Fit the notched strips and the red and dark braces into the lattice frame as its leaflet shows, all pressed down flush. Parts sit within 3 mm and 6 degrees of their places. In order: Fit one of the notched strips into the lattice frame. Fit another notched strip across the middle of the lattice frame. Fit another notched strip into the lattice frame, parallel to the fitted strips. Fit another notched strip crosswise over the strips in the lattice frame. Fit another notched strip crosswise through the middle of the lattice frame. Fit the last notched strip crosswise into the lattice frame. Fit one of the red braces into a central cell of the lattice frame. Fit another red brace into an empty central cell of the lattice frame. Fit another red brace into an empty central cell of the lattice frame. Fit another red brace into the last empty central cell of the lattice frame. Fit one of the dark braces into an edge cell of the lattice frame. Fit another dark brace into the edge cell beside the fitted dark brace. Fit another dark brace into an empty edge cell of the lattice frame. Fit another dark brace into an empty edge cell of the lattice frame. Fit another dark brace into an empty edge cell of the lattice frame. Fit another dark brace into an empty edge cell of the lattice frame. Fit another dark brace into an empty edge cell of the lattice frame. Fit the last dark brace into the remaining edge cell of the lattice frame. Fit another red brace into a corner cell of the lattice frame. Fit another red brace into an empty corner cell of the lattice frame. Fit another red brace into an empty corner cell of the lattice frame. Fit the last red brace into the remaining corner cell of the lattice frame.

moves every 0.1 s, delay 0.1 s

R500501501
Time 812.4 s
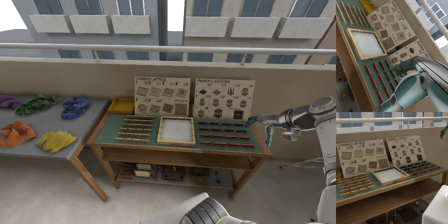C540 R581602334500600500466500594080t513490603i518589604m503590605e546563248

Re496497503
Re490494507
Re486492510
hold
hold
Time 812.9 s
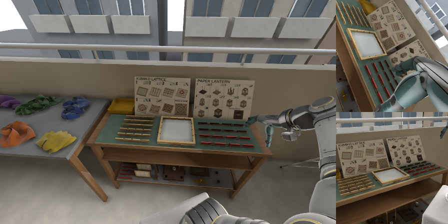C540 R581602334500600500466500594080t513490603i518589604m503590605e544561250

hold
hold
B502503495
B507511482
B513521466
B519530452
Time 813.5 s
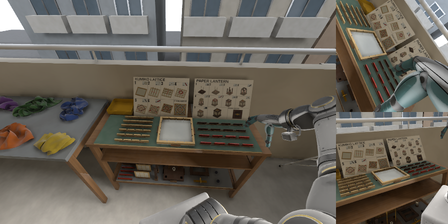C540 R581602334500600500467500594080t513490603i518589604m503590605e541560251

R498501500 B523536441
B526540434
B528541431
B528541432
B525538437
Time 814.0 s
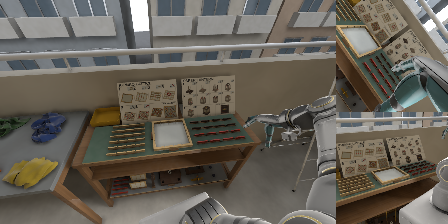C540 R581595330500600500470500595080t513490603i518589604m503590605e540554249

B521532446
B516525459
B510516474
B504506489
hold
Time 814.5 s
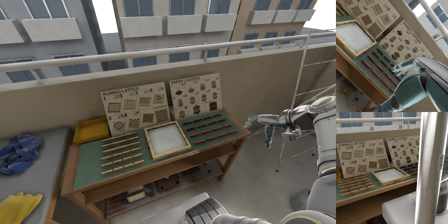C540 R584598334500600500467500594080t513490603i518589604m503590605e546557251

hold
hold
hold
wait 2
Ri501500500
Rm501500500
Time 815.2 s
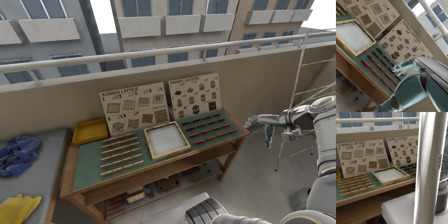C541 R582598331500600500466500594080t513490603i519589604m504590605e543556248

Ri502500500m502500500
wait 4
R498502501i500499500
R489506505t500506501i500491501m500494500
R477510509t500511501i500486501m500488500
R462516514t500512501i500487500m500488500
R451520517t500512500i500488500m500488500
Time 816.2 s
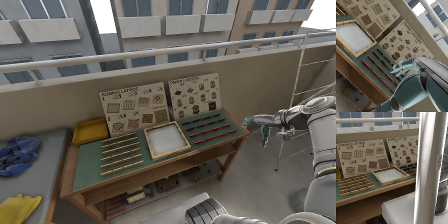C541 R578599333500600500466500594074t513495604i520580605m505584605e542556247

R445523518t500511500i500488500m500488500
R443523517t500512500i500488500m500488500
R443523516t500512500i500488500m500488500
R442523515t500511500m500488500
R442523513t500510500i500495500m500495500
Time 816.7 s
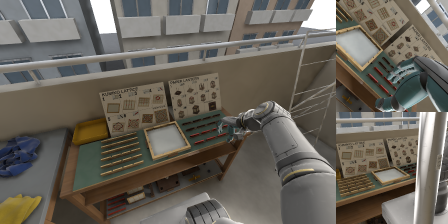C541 R554609340500600500467500594037t513513605i520561605m505565605e539557244

R441523511t500503500i500497500m500495500
R442523510t500504500i500498500m500496500
R441523509t500503499i500498499m500498499
R441523508t501510497i500495498m500496498
R441523506t500501500i500499500m500499500
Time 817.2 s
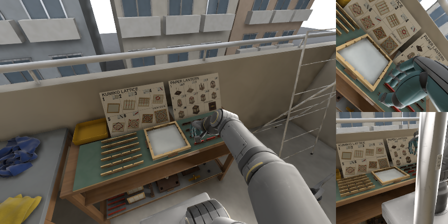C541 R527619346500600500467500594020t513522605i520555605m505556605e536555246

R441524504t500505499i500498500m500497500
R441523503t500508498i499497500m500495499
R440523502t500498501i500502501m500501501
R440523501m500503501
R440523499
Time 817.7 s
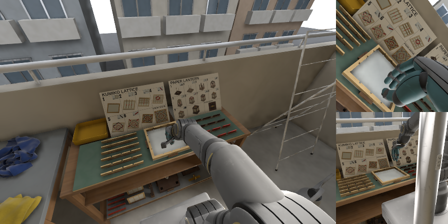C541 R500629348501600500467501594008t513531603i519551605m505551604e530552255

R440523497m500501500
R440523495500500500500
R440524494
R440524493
R440522492
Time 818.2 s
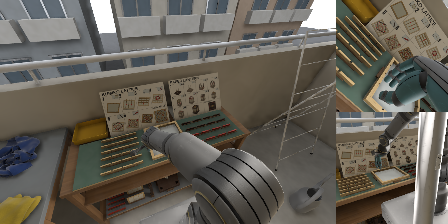C541 R473640346502600499467501594017t513525605i520555606m505555605e520551268

R444519492501500502500
R452517492
R465514494501500502500
R476510495
R487506498
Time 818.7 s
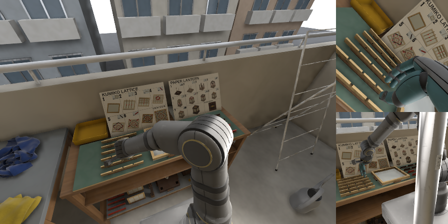C541 R449649342501600500467501594017t513524605i520555606m505555605e517555291

R495503499
hold
hold
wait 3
R501502501
hold
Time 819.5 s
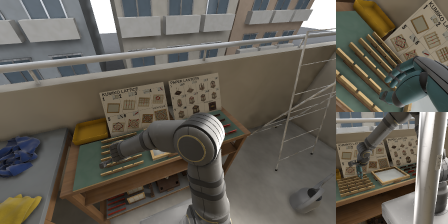C541 R445650342500600500467500594017t513524605i520555606m505555605e515556294

hold
hold
hold
R500506500e499504498
R500514500e499512498
R500523500e499520500
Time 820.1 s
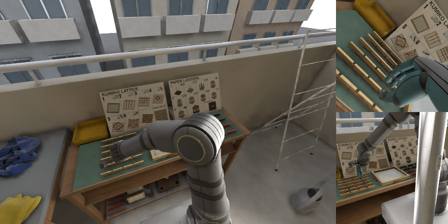C540 R445650344500600500466500594017t513524605i520555606m505555605e515556296

R501529501e499525502
R501531501e498526503
R500528500e499525501
R500523500e500523499
R500517500e502521495
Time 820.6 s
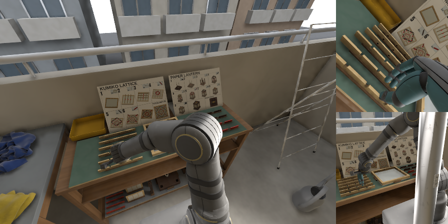C540 R443654341500600500466500594017t513524605i520555606m505555605e512558294

hold
hold
hold
hold
hold
R500509499
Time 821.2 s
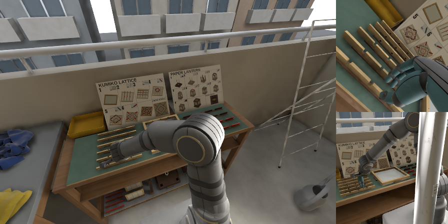C539 R445649343500600500467500594017t513524605i520555606m505555605e515555294

R499515498t500504500i500496500m500497500
R499516498t500506500i500494500m500495500
R500512499i500494500m500495500
Rt500505500i500493500m500495500
Rt500505500i500493500m500495500
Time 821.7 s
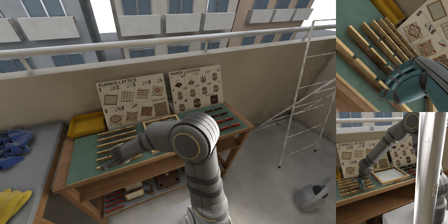C539 R445653342500600500467500594008t513529605i520550606m505550605e513556297

Rt500505500i500494499m500495500
Rt500500499i500498499m500495500
R500502500t500506498i499495498m500499499
Rt500509497i499494498m500499498
R500499500
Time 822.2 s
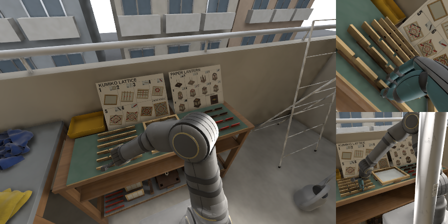C539 R445654342500600500467500594003t513530605i521546606m505546606e513557297

R501495500t501507498
R501488500
R500484500
R500484500
R500488501
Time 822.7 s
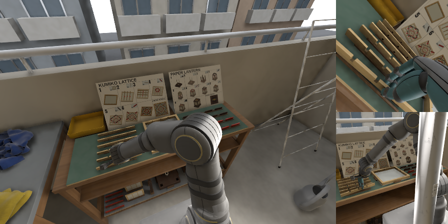C539 R445650342500600500467500594002t513531605i521545606m506547605e514555295

R500493500
hold
R500501501500500499500
hold
hold
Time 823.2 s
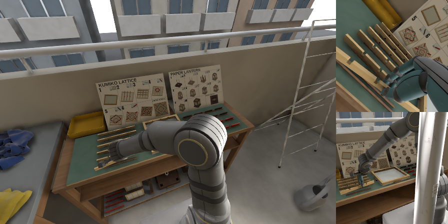C539 R445646342500600500467500594002t513531605i521545606m506547605e515554293

R504498503500504500500
R508496507500509500500
R513495512500516500500
R517496515500520500500
R518498517500522500500
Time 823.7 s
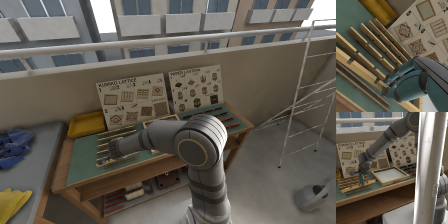C539 R447645345500600500476500597002t513531605i521545606m506547605e515554292

R518499518500522500500
R519501517500523500500t502508498m500497499
R519501517500523499500
R519501517500523499500
R518501518500522499500
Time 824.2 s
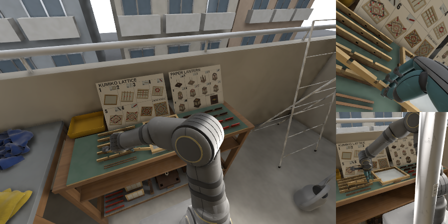C539 R456644352500600500512500599002t513531605i521545606m506547605e514555295

R518501518501522500500
R519501518501523500500e499508514
R519501517500523500500
R519501517500523499500
R518501517500522499500
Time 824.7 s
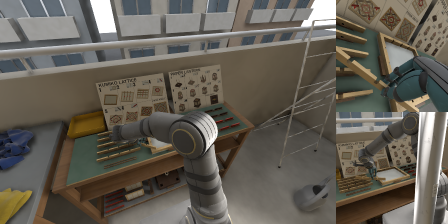C539 R465644361501600500547500588002t513531605i521545606m506547605e513558301

R518501517500522499500
R519501517500522500500
R519501517501523500500
R518501517501523500500
R518501518500523499500
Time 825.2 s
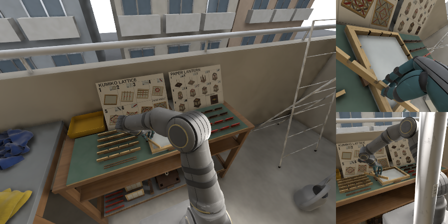C539 R474644368501600499576500565002t513531605i521545606m506547605e511563307

R519502518500522499500
R518502517500522499500
R517502515500520500500
R515502514500518500500
R512502511501514500500
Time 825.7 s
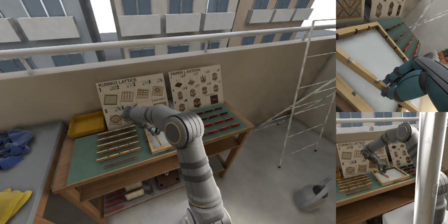C539 R482644376501600499594499535002t513531605i521545606m506547605e509569314

R508502508501509499500
R504502504500505499500
R501501501500502500500
R501501500
hold
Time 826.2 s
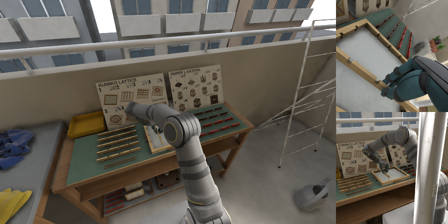C539 R485644379502600499598498521002t513531605i521545606m506547605e509572317

hold
R500505500498500501500
R501509500496501502500
R501510500
R501508501
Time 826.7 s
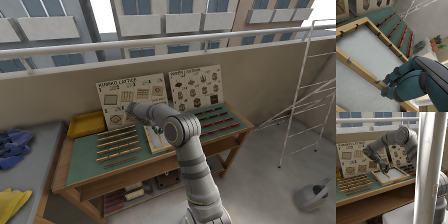C539 R485646379501600497598500520002t513531605i521545606m506547605e509573317

R501506501e503503503
R502506501
R502506502501500500500
R500505502
R499505501502500501500
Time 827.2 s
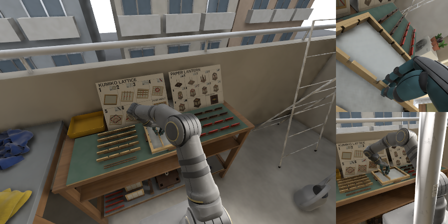C539 R486648379500600496598501520002t513531605i521545606m506547605e510574319

R498504500502500501500
R500504499502500501500
R501504499
hold
hold
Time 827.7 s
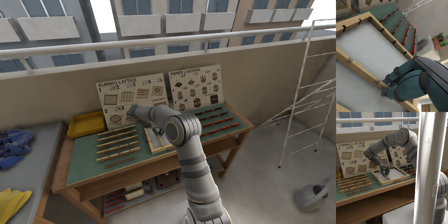C539 R486650379499600499598501520002t513531605i521545606m506547605e510574318

hold
R500505500501500500500
R500509500502500500500
R500510500502500499500
R500508500
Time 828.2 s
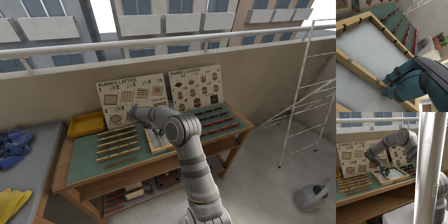C539 R486651380499600500598501520002t513531605i521545606m506547605e510574318

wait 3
R500502500t501504499i499498499m500498499
R500501500t501500500i500500501m500499500
Rt500499500i500501500m500501500
R500500500t500499500i500502500m500502500
R500496500t500498500i500503500m500503500
R500491500t500497500i500503500m500503500
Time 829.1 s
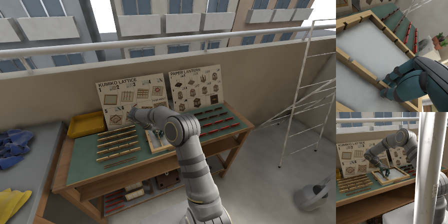C539 R486653380500600501598500520005t513529605i521546606m506548605e509574319

R500486500t500493499i500509499m500507500
R500485499500499500500t500495499i499507499m500505500
R496488497500495500500
R492492495500491500500m499500500
R486496492500485500500t500501500
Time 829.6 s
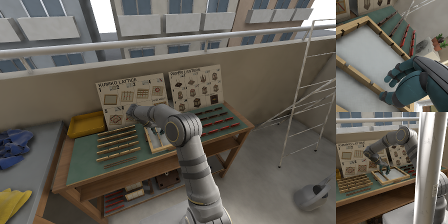C539 R485647379500600501598500522018t513524604i521554605m506555605e510572316

R483498489500481500500t500501500
R480499487500478500500
R480500487500477500500
R480500488500477500500e504490490
R480501488499477500500
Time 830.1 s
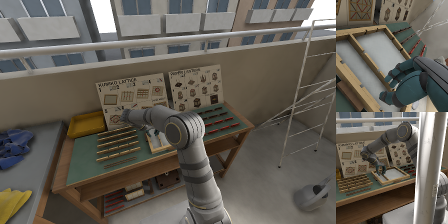C539 R477645374500600501587500550018t513524604i520555605m505554605e510566311

R480501488499477500500
R479501487500477500500
R479501487500477500500
R480501488500477500500
R480501488500478500500
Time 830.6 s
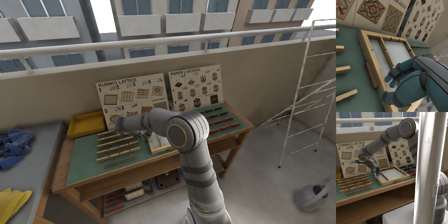C539 R468645369500600500563500578018t513524604i520555605m505554605e511563307

R480501488500478500500
R480501487500477500500
R480501487499477500500
R480501487499477501500
R480501488499478501500
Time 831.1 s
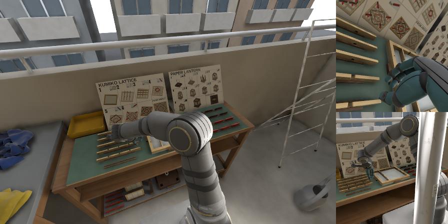C539 R458645363500600500530500595018t513524604i520555605m505554605e512560303

R480501488500478500500e505497498
R480502488500477500500
R480504488500477500500
R480505488500478500500
R482507489500480500500
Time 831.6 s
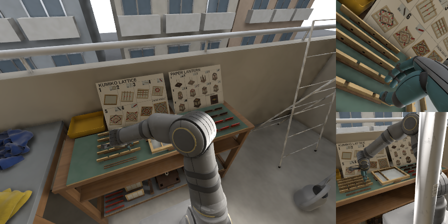C539 R448646357501600500494500600018t513524604i520555605m505554605e513559301

R484507490499482500500
R488508492499486501500
R492508495500490501500
R496506497
R499503499500498500500
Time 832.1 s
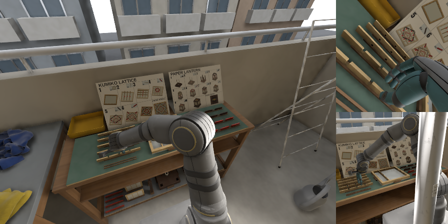C539 R442649353501600499468501595018t513524604i520555605m505554605e513559303

hold
R500501501
hold
R500502500
R500507500
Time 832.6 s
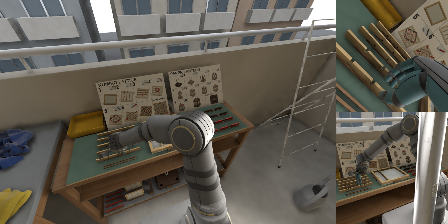C539 R441649353501600499466501594018t513524604i520555605m505554605e513560303

R501512500500500501500t500502500i500498500m500497500
R501513501t500505500i500496500m500495500
R501511501m500495500
Rt500504500i500496500m500495500
Rt500504500i500496500m500495500
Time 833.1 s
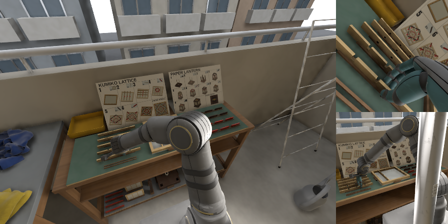C539 R441653353500600499466501594009t513528604i520551605m505550605e512561304

R500502500t500504500i500495500m500495500
Rt500504500i499495500m500495500
Rt500499500i499495500m500500499
R500501500t500502499m500498499
R501499500t500507498i500499499m500496498
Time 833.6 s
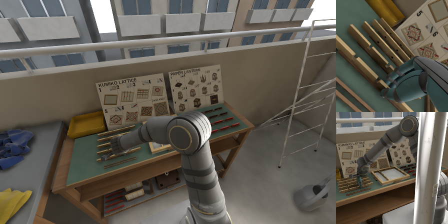C539 R441654353500600500466500594004t513529605i520546606m505546606e511561305

R501494500t500509498
R500488500i499499499
R500484500t500507498i499498499
R500484500i499497499
R501488501
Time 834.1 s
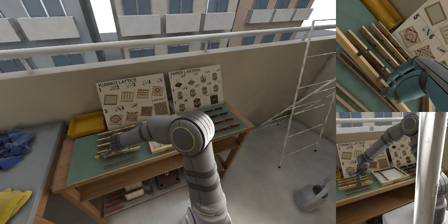C539 R441649353500600500466500594002t513531605i520547605m506546606e513559303

R500493500
hold
hold
hold
R506499504500505500500
R512496507500510500500
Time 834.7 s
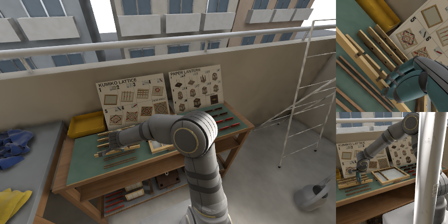C539 R441646353500600499466500594002t513531605i520547605m506546606e514558301

R520495512500515499500
R525496514500519499500
R528498516500521499500
R529499516500522499500e503500502
R529501516500522499500
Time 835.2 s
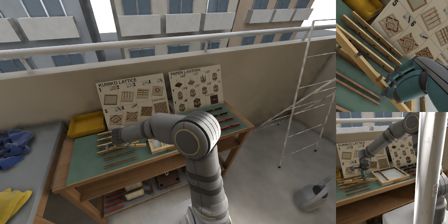C539 R450644358500600499490501599002t513531605i520547605m506546606e514557299

R528501516499522499500
R528501517499522499500
R529501517500523498500
R529501516500522498500
R529501516500522499500
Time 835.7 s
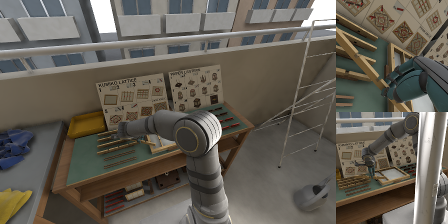C539 R464644365501600498525502597002t513531605i520547605m506546606e515558301

R528501516500522499500
R529501516500522499500
R528501516499522499500
R529501516499522499500
R529501517500522498500
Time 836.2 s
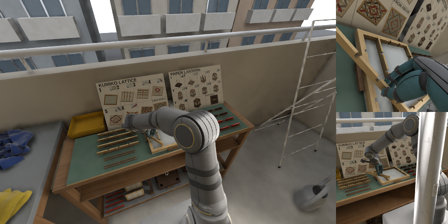C539 R477644372502600497558501582002t513531605i520547605m506546606e515560305

R529501516500522498500
R529501516500522499500e503511515
R528502516500522499500
R526502515500520499500
R523502513500517499500
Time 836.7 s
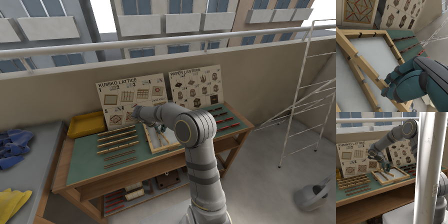C539 R490644380502600495583501556002t513531605i520547605m506546606e516565311

R518502510500513499500
R512503507500509499500
R506502503
R503501501500502500500
R501501500
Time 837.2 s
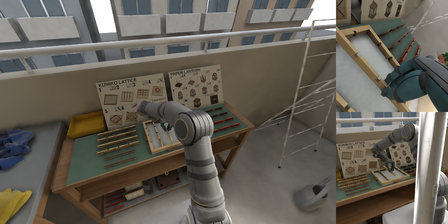C539 R498644384503600495592500539002t513531605i520547605m506546606e516568315

hold
hold
R500505501499500501500
R500508501
R500509501499500501500
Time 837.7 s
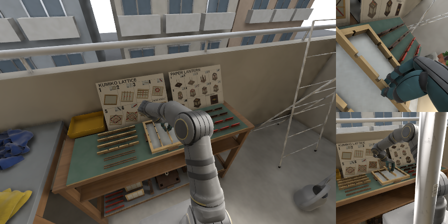C539 R498645384502600494592501538002t513531605i520547605m506546606e516568315

R500508500
R501507500
R502506501
R502506502
R500505503501500501500
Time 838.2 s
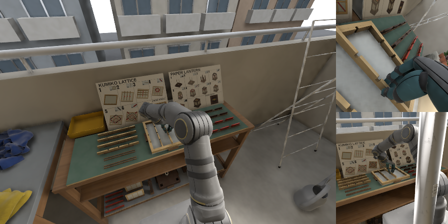C539 R498648384501600493592501538002t513531605i520547605m506546606e516570316

R499505501502500501500
R498504500502500501500
R499504499502500501500
R500504499
R501503500
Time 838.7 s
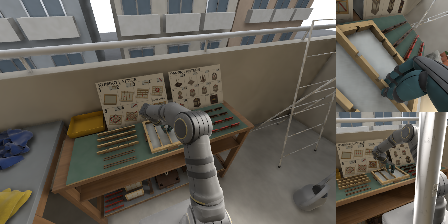C539 R498650385500600496592502538002t512531605i520547605m506546606e516570316

hold
hold
hold
R500505500500500499500
R500509500
R500510500500500499500
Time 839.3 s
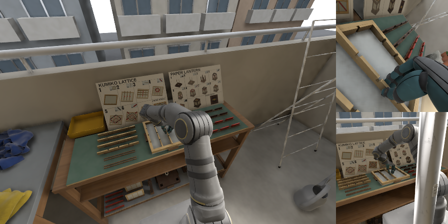C539 R498651385500600496592501538002t512531605i520547605m506546606e516570316

R500508500
R500505500t502506498
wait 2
Rt500503499i500499499m500498499
R500501500t499500500i500501500m500500501
Rt500499500m500501500
R500500500t500499500i500502500m500502500
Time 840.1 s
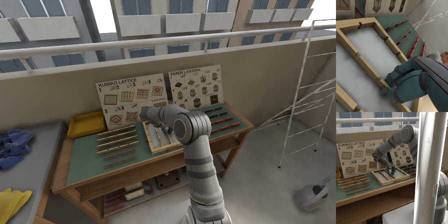C539 R498653385501600496592501538003t513530605i520547605m506546606e516571317

R500496500t500498500i500502500m500502499
R500491500t500497500i500503500m500503500
R500486500t500494500i500506500m500508500
R500485500500499500500m500507500
R495487498500496500500t500497500
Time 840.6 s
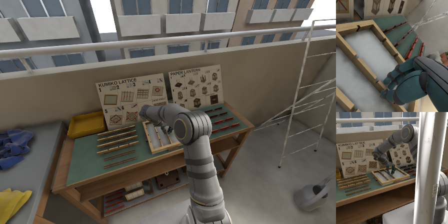C539 R498650384501600496592501538011t513527605i520551605m506551606e516569316

R488492496500491500500
R479495492500485500500
R473497490500481500500e500492492
R470499489500479500500m500499500
R470500489500478501500
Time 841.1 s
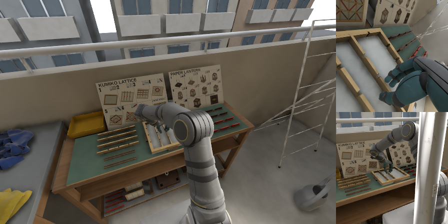C539 R491645382502600496585501553018t513524605i520554605m506555606e516566312

R469501489500477501500
R469501489500478501500
R469502489500478501500
R470501489500478501500
R470501489500478501500
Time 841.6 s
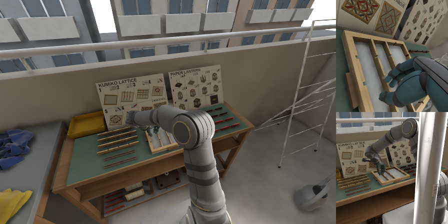C539 R477646377502600497561501579018t513524605i520554605m506554606e515563309

R470501489500478501500
R470501489500478501500
R470501489500478501500
R470501489500478501500
R470501489500478501500e501501500
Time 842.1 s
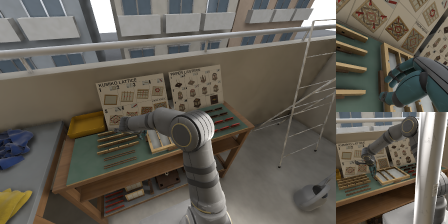C539 R463645372502600498529502596018t513524605i520554605m506554606e513562306

R469501489500478501500e501502502
R470502489500478501500
R470503489501478501500
R470504489501478501500
R472507490500480501500
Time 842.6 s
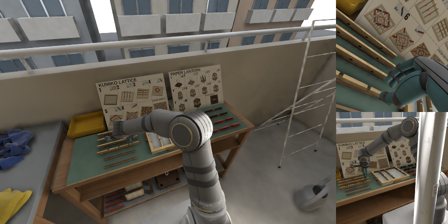C539 R448646367501600499493501600018t513524605i520554605m506554606e513562307

R476508491500482501500
R482509494500487501500
R488509496500491501500
R494507498
R498504499500498500500
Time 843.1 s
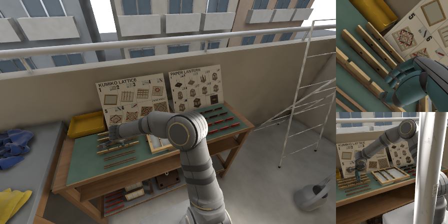C539 R438649363501600499468501595018t513524605i520554605m506554606e511565309

hold
R500501500
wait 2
R501506500500500501500
R502510500t500504500i500498500m500496500
R501512499500500501500t500506500i500495500m500494500
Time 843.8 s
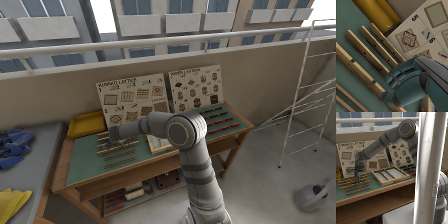C539 R437650363501600500466501594018t513524605i520554605m506554606e511565310

R501510500t500506500m500494500
R501507500t500506500i500495500m500494500
Rt500506500i500495500m500494500
R500502500t500506499i500495500m500494499
Rt500501499i500495500m499499499
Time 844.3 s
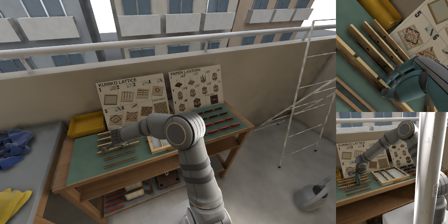C539 R438653363500600500466500594004t513531605i520548605m506547606e510566310

Rt500505498i500499499m499496498
R500501500t501509497i499498498m499495497
R500498500m500495498
R500494500
R500488500t501508498
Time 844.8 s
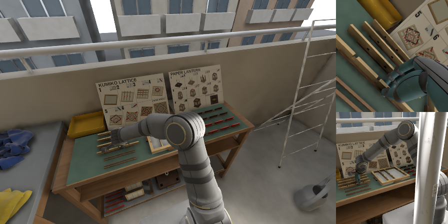C539 R438653363500600500466500594002t513531605i520547605m506546606e510566310

R500484500
R501484500
R500487500
hold
R500498501
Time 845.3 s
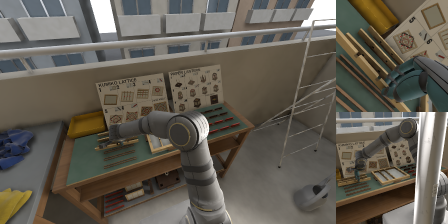C539 R438647363500600500466500594002t513532605i520547605m506546606e512563308

hold
hold
hold
R508498503500505500500e504499500
R516496506500509500500
R526495509500515499500
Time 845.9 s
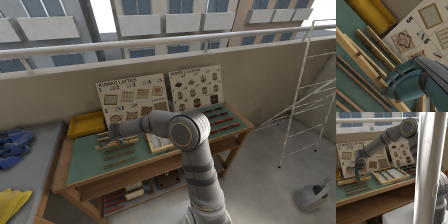C539 R439645364500600500470500595002t513532605i520547605m506546606e512563308

R532497511500519499500
R536499512500521499500
R537500513500522499500
R537501514499522499500
R537501514499522499500
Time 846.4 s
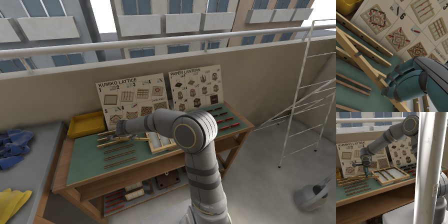C539 R454644369501600500500500600002t513532605i520547605m506546606e515560305

R537501513500522499500
R537501513500522498500
R537501513500522498500
R537501513500522499500e506502505
R537500513500522499500
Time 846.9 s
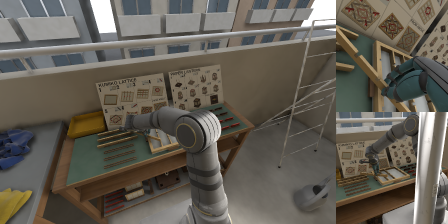C539 R472644375502600498535501594002t513532605i520547605m506546606e516560304

R537500513500522499500
R537501514499522499500
R537501514499522499500
R537501513500522499500
R537501513500522498500t499507498
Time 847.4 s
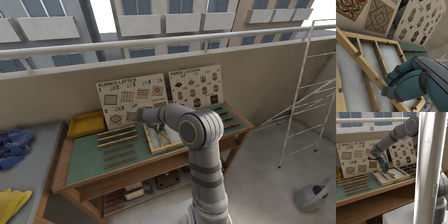C539 R489644381502600497566501575002t513532605i520547605m506546606e519561307

R537501513500522498500
R537501513500521499500
R534502512500519499500
R529502511500517499500
R522502508500513499500
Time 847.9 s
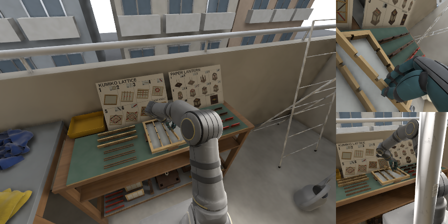C539 R506644386503600496587500549002t512532605i520547605m506546606e520564311

R515501505500509500500
R509502503500505500500
hold
hold
hold
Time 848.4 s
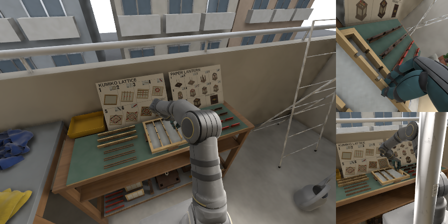C539 R511644388502600496592499539002t512532605i520547605m506546606e521567314

R499504500499501500500
R499508500498501501500
R499509501
R500508500e504504504
R501507501e504503503
R502506501
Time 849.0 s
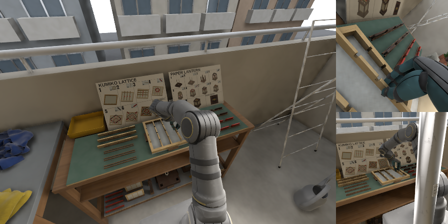C539 R510647388502600494592501539002t512532605i520547605m506546606e521568315

R501506502501500501500
R500505502502500501500
R499505501502500501500
R498505500502500501500
R499505499
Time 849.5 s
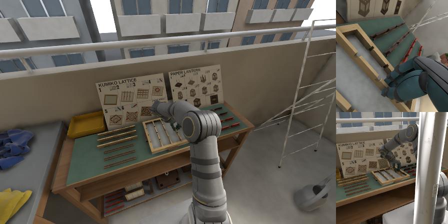C539 R511649389501600495592501539002t512532605i520547605m506546606e522569316

R500504499
R501503499501500500500
Rt501508498
hold
hold
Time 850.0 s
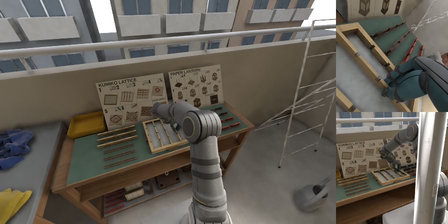C539 R511650389500600497592501539002t512532605i520547605m506546606e522568316

R500505501500500501500
R500509501499500501500
R501510501
R500508500
hold
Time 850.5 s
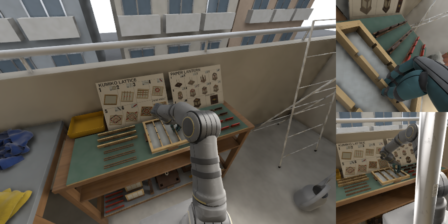C539 R511652389499600497592502539002t512532605i520547605m506546606e522569317

R500503500
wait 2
R500502500t500504499i500499500m499497499
R500501500t500501500i500501500m500500501
Rt500499500m500501500
R500500500t500498500i500502500m500502500
R500496500t500498500i500502500m500502499
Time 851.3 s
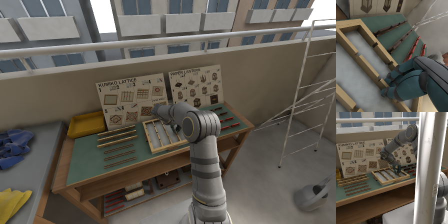C539 R511653389499600497592502539004t512531606i520548605m506547607e522569317

R500491500t500497500i500503500m500503500
R500486500t500493499i500508500m500508499
R499485500t500494499i500506500m500506499
R493487499500496500500t500496499i500502500
R484492497500491501500
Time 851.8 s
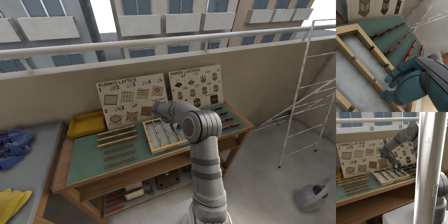C539 R511648389499600497592502539017t512525605i520555605m506554605e522568315

R473496494500485501500i500499500
R466498493501481500500
R462499492501478500500t500501500m499500500
R462500492500478500500
R461501492500478500500e497497496
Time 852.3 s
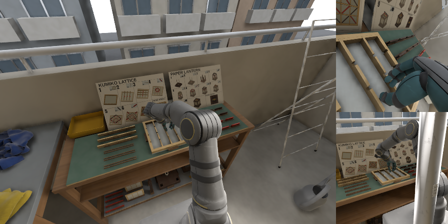C539 R499645386500600497581502559018t512524604i520554605m506555605e520565311

R461502492500478500500
R461502492501478501500
R461501491500478501500
R461501491500478501500
R461501492500478501500
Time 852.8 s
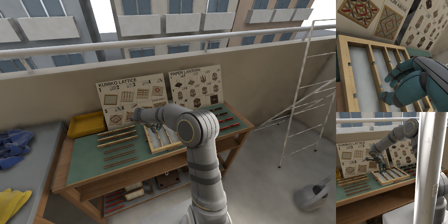C539 R480645383500600498555502584017t512524604i520554605m505555605e517564310

R461501492501478501500
R462501492501478501500
R462501492501478500500
R462502492500478500500
R461501492500478501500e496506506
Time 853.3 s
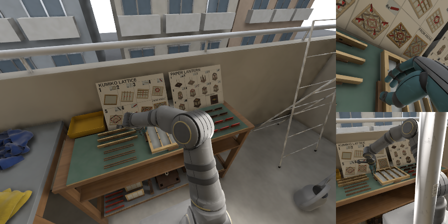C539 R462645379501600499522501598017t512524604i520554605m505555605e514564310

R461501492500478501500e497507507
R462502492500478501500
R462504492501478501500
R465506492501480501500
R469508494501482501500
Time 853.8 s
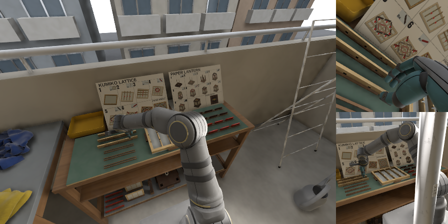C539 R444646375501600499486501599017t512524604i520554605m505555605e511567313

R477510495500487500500
R484510497500491500500
R492507498500495500500
hold
hold
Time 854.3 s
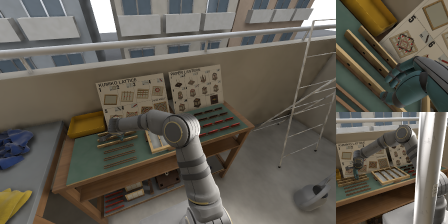C539 R434649373501600500467501594017t512524604i520554605m505555605e508571316

hold
R501506500500500501500
R502511500t500502500i500498500m500497500
R502513500500500501500t500504500i500496500m500495500
R501511501t500504500i500496500m500495500
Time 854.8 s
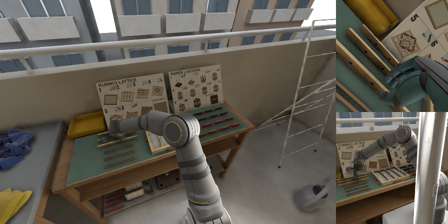C539 R434652373500600500466500594015t512525604i520553605m505553605e508571316

Rt500504500i500496500m500495500
Rt500504500i500496500m500495500
Rt500504500i500496500m500495500
Rt500504500i500495500m500495500
Rt500499500i500495500m500500499
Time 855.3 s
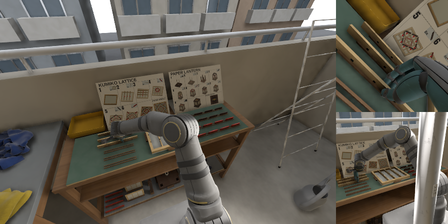C539 R434653373500600500466500594004t513530605i520547605m505547606e508572316

Rt500502500i500499500m500498499
R500499500t501507498i499499499m500496498
R500495500
R500488500t501508498i499497499
R501483500
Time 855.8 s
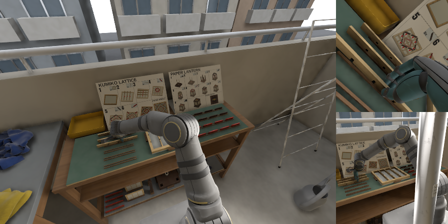C539 R434652373500600500466500594002t513531605i520546605m505546606e508572316

R501484500
R501488500t500506498
R500493500
hold
hold
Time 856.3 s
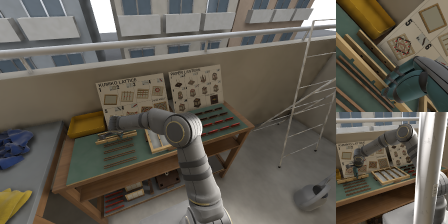C539 R434646373500600500466500594002t513531605i520546606m505546606e509570314

hold
R510498505e509498501
R522495511e517495500
R536495518501500500500e524492498
R545497522501499500500
R550499525
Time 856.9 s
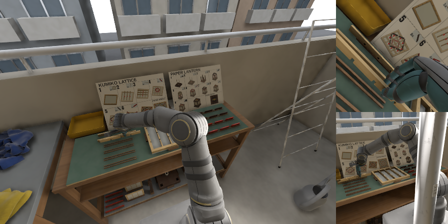C539 R441644377500600500466500594002t513531605i520546606m505546606e514568314

R552500526500499500500
R551501526501499499500
R552501526
R552501526e530502501
R552501526501499500500e531505503
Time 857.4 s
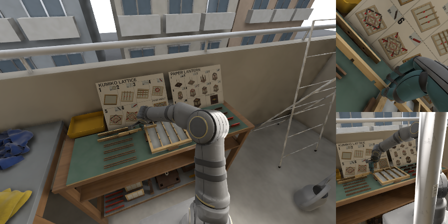C539 R464644388500600502465498594002t513531605i520546606m505546606e527566313

R551501526e531508503
R550501525501499500500e530509503
R547501523e528511503
R541501520
R531502516501499499500
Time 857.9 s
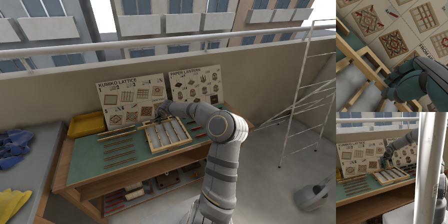C539 R488644400500600503464497593002t513531605i520546606m505546606e541569314

R521502511
R511502506
hold
hold
hold
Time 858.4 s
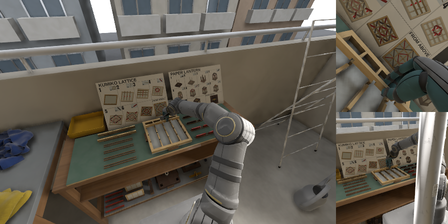C539 R497644405501600504463497593002t513531605i520546606m505546606e546572315

hold
hold
hold
R499501499
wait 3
R501505501499500500500
R502508501
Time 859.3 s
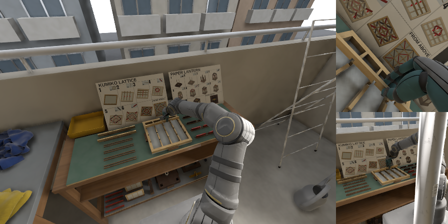C539 R497644404501600504463497593002t513531605i520546606m505546606e546572315

R502509501
R501508501
R500507501
R499507502
R498506501499500501500
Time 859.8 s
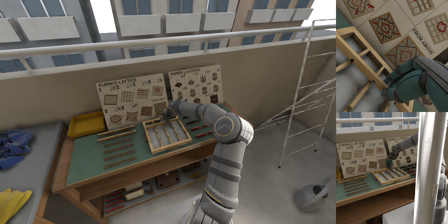C539 R498647405501600503463498593002t513531605i520546606m505546606e546573316

R497505500499500502500
R499504499499500502500
R500504498500500502500
R501505499499500502500
R501504501
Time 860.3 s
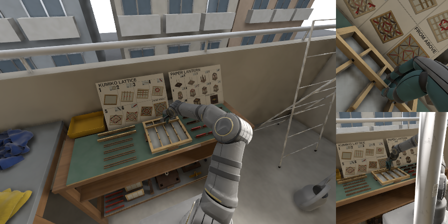C539 R497649405499600502463498593002t513531605i520546606m505546606e546575317

R501504501
hold
hold
hold
R501504500500500501500
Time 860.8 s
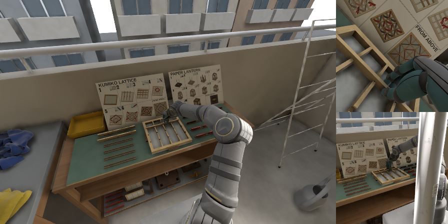C539 R497650405497600501463498593002t513531605i520546606m505546606e547575318

R501508500
R501510500501500501500
R500508501
hold
R500503500
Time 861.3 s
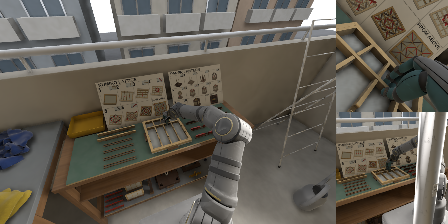C539 R497653405496600502463497593002t513531605i520546606m505546606e547576318

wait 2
R500502500t500503499i500499499m500499500
R500501500t500499500i500499500m500499500
Ri500501500m500501500
R500500500t500498500i500502500m500502500
R500496500t500498500i500503500m500503500
R500491500t500497500i500503500m500503500
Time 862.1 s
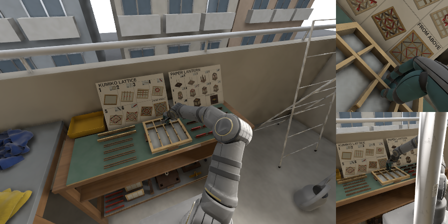C539 R497653405496600502463497593005t513529605i520547606m505547606e547576318

R500486500t500495500i500507500m500507500
R498485500
R489487497
R478492493499501500500e489493499
R463496488e480491500
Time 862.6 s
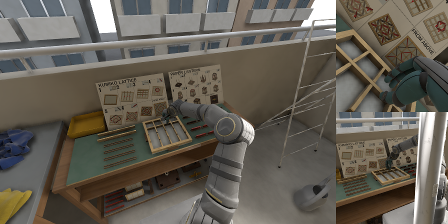C539 R496647405496600502463497593018t512524605i520554605m505554606e546574316

R453498485499501499500e472491501
R447500482e467492501
R445501482500501499500e466494502
R445501482
R445501482500501499500
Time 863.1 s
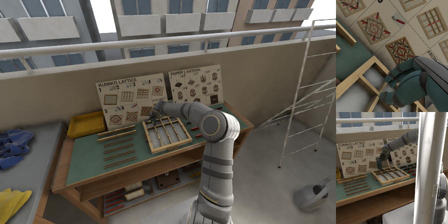C539 R475645398497600501464498593018t512524605i520555606m506554606e534570317

R446501482
R446501483500501499500
R446502482
R447502483e469512505
R451504484500501500500
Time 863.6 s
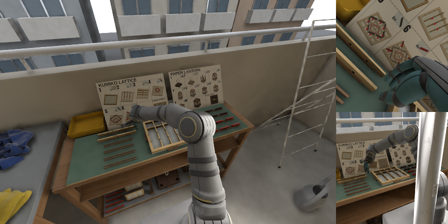C539 R450646390499600500466499594018t512524605i520555606m506554606e518572318

R457508486
R467510489
R478511493500500500500
R489508496
hold
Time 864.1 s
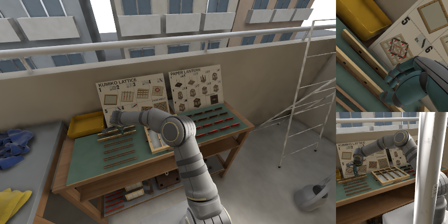C539 R432648384499600500467500594018t512524605i520555606m506554606e506577320

R500501500
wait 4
R501501501
hold
hold
hold
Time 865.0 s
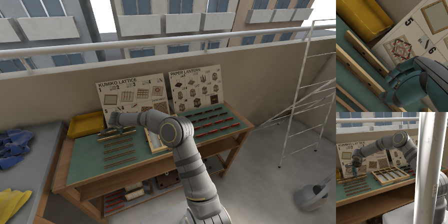C539 R431649384499600500466500594018t512524605i520555606m506554606e505578320

R500506499
R500511499500500499500t500504500i500496500m500496500
R500513499t500507500i500494500m500494500
R499511500i500494500m500494500
R500508500t500506500i500494500m500493500
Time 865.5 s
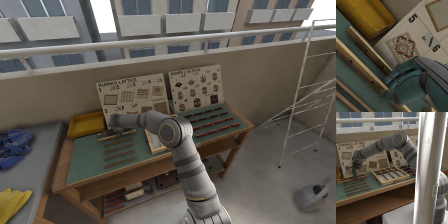C539 R430652384500600500466500594010t512528605i520551606m506550606e505579320

Rt500506500i500494500m500494500
Rt500506499i500494499m500496499
Rt500504498i499498499
Rt501507497i499497498m499496497
R500501500
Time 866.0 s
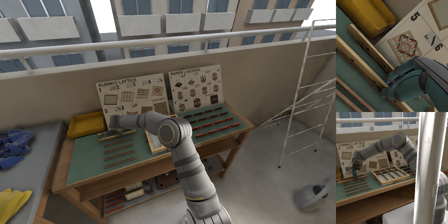C539 R430654384500600500466500594003t513531605i521546606m506546606e504579321

R500498500
R500494500
R501487500
R501483500
R500484500
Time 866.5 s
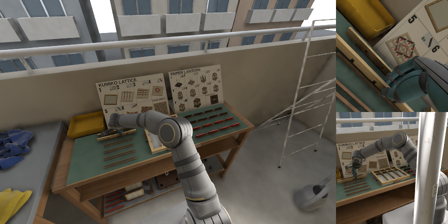C539 R430650384500600500466500594002t513531605i521546605m505546605e504579320

R500488500
R500494500
hold
R500500500
hold
hold
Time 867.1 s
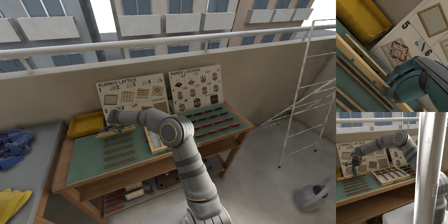C539 R430646384500600500466500594002t513531605i521546605m505546605e505577319

R512497501
R525494503
R541494505e530483496
R551497506
R557499507500499499500
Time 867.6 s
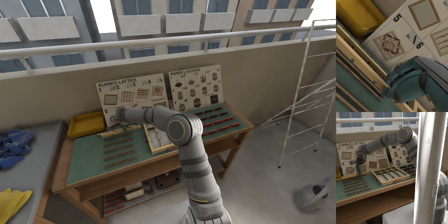C539 R440644385500600500466500594002t513531605i521546605m505546605e511573318

R558500507
R558501507
R558501507
R558501507500500499500e531490488
R558501507e532493488
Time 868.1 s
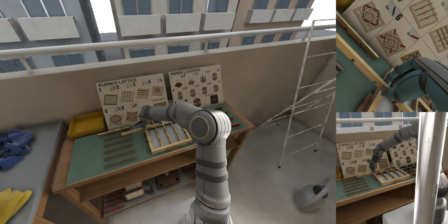C539 R467644388501600501466500594002t513531605i521546605m505546605e526565312

R558501507
R557501507500499499500
R553502507
R546502506
R535503505
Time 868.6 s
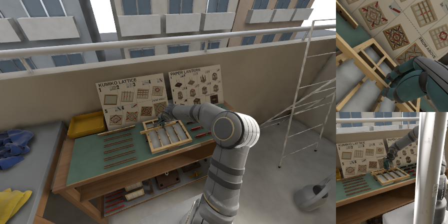C539 R493644391502600501465499594002t513531605i521546605m505546605e540563307

R524503503
R513502502
hold
hold
hold
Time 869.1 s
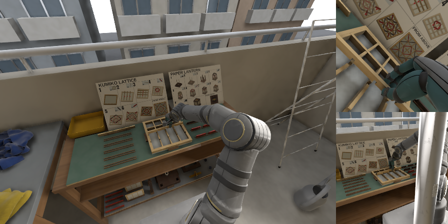C539 R502644392502600501465500594002t513531605i521546605m505546605e546564305

hold
Rt500507498i499497499m500497499
hold
R499502500
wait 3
R501505500502501499500
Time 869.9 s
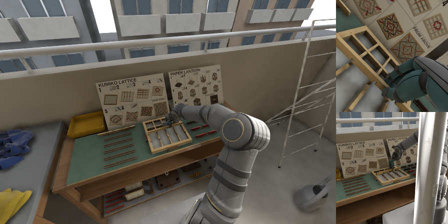C539 R502644392502600501465500594002t512532605i520547605m505546606e546564305

R501508499
R501509499502502499500
R501508500
R500507501
R499506502
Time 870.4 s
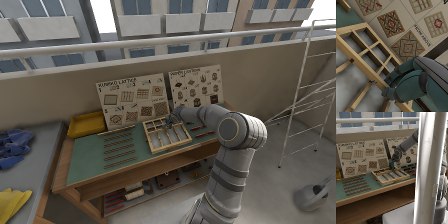C539 R502647392503600503466498594002t512532605i520547605m505546606e543563305

R498506501500500501500
R498505500
R499505499499500502500
R500505499499500502500
R501505499499500502500
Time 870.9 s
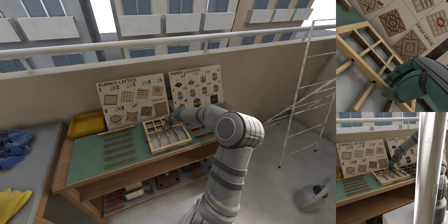C539 R501649392502600503466498594002t512532605i520546605m505546606e543563306

R501504500
hold
hold
hold
R500505501
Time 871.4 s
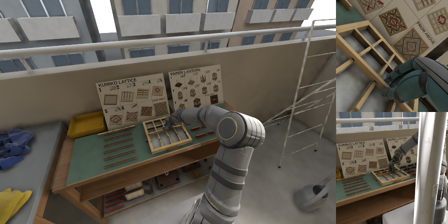C539 R502650392500600502466498594002t512532605i520547605m505547606e544564307

R500509501
R500510501
R500508500
hold
R500503500
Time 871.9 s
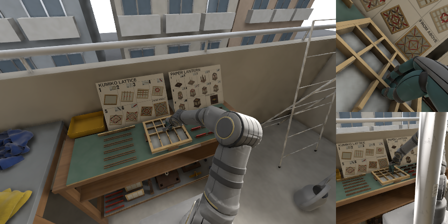C539 R502653392500600502466498594002t512532605i520546605m505546606e543565308

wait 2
R500502500t500503499i499498499m500498499
R500501500t500501500i500500501m500500501
Rt500499500i500501500m500501500
R500500500t500498500i500502500m500502500
R500496500i500503499m500502499e507501499
R500491500t500497500i500503500m500503500e508500497
R501487500t500494500i500506500m500507500e507499495
R498485500
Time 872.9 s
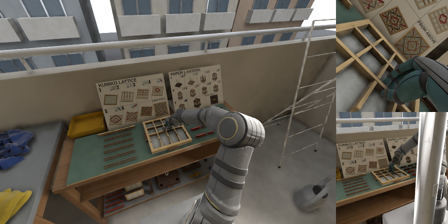C539 R502651392500600502467498594009t512528605i520550605m505550606e544565308

R488487500t501497500m500504499
R475491501
R458495501
R447498501499500500500
R440500501
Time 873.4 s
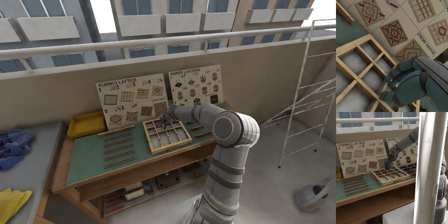C539 R491645392500600502467498594018t513524605i520554605m505555605e541564308

R439501501
R439501501e470513518
R439501502
R440501502
R439501501500500501500
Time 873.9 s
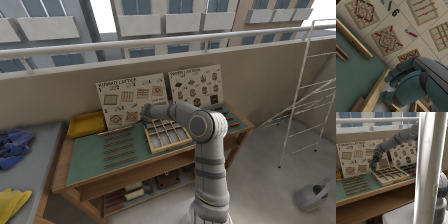C539 R463645393501600501467499594018t513524605i520554605m505555605e526568316

R439501501
R440502501
R445505501
R452507501
R464510501500500500500
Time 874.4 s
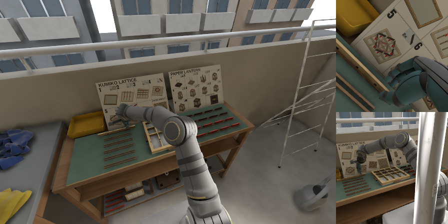C539 R435646394500600500467500594018t513524605i520554605m505555605e508579322

R475511501
R487509501
R495505500
hold
hold
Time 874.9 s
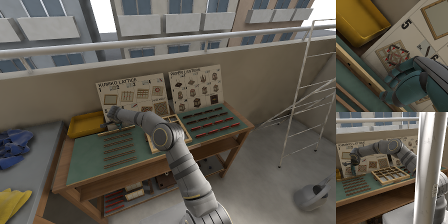C539 R427649394500600500467500594018t513524605i520554605m505555605e499587323

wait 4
R501500501
hold
hold
hold
R500507500
R500512499500500501500t500504500i500497500m500498500
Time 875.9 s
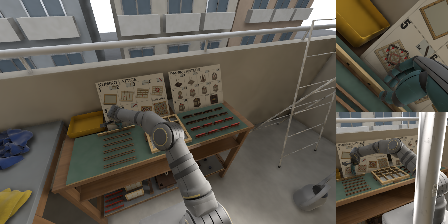C539 R427649394500600500467500594018t513524605i520554605m505555605e499587323

R500514499t500507500i500495500m500495500
R500511500i500495500
R500507500t500506500i500494500m500495500
Rt500505500i500494500m500495500
Rt500506500i500494500m500495500
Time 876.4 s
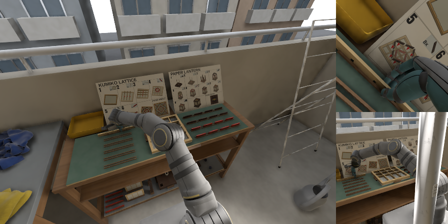C539 R427654394499600500467500594006t513531605i520549606m505550605e499588324

Rt500501499i499499499m500495500
Rt500505498i499497498m500499499
Rt501509497i499496498m500499498
R501498500
R501494500e503500503
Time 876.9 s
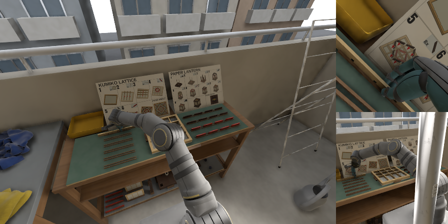C539 R427654394499600500467500594002t513532605i520547605m506547605e499588323

R500488500t500507498m499497499e504498501
R500484501
R500484500
R501487500
hold
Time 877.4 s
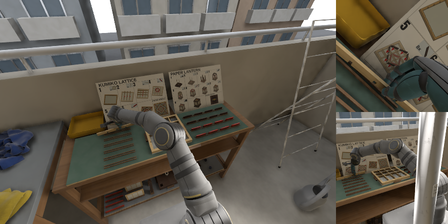C539 R427648394499600500467499594002t512533605i521547606m505548605e500587324

R500497500
hold
hold
hold
R513497498
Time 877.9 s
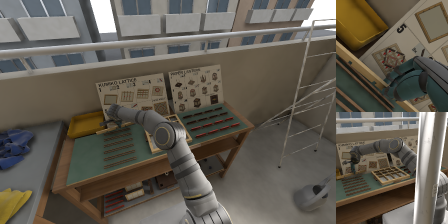C539 R427646394499600500467500594002t512533605i521547606m505548605e500587323

R528493495
R546493492
R557497490500501499500
R564500488500502499500
R566501488
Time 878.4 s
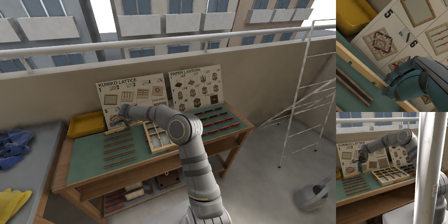C539 R444644391500600501467499594002t512533605i521547606m505548605e512575320

R566501488499502500500e538472476
R566501488499502499500e536476475
R566501488
R566501488
R566502488500501499500
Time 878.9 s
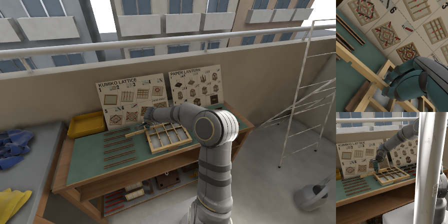C539 R474644385500600501470499595002t512533605i521547606m505548605e528562308

R565502489500502499500
R559502489
R552502491
R539503493499501500500
R527503496t502507498
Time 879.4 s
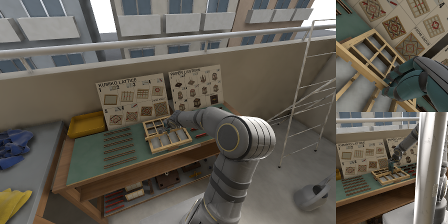C539 R501644380500600502471498596002t512533605i521547606m505548605e538556295

R514502498
hold
R501501500
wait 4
R500502500
hold
hold
hold
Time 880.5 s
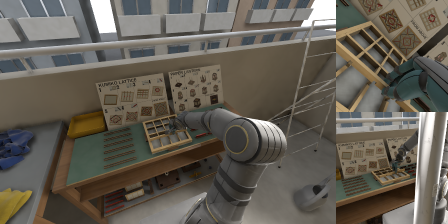C539 R506644379500600501472499596002t513533605i521547606m505548605e542556293

R500505501
R500509501
R500510501
R500508500
R499506501
R499506502
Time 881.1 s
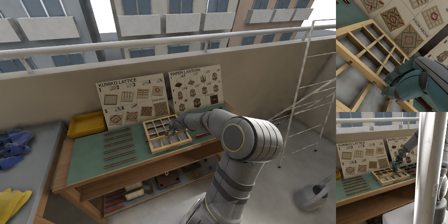C539 R506647379500600501472499596002t513533605i521547606m505548605e541556294

R498506502
R498506500499500501500
R499505499499500502500
R500505498499500503500
R501505499
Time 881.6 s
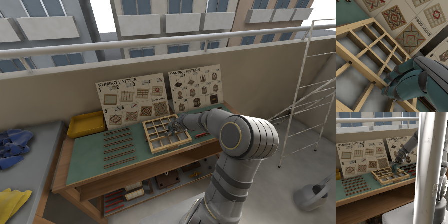C539 R506649379499600500472500596002t513533605i521547606m505548605e541557296

R501505500
hold
hold
hold
R500505501498500502500
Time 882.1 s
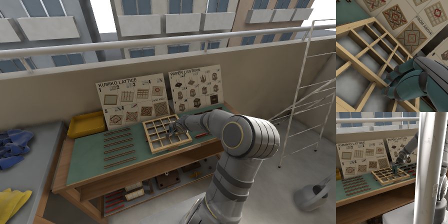C539 R506650379497600500472499596002t513533605i521547606m505548605e542557297

R501509502496500504500
R501510502
R500508501
hold
R500503500
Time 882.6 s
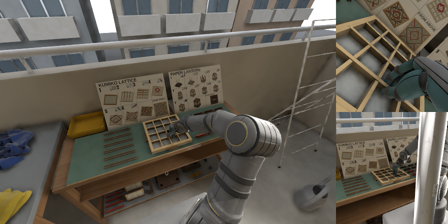C539 R506653379494600496472502596002t513532605i521547606m505548605e545560299

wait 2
R500502500t500504499i499498500m500499500
R500501500t499500500i500499500m500499500
Rt500499500i500501500m500501500
R500500500t500498500i500502500m500502500
R500496500t500498500i500503500m500503500e506501498
R500491500t500497500i500503500m500503500
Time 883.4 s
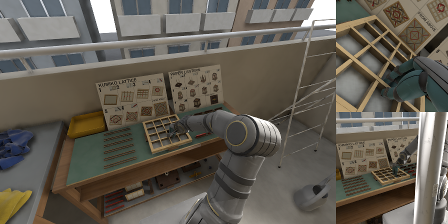C539 R506653379494600496472502596005t512530605i521548606m505549605e545560299

R500487501t500493500i500506500m500507500
R502485501t500494499m500505500
R511487505t500496499m500502500
R522490511500499499500
R537495518501498498500
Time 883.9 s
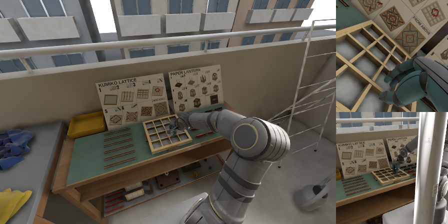C539 R507647380494600496472502596018t512524605i521554606m505555605e549560296

R547498522502498497500i499500499
R553500525502498497500
R553501525502498498500
R550505523502498498500
R544508520502498498500e524526505
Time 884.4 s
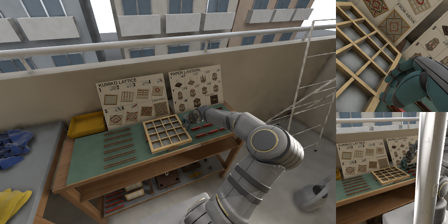C539 R528645390498600498469501595018t512523604i520554605m505554605e562568297

R533511516e517522506
R523512511501499498500e511516505
R511509506
hold
hold
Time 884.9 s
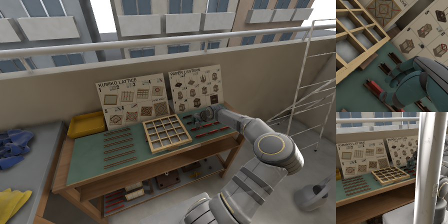C539 R543649396500600500467500594018t512523604i520554605m505554605e570577300

R500501500
hold
R500502500
R500506499
R500512499499500501500t500503500i500499500m500497500
R501513499t500505500i500496500m500495500
R501511500m500495500
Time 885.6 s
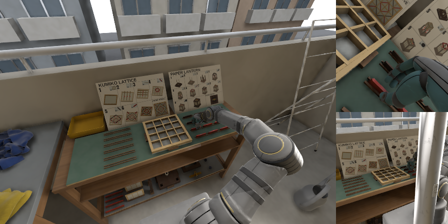C539 R543651396500600500467500594017t512524604i520554605m505554605e570578300

R500507500t500504500i500496500m500495500
Rt500504500i500496500m500495500
Rt500504500i500496500m500495500
Rt500504500i500496500m500495500
Rt500499500i500496500m500500499
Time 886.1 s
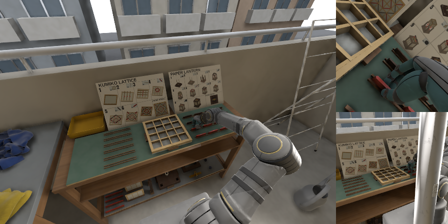C539 R543654396499600500467500594005t512530605i520548605m505547606e571579301

R500501500t500499500i500495500
R500498500t501505499i500499500m500497499
R500495500t501509498i499499499m500495499
R500488500
R500484500i499498499m500495498
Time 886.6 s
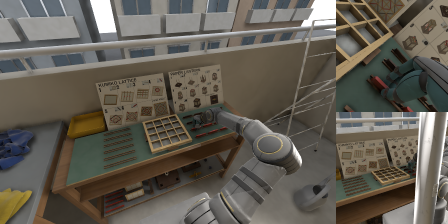C539 R543653396500600499467500594003t513530605i520546606m505546606e571579301

R500484500
R500488500
Ri500496499
R500498500
hold
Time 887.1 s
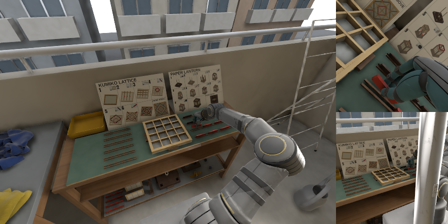C539 R543646396499600500467500594002t513531605i520547606m506545606e570577299

hold
hold
R491498500501496499500
R480494500501492498500
R467494499502486498500
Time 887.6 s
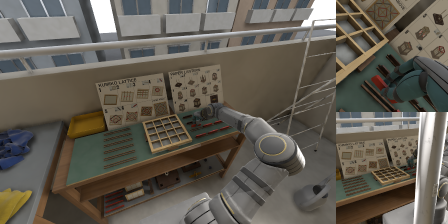C539 R541645396500600500464500593002t513531605i520546606m506545606e570577299

R460497498502483498500
R456499498502481497500e498507511
R454500498502481497500
R454501498503480497500
R454501498503480497500
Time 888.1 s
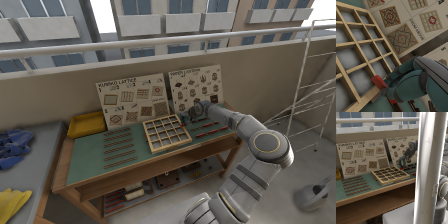C539 R523644395504600504440499580002t513531605i520546606m506545606e568578303

R454501498503480497500
R454501498502481498500
R454502498502481498500
R455502498502481498500
R459504498503482497500e486513520
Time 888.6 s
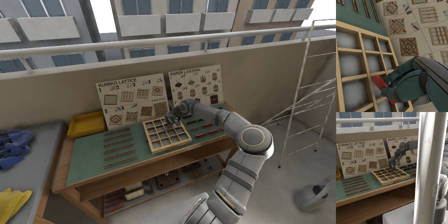C539 R501644395507599510418500557002t513531605i520546606m506545606e563582312

R464506498502484498500
R473507499502488498500
R481507499501492499500
R490505500
R496503500
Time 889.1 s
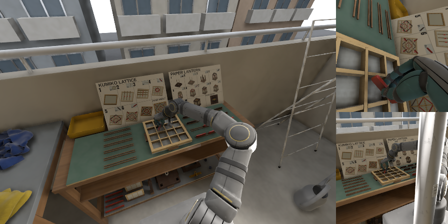C539 R487646394507599514408501539002t513531605i520546606m506545606e558587319

hold
hold
R501506500500499499500
R501510500
R499510498498499500500
R497506496496499502500
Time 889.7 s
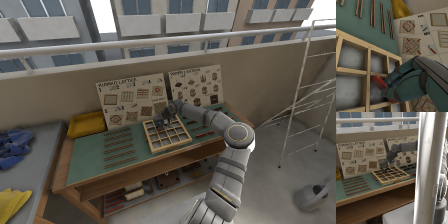C539 R487648394508599514407502538002t513531605i520546606m506545606e557588320

R499503497494500503500
R501502499494502503500
R501503501495501502500t500506498i499498499m499494497
R500505501495500502500
R500508502
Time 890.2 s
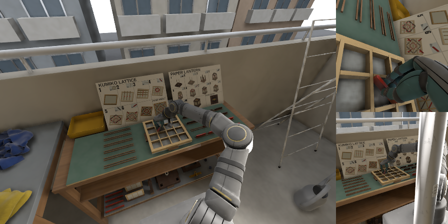C539 R487649393504600506407502538002t513531605i520546606m505545606e557590321

R501510502
R501510501
R501508501
hold
hold
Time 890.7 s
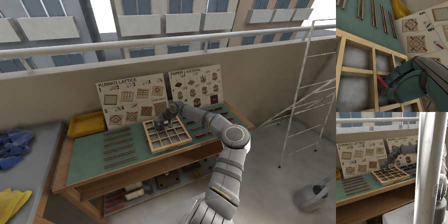C539 R487653394503600503407502538002t513530605i520546605m505544605e557593323

hold
R500502500t500503499i500499499m500498499
R500501500t500501500i500501500m500500501
Rt500499500m500501500
R500500500t500498500i500502501m500502500
R500496500t500498500i500502500m500502499
R500491500t500497500i500503500m500503500
R500486500t500495500i500506500m500508500
R502484500i500506500
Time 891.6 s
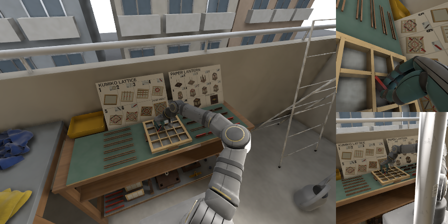C539 R487650394503600504407502538009t513527605i520549605m505548606e557592323

R510487498499504500500
R521492497499508501500t500499500
R534496494499513501500e522489479
R543498492500517501500e526486472
R548499491500519501500
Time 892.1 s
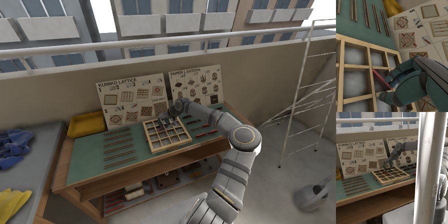C539 R496645392503600502412501548018t513523605i520555605m505555606e561588318

R550501491499520501500
R550502491499519501500
R550502491499519501500
R550501491499519500500
R550501491499520500500
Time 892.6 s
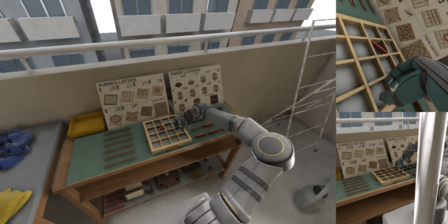C539 R519645388501600502432500573018t513523605i520555605m505555606e570580303

R550501491499520501500
R549501491500520501500e505489473
R545504492500518501500
R539508493499515500500
R530511495499512500500
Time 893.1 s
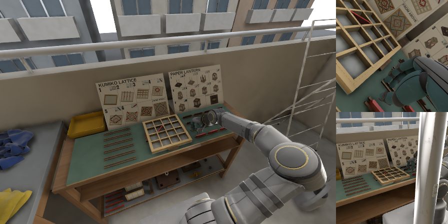C539 R541646383500600501457499590018t513523605i520555605m505555606e573575290

R520511496500508500500
R511508498500504500500
hold
hold
hold
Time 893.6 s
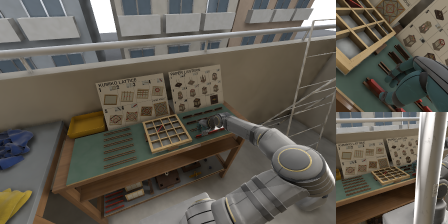C539 R548649382500600500466500594018t513523605i520555605m505555606e573574287

R500507500500501500500
R500513500t500505500i500497500m500496500
R500515500t500507500i500495500m500494500
R499512500t500507500i500495500m500494500
R500507500t500507500i500494500m500494500
Rt500507500i500494500m500494500
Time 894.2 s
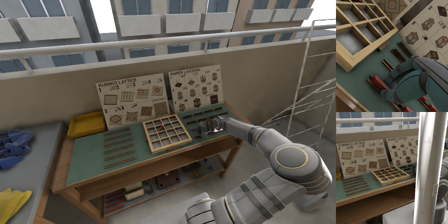C539 R548653382500600500467500594008t513529605i520551606m505549606e573574288

Rt500505499i500494499m500494499
Ri500498499m500498498
Rt501509497i499497499m500496498
Rt501510497i499498499
R499498500t501509497
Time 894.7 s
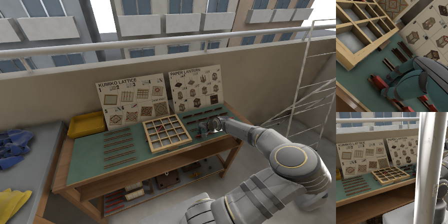C539 R548654382500600500467500594002t513532605i520547606m505547606e573574288

R499495500i499497499
R500489500m499496498
R500484501
R500484501
R500488500
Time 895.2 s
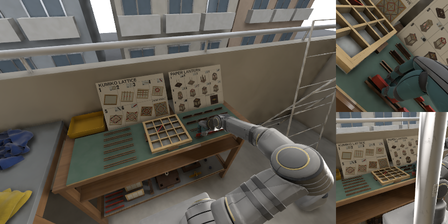C539 R548650382500600500467500594002t513533605i520548606m505547606e573573287

R500494500
hold
hold
hold
R491497503500504499500
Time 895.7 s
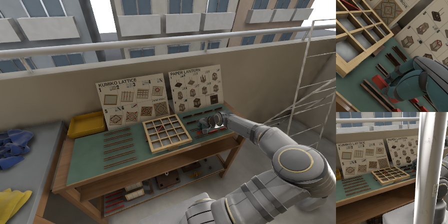C539 R548646382500600500467500594002t513533605i520548606m505547606e573572286

R480494506500509499500
R467494511501514498500
R459498513501517497500e442467520
R454500514502519496500t500507498e434471522
R453499515502519497500e436480520
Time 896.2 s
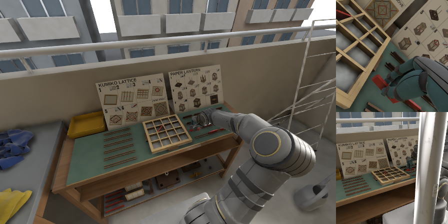C539 R536644386503600500484500599002t513533605i520548606m505547606e558562291

R453498515503520497500e444489519
R453499516503520497500
R453500516503520497500
R454501516503520497500
R457503514502518497500
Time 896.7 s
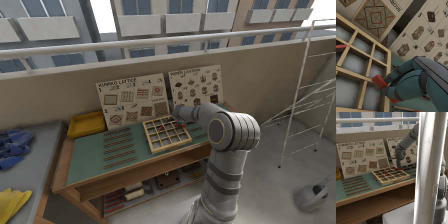C539 R515644393508600502516497599002t513532605i520547606m505547606e535558301

R462506512502516497500
R471508509502512498500
R480508506501508498500
R490506503501504499500
hold
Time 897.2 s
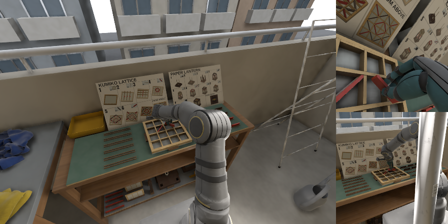C539 R501646398513599502536494593002t513532605i520547606m505547606e526565312

hold
R500501500
hold
R500502500499500500500
R500505501497501498500
R499508502495502497500
R498508503497501500500
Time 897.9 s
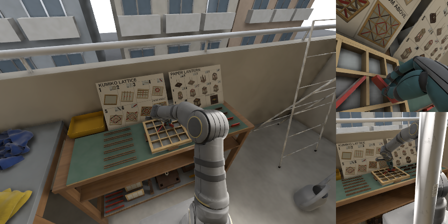C539 R500647398514599501537494593002t513532605i520547606m505547606e525566314

R497505503500500504500
R498503501502501506500
R499502499502502505500
R500503499502501505500
R501504500502500504500
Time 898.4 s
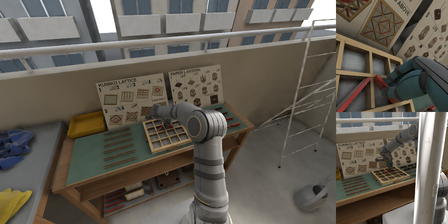C539 R499649399509600499539497592002t513532605i520547606m505547606e525567315

R502507500502499504500
R502510500
R501510500
R500509500
hold
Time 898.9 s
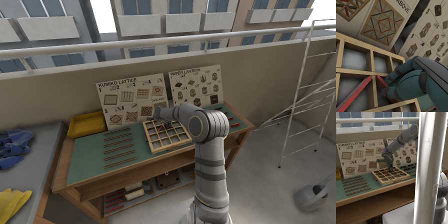C539 R500652399505600502539496592002t512532605i520547606m505547606e526567315

hold
hold
Rt500504499i500498499m500498499
R501501500t499500500i500499500m500499500
Rt500499500i500501500m500501500
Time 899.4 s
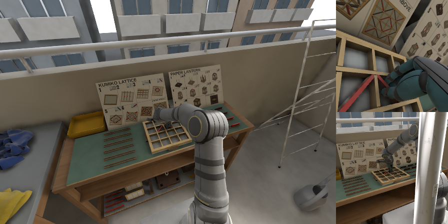C539 R500653399505600502539496592002t512532605i520547606m505547606e526567315

R500500500t500499500i500502500m500502500
R500496500t500498500i500503500m500503500
R500491500t500497500i500503500m500503500
R500486500t500493500i500507500m500507500
R502485500t500494499i500505499m500506499
R512487501500496500500m500504499e511494492
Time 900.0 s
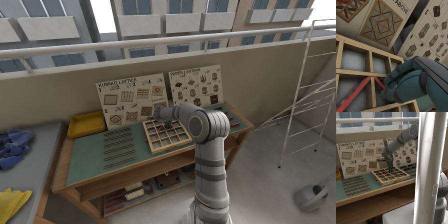C539 R500649399505600502539496592011t512527605i520552606m505551606e526566314

R525492502499492500500t501499499i500501500
R542496504499486501500
R553499505499482501500
R559500505499480501500i500499500
R561501505499480501500
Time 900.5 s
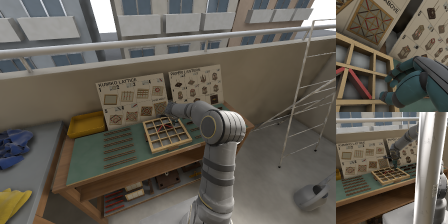C539 R513645400504600502524498597018t513524604i520555605m505555605e535563309

R561501505498480501500e554513491
R561501506499480501500
R561500506499479501500
R561500505499480501500
R557503504499481502500
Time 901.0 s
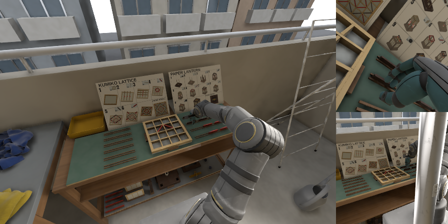C539 R541645402502600500492500600018t513524604i520554605m505555605e558570304

R550507504499483501500
R538511503500487501500
R525512502500491500500
R513509501
R505505501
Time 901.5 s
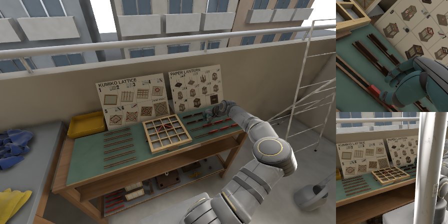C539 R562648403500600499468501595018t513524604i520554605m505555605e574586303

hold
hold
hold
R500507499
R500513499t500502500i500497500m500497500e504507499
R500514499t500504500i500495500m500495500e505509499
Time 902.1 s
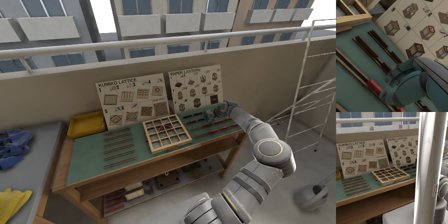C539 R563649403500600499467501594018t513524604i520554605m505555605e575588303

R500511500501499500500i500495500e503506500
R500507500t500504500i500495500m500495500
Rt500504500i500495500m500495500
Ri500494500m500495500
R500501500t500504500i500494500m500495500
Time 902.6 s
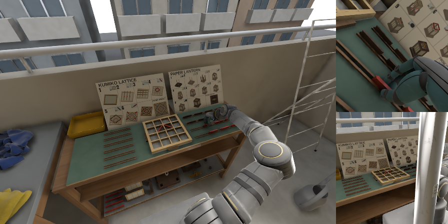C539 R563654403500600500466500594006t513529604i520548606m505548605e576590303

Rt500499500i500499499m500495500
Rt500504499i499497499m500499499
R500498500t500506498i499497498m500499498
R500495500t500508498i499496499m500498499
R500488500m500497499
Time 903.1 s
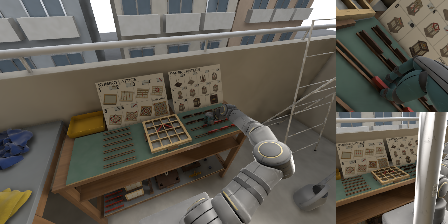C539 R563653403500600500466500594003t513530605i520545606m505546605e576590303

R500484500i499495499
R500484500
R500488500t501506498
R500493500
hold
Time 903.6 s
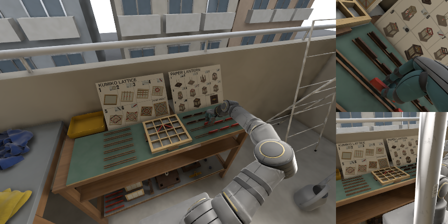C539 R563647403500600500466500594002t513530605i521544606m505546606e575587302

hold
hold
R488497497500504500500
R475494492500509499500
R459494487500514498500
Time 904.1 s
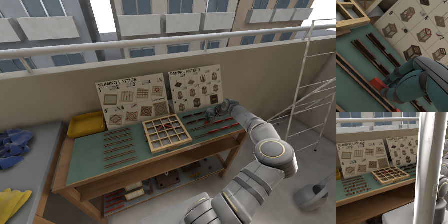C539 R562646403500600500467500595002t513530604i521544606m505546606e575586302

R449498484500517498500e460450494
R443500482500519498500e446449497
R442501481501520497500e437454498
R442501481501521497500
R442501482501521498500
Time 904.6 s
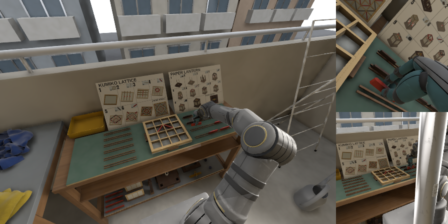C539 R540644396504600500493500600002t513530604i521544606m505546606e555565300

R442500483501521498500
R443500483501521498500t502506499
R442500482501521498500
R443501483501520497500e476504511
R447503484501518497500e480508516
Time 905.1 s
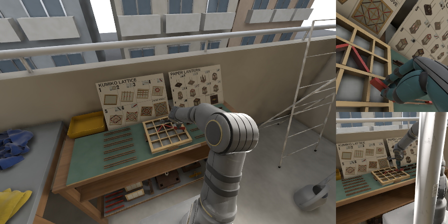C539 R513644388508600500526498596002t513530605i521544606m505546606e532557300

R454506486501516498500
R464508489501513499500
R475509493500509499500
R487507496
hold
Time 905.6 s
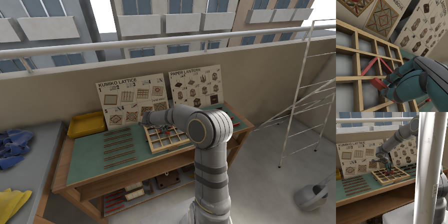C539 R493646382511599499548496587002t513530605i521544606m505546606e523561307

hold
hold
R501506501498500500500
R501509502496500500500
R499509504498500503500
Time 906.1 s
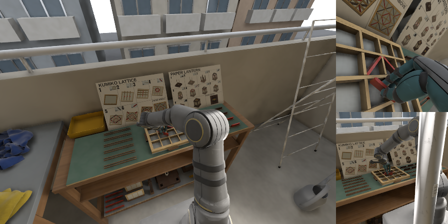C539 R492647381511599497549497587002t513530605i521544606m505546606e522562308

R497505504501499505500
R498503501502500506500
R499502499503502506500
R501503499503502505500
R502504500502500505500
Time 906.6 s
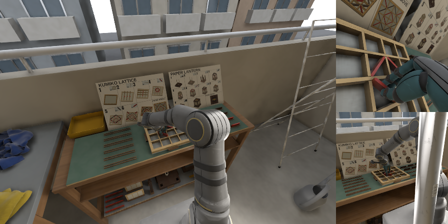C539 R491649382504600498550499586002t513530605i521544606m505546606e523562309

R502507500t502507498
R501510500501499502500
R501511500
R500508500
R500505500
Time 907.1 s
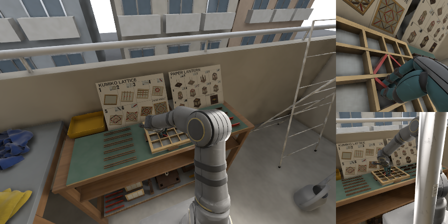C539 R492652382500600500550500587002t513530605i521544606m505546606e524562309

hold
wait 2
R500502500t501503499i499498499m500498499
R500501500t499500500i500499500m500499500
Rt500499500i500501500m500501500
R500500500t500499500i500502500m500502500
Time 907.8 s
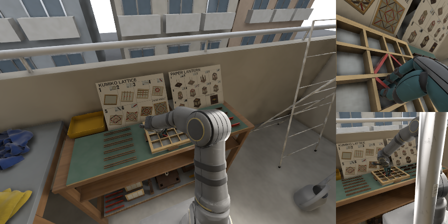C539 R492653382500600501550500587003t513529605i521544606m506546606e524562309

R500496500t500498500i500503500m500503500
R501491500t500498500i501506501m500504500
R501486500t500493499i501513499m500508500
R502485500t500495499i500512499
R512487501500496500500t500498500i499507499m500504500
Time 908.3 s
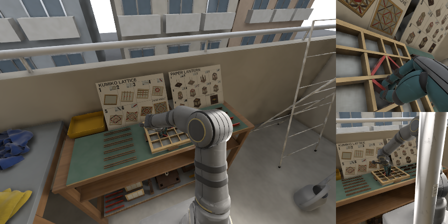C539 R492650382500600500550500587011t513525605i521548607m506551606e524561307

R526491503500492500500t500501500i499503500
R543495505500486500500
R554498506499483500500i500499500e523490479
R560500506499481500500
R562501506500480500500
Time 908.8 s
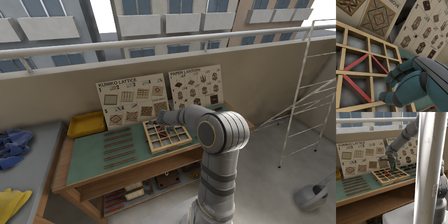C539 R505645383500600500536500593018t513524605i520555606m506555606e530556299

R562502506500480500500
R562502506500480500500
R562502507500480500500e558515493
R563500507500479500500
R564499507500479500500
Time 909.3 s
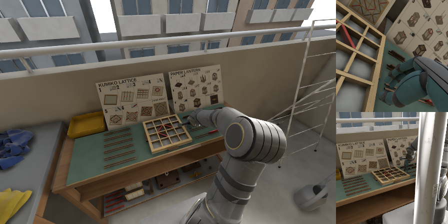C539 R534646386500600499505501600018t513524605i520554606m506555606e546557294

R563499507500480500500
R558503506501482500500
R551507505500484500500
R538511504500487500500
R526512503500491499500
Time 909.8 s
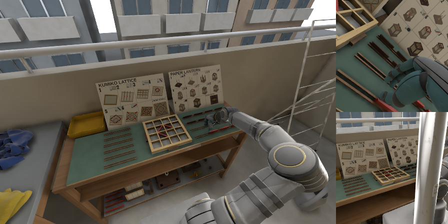C539 R561646389499600499475500597018t513524605i520554606m506555606e575577289

R513510501500495499500
R505505500
R501502500
hold
hold
R500507500
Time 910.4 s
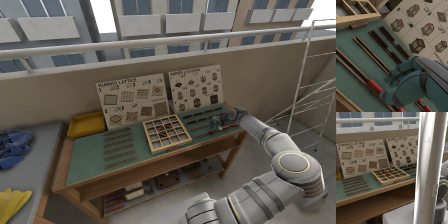C539 R568649389500600499466501594018t513524605i520554606m506555606e580584290

R500513500501500500500t500503500i500495500m500497500
R500515500t500505500i500493500m500494500
R499512500t500505500i500493499
R499507500t500505500i500492499m500494500
Rt500505500i500493500m500494500
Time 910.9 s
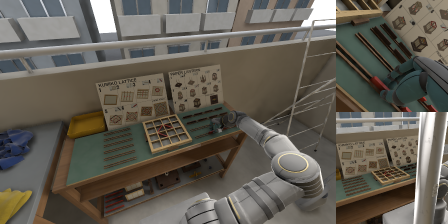C539 R568653389500600500466500594009t513528605i520548606m506550606e580585290

R500502500t500505500i500496500m500494500
Rt500503499i499498499m500499499
Rt500506498i499497498m499498498
hold
R500499500
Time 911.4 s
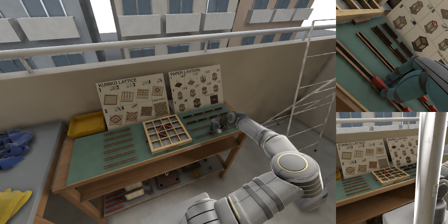C539 R568654389500600500466500594003t513530605i520545606m506546606e580585290

R500494500
R500488500
R500484500e500498496
R500484500e500498497
R500488500e500498498
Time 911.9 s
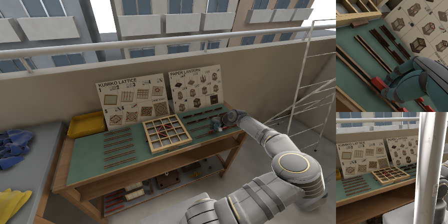C539 R568650389500600500466500594002t513530605i521545605m505546605e580584289

R500493501e499497499
Re499499500
hold
hold
hold
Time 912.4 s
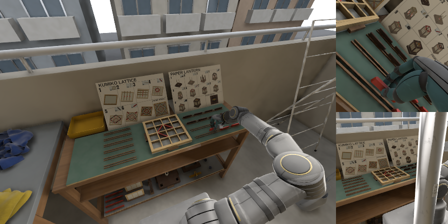C539 R568646389500600500466500594002t513530605i521545605m505546605e580584289

R488497499500496500500
R474493498501491499500
R457493497501486498500
R446497497502482498500
R439500496502480498500
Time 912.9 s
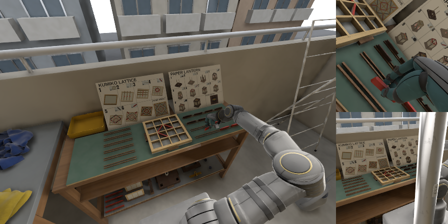C539 R558644389502600501455500589002t513530605i521545605m505546605e579582289

R438501496502479497500
R438501496502479497500e493501516
R439501496502479497500e493503519
R439501496502479498500
R440502496502480498500t501505498i499496499m500499499
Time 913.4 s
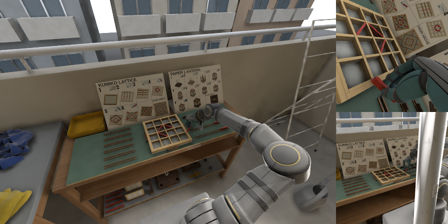C539 R529643387505600506428500569002t513530605i521545605m505546605e575581296

R444504496502481498500
R451506497502484498500
R463508498501488498500
R475508499501491499500
R487506499
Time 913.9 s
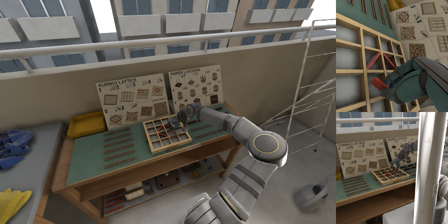C539 R507646386507599510413501549002t513530604i520545606m505547605e569582306

hold
hold
R500501500
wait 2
R501501500501504503500
R501501500502507506500
R501505500503506505500
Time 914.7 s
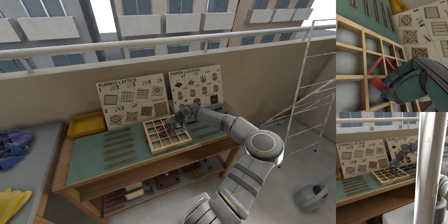C539 R504646386506599511412500547002t513530604i520545606m505547605e569583307

R500509500502503503500
R499509499498500502500
R498506497495499502500
R499503497494500503500
R501503498494502503500
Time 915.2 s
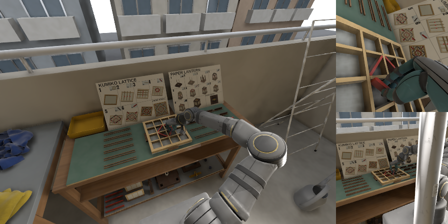C539 R504649385500599510414495551002t513530604i520545606m505547605e570584307

R501503501495502502500
R500505501495500502500
R500508502
R501511502e502510504
R500510501e502508503
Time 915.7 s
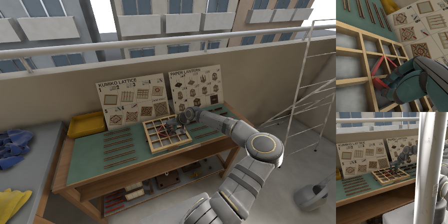C539 R504650385497600502415496553002t513530604i520545606m505547605e571587308

R500507501e501505502
R500504500
hold
hold
Rt501503499i499498499m500499500
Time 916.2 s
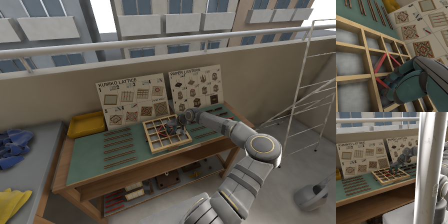C539 R504653385497600502415496552002t513530604i520545606m505547605e571589309

R500501500t500499500i500499500m500499500
R500500500i500501500m500501500
R500499500t500498500i500502500m500502500
R500496501t500498500i500503500m500503500
R500491501t500497500i500503500m500503500
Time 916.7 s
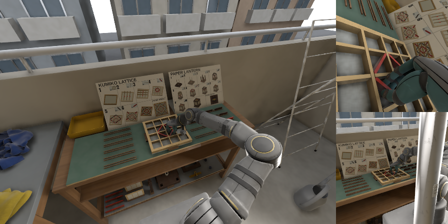C539 R504652385497600502415496552006t512528604i520546606m505548605e571589309

R500487500t500495500i500509500m500506500
R500485500499501500500t500497500i500507500
R499490500499505500500
R498496501499509500500
R497500500499515499500
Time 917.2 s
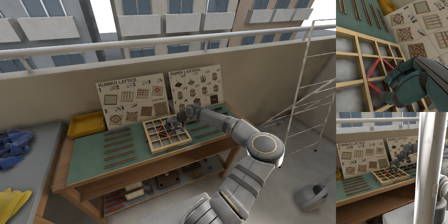C539 R504647385497600502417496556017t512524604i520554606m505554605e570586308

R496501501499519499500
R495501500499522499500
R495502501499523499500
R496502501499523499500
R496501501499522499500
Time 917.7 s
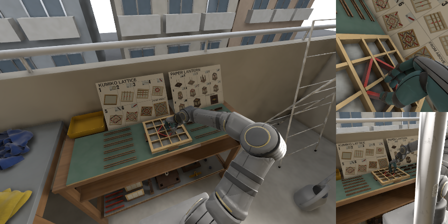C539 R502647386499600501439499579018t512524604i520554606m505555605e561573305

R497501501500520499500
R497500501500518499500
R498500501500514499500
R498500500500510500500
R499501500500505500500
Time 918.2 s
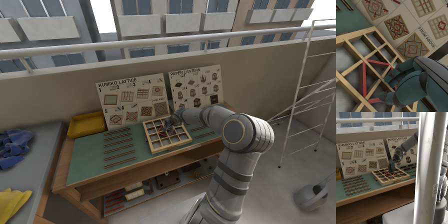C539 R501647386500600500464500593018t512524604i520554606m505555605e545561302

hold
hold
hold
B502492500
B505479500
B508465500
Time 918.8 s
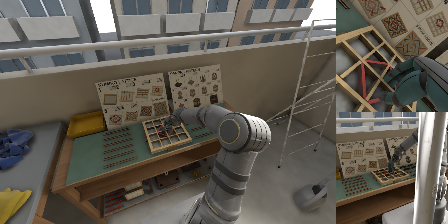C539 R501646386500600500466500594018t512524604i520554606m505555605e543560302

B511454499
B512447499
B513444500
B513446500
B511452500
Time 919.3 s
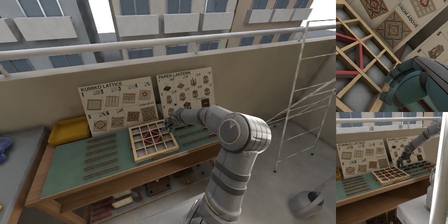C539 R502652387500600500465500594018t512524604i520554606m505555605e544565304

B509461500
B506474500
hold
hold
hold
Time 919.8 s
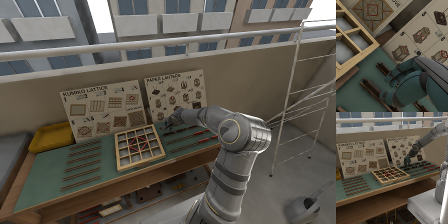C539 R502646389500600500465500594018t512524604i520554606m505555605e545559305

hold
hold
hold
R500512500
R500521501t500503500i500496500m500497500
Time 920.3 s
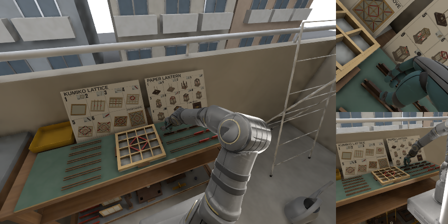C540 R503644388500600500466500594018t512524604i520554606m505555605e546558304

R499522501t500505500i500494500m500495500
R500515500i500493500m500495500
R500508500t500504500i499493500m500495500
Rt500504500i499493500m500495500
Rt500504500i500494499m500495500
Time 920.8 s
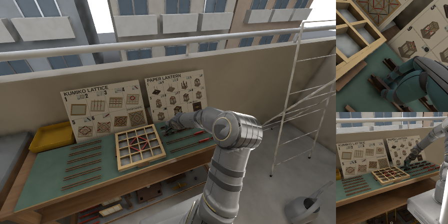C540 R503651389500600500466500594005t512529604i520547606m505548606e543559308

Rt500499500i500498499m500494500
Rt501504499i499495499m500499499
Rt501507497m500499498
R500499500
R500495500t500506498i499495498
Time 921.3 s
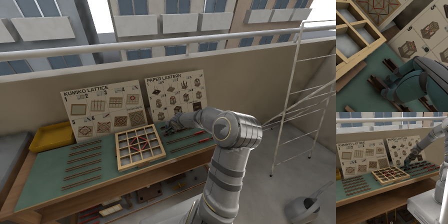C540 R503651389500600500466500594002t513530604i521545606m505546605e543559308

R500488500
R500484500
R500484500
R500488500
R500494500
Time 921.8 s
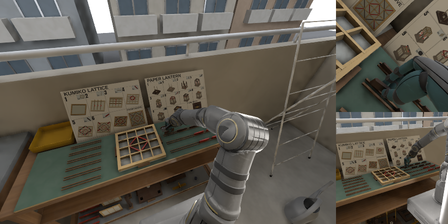C540 R503645389500600500466500594002t512530604i521544606m505546605e545558305

R500498500
hold
Rt502505499
hold
R498501500
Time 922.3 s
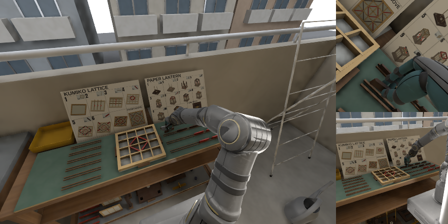C540 R503643389500600500466500594002t512530604i521544606m505546605e545557304

R489497499500497500500
R478494498501492499500
R464494497502487499500
R454497497502483498500
R448499497502481498500
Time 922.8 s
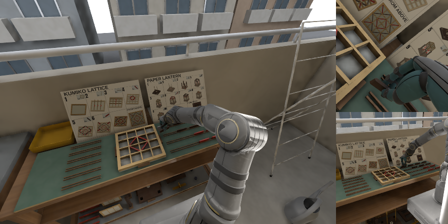C540 R494641388501600502455499589002t512530604i521544606m505546605e544558305

R447500496502480498500e494513521
R447501496503481498500t502506498e493515522
R447501496503481499500e490517523
R447501496503481499500e487518523
R448501496503481498500
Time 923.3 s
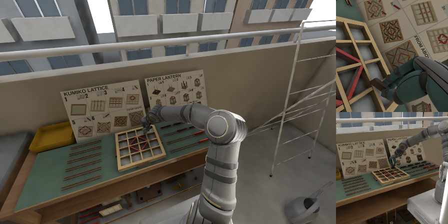C540 R469641386503600506430498571002t512530604i521544606m505546605e541564315

R452503496502482498500
R458506497502484499500
R468508498502488499500
R478508498501492500500
R489506499501496500500
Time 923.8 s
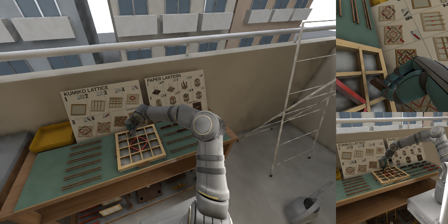C540 R450643385504599510414498552002t512530604i521544606m505546605e533573324

hold
hold
hold
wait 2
R500506500501503499500
R499510500501505499500
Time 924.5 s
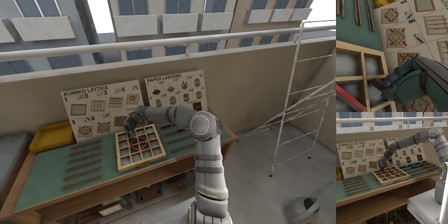C540 R448644385504599511413498550002t512530604i521544606m505546605e531574326

R498509498499504500500t503506499
R498505496496502502500
R500503497494501503500
R501502499494502503500
R501503501495501502500
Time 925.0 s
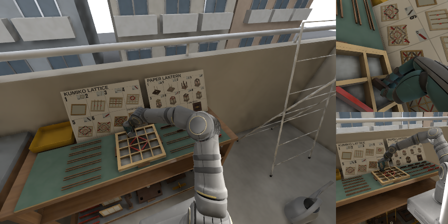C540 R448647384503600506416499554002t513530605i521544606m505546605e530574326

R500504501495500502500
R500507502
R501510501
R501511501
R501508500
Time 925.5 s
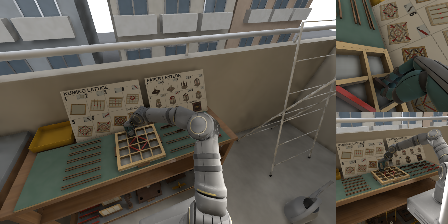C540 R448649384501600501416500554002t514530605i521544606m505546605e531578328

R500505500
hold
hold
hold
R500501501499500500500t500503499i499498500m500499500
Rt500499500i500499500m500501500
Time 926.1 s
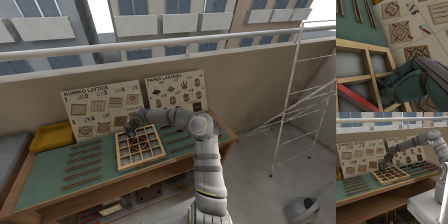C540 R448650384501600501416500554002t514530605i521544606m505546605e531578328

R500500501i500501500
Rt500499500i501504501m500502500
R500495500t500498500i500505500m500503500
R500491500t500497500i500503499m500504500
R500486500t500495500i499508499m500507500
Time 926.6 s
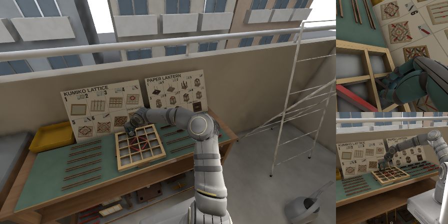C540 R448649384501600500416500554008t513527605i521547606m505548605e531578328

R502485501t500497499
R512487504500504500500
R525490509500509500500e514490492
R540495515500515500500
R551498519500519500500
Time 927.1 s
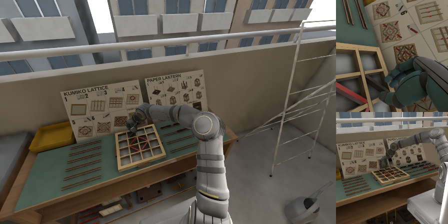C540 R454643386500600500420500560018t513524604i520555606m505554605e534575326

R558501521500521500500
R560501522500522500500
R559501522500522500500
R558502521499522500500e512491488
R553504520499520500500
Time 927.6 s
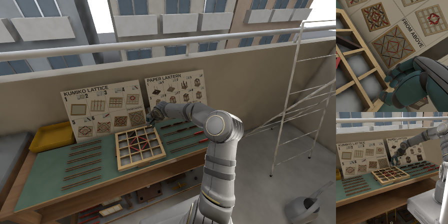C540 R480642396500600500445500583018t513524604i520555606m505554605e541568319

R548508517500517500500
R536510513500513500500
R525511509500509500500
R512509505
R505505502
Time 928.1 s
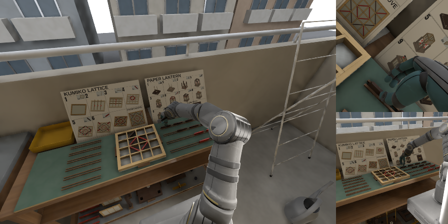C540 R498646403499600499465500594018t513524604i520555606m505554605e544567317

hold
hold
hold
R499507500
R499512499501501499500t499501501i500496500m500498501
R499514499t499503501i500493500m500496501
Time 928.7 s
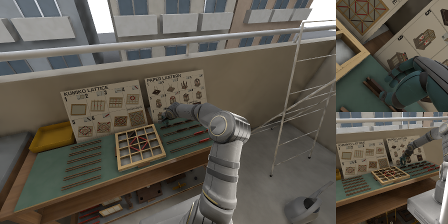C540 R498648403500600500466500594018t513524604i520555606m505554605e544567317

R500511499t500504500m500495500
R500507500t500505500i500493500m500494500
Rt500505500i500493500m500494500
Rt500505500i499494499m500494500
Rt500505500i499496499m500494499
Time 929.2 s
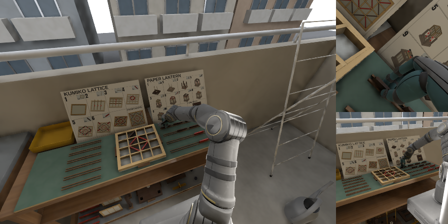C540 R498651402500600500466500594004t513529605i521546607m506547606e542567318

Rt500504498i499496498m500498498
Rt501507497i499495498
R501499500m499498498
R501494500t501506498
R500488500
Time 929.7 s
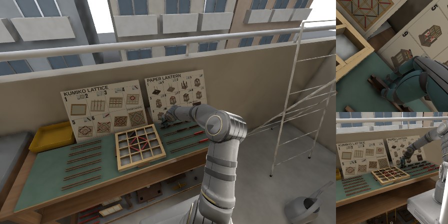C540 R498651403500600500466500594002t513530604i521545606m505545605e542567318

R500484500
R500485500
R500488500
R500493500
hold
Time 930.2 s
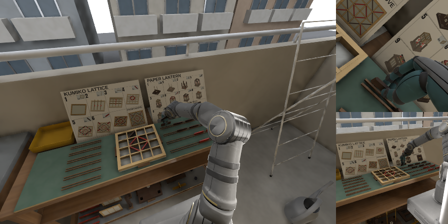C540 R498644403500600501466500594002t513530604i521544606m505546605e543565316

hold
hold
R493498498499504500500
R485495495499509499500
R475495491499516498500e470490495
R469496489499520497500e464492496
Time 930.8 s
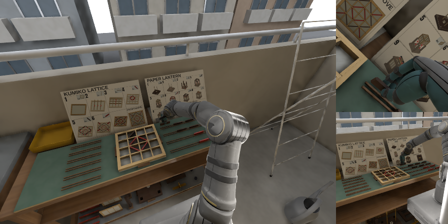C540 R496642402501600500471501596002t513530604i521544606m505546605e540564315

R465498489499522497500
R464498489499523497500
R464500488499523497500
R464501487499523497500
R464502487499523497500
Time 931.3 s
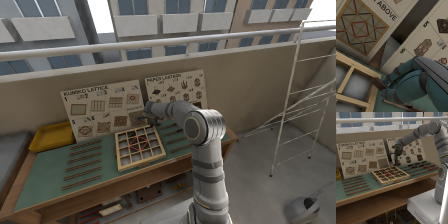C540 R481641396504600496505503600002t513530604i521544606m505546605e524562315

R465503488498522497500
R468504490498521498500
R471506491499518498500
R478507493499514498500
R485507494500509498500
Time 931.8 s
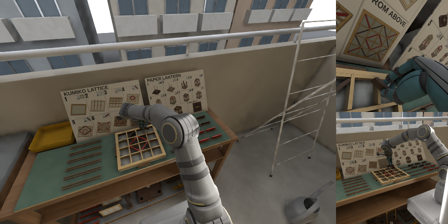C540 R465642391507599492539505592002t513530604i521544606m505546605e509570318

R493505497500505499500
hold
hold
hold
R500506500500500499500
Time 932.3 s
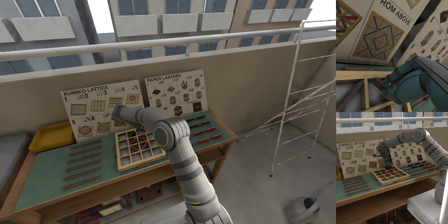C540 R461643390508599491547504588002t513530604i521544606m505546605e505574319

R499510500501501499500
R497510501502500501500
R496506502502500504500
R498502501503501506500
R499502500503502506500
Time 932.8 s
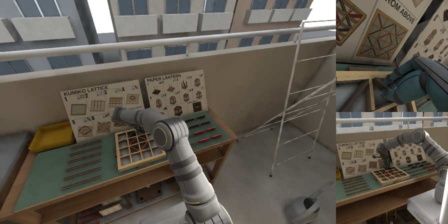C540 R460646390505600493547503588002t513530604i521544606m505545605e504575320

R501503499502501505500
R501504500502499504500
R502507500501499503500
R502510500501499502500
R501511500
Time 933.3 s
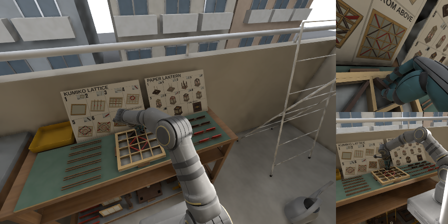C540 R460648390498600497547504588002t512530604i521544606m505546605e506572319

R501508500t500506499m500498500
Re502502503
hold
R500502500
hold
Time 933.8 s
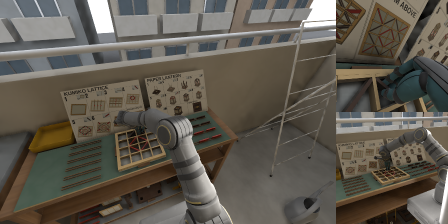C540 R460650390498600497547504588002t512530605i521544606m505546606e507573319

hold
R500501500t501503499i499498499m500499499
Rt501500500i500499500m500499500
R500500500t500499500i500501500m500501500
R500499500t500498500i500502500m500502500
R500495500t500498500i500503500m500503500
R501491500t500497500i500503500m500503500
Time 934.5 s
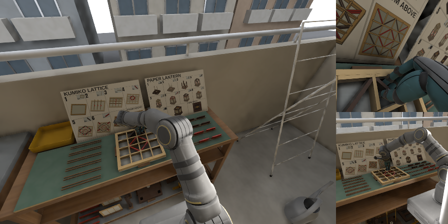C540 R460650390498600497547504588005t512528605i521545606m505547606e507573319

R501487500t500494500i500510500m500508500
R502485501t501497500i499508500
R510487502500497500500m500504500
R521491502500492500500
R535495503500487500500
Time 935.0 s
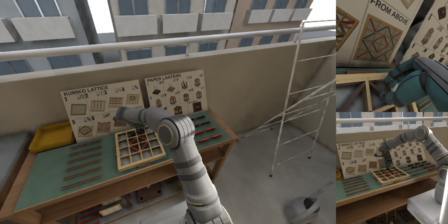C540 R461644390498600497546504589018t512524605i520555606m505555606e508570318

R545498504501483500500
R550500505501481500500
R551501504501480500500
R551501504500480500500e534485485
R552501505500481500500e534489487
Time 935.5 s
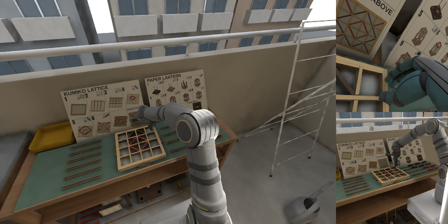C540 R481642392499600498521502598018t513524605i520555606m505555606e522560311

R552501505500481500500e534492489
R551501505501480500500e535496491
R551501505501480500500e540501493
R551502505501481500500e547507496
R547505505500482500500e549513498
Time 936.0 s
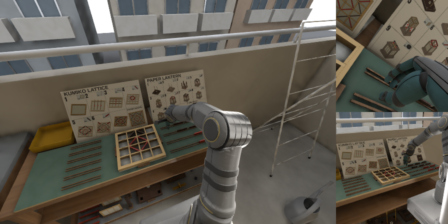C540 R505643394499600499489501599018t513524605i520555606m505555606e538557307

R542508505501484500500e548518500
R532511503501488500500
R522511502501492500500
R511508501500495500500
hold
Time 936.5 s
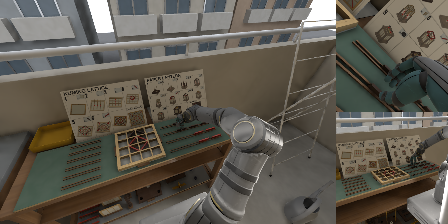C540 R522646396500600500467500595018t513524605i520555606m505555606e557564306

R501502500
hold
hold
R500507500500501500500
R500512500t500505500i500495500m500496500
R500514500t500507500i500493500m500494500
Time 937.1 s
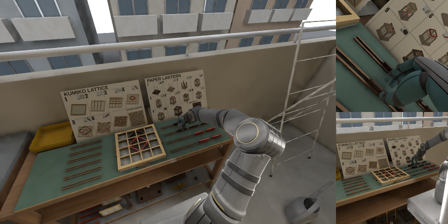C540 R523648396499600500466500594018t513524605i520555606m505555606e559565307

R501512500t500507499i500493499m500494499
Rt500506499i500493499m500494499
R500504500t500505500i500494500m500494500
Rt500499500i500497500m500497500
Rt500503499i499498499m500499499
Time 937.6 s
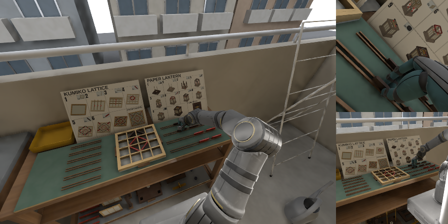C540 R523651396500600500466500594003t513531605i520546606m505547606e558566308

Rt501506497
R500501500t501508498i499498499m500497499
R500498500i500496499
R500494500m500496499
R500488500
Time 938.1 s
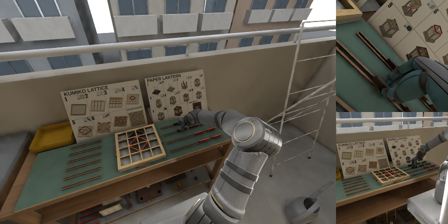C540 R523651396500600499466500594002t513532605i520546606m506547606e558566308

R500484500i499496498
R500484500
R500488500
R500494500
hold
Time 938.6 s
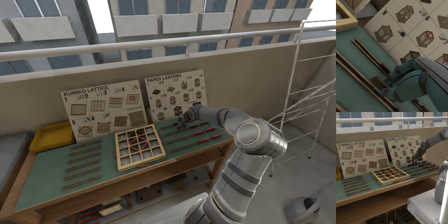C540 R523644396500600500466500594002t513531605i521546605m506546606e558564305

hold
hold
R488497496501497499500
R475493492501494499500
R458493486502490498500
R449497483502487498500
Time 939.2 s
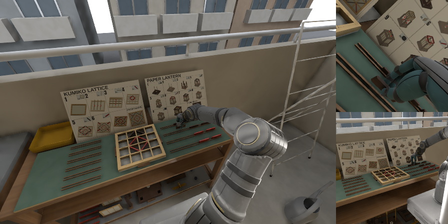C540 R519642394500600500463500593002t513531605i521546605m506546606e557563305

R442499480502485497500
R441501479502484497500
R440501479503484498500e481496505
R441501480503484498500e481498507
R441501479502484498500e480499508
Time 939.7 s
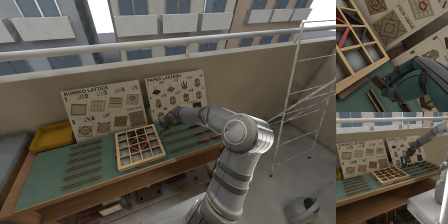C540 R494641386504600505443498582002t513531605i521546605m506546606e547559305

R441501479502485498500e478500509
R441501479503485498500
R442501480503484498500
R442501480503484498500
R443502480502485498500
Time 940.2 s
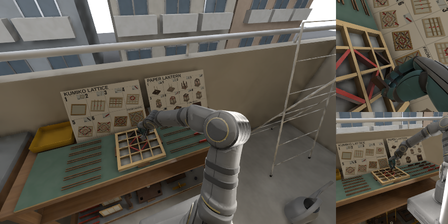C540 R467641376506599510424498565002t513531605i521546605m506546606e537559310

R446503481502486498500
R453505483502488498500
R465506488502490499500
R476507492501493499500e489509509
R488506496e495506506
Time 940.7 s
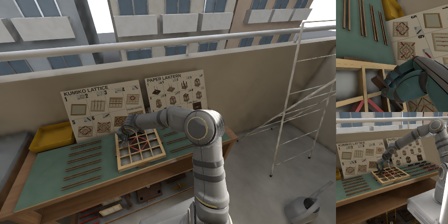C540 R443642368507599515412499547002t513531605i521546605m506546606e526563315

Rt502507498i499497499m499496497e498503503
hold
hold
R500501500
R500502500
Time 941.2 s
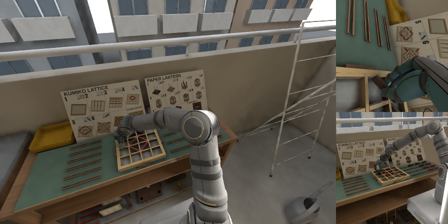C540 R440643367507599516410500545002t513531605i520546605m505546605e524564317

R500506501496496499500
R499510501491493498500
R498509500490494499500m500498499
R497505498491496501500
R499502497493499503500
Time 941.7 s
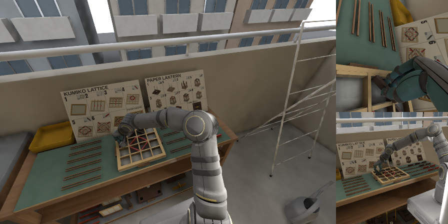C540 R440646367508599508408505539002t514531605i520546605m505546605e526570322

R502503499494502503500
R501503500495502503500
R500504501495500502500
R500507501
R501510501498499501500
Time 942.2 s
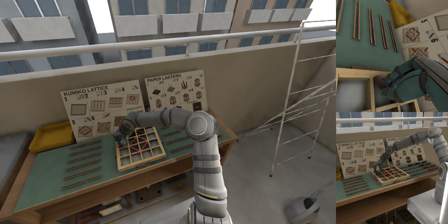C540 R440647366504600498408505539002t513531605i520546605m505546605e529574326

R501511500
R500509500
hold
R500503500
hold
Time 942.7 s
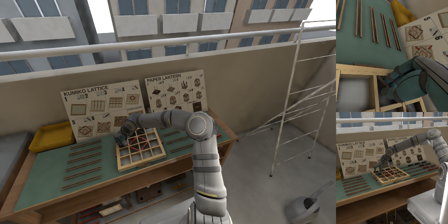C540 R440650366503600496408504538002t514531605i520546605m505546605e529576327

hold
Rt500503499i500498500m500499500
R500500501t499500500i500499500m500499500
Rt500499500i500501500m500501500
R501499500t500499500i500502500m500502500
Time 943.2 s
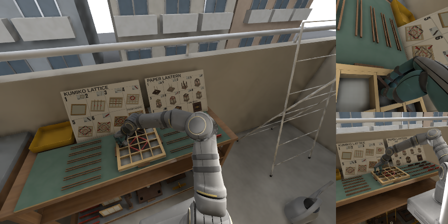C540 R440650367503600496408504538003t513531605i521547606m505546605e529576327

R501495500t500498500i500503500m500503500
R500490500t500497500i500503500m500503500
R500486500t500494500i500506500m500506500
R502485501500501500500
R511487506500503500500
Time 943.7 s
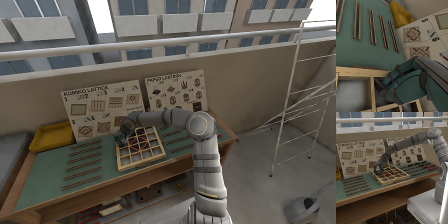C540 R440647367503600496408504538011t513527605i521551606m505551605e530575326

R523491513500507500500m500502500
R538495521501511500500t500500499e523491491
R548499526501515500500e527490489
R554501530501517500500
R556501531501517500500
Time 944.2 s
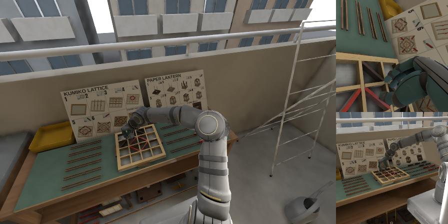C540 R452643373503600497413504550018t513524604i521554606m505555605e537571323

R556501531501517500500
R556501530501517500500
R555501530501517500500
R556501531501517500500
R555501531501517500500e516502494
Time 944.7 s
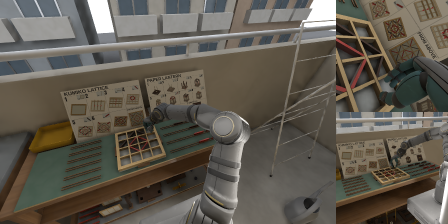C540 R478643388501600498430502571018t513524604i521554606m505555605e547568317

R556502530501517500500
R556501530501517500500
R555502530501516500500
R550504528501515500500
R544507525501513500500
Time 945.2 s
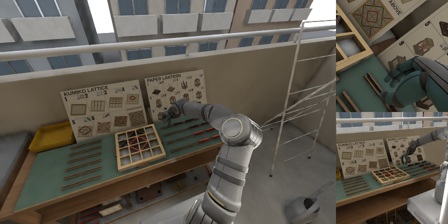C540 R504642402500600499452501588018t513524604i521554606m505555605e553569315

R533510518501510500500
R523511513501507500500
R512508507501504500500
R505505503
hold
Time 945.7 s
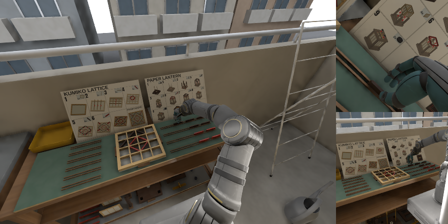C540 R518646410500600500466500594018t513524604i521554606m505555605e555572317

hold
hold
R499507499
R499512499500501500500t500502500i499495499m500498500
R500514499t500504500i499493499m500496500
R500511500m500496500
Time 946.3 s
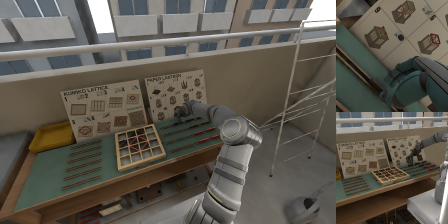C540 R518648410500600500466500594017t513524604i520553606m505554605e554572318

R500507500t499503500i500495500m500496500
Rt499503500i500496500m500496500
Rt500503500i500496500m500496500
Rt500503500i500496500m500495500
Rt500499500i500501500m500495500
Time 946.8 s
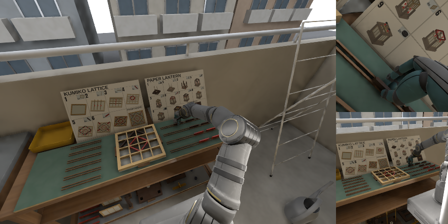C540 R518651410500600500467500594005t513529604i520546605m505548605e554573318

Ri500501499m500495500
R500498500t500504499i499496499m500499499
R500494500t501508498i499495499
R500488500
R501484500t501506499m500498499
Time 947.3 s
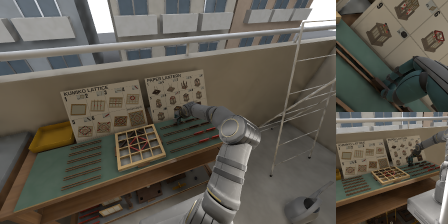C540 R518650410500600500467500594003t513529604i520545606m505545605e554573318

R501485500
R500488500
R500494500
hold
R500500500
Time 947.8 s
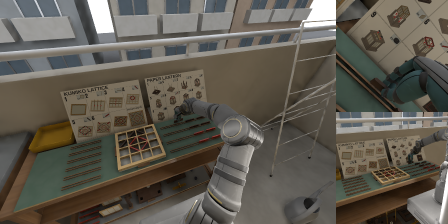C540 R518644410500600500467500594003t513530604i520545606m506546605e554571316

hold
hold
R493498496499504499500
R486495490499508499500e484485494
R476495484499513498500
R472497480499517498500
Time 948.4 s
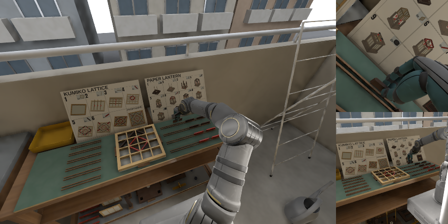C540 R516642408501600500471501596002t513530604i520545606m506546605e551568315

R468498478500519498500
R468499477500520498500
R468500477499520498500
R468500478499520498500
R468500478500520498500
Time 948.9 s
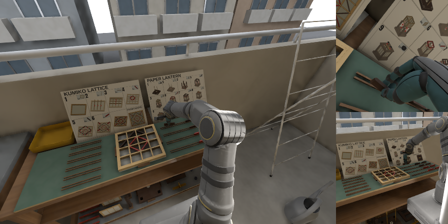C540 R502641398503600498500502600002t513530604i520545606m506546605e533558310

R467501477500520497500
R467502477499520497500e480502502
R468503478499519498500
R471504480499518498500
R474505482499516498500
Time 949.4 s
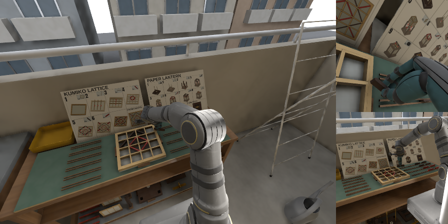C540 R487641388506600496531502595002t513530604i520545606m506546605e522558309

R480506486499512499500
R487507490500508499500
R493505495
hold
hold
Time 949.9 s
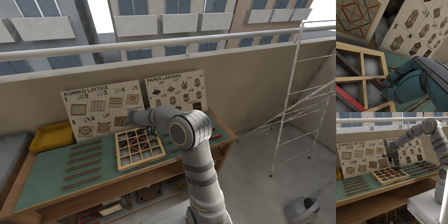C540 R479643382507600494548502588002t513530604i520545606m506546605e516561311

hold
R500506501498501501500
R500511502497501501500
R498510503498500503500
R497506503501499505500
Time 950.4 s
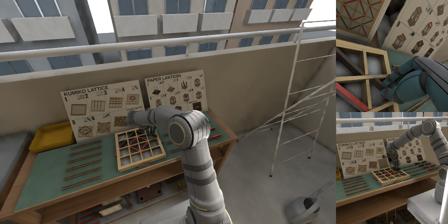C540 R478646382506599492548504587002t513530604i520545606m506546605e515562312

R497502501503500506500
R499502499503501506500
R501503499502501506500
R502504500502500505500
R502508500
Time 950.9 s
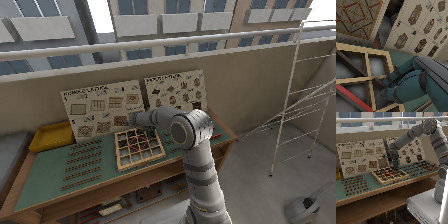C540 R477647382497600495548505587002t513530604i520545606m506546605e517561311

R501511500501500502500
R501511499
R501508500
hold
hold
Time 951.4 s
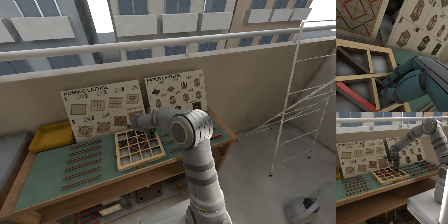C540 R478650382495600497548506588002t513530605i520544606m506546605e517561312

R500502500
hold
hold
Rt501502499i500498499m500499499
R500501500t500499500i500499500m500499500
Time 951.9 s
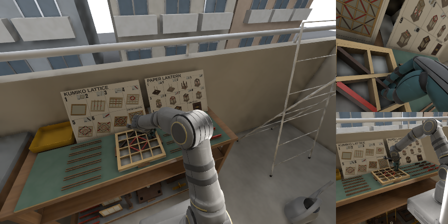C540 R478650382495600497548506588002t513530605i520544606m506545605e517561312

Ri500501500m500501500
R500499500t500499500i500502500m500502500
R501495500t500498500i500503500m500503500
R501491500t500497500i500503500m500504500
R500487500t500495500i500509500m500507500
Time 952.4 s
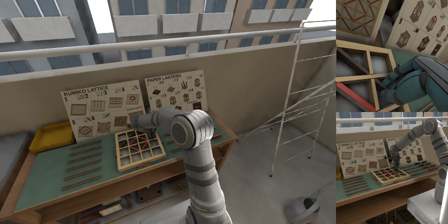C540 R478649382495600497548506588007t512527605i520547606m506548605e517561311

R501485501500499500500t500497500m500506500
R511487504500496500500
R523491507500492499500i500502500
R537496512501487499500
R546498515501483499500
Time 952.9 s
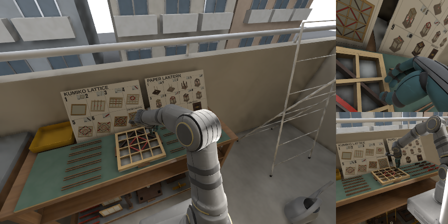C540 R483643384496600496542505591018t512524605i520555606m506554605e520558308

R552500517501481500500e528493490
R553501517501480500500e529496493
R554501517501480499500e530499496
R553501517501480499500
R554502518501480499500
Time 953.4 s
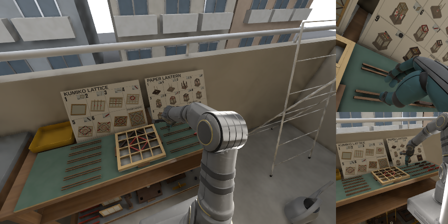C540 R507642391498600497512503599018t512524605i520555605m506554605e532555304

R553502518501480500500
R553501518501480499500
R553501517502481499500
R550504516502482500500e556531502
R544507514501484500500e550534503
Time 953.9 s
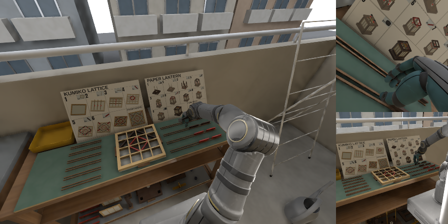C540 R531643399500600498481502598018t512524605i520555605m506554605e552561306

R533510511501488500500e537530503
R522512507501492499500
R512510503501495499500
R504505501500498500500
hold
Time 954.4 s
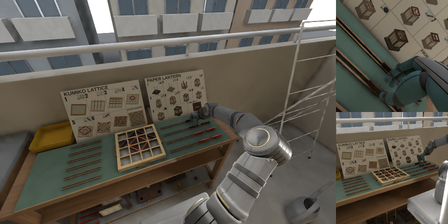C540 R543646403500600499466501594018t512524605i520555605m506554605e568573307

hold
hold
R500507500501499500500
R500512500t500504500i500497500m500497500
R501514500t500506500i500494500m500495500
R500511500t500506500
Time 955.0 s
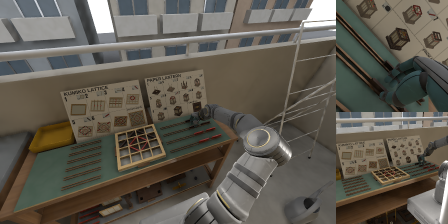C540 R543649403500600500466500594015t512525605i520553606m506553605e569574308

R500508500t500506500i500494500m500495500
Rt500505500i500494500m500495500
R500502500500500499500t500505500i500494500m500495500
Rt500501500i499498500
Rt501506498i499497498m499498499
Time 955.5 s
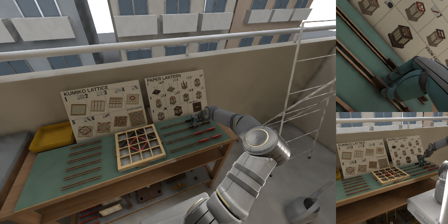C540 R543651403500600500466500594003t512531605i521546607m506547606e569575308

R500501500t501508497i499496498m499498498
R500498500
R500494500t501507498
R500488500
R500484500
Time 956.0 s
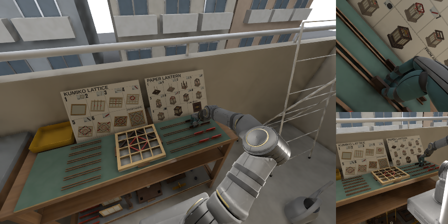C540 R543650403500600500466500594002t513532605i521546606m505547605e569574308

R500484500
R500488500
R500494500
R500498500
hold
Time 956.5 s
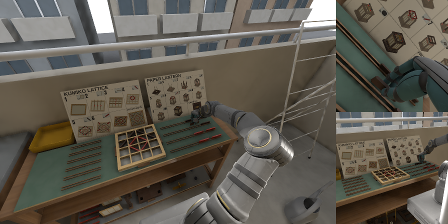C540 R543644403500600500466500594002t512532605i521546606m505547605e568572306

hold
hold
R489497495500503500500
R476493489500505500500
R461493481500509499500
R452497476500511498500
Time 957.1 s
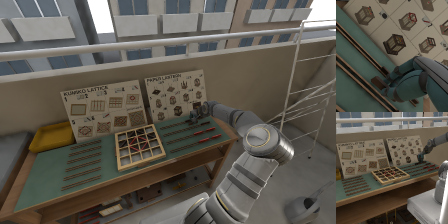C540 R540642401500600500468500595002t512532605i521546606m505547605e565569305

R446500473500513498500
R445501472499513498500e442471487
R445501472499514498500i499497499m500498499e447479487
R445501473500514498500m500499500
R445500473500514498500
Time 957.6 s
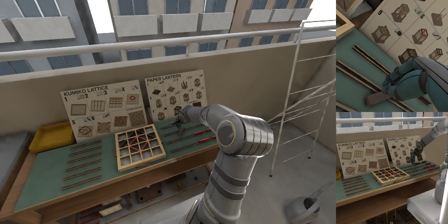C540 R516641389504600499487501599000t513536604i520544605m505545604e540554300

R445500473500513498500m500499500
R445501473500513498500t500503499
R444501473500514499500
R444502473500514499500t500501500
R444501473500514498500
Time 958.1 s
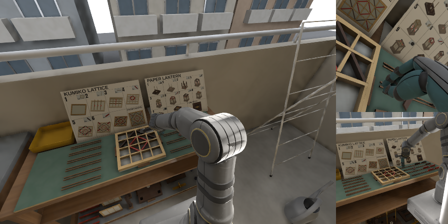C540 R490641377507600498509501600000t513536604i520543605m505544604e526552297

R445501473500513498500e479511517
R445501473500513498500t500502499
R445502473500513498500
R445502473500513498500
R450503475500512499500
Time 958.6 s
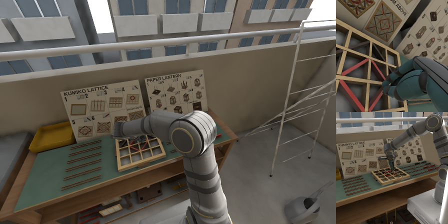C540 R465641364509600497531500595000t513536604i520543605m505544604e515557304

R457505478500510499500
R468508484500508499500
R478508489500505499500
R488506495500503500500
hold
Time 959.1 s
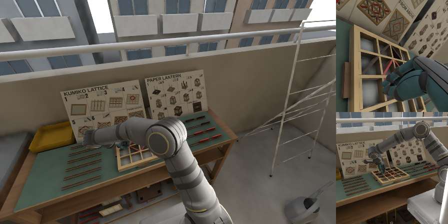C540 R446643355511599496545499589000t513536604i520543605m505544604e500566309

hold
hold
hold
Rt500497501i500505502m500498499
Rt500484503i502519504m499491487
Rt499466502i499534502m499489473
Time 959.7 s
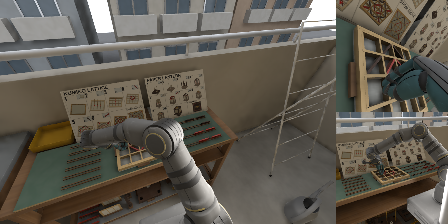C540 R445643354511599495546499589000t513534604i520546606m505543603e499567309

Rt501465500i496534498m500495464
Rt500469497i492527495m501502472
Rt501482497
hold
hold
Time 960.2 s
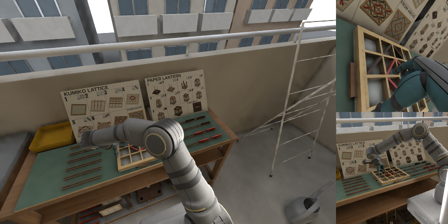C540 R445643354511599495546499589058t513491604i514587605m505537563e499567309

R512497505500504500500t500502501i499497501
R524493511500508501500t499507500i499491499
R539493519501513501500t500511497i500488494e521489501
R549497524502517501500t500511493i500488488e523490502
R555499526502519501500i500490488e523491502
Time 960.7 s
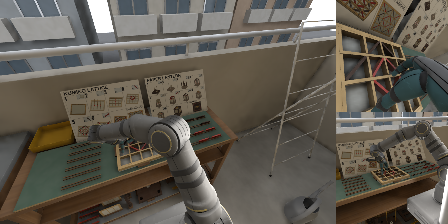C540 R455641359509599495556499583046t512497603i513576601m505537562e503564309

R556500527502519501500t501503495i501490493
R556501527502519501500t495496492i501490497
R556501527502519501500i501494499
R557501527502520502500t498499488i500495499
R556501527502520502500t499507492i500497500
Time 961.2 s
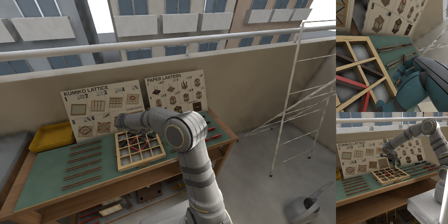C540 R480641371505600496578498562030t514507597i514562591m505537562e513561310

R556501527502519501500t500511495
R556501527502519501500t501510497e517504510
R556501527502519501500t501504499
R556502526502519501500
R551505524502518501500t500501500
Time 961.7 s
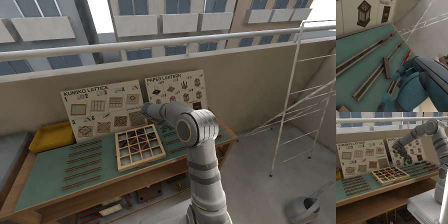C540 R506641384502600498594499535017t514518590i514559592m505537562e521562313

R544510521501515501500t500499500i500499500
R533515516501511501500t500502500i501496499m500500499
R523517511501508501500t500501500i500499500m500500501
R513513506t500503499i500498499m500500499
Rt500501500i499502500m500500501
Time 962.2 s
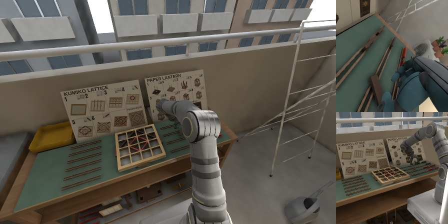C540 R523646392500600499599501515015t514519590i514557591m505537562e525566319

Ri500502500
hold
hold
R499501500501504500500
R499501500503509501500
R499502500504514502500
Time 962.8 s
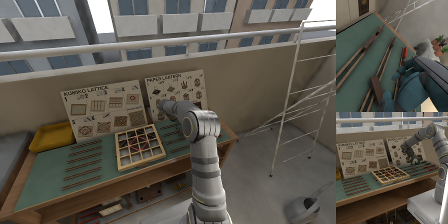C540 R524647392499600500599501513015t514520590i514559591m505537563e525567320

R500502500505518503500
R500502500506520503500
R499502500506520503500e502506505
R499502500505518503500
R500503500504516503500
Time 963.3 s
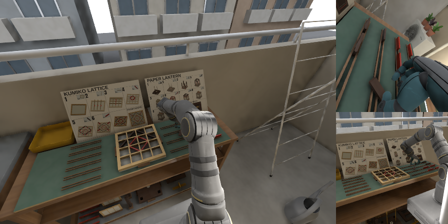C540 R523647393497600509599505486015t514520590i514559591m505537563e524569322

R500502500503512502500
R500501500502509501500
R500501500
R500503500
R499511501
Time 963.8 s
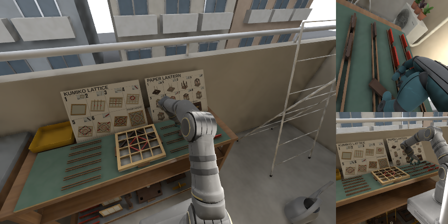C540 R523647393496599515594508468015t514520590i514559591m505537563e525571323

R499519503
R499520503
R499516502
R500510502
R500508501
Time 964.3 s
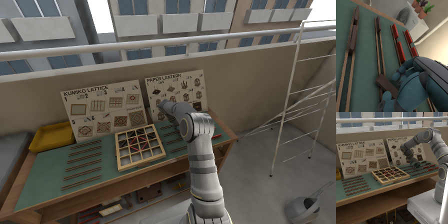C540 R523653393496599514594508468015t514520590i514559591m505537563e524574325

hold
hold
hold
Rt500505500i500496500
hold
Rt501504500i501495500
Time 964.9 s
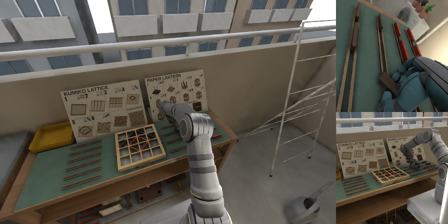C540 R523655394496599515594508468014t514521590i514558591m505537563e524575326

Rt501502500i501495500
hold
Ri499500500
Rt500500499i500499499m500500499
Rt500501499i500497499m500500497
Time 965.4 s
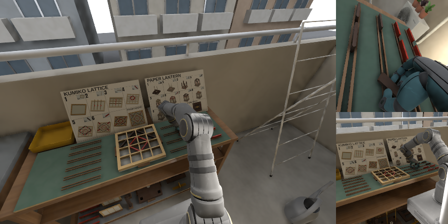C540 R523655394496599515594508468008t515524590i515553592m505537563e524575326

R500500501
R500497501t500503499i500496499m500500497
R500494500t500503499i501496499m500500497
R500491500
R500491500t500503499m500500497
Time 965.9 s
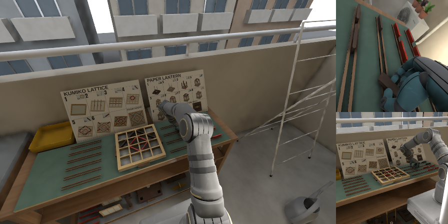C540 R523654394496599515594508468007t515525590i515552591m505537559e524575326

R500490500
R500490500m500500498
R500489500
R500491500
hold
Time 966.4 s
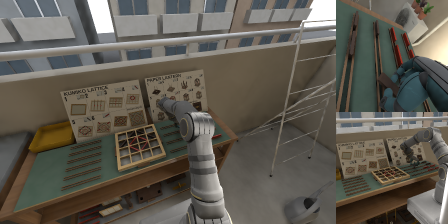C540 R523649394496599515594508468006t514525590i515552592m505537555e524573324

hold
hold
R494489493499496500500
R486478485498491499500
R477478475497485498500
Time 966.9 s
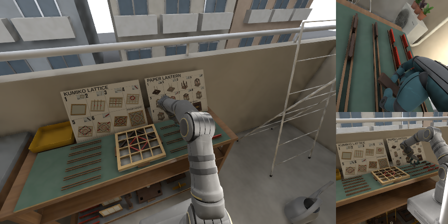C540 R522646393496599514595508469006t514525590i515552592m505537555e524571323

R471487469495482497500
R468495465494480497500e496480478
R467499464494479497500e496483480
R467501464494478497500
R466503464494479497500
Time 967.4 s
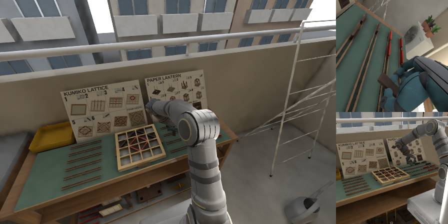C540 R509640379497600506600503497006t514525590i515552592m505537555e522561313

R469508467495481498500
R473515472495483498500
R480520479496487499500
R486521485497491499500
R493518492
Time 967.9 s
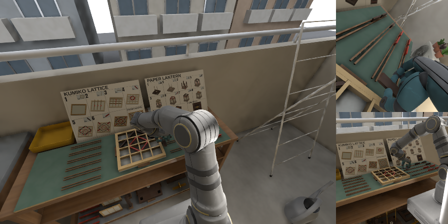C540 R496644365500600498596500526006t514525590i515552592m505537555e518558307

R497515497
R500511500
R501508500
hold
hold
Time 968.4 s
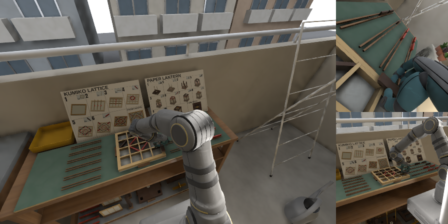C540 R494650362501600497595500530006t514525590i515552592m505537555e516559309

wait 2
R501501501
hold
Rt500502500m500500499
Rt500501500i500499500
Rt500499500i500501500m500500501
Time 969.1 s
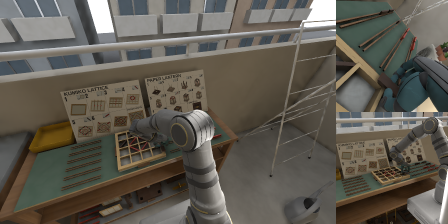C540 R494651363501600497595500530007t514525590i515552592m505537555e517559309

Rt500499500m500500501
Rt500498500i500502500
Rt500497500i500502500
Rt499494500i499507500m500500501
Rt499496500m500500504
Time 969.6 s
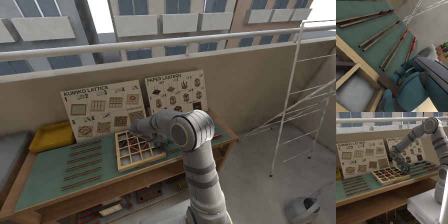C540 R494651363501600497595500530011t514522590i515555592m505537555e517559309

Rt500498500m500500505
Rm500500505
hold
R500497500m500500502
R500492500
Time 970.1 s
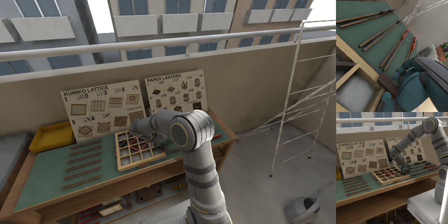C540 R494651363501600497595500530017t514519590i514560592m505537561e517559309

R501484500
R501479500
R501483500
hold
hold
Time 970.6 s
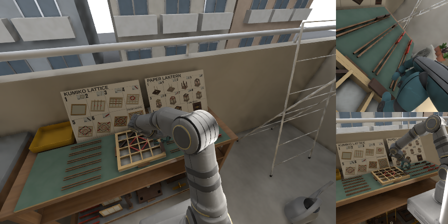C540 R494643363501600497595500530017t514519590i514560592m505537562e518557306

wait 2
Rt500498503i499503504m500500504
Rt500491511i500512511m499502518
Rt500480513i503522512m499520535
Rt499475509i505523507m500546537
Rt500481503m501545523
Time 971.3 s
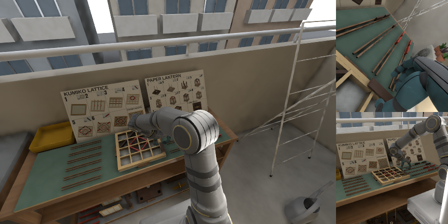C540 R494643363501600497595500530045t514505603i515579605m504546591e518557306

Rt499491500i504505500m501532507
Rt499496499i502502500m501516500
hold
hold
R503502499502497501500
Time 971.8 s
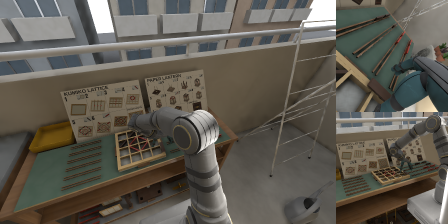C540 R494643363501600497595500530080t513490603i520588605m505589606e518557306

R507503499503495501500t500502501i500497501m500497500
R506502499t500508501i500492501m500491500
R503501500501498500500t500512501i500489500m500488500
R501501500t500511501m500489500
Rt500509500i501496498m500489500
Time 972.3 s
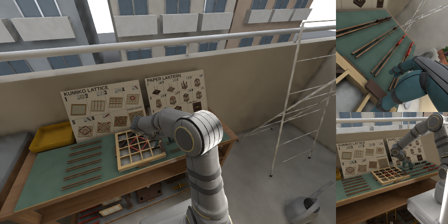C540 R496644362500600500594500534068t513498605i519577607m505580605e519555303

Rt500505499i501494499m500488500
R500501500t500503498i500491500m500495500
Rt500507499i500495500m500495500
Rt500503500i500495500
Rt500504500
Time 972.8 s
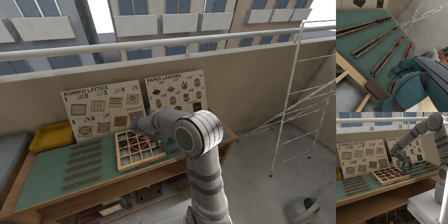C540 R496644362500600500594500534046t513509604i520568605m505568606e519555303

Ri500499500m500498499
Rt500507500i500497500m500496499
R500502500t499500500i500499500m500499500
R500506500t500504500i500498500m500499500
R500511500t500499500i500501500m500502500
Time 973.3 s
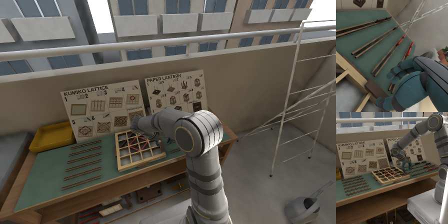C540 R496644362500600500594500534039t513513605i520565605m505564605e519555303

R501512500
R501510501t500499500
R503506501
R504503502
hold
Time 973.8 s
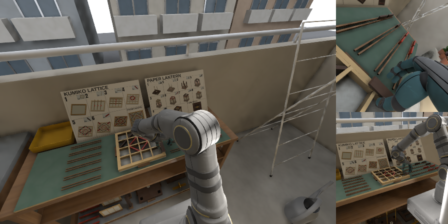C540 R497648362500600500594500534040t513513605i520565605m505566605e518556305

R502501501
hold
hold
R499499500
R498496499
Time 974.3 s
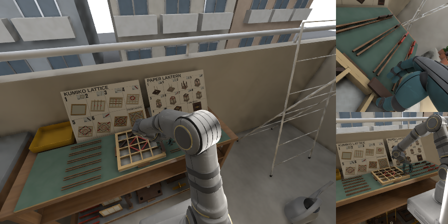C540 R497648363500600500594500534040t513513605i520565605m505566605e518556305

R498488499e505496495
R499482500
R500486500
R500493500
hold
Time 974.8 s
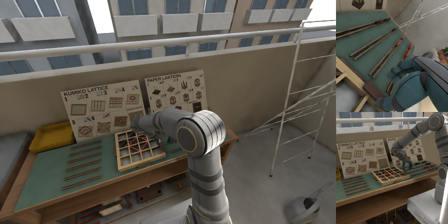C540 R497642362500600500594500534040t513513605i520565605m505566605e520555303

hold
hold
R501502501499500504500t500503500i500497500m500498500
R502502501497500509500t500509500i500491500m500492500
R503502502495500514500t500503500i500497500m500496500
R503502502493500518500t500505500i500498500
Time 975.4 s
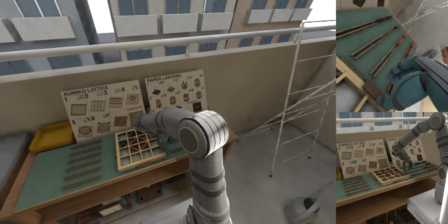C540 R497642362493600498594507534031t513517605i520560605m505561605e521554302

R503502502493500520500t500502500i500497500m500499500
R503502501493500521500t500505500i500495500m500496500
R503502501493500520500t500505500i500495500
R503502502492500520500m500496500
R503503502492500521500t500503499m500499500
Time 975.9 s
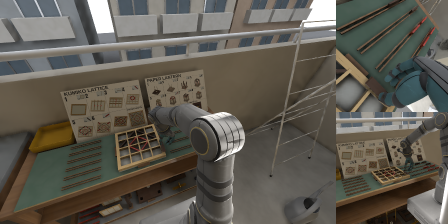C540 R497642363463592487586540532021t513523605i520555605m505558605e527552298

R503503502492500521500t500504499i500497500m500499500
R503503502493500519500t499500500i500500499m500498500
R503503502494500516500i500501500
R502503501496500512500t500498500i500501500
R501502501497500509500t500499500
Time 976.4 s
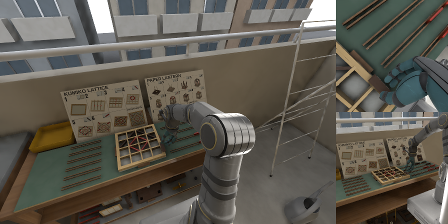C540 R498642363438575477570566526017t512525604i520554605m505555605e533553300

hold
R500503500
R500508500
R501514500
R500516500
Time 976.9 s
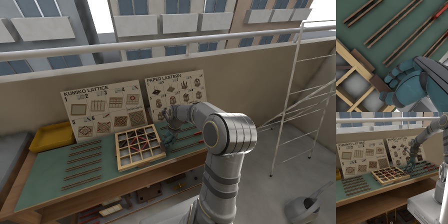C540 R497644363433570476566571524018t512524604i520554605m505555605e534553301

R499514499
R497509499
R496506498
R494503498
R494502498
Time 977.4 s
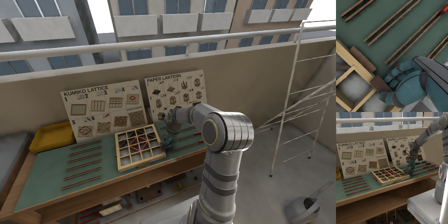C540 R496649363433571476566571524018t512524604i520554605m505555605e535555303

R496500499
hold
R500498500
R500497500
R500496500
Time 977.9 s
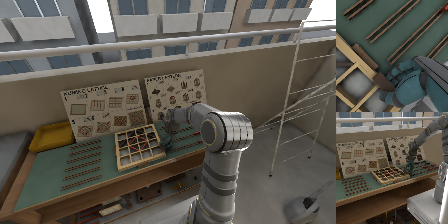C540 R495648362433571476566571524018t512524604i520554605m505555605e534555303

R500496500
hold
hold
hold
Rt500504500i500495500m500496500
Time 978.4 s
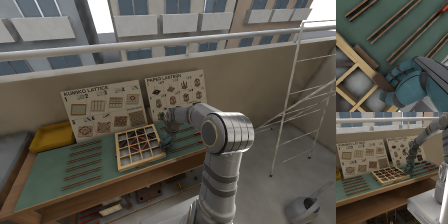C540 R495646362433571476566571524018t512524604i520554605m505555605e534554302

hold
Rt500504500i500497500m500501500
Rt500504500i500501500m500501500
Rt500504500
Rt500504500
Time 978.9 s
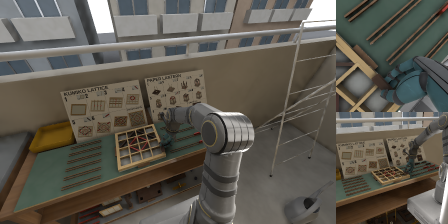C540 R495646362433571476566571524011t513529604i520552606m505554605e534554302

Rt500504500
Rt500504500
Rt500504500
Rt500502500i500499500m500499500
Rt500503499i499496499m500497499
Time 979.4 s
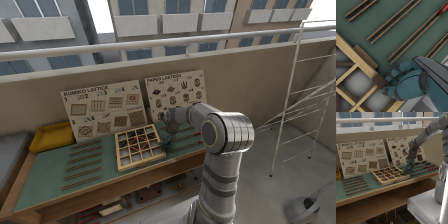C540 R495646362433571476566571524006t513535605i520553606m505554605e534554302

hold
Rm500497499
hold
R500499500e504501500
R499497500e503500499
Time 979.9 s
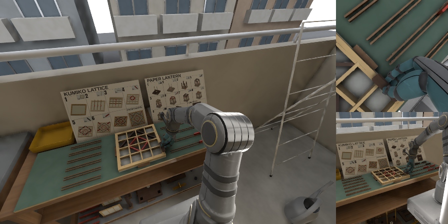C540 R495646362433571476566571524004t513535604i520551605m506553605e534554302

R499493500
R499490500
R501487500t501503499
R501485500
R500486501
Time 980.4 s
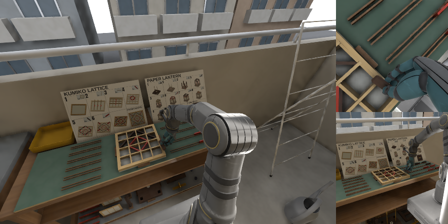C540 R495642362433571476566571524003t513535604i520550605m506552605e534553300

R500492500
hold
hold
hold
R493502499502497497500
R484502498504494494500
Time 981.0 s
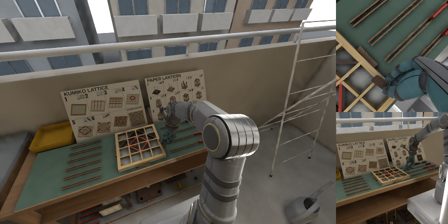C540 R495638362433570476566571524003t513535604i520550605m506552605e534552298

R473502496508490491500
R467503495510488488500
R463503494511487487500
R462504494511487486500
R463504494512486486500
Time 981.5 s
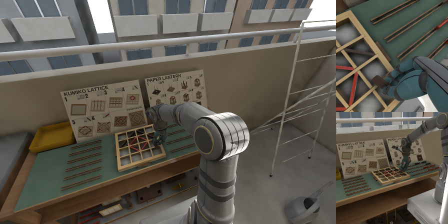C540 R484640360449582476571557542003t513535604i520550605m506552605e528552298

R463504493512486486500
R463503493512486486500
R462503493511486486500
R462504493511486486500
R462504493512486487500
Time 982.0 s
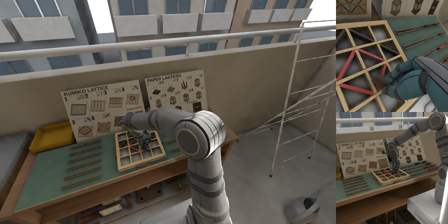C540 R467641357474595483569530566003t513535604i520550605m506552605e518555302

R462505493512486487500e473514510
R463505492512487487500
R466505493510488488500
R471504494509489489500
R478503496507492492500
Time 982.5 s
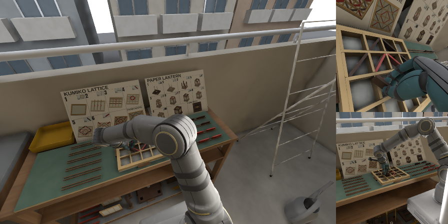C540 R451643354498600498556503583003t513535604i520550605m506552605e505561306

R485502497505494494500
R492502498
hold
hold
hold
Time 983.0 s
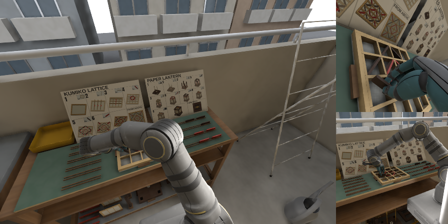C540 R444644353507600505548492587003t513535604i520550605m506552605e499565306

R500505500501501499500
R500509500502501498500
R498509502502501500500
R497506503503500504500
R498503502503501506500
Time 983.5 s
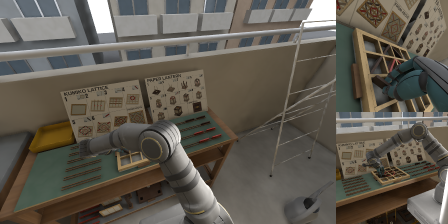C540 R444646354507599507549490587003t513535604i520550605m506552605e497566307

R499502499503502506500
R501503499502501505500
R501504500502499504500
R502503501501499503500
hold
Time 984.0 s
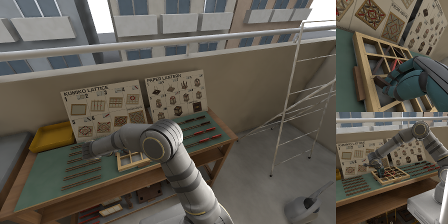C540 R443647354499599511550491586003t513535604i520550605m506552605e498565306

Rt500502499
hold
hold
R501506500502500502500
R501511499503500505500
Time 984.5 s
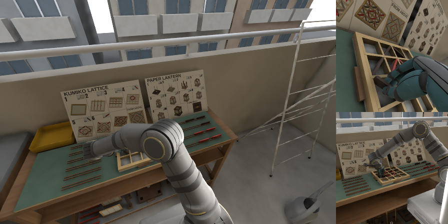C540 R443647354498599511550491586003t512535604i520550605m506552605e499564305

R501512499
R501509499
hold
hold
hold
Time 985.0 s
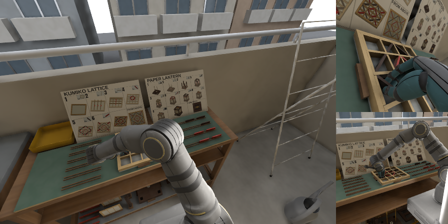C540 R444651354494599514551491586003t512535604i520550605m506552605e499564305

R500501501t500501500i500499500
R500500501t500499500i500499500m500499500
Ri500501500m500501500
R500499500t500498500i500502500m500502500
R500495500t500498500i500503500m500503500
R500491500t500497500i500503500m500504500
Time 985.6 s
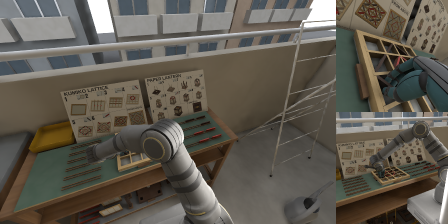C540 R444650354494599514551491586006t512534604i520551605m506553605e499564305

R501487500t500493500i500503500
R502485501t500493500i500501500m500501500
R511486507500497500500t501494500m500499500
R522489515500494499500
R537494525499490499500e529485496
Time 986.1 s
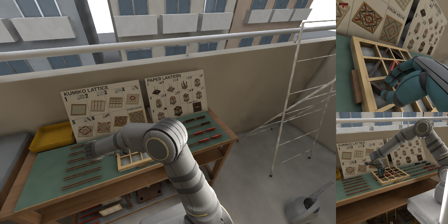C540 R445644354494599514550491586016t512526604i520555605m506556605e502561303

R546498532498488498500
R552500535498487498500
R553501536498486498500
R554501536498486498500
R554501536499486498500
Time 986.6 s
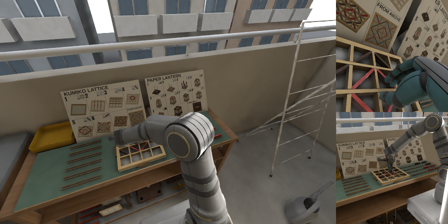C540 R465642368494599510532492594017t513525604i520554605m506555605e515555300

R553501535499486498500
R553501536499486499500
R553501536498486499500
R553501536498486498500
R553501536499486498500
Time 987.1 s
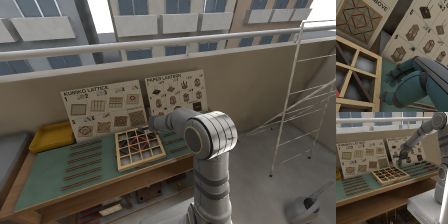C540 R490643385495600506510494599017t513525604i520554605m506555605e525553300

R553501536499486498500e542513520
R553501536499486498500
R553501537499486498500
R553500537499486498500
R553501536499486498500
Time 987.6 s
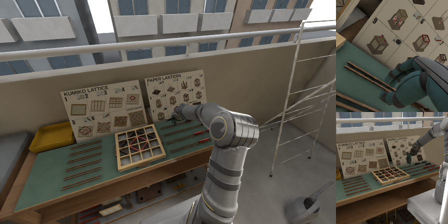C540 R514643401497600503487497599017t513525604i520554605m506555605e544560309

R550503532499487499500
R544507528499488499500
R533511521499491499500
R522512515500494499500
R511509508500497499500
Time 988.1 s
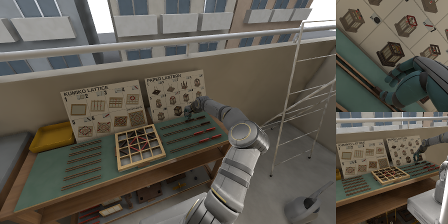C540 R535644416498600500468500595017t513525604i520554605m506555605e562579317

hold
hold
hold
R500507499
R500513498501500499500t500501500i500498500m500498500
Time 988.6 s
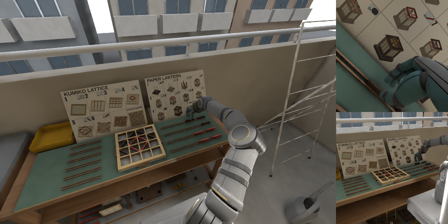C540 R538647418499600500466500594017t513525604i520554605m506555605e563582319

R500515498t500503500i500495500m500496500
R500511499m500496500
R499507500t500503500i500495500m500496500
Rt500503500i500495500m500496500
R500502500i500495500m500496500
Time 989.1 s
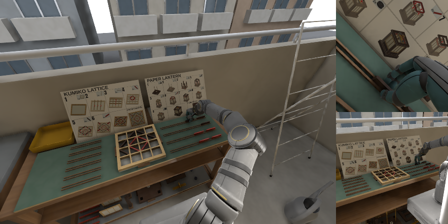C540 R538651417500600500466500594009t513528604i520549605m506550605e564583319

Rt500503500i500494500m500495500
Rt499503501i500496500
Rt499498500i500499499m500495500
R500498500t500502499i499496498m500499499
R500494500t501506498i499495498m500499499e502500498
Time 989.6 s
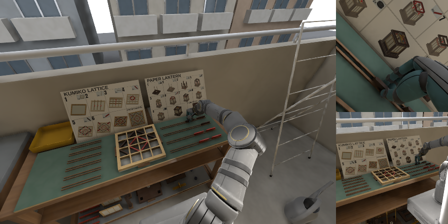C540 R538651417500600501466500594004t513528605i520545606m506545606e564583319

R500488500i499496499
R500484500
R500484500m499498499
R500488500i499496499
R500493500
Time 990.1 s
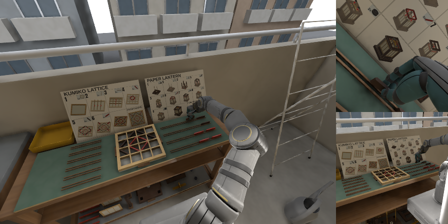C540 R538645417500600501466499594003t513530604i520544606m505546605e564581318

hold
hold
hold
R491497492500497500500
R480493483500493499500
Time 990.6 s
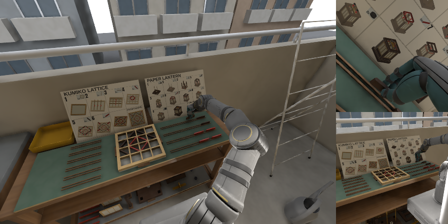C540 R538643417500600500466500594003t513530604i520544606m505546605e564580318

R468494472501489499500
R460497466501485499500
R456500462501484499500
R454501460501483498500e501486485
R454501460501483498500
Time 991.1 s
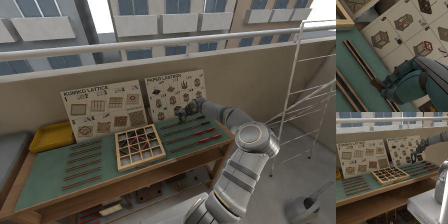C540 R522641403502600503448499585003t513530604i520544606m505546605e564573312

R454501460501483498500
R454501460501483499500
R455501460501483499500
R455501461501483499500
R455502461500483499500
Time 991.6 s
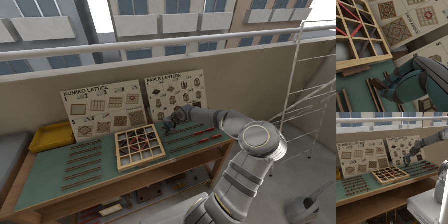C540 R501641385504600506427498568003t513530604i520544606m505546605e562567306

R459504464500484499500
R464506468501486499500
R473507476501490499500
R481508484500493499500
R490506492
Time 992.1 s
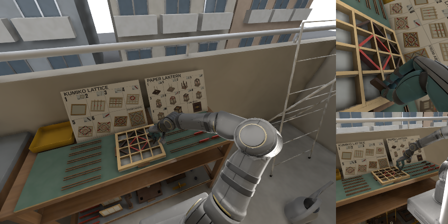C540 R484643370504600509414499551003t513530604i520544606m505546605e558564306

R496504497
R499501499
R500501500
hold
R500502501
R500505501501500501500
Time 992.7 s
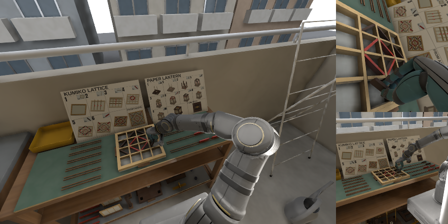C540 R482644368504600508413500549003t513530604i520544606m505546605e556563306

R500509500501501501500
R499508499498500502500
R498505497495500502500e509510507
R499503498494500503500
R501503499495502502500
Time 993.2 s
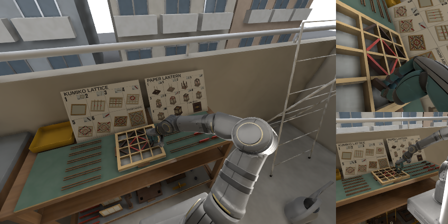C540 R482646368502600505413499549003t513530604i520544606m505546605e557565308

R501504500495501502500
R500505501496500502500
R500508502497499502500
R501510502498500501500
R501510501
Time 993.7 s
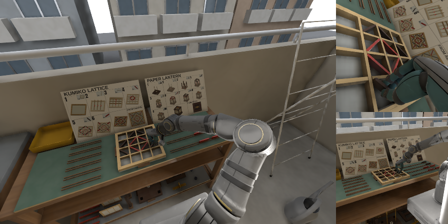C540 R482648368499600498413500550002t512530604i520544606m505546605e560570311

R500508500
Rt502506498
hold
hold
Rt501503499i500498499m500499499
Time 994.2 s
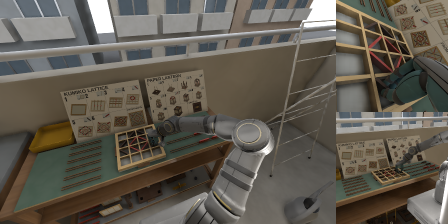C540 R482650368499600498413500550002t513530604i520544606m505545605e560571312

R500500501t499500500i500499500m500499500
Rt500499500i500501500m500501500
R500499501t500499500i500502500m500502500
R500496500t500498500i500503500m500503500
R500491500t500498500i500505500m500504500
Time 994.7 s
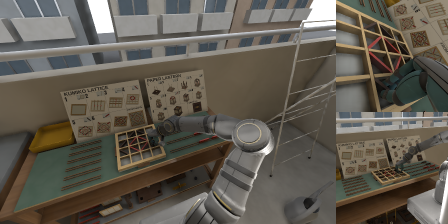C540 R482650368499600498413500550005t512527604i520544606m505546605e560571312

R500487500t500494500i500513499m500507500
R502485501t500496500i500515498m500506500
R512488506500503500500t500499500i500509498
R524491513500506500500i500503500
R539496521500510500500i500499501
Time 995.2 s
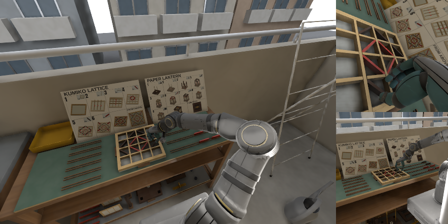C540 R485644369499600498414500552019t512523604i520556605m505554605e562569309

R549499526500512500500
R555501529500513499500
R557501530500514499500e516508490
R558501530501514499500
R558501530501515500500
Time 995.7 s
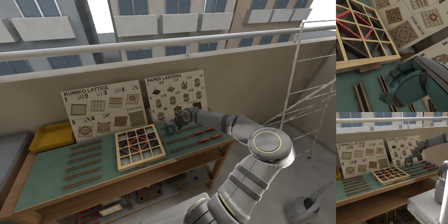C540 R508643382499600498426500568018t512524604i520555606m505554605e569571304

R557501530501515499500
R557501530500514499500
R557501530500514499500
R557501530501514499500
R557501530501514499500e506514506
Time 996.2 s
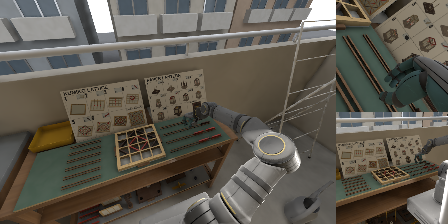C540 R535642396499600499444500583018t512524604i520555606m505554605e573575303

R556501530501514499500e506516509
R552504527501513499500
R545508524501512499500
R534511518501509499500
R523512513500506500500
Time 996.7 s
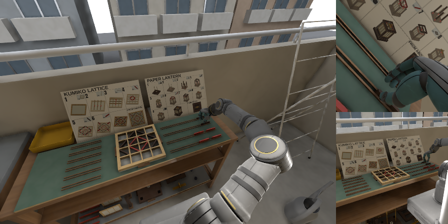C540 R559644408500600500462500592018t512524604i520555606m505554605e576583308

R513508507
R505505503
R501502501501501499500
R499501500
hold
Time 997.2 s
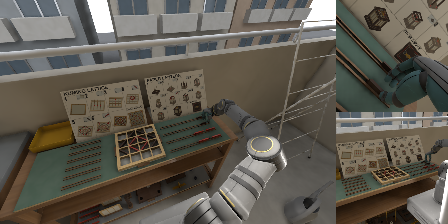C540 R563647411500600500466500594018t512524604i520555606m505554605e576586310

R500501500500500500500
hold
R500501500
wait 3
R500500500
hold
hold
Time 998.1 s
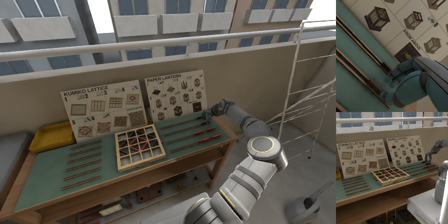C540 R563647411500600500466500594018t512524604i520555606m505554605e576586310

hold
R499508499
R499513499t500503500i500496500m500498501
R500515499t500505500i500494500m500496501
R500512500499500500500i500494500m500495500
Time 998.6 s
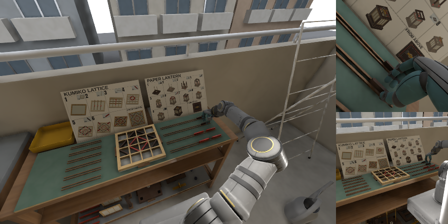C540 R563649410500600500466500594015t512525604i520553606m505553605e576586310

Rt500505500i500493500m500494500
Rt500505500i500494500m500494500
Ri500493499m500495500
Rt500501500i500497499m500496499
Rt501505498i499496498m500498498
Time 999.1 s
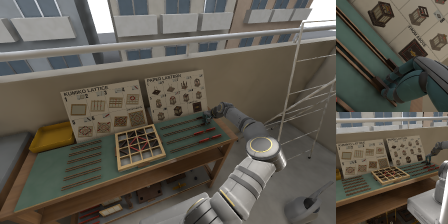C540 R563651410500600500466500594003t512530605i521546606m505546606e576587310

Rt501507497
R500499500
R500495500t501506498
R500488500i499496499m500498499
R500484500
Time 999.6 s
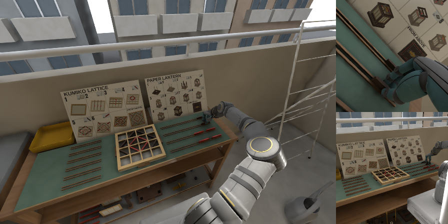C540 R563650410500600500466500594002t513531604i520546606m505546605e576587310

R500484500
R500487500
hold
hold
hold
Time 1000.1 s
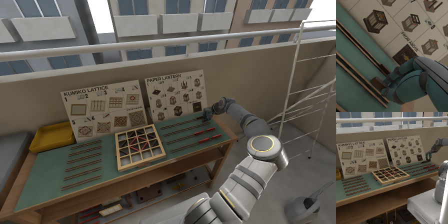C540 R563644410500600500466500594002t513531604i520545606m505546605e575584310

R489495493501503500500
R476491485501506499500
R460492475501509499500e482458480
R450498469501511498500e470451479
R445501464501513498500
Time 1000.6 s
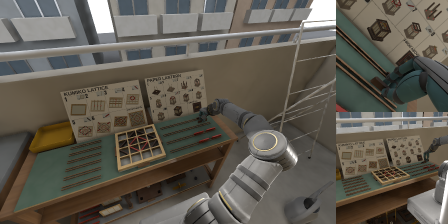C540 R553641404501600501474499597002t513531604i520545606m505546605e572575305

R443503463501513498500
R443503463501514499500
R443502463501514499500
R444500464501514499500
R444500464502514499500
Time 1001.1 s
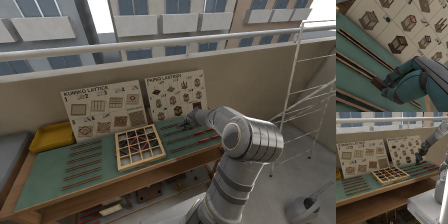C540 R527641387505600503495497600002t513531604i520545606m505546605e544553297

R444500465502514499500
R443501465502514498500
R444501465502514498500
R443502464502513498500
R443501464501513499500e490503507
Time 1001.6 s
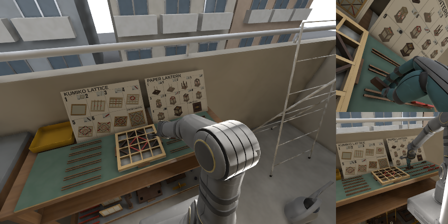C540 R501641371509599505517493598002t513531604i520545606m505546605e527548288

R443502464501513499500
R443501465501514499500
R444502465501513498500
R449503468501512498500
R456505471501511498500
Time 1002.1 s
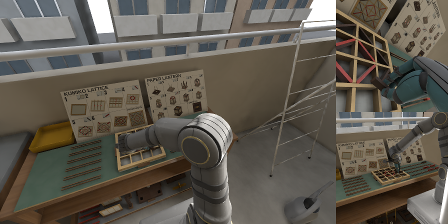C540 R475641354512599505537491592002t513531604i520545606m505546605e521551295

R466507479501508499500
R477508485501506499500
R488506493
hold
R500502500
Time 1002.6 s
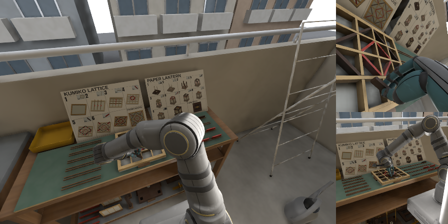C540 R463643346515599506546488588002t513531604i520545606m505546605e511558304

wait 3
R500501500
R500504501497500502500
R499509502494500504500
R498510504493499505500
R496507504497499506500
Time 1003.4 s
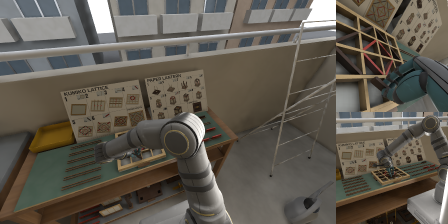C540 R463645346512599502546492588002t513531604i520545606m505546605e511558305

R497504502500499507500e506499501
R498503500502501507500
R500503499503502506500
R501503500503501505500
R502505500502499504500
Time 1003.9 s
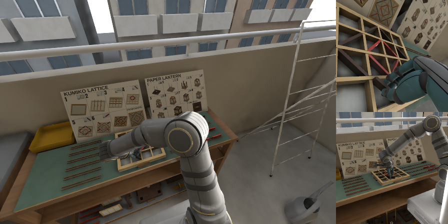C540 R461647347503600501547498588002t512531604i520545606m505546605e513557305

R502509500
R501511499
R501510499
R501507500
hold
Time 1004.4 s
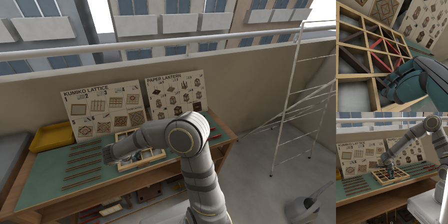C540 R462650347499600503546498589002t512531604i520545606m505546605e513557305

hold
hold
R500501501t501503499i499498499m500499500
Rt500501500i500501500m500500501
R500500500t500499500m500501500
R500499500t500498500i500502500m500502499
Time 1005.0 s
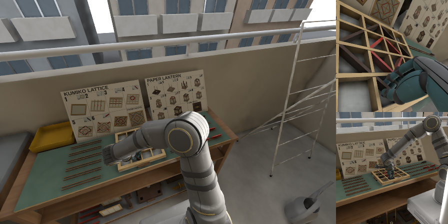C540 R462650347499600503546498589004t512530604i520546606m505547606e513558305

R500495500t500498500i500502500m500503499
R500491500t500497500i500503500m500503500
R501487500t500495500i500508500m500506500
R502485502
R510487508500498500500
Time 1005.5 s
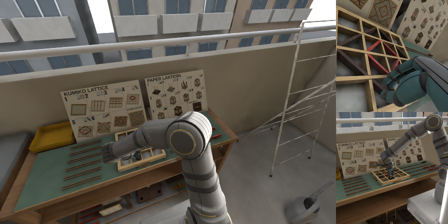C540 R462646347499600503547498588014t512526604i520552606m505552605e514556303

R520491517500495500500
R533496527500492500500i500500499
R542499534500490500500
R548500538499488500500
R550500539499488499500
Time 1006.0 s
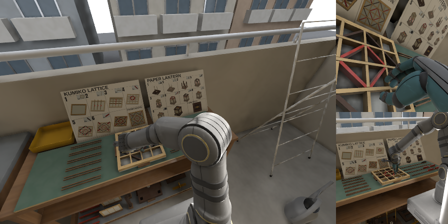C540 R474643357499600503537498593018t512524604i520555605m505555605e521552297

R549500540500488499500
R549501540500488500500
R549501540500488500500e519501505
R549501540500488500500
R549501540500488500500
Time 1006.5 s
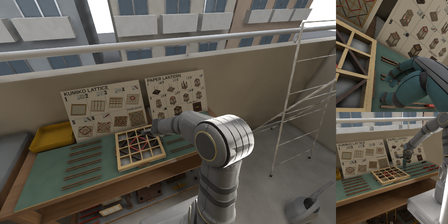C540 R497642376499600501518499598018t512524604i520555605m505555605e528550294

R549501540500488500500
R549501539500488500500
R549501539500488499500e542519520
R549501540500487499500
R549500540500487499500
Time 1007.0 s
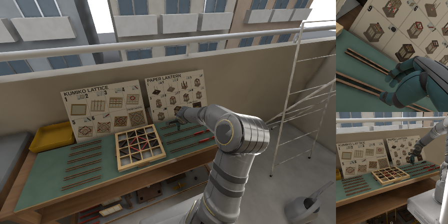C540 R520643394499600500498500600018t512524604i520555605m505555605e542555302

R549500540500487500500
R549500540500488500500
R549501540500488500500
R548501539501488500500
R545504536501489499500
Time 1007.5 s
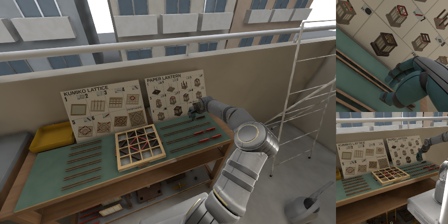C540 R542642413499600499479501598018t512524604i520555605m505555605e564574312

R540508532501490499500
R529511524500493499500
R521513516500495499500
R511509509
R505505504501499500500
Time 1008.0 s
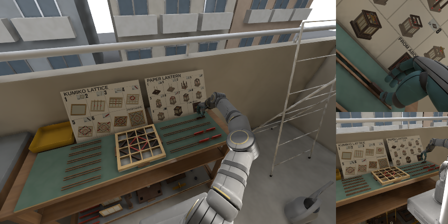C540 R557646424500600499466501594018t512524604i520555605m505555605e566593323

hold
hold
hold
R500506499
R500512498t501502500i500499500m500498500
R500514498t501504500i500497500m500496500
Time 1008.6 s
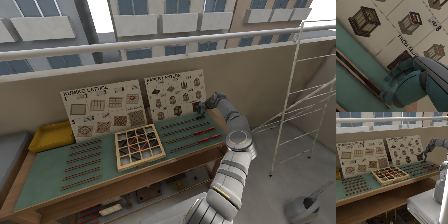C540 R558647425500600499466500594018t512524604i520555605m505555605e566595323

R500511499501500500500m500496500
R500507500t500504500i500496500m500496500
Rt500503500i500496500m500496500
Rt500503500i500496500m500496500
Rt500503500i500496500m500495500
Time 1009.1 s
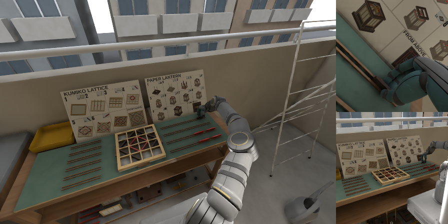C540 R558651424500600500466500594008t513529604i520550605m505549605e567596323

Rt500504500i500496500m500495500
R500500500t500499500i500496500m500501500
R500498500
R500494500t500505498i499499499m499497498e501499499
R500488500t500508498m500495499e500497499
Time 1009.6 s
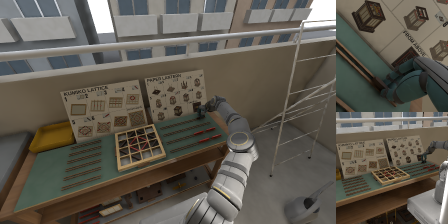C540 R558651424500600500466500594005t513529605i521546605m506547605e567595323

R500484500e499495499
R500484499m500497499e499494499
R500488500i500497499
R500494500t500505499
hold
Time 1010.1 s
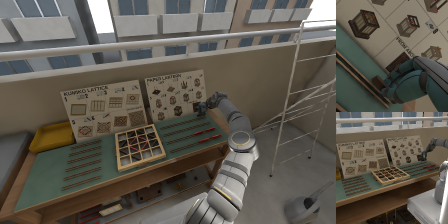C540 R558644424500600500466500594002t513531604i520547605m506546606e567594322

hold
hold
R491496492500498499500
R480492482500495499500
R468493471501491499500
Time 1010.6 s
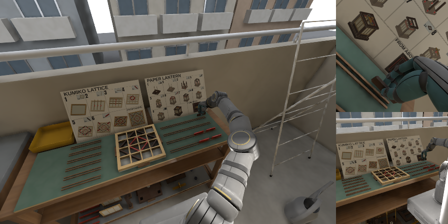C540 R557643424500600500465500594002t513531605i520547605m506546606e567593322

R460497464501488499500
R454500460500487498500
R453501458500487498500e506477477
R453502458500487498500
R453501458500486499500
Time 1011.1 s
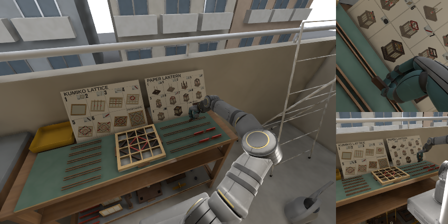C540 R539641408503600502450500587002t513531605i520547605m506546606e571580311

R452501458500486499500
R452501458500486499500
R453502458500487499500t501505498i499498500m499496498
R453502459500487499500e493486490
R453501459500487498500e492487491
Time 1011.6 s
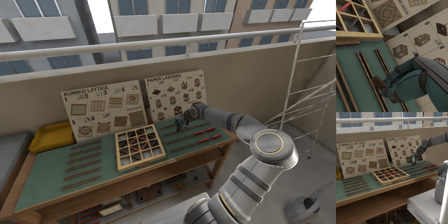C540 R518641388505600504433500574002t513531605i520547605m505546605e570571303

R452501459501486498500
R453501459501486498500
R454502459500487499500
R454502459500487499500
R454502459500487499500
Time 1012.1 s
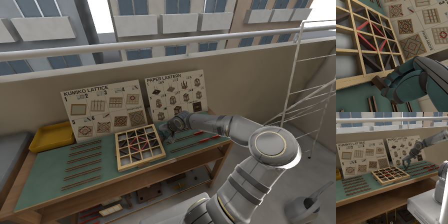C540 R496641369507600507419502558002t513531604i520547606m505545605e564564299

R457503462500488499500
R463505467500489499500
R472507475500492499500
R481508483500494500500t499505499
R490506491
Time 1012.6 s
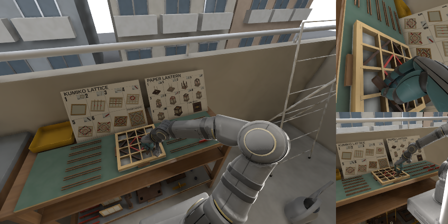C540 R477642353508599509410503543002t513531604i520547606m505545605e555559300

R496504497
hold
hold
hold
R499500502496498501500
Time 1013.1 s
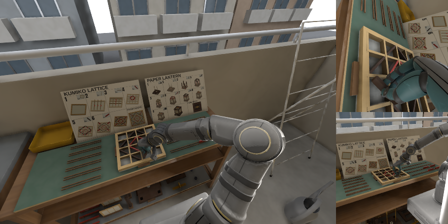C540 R475643351507599509408503540002t513531605i520547606m505545605e553558300

R499500503493495501500
R499505503
R500510501
R498509498497499501500
R498506497495499502500
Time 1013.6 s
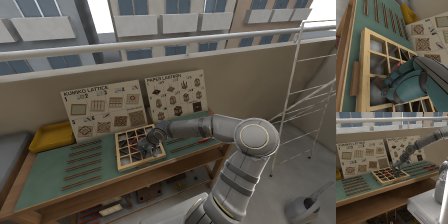C540 R474645351506600503407505536002t513531605i520547606m505545605e557563306

R499503498494500503500
R501502499495502503500
R501503501495501503500
R500504501496500502500
R500508502497499501500
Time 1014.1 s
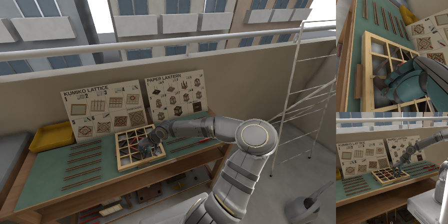C540 R474646350502600495407503536002t513531605i520547606m505545605e560567309

R501511501498500501500
R501511501
R500508501
Re501504503
hold
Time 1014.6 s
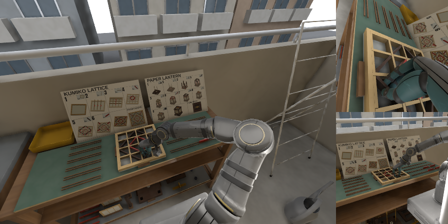C540 R474650351500600492407503535002t513531605i520547606m505545605e560570311

hold
R500502500
hold
Rt500504499m500498499
R500501500t500501500i500499500m500499500
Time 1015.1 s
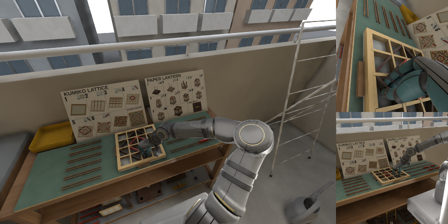C540 R474650351500600492407503535002t512531605i520546606m505545605e561571312

Rt500499500i500501500m500501500
R500500500t500499500i500502500m500502500
Rt500498500i500503500m500502500
R500496500t500498500i500503500m500503500
R500491501t500495500i500506500m500506500
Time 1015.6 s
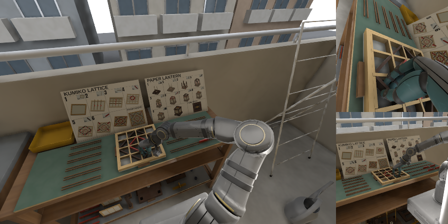C540 R474649350500600492407503535007t512528605i520549606m505547605e561571312

R501486501i500506500m500507500
R502485501i500504500
R511488505500503499500
R522492511500507499500
R535496519501512499500
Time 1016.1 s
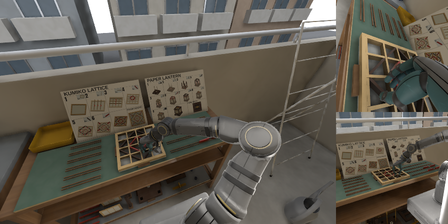C540 R476643352501600492407504538018t512524605i520555606m505554605e563570309

R545499524501515500500
R551501526502517500500
R553501527502517499500
R553501527502518499500
R552501528501518499500
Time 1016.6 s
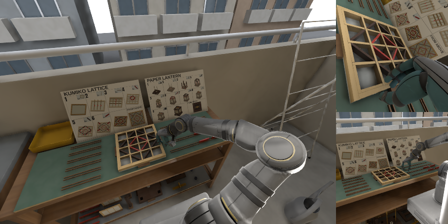C540 R498642363500600495419503559018t512524605i520555606m505554605e570568299

R552501527501518499500e509501486
R552501528502517499500
R553501527502517499500
R552501527502517499500
R552501527502518499500
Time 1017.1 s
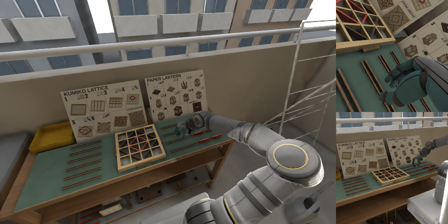C540 R522642376499600497439502579018t512524605i520555606m505554605e574569293

R552501527502518499500
R548504525502516499500
R542507522501514499500
R531511517501511499500
R521511512501508499500
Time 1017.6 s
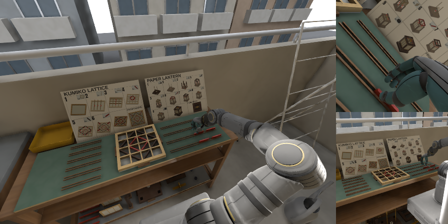C540 R544644387499600499461501592018t512524605i520555606m505554605e574570293

R511509506
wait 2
R500501500
hold
R500502500
R500507499
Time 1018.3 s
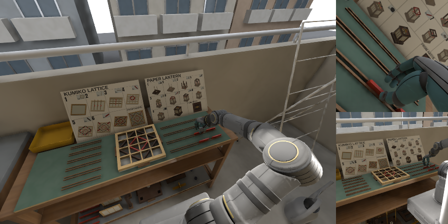C540 R548646389500600500466500594018t512524605i520555606m505554605e574570295

R500513499500499500500t500505500i500496500m501497500
R500514499t500507500i500494500m501495500
R500512500t500507500i500494500m500495500e504506502
Rt500507500i500494500m500495500
Rt500507500i500494500m500495500
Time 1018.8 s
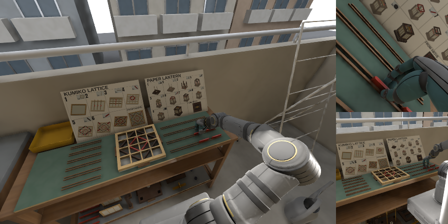C540 R549650389500600500465500594008t512530605i520550606m506550605e575572296

Rt500503500i500495500m500495500
Rt501505498m500499499
R500502500t501510496i499496497m500498498
Ri499496498
R500498500t501509497
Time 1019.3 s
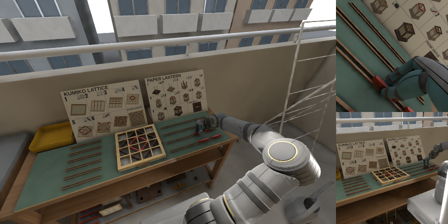C540 R549651389500600500465500594002t513532605i521546607m506547605e575572296

R500494500t501508498
R500488500
R500484500
R500484500
R500488500
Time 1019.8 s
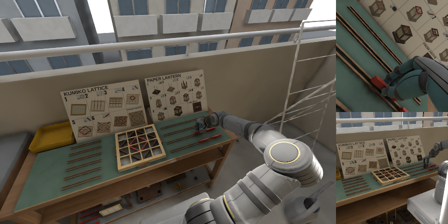C540 R549647389500600500466500594002t512533605i521547606m506548605e575571294

R500494501
hold
hold
R499501500
hold
R497500500
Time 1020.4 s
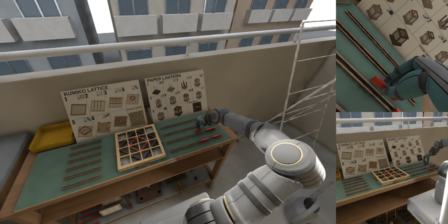C540 R549643389500600500465500594002t512533605i521547606m506548605e575570293

R487497499500503500500
R474493498500506499500
R457494496500509498500
R445498495500511498500
R438500494500513498500
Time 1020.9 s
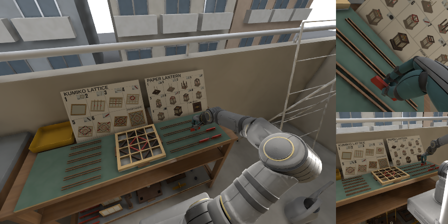C540 R540641388501600500472500596002t512533605i521547606m506548605e567563294

R437500494501513499500e435475507
R437500494501513499500e442484505
R437500494501514499500e453492506
R436500495501514498500e463498510
R435500495502514498500e471503515
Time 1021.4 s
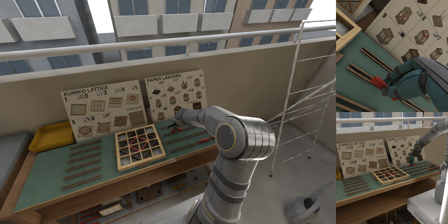C540 R512641386504600500492500600002t512533605i521547606m506548605e539553298

R435501495501513498500
R436501495501513499500
R436501494501513499500
R437501494501513499500
R436501494501513498500
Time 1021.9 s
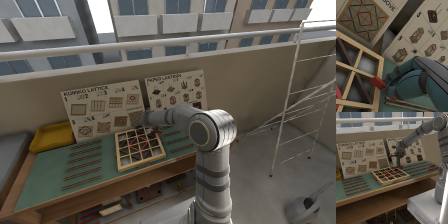C540 R482641383507600500514499599002t512533605i521547606m506548605e526557307

R436501495501513498500
R436502494501513498500e454535521
R438502494501513499500e451539516
R443504495501512499500t502508498i498495498e450541509
R450505495501511499500e451541502
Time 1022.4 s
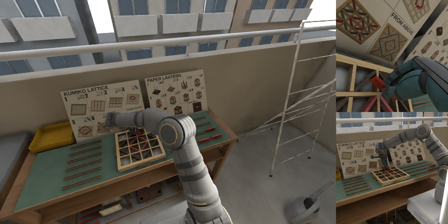C540 R452641381510599499534497594002t512533605i521547606m506548605e506571318

R463508496501508499500
R475508497501505500500
R487506499501503500500
hold
hold
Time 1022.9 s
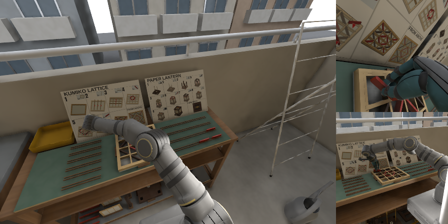C540 R436644379511599499546496589002t513533605i520547606m506548605e490586318

hold
hold
hold
R500500504497501499500
R500500505495503497500
R500505504495503497500
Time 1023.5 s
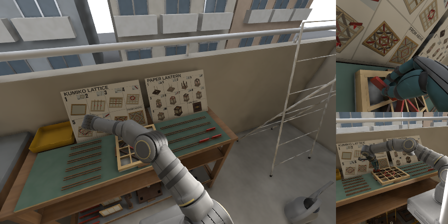C540 R436643379512599497546497588002t513533605i520547606m506548605e489587317

R500510502
R499510502501500502500
R497506502503499505500
R498502501503500506500
R500502499502502506500
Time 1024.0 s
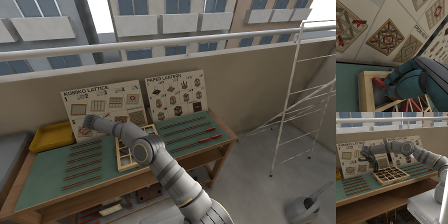C540 R435646380511599496548498588002t512533605i520546606m506548605e486592318

R501503499502501505500
R501504500502500505500
R502507500
R502510500501500502500
R502511500
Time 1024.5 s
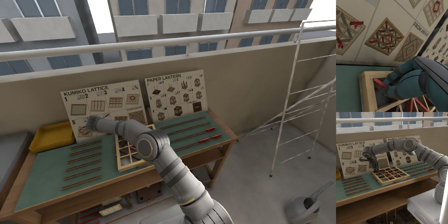C540 R435648380504600499549499587002t512533606i520546606m506548605e490587319

R501509500
hold
hold
Rt502508497i500497499m499497499
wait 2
R500502500
R500501500t501506498m500498499
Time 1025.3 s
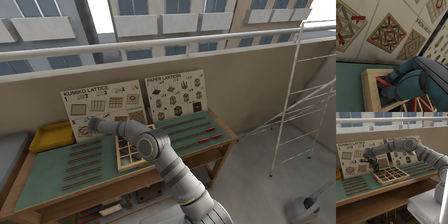C540 R435650380503600499549499587002t513532605i521546606m505548605e490587319

Rt500502500i500499500m500499500
Rt500499500i500501500m500501500
Rt500499500i500501500
R501501500t500498500i500502500m500502500
Rt500498500i500503500m500503500
Rt500494500i500506500m500507500
Rt500495499i500504499m500508500
Rt500497499m500507500
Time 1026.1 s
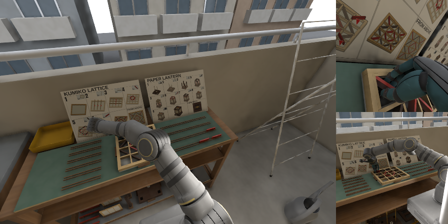C540 R435650380503600499549499587009t513528605i521550606m505551605e491587319

Ri499501500m500506501
R500501501499499500500m500505501
R500499502498498497500
R499497502496498495500
R500497502497498495500m500502501
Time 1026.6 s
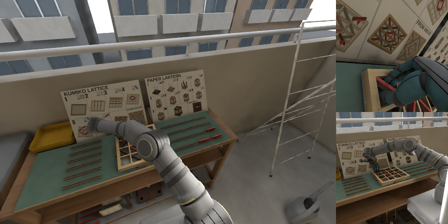C540 R435649380505600498547499588017t513526604i520553606m505558605e490587319

R500499501m500497500
Rm500495500
Rm500495500
hold
Rt500504500i500495500m500496500
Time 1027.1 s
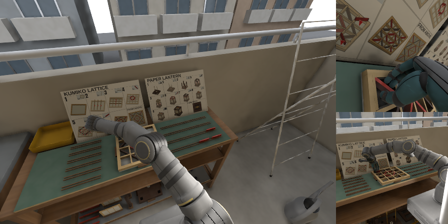C540 R435648381509600496546500589015t513526604i520553605m505554605e488590318

Rm500495500
Rt500504500i500494500m500495500
Rt500504500i500494500m500495500
Rt500504500i500494500m500494500
Rt500503500m500494500
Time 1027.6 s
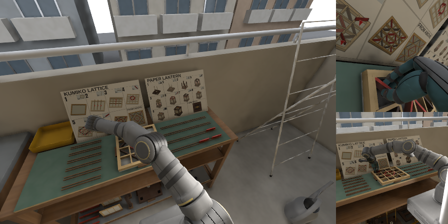C540 R435648381509600496546500589004t513530605i520546606m505547606e488590318

Rt500502499m500499499
Rt501506498i499495498m500498498
R500500499t501507498i499496498
R500497500
R500490500
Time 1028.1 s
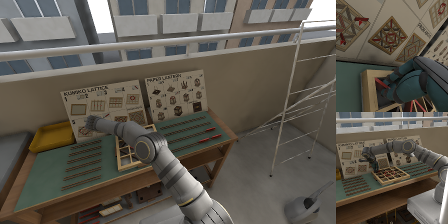C540 R435648380509600496546500589002t513530605i520545606m506546605e488590318

R501483500
R501480500
R501483500
R500489500
hold
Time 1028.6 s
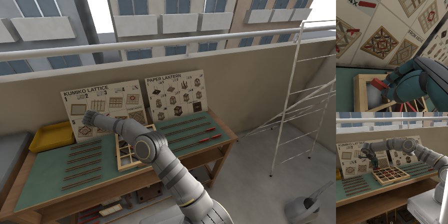C540 R435641380509600496546500589002t513531605i520545606m506546606e488588317

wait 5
R501501501
hold
hold
R501501500
hold
hold
R501504499502501504500
R502508498503501507500
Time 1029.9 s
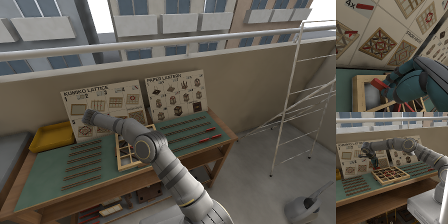C540 R435640381509600496546500589002t513531605i520545606m506546606e488587317

R503509498504501509500
R502509497504501509500e517485504
R501507498503501507500
R501504499
hold
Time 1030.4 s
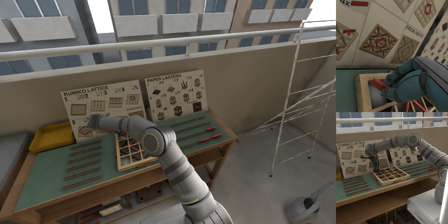C540 R435643380496600502548500588002t513531605i520545606m506546606e495581319

hold
R501501501499502498500
R502502501498504496500
R501506501498503496500
R500510500
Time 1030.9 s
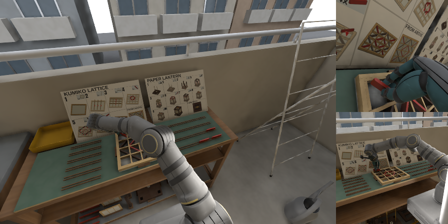C540 R436644380499600500550500586002t513531605i520545606m506546606e494582319

R498509500501501501500
R496506500502502505500
R498503502503500506500
R500502502503498506500
R501503501503498505500
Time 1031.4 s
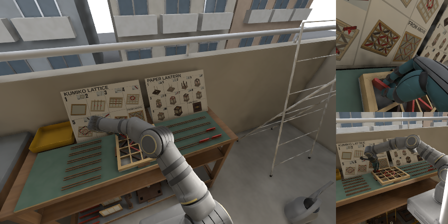C540 R435646380495600503551500586002t513531605i520545606m506546605e493583319

R501503499502500505500
R501503499
hold
hold
Rt502506498
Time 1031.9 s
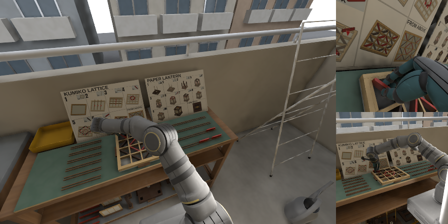C540 R435647380490599505551501586002t513531605i520545606m506546606e496580319

hold
hold
R500505499501500500500
R500509499502500501500
R500510499
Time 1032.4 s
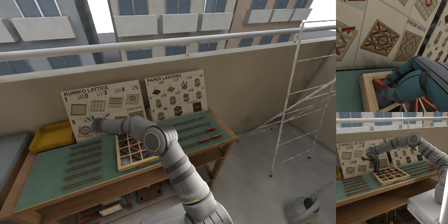C540 R435648380490599506551500586002t513531604i520545606m506547606e496580319

R501509500
hold
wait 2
R500500500t501505499i499497499
Rt500502500i500499500m500499500
R500499500t500499500i500501500m500501500
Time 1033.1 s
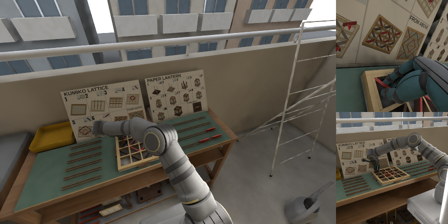C540 R435650380489599507551500586003t513531605i520545606m506547606e496580319

R500499500t500499500i500501500m500501500
R500495500t500498500i500502500m500502500
R500491500t500497500i500503500m500503500
R501486500t500494500i500507500m500506500
R503485500i500508500m500506500
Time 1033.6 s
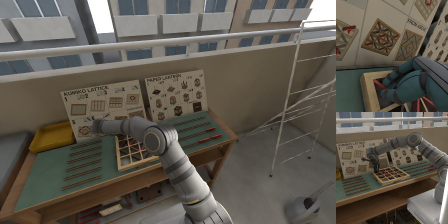C540 R435648380489599507551500586009t513528605i521548606m506550606e496580319

R514487500500497499500t500497499i500505499
R528492499500494499500m499502499
R545496499500490499500e540467494
R557499498500488498500e547464489
R565500498500486497500e548464482
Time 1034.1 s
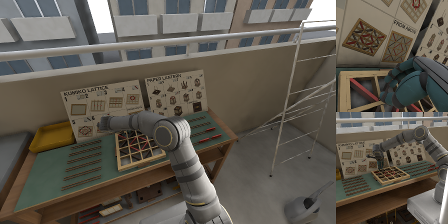C540 R447643380489599506543499590018t513524604i521554605m505555605e505571317

R567501497499486497500e544467475
R567501497499486497500e539471470
R567502496499486497500e533475468
R566501497499486497500
R567501497499487498500
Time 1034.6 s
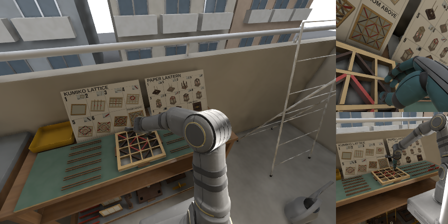C540 R477642378492600504521498598018t513524604i521554605m505555605e525556306

R566501498499487498500
R566502497499486498500
R566502498499486497500
R566502498499486497500
R566502498499486497500
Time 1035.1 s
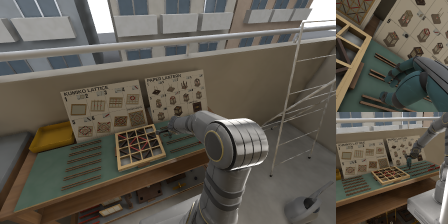C540 R508643377495600501499499600018t513524604i521554605m505555605e533550292

R567502498499486497500
R568501498500486498500
R567500499500486498500
R562502498500487498500
R555506498500489498500
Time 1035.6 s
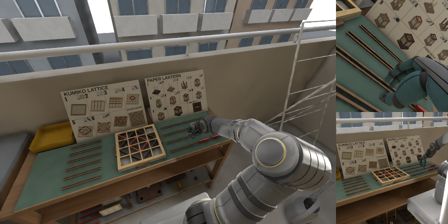C540 R538643376498600500477500597018t513524604i521554605m505555605e558555286

R541510498500491498500
R528512499500494499500
R515509500
hold
R501502500500500499500
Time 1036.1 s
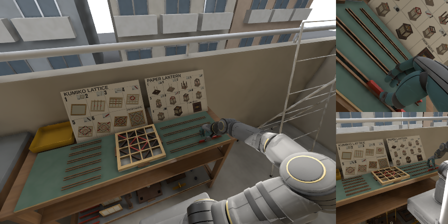C540 R554646375500600500466500594018t513524604i521554605m505555605e575566282

hold
hold
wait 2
R499501501
hold
hold
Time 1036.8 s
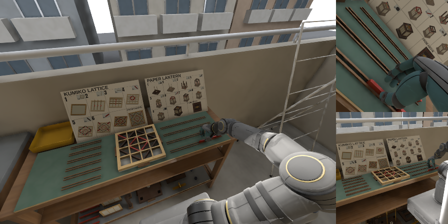C540 R554646375500600500466500594018t513524604i521554605m505555605e574566282

hold
R500507500
R500513499500499501500t500501500i499498500m500498500
R500514499t500503500i499496500m500496500
R500511499i500496500m500496500
R500507500t500503500i500496500m500496500
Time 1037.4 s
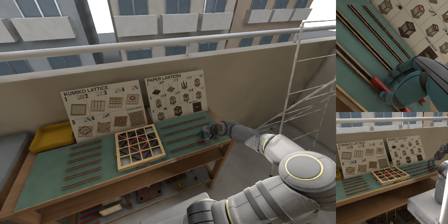C540 R554650375500600500465500594014t513525604i520552605m505552605e575567283

Rt500502501i500496500m500496500
Rt500502501i500495500m500496500
Rt500503500i500495500m500496500
Rt500505500i500495500m500496500
Rt500505500i500495500m500495500
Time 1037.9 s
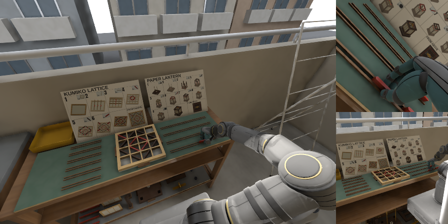C540 R554651375500600500466500594005t513529605i520546606m505547605e576568283

R500498500t500501500i500498500m501500500
R500495500t500505498i499497498m500499499
R500489500t500506497i498497498
R500484500
R500484500t501506498i500500499
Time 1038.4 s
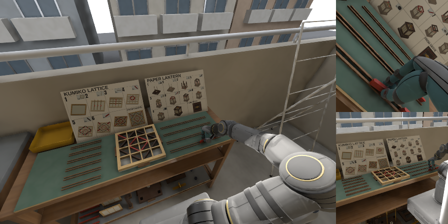C540 R554648375500600500466500594002t512529604i520543606m505546605e575567282

R500488500i500500499m500498499
R500494500
R500498501
hold
hold
hold
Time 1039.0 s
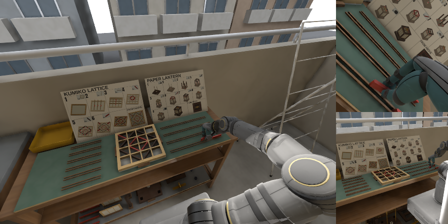C540 R554643375500600500466500594002t512529604i519543606m505546605e575566280

R489497503500497500500
R476494506500494500500
R460494509500490499500
R450497511501488499500
R444499513501486500500
R443500513501485500500
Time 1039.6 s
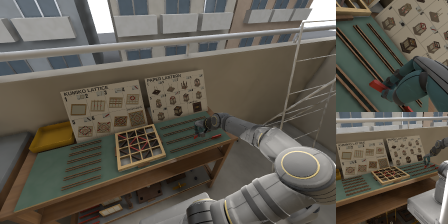C540 R541641378501600500456500590002t512529604i519543606m505546605e572565285

R443501513501485500500t503506499i500500499
R443501513501486500500
R442501513501486501500
R443501513501486500500
R443501513501486500500
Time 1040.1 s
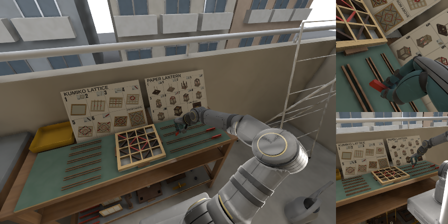C540 R515641384500600501436499577002t512529605i519543606m505546605e567566300

R443502513501486500500
R443501513501486500500
R444501513502486500500
R448503512502487500500
R455506510501488500500
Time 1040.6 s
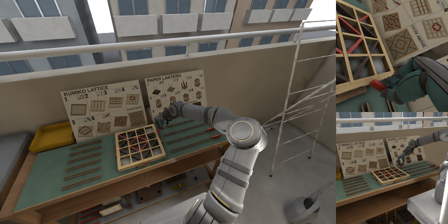C540 R488641390501600503420499560002t512529605i519543606m505546605e556572316

R466507507501491501500
R477508505501494501500
R488506503
hold
hold
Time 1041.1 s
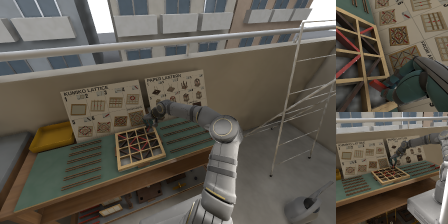C540 R473644394500600504413498549002t512529605i519543606m505546605e549579325

hold
hold
hold
R500501501500504499500e498497499
R500501502500508498500
R500505501500508498500
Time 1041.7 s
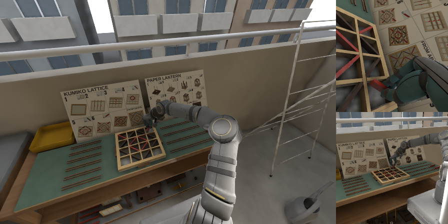C540 R473644394500600504414498551002t512529605i519543606m505546605e548579325

R500509500500504499500
R499509498498500501500
R498506497495499502500
R500503497494500503500
R501503499494502503500
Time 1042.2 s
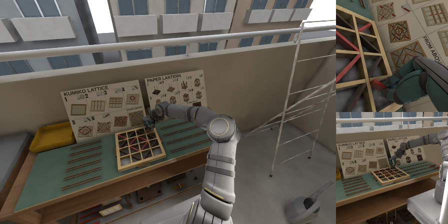C540 R472646393500600500417500555002t513529605i520543606m505546605e547578325

R501503501495501502500
R500505502496500502500
R500507502497499501500
R501510501
R501510501499500500500
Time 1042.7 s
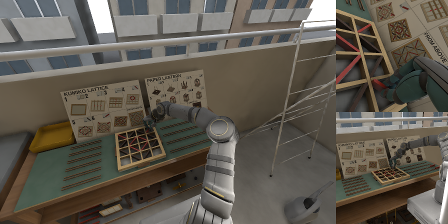C540 R473648393497600493417501556002t513529605i520543606m505546605e548582327

R501508500
R500505500
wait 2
Rt502505499i500500499
R500501501t501502500m500499500
Rt500499500i500501500m500501500
R500500501t500499500i500502501m500502500
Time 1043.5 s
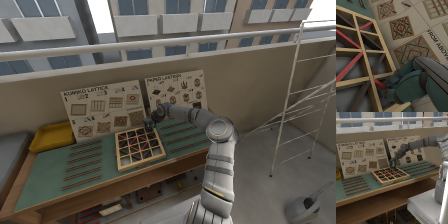C540 R473650393497600493417502556003t513528605i519543606m506545605e548583328

R500496500t500498500i500504501m500503500
R500491500i500505501m500504500
R500486500t500495499i499508500m500507500
R502485500i500512500m500507501
R512487501500502500500t500498499
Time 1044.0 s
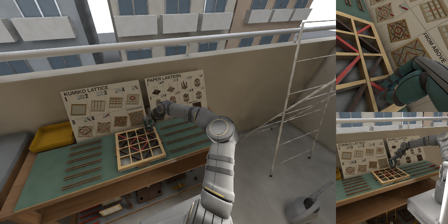C540 R473646393497600493417502556012t512524605i519547607m506551605e547582327

R525491501500505500500i501506499m500503500
R541495501501508500500t500501500i501501499
R552498501501510499500e528490479
R558500502501511499500
R559501502500511499500
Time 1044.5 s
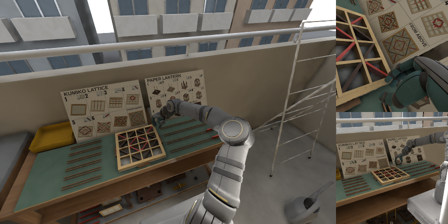C540 R489643394497600495423501564018t512524604i520554605m506555605e555577321

R560501502500511499500
R560502502501511498500
R560502502501511498500
R559501501501511499500
R560501502501511499500e519501480
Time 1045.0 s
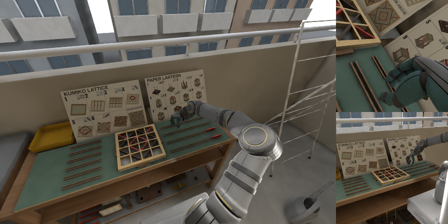C540 R517642395498600497436501577018t512524604i520554605m506555605e566574310

R560501502501511499500e518502481
R559501502501511499500e516503483
R559501502501511499500e513502484
R559501502501511498500e512503486
R559502502500511498500e511505488
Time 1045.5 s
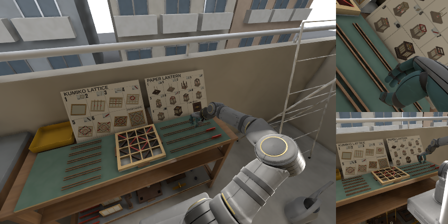C540 R544642396498600499451500587018t512524604i520554605m506555605e574575302

R554504501500511499500
R547507501501509499500
R536510501501507499500
R525511501501505499500
R513508501
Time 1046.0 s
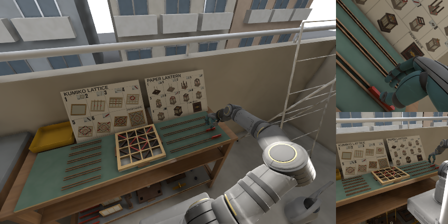C540 R566645396500600500464500593018t512524604i520554605m506555605e579578298

hold
hold
hold
R499508500
R499514499499500500500t500502500i500498500m500498500
R499516499t500504500i500496500m500496500
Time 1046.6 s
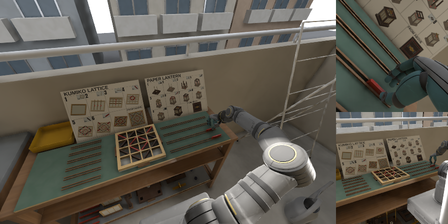C540 R568647397500600500466500594018t512524604i520554605m506555605e579579298

R500512500m500496500
R500507500t500504500i500496500m500495500
Rt500504500i500496500m500495500
Ri500496500m500495500
Rt500504500i500495500m500495500
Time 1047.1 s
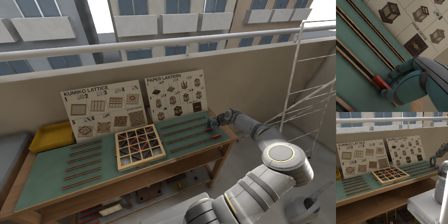C540 R568651396500600499466501594006t513529604i520548605m506548605e580580298

Rt500504500i500495500m500495500
Rt501500500i500497500m500499500
R500499500t501504498i499499499m499498498
R500495500t501506498i499498499m499497498
R500488500t500507498i499497499
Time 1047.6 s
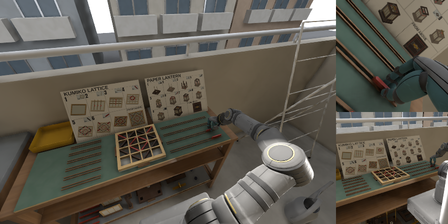C540 R568651396500600499466501594003t513530604i520546606m505546605e580580298

R500484500m500496499
R500484500
R500488500
R500493501
hold
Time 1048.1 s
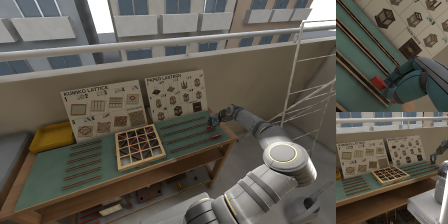C540 R568644396500600499466501594002t513531604i520546606m505545606e579578297

hold
hold
R488497494500497500500
R474493488501495500500
R458493480501492500500e495484485
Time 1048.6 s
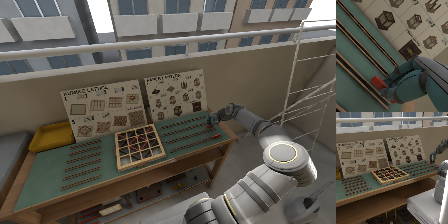C540 R566643395500600500464500593002t513531604i520546606m505545606e578577297

R447497476501490500500e493483485
R441500473501488499500e491483486
R439501472501488499500
R440501471501488499500
R440502471501488500500
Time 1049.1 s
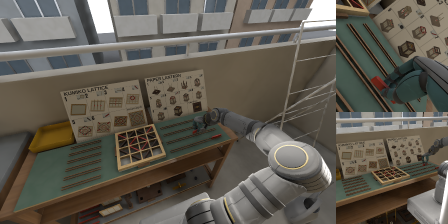C540 R541641384502600502449499586002t513531604i520546606m505545606e574569291

R440502472501488500500
R440502472501488500500
R439501472501488500500
R440502472501488500500
R440502472501488500500
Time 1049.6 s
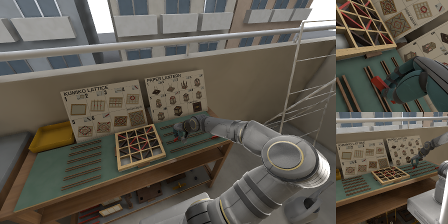C540 R513641371502600505434497575002t513531604i520546606m505545606e566561289

R440502472501488500500
R440501472502488500500
R440501472502488499500
R440501472501488499500
R440501472501488500500
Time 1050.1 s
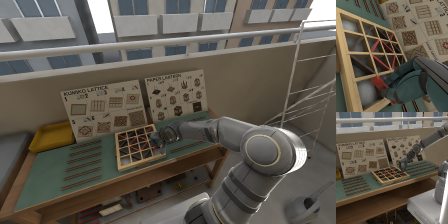C540 R485641358502600508421497561002t513531604i520546606m505545606e553554291

R440501472501488500500
R441502473502489500500
R445503475502490500500
R452505478501491500500
R463507483501492500500
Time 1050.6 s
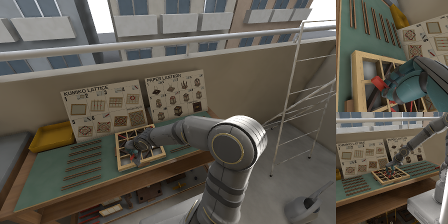C540 R458641345502599511411497546002t513531604i520546606m505545606e535550294

R475508488
R487506494501497501500
hold
R499502500
hold
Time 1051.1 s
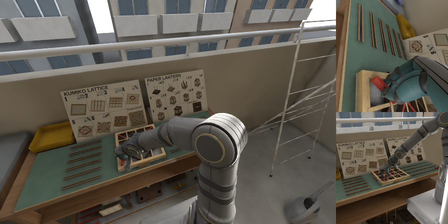C540 R449643341500599512408496540002t513531604i520546606m505545606e527551295

hold
R499506501500499499500
R499510502499499498500
R498510501497499499500
R497505498495499501500
R499502498494500503500
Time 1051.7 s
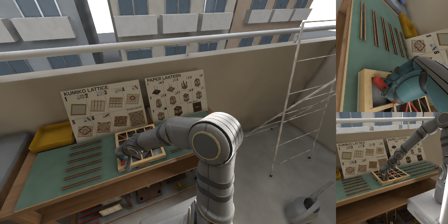C540 R449646342502599510408498539002t513531604i520546606m505545606e526552298

R501502499494501503500t499505498
R501503500495501503500
R500504501496500502500
R500508502497500502500
R500511502498500501500
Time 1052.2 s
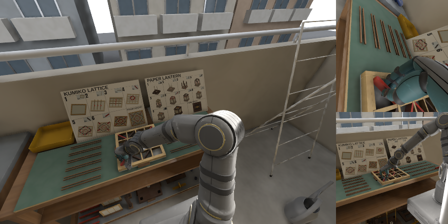C540 R449647341498600502408497540002t512530604i520546606m505545606e531554303

R500510501
R500508501
hold
hold
R501502500
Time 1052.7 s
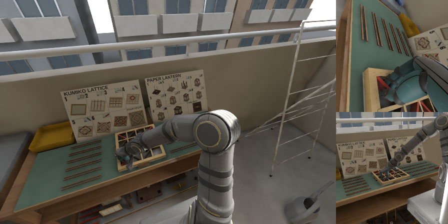C540 R449650341497600500408497540002t512530604i520545606m505545606e530556306

hold
Rt501506499
Rt501504499m500498499
R500501500t500501500i500499500m500499500
Rt500499500i500501500m500501500
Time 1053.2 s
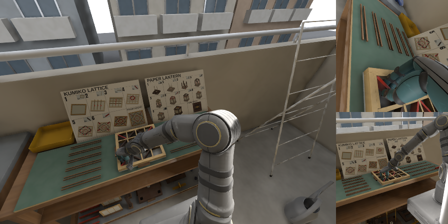C540 R449650341497600500408497540002t512530604i520545606m506545606e530556306

R500500500t500499500i500502500
Rt500498500i500502500m500502500
R500496501t500498500i500503500m500503500
R500491501t500494500i500507500m500507500
R500486500t501496500i500507500m500508500
R503485501t501498500
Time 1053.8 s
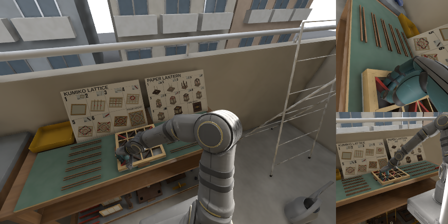C540 R449648341497600500408497540010t512526604i520550606m506549606e531555305

R513487504499502500500
R526492509499505500500
R542496514499508500500e532499489
R554499518500510499500e538501486
R562501521500511499500e541503483
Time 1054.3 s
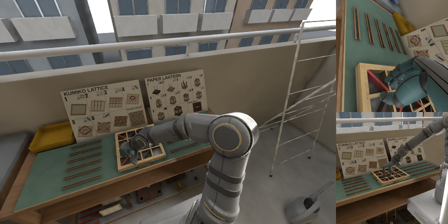C540 R457643344497600500411497545018t512524604i520555606m506555606e540554301

R564501521500512499500
R564501521499512499500
R563501521499512499500
R563502522499512499500
R563502522500512499500
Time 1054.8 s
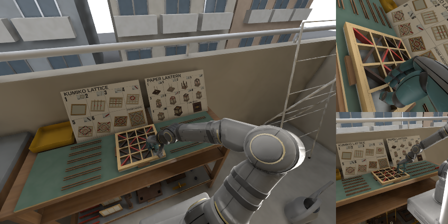C540 R486642354497600500420498560018t512524604i520555606m506555606e558557293

R563501521500512499500
R563501521500512499500
R563501521500512499500
R563501521500512499500
R563501521499512499500
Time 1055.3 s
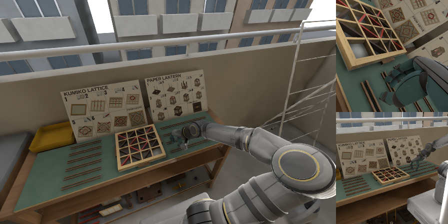C540 R515642363498600500433498574018t512524604i520555606m506555606e570563284

R563501521499512499500
R563501522500512499500
R563501521500512499500
R563501521500512499500
R562502521500512499500e511513504
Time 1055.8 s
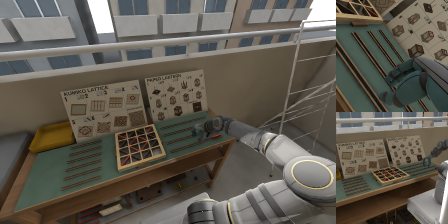C540 R545642373499600500449499586018t512524604i520555606m506555606e577569281

R557504520500511499500e510514506
R549507517500510499500e509514508
R537510513500508499500
R526512509500505499500
R514509505500503499500
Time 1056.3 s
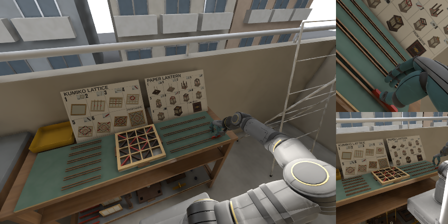C540 R570644381499600499464500593018t512524604i520555606m506555606e582575283

hold
hold
hold
R500507499
R500513499501499500500t500503500i500496499m500496499
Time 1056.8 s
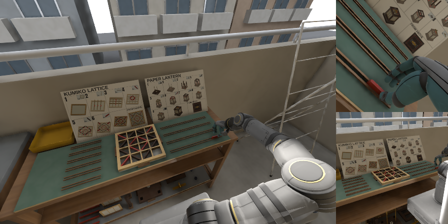C540 R573646383500600499466501594018t512524604i520555606m506555606e582576285

R500515499t500505500i500493499m500494499
R500512500t500505500i500494500m500494500
Rt500505500i500496500m500495500
R500503500t500505500i500495500m500495500
Rt500505500i500495500m500495500
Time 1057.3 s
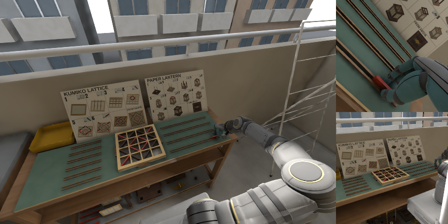C540 R574651382500600500465500594006t513529605i520548605m506549605e584578285

Rt500500499i500497500
Rt501504499i499498499m500498499
Rt501507498i499498498m499498498
R500499500
R499494500t500506498
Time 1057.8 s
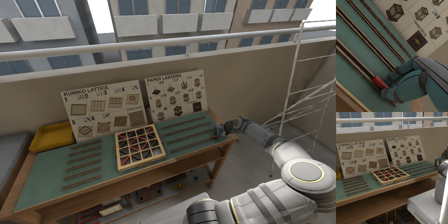C540 R574651382500600500465500594003t513531605i520546606m506546606e584578285

R499488500
R500484500
R500484501
R500488501
R499493501
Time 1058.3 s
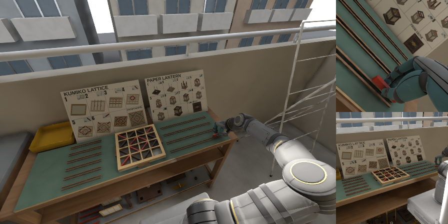C540 R574645382500600500465500594002t512532604i520547605m505547605e582576284

hold
hold
hold
R488497496500504499500
R474493492500507499500
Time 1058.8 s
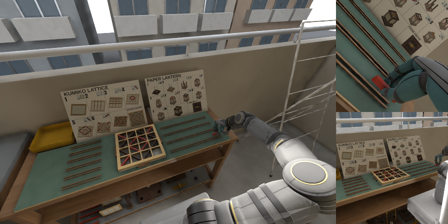C540 R573643382500600500465500594002t512532604i520547605m505547605e582575284

R457493487500511498500
R447497484500513497500
R440500482499515497500
R438502481499516497500
R439502481499516498500
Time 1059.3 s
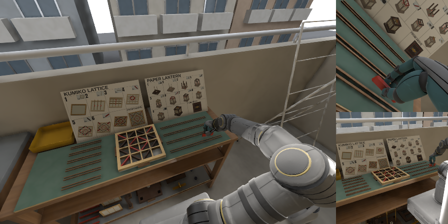C540 R554641377504600500482501598002t512532604i520547605m505547605e563557282

R439502481500516498500
R440503481499516497500e403489489
R440503481499516497500e404501482
R440503481500516497500e413512476
R440501482500515497500
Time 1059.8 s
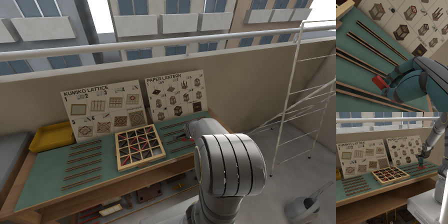C540 R526641367508600497508502600002t512532604i520547605m505547605e520548279

R440500482500515497500
R441501482499515497500
R445503483500514497500
R451506486500513498500
R463509489500510499500
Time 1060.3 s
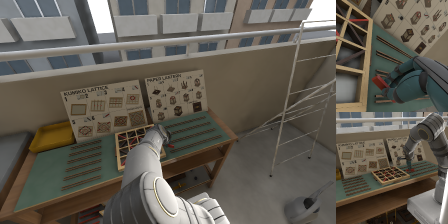C540 R499641359512599495532501595002t512532604i520547605m505547605e491559265

R475509492499507499500
R487507496
hold
hold
hold
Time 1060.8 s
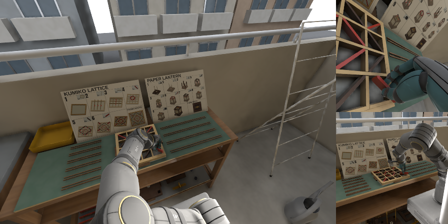C540 R487644355513599494542500591002t512532604i520547605m505547605e483566262

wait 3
R501501501
hold
hold
R501501500
hold
hold
R499505501
R498508502500500501500
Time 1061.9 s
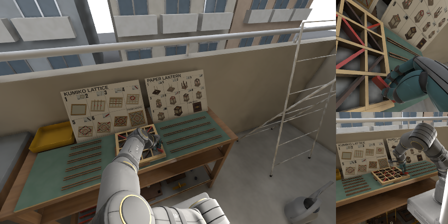C540 R488644355513599494541501591002t512532604i520547605m505547605e484566262

R497508503501499503500
R496504503502499505500
R497502501503500506500
R499502500503502506500
R501503499502501505500
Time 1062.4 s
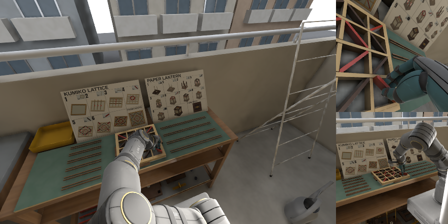C540 R486646356508600496541501591002t512532604i520547605m505547605e484565263

R502505500502500504500
R502508500501499503500
R502511500501499502500
R501510500
R501508500
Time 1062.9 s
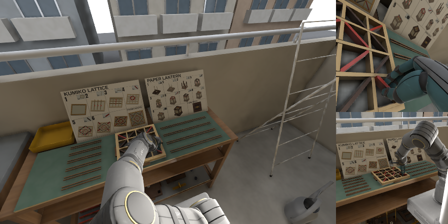C540 R486648356502600498541501591002t512532604i520547605m505547605e485564263

hold
hold
hold
R500501500t500502499i500498499m500498499
Rt500501500i500499500m500499500
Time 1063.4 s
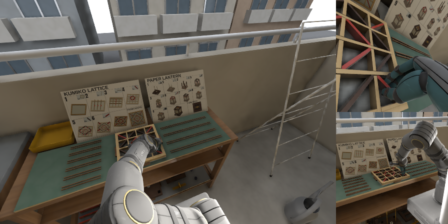C540 R487650356501600499541500591002t512532604i520547605m505547605e485564264

R500500500t500499500i500501500m500501500
R500499500t500499500i500502500m500502500
R500496500t500498500i500503500m500503500
R500491500t500497500i500503500m500503500
R500487501t500495500i500505500m500506500
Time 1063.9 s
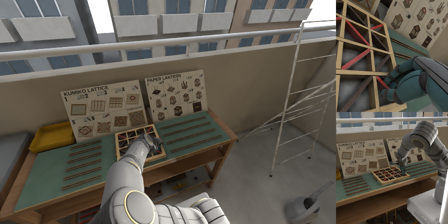C540 R486648356501600499541501591007t512529604i520549605m505549606e485564263

R501485501i500505500
R501490500t501497500e512490501
Re517485508
Re520483512
Rt500499500e521484514
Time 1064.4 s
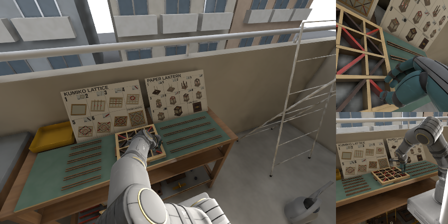C540 R487644356501600499541501591017t513525604i520555605m505555606e489561263

R500501501e521485515
R496497497t500494500i500505500m500505500e520487508
R490489490t500489500i500511500m500511500e518490497
R482479481t500485500i500515500m500515500
R476471473500501501500t500483500i500517500m500517500
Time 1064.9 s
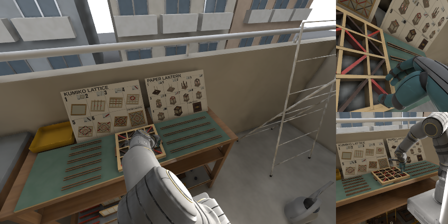C540 R484641354501600499541500591032t513517605i520562605m505562606e499554267

R471465468t500482500i500517500m500518500
R469463465t500484500i500515501m500518500
R470464466500500500500t500486499i500513499m500514500
R472467469t500491498m500508499
R478473475500500500500e509501488
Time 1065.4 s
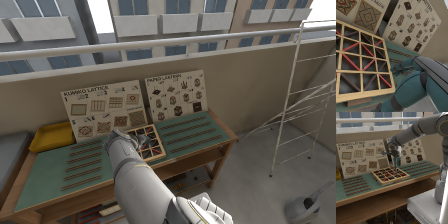C540 R471625339500600500541500591080t513493604i520587605m505588606e507553256

R483481482e507500494
R490489489
R495496495500500500500
hold
hold
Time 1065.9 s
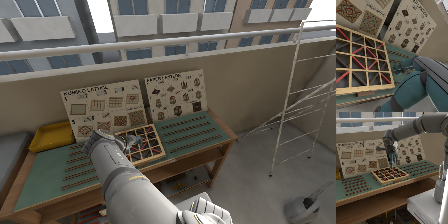C540 R465617332500600500542500591080t512489603i520589604m505590605e510553252

hold
hold
hold
hold
hold
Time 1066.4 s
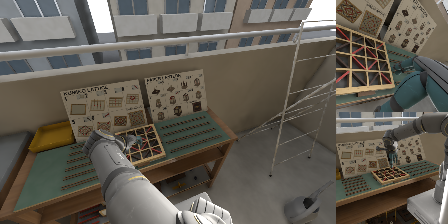C540 R465617332500600500542500591080t512489603i520589604m505590605e509553252

hold
hold
hold
hold
hold
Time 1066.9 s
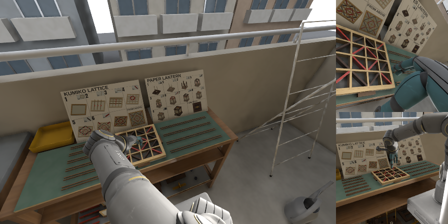C540 R465617332500600500542500591080t512489603i520589604m505590605e509553252

done
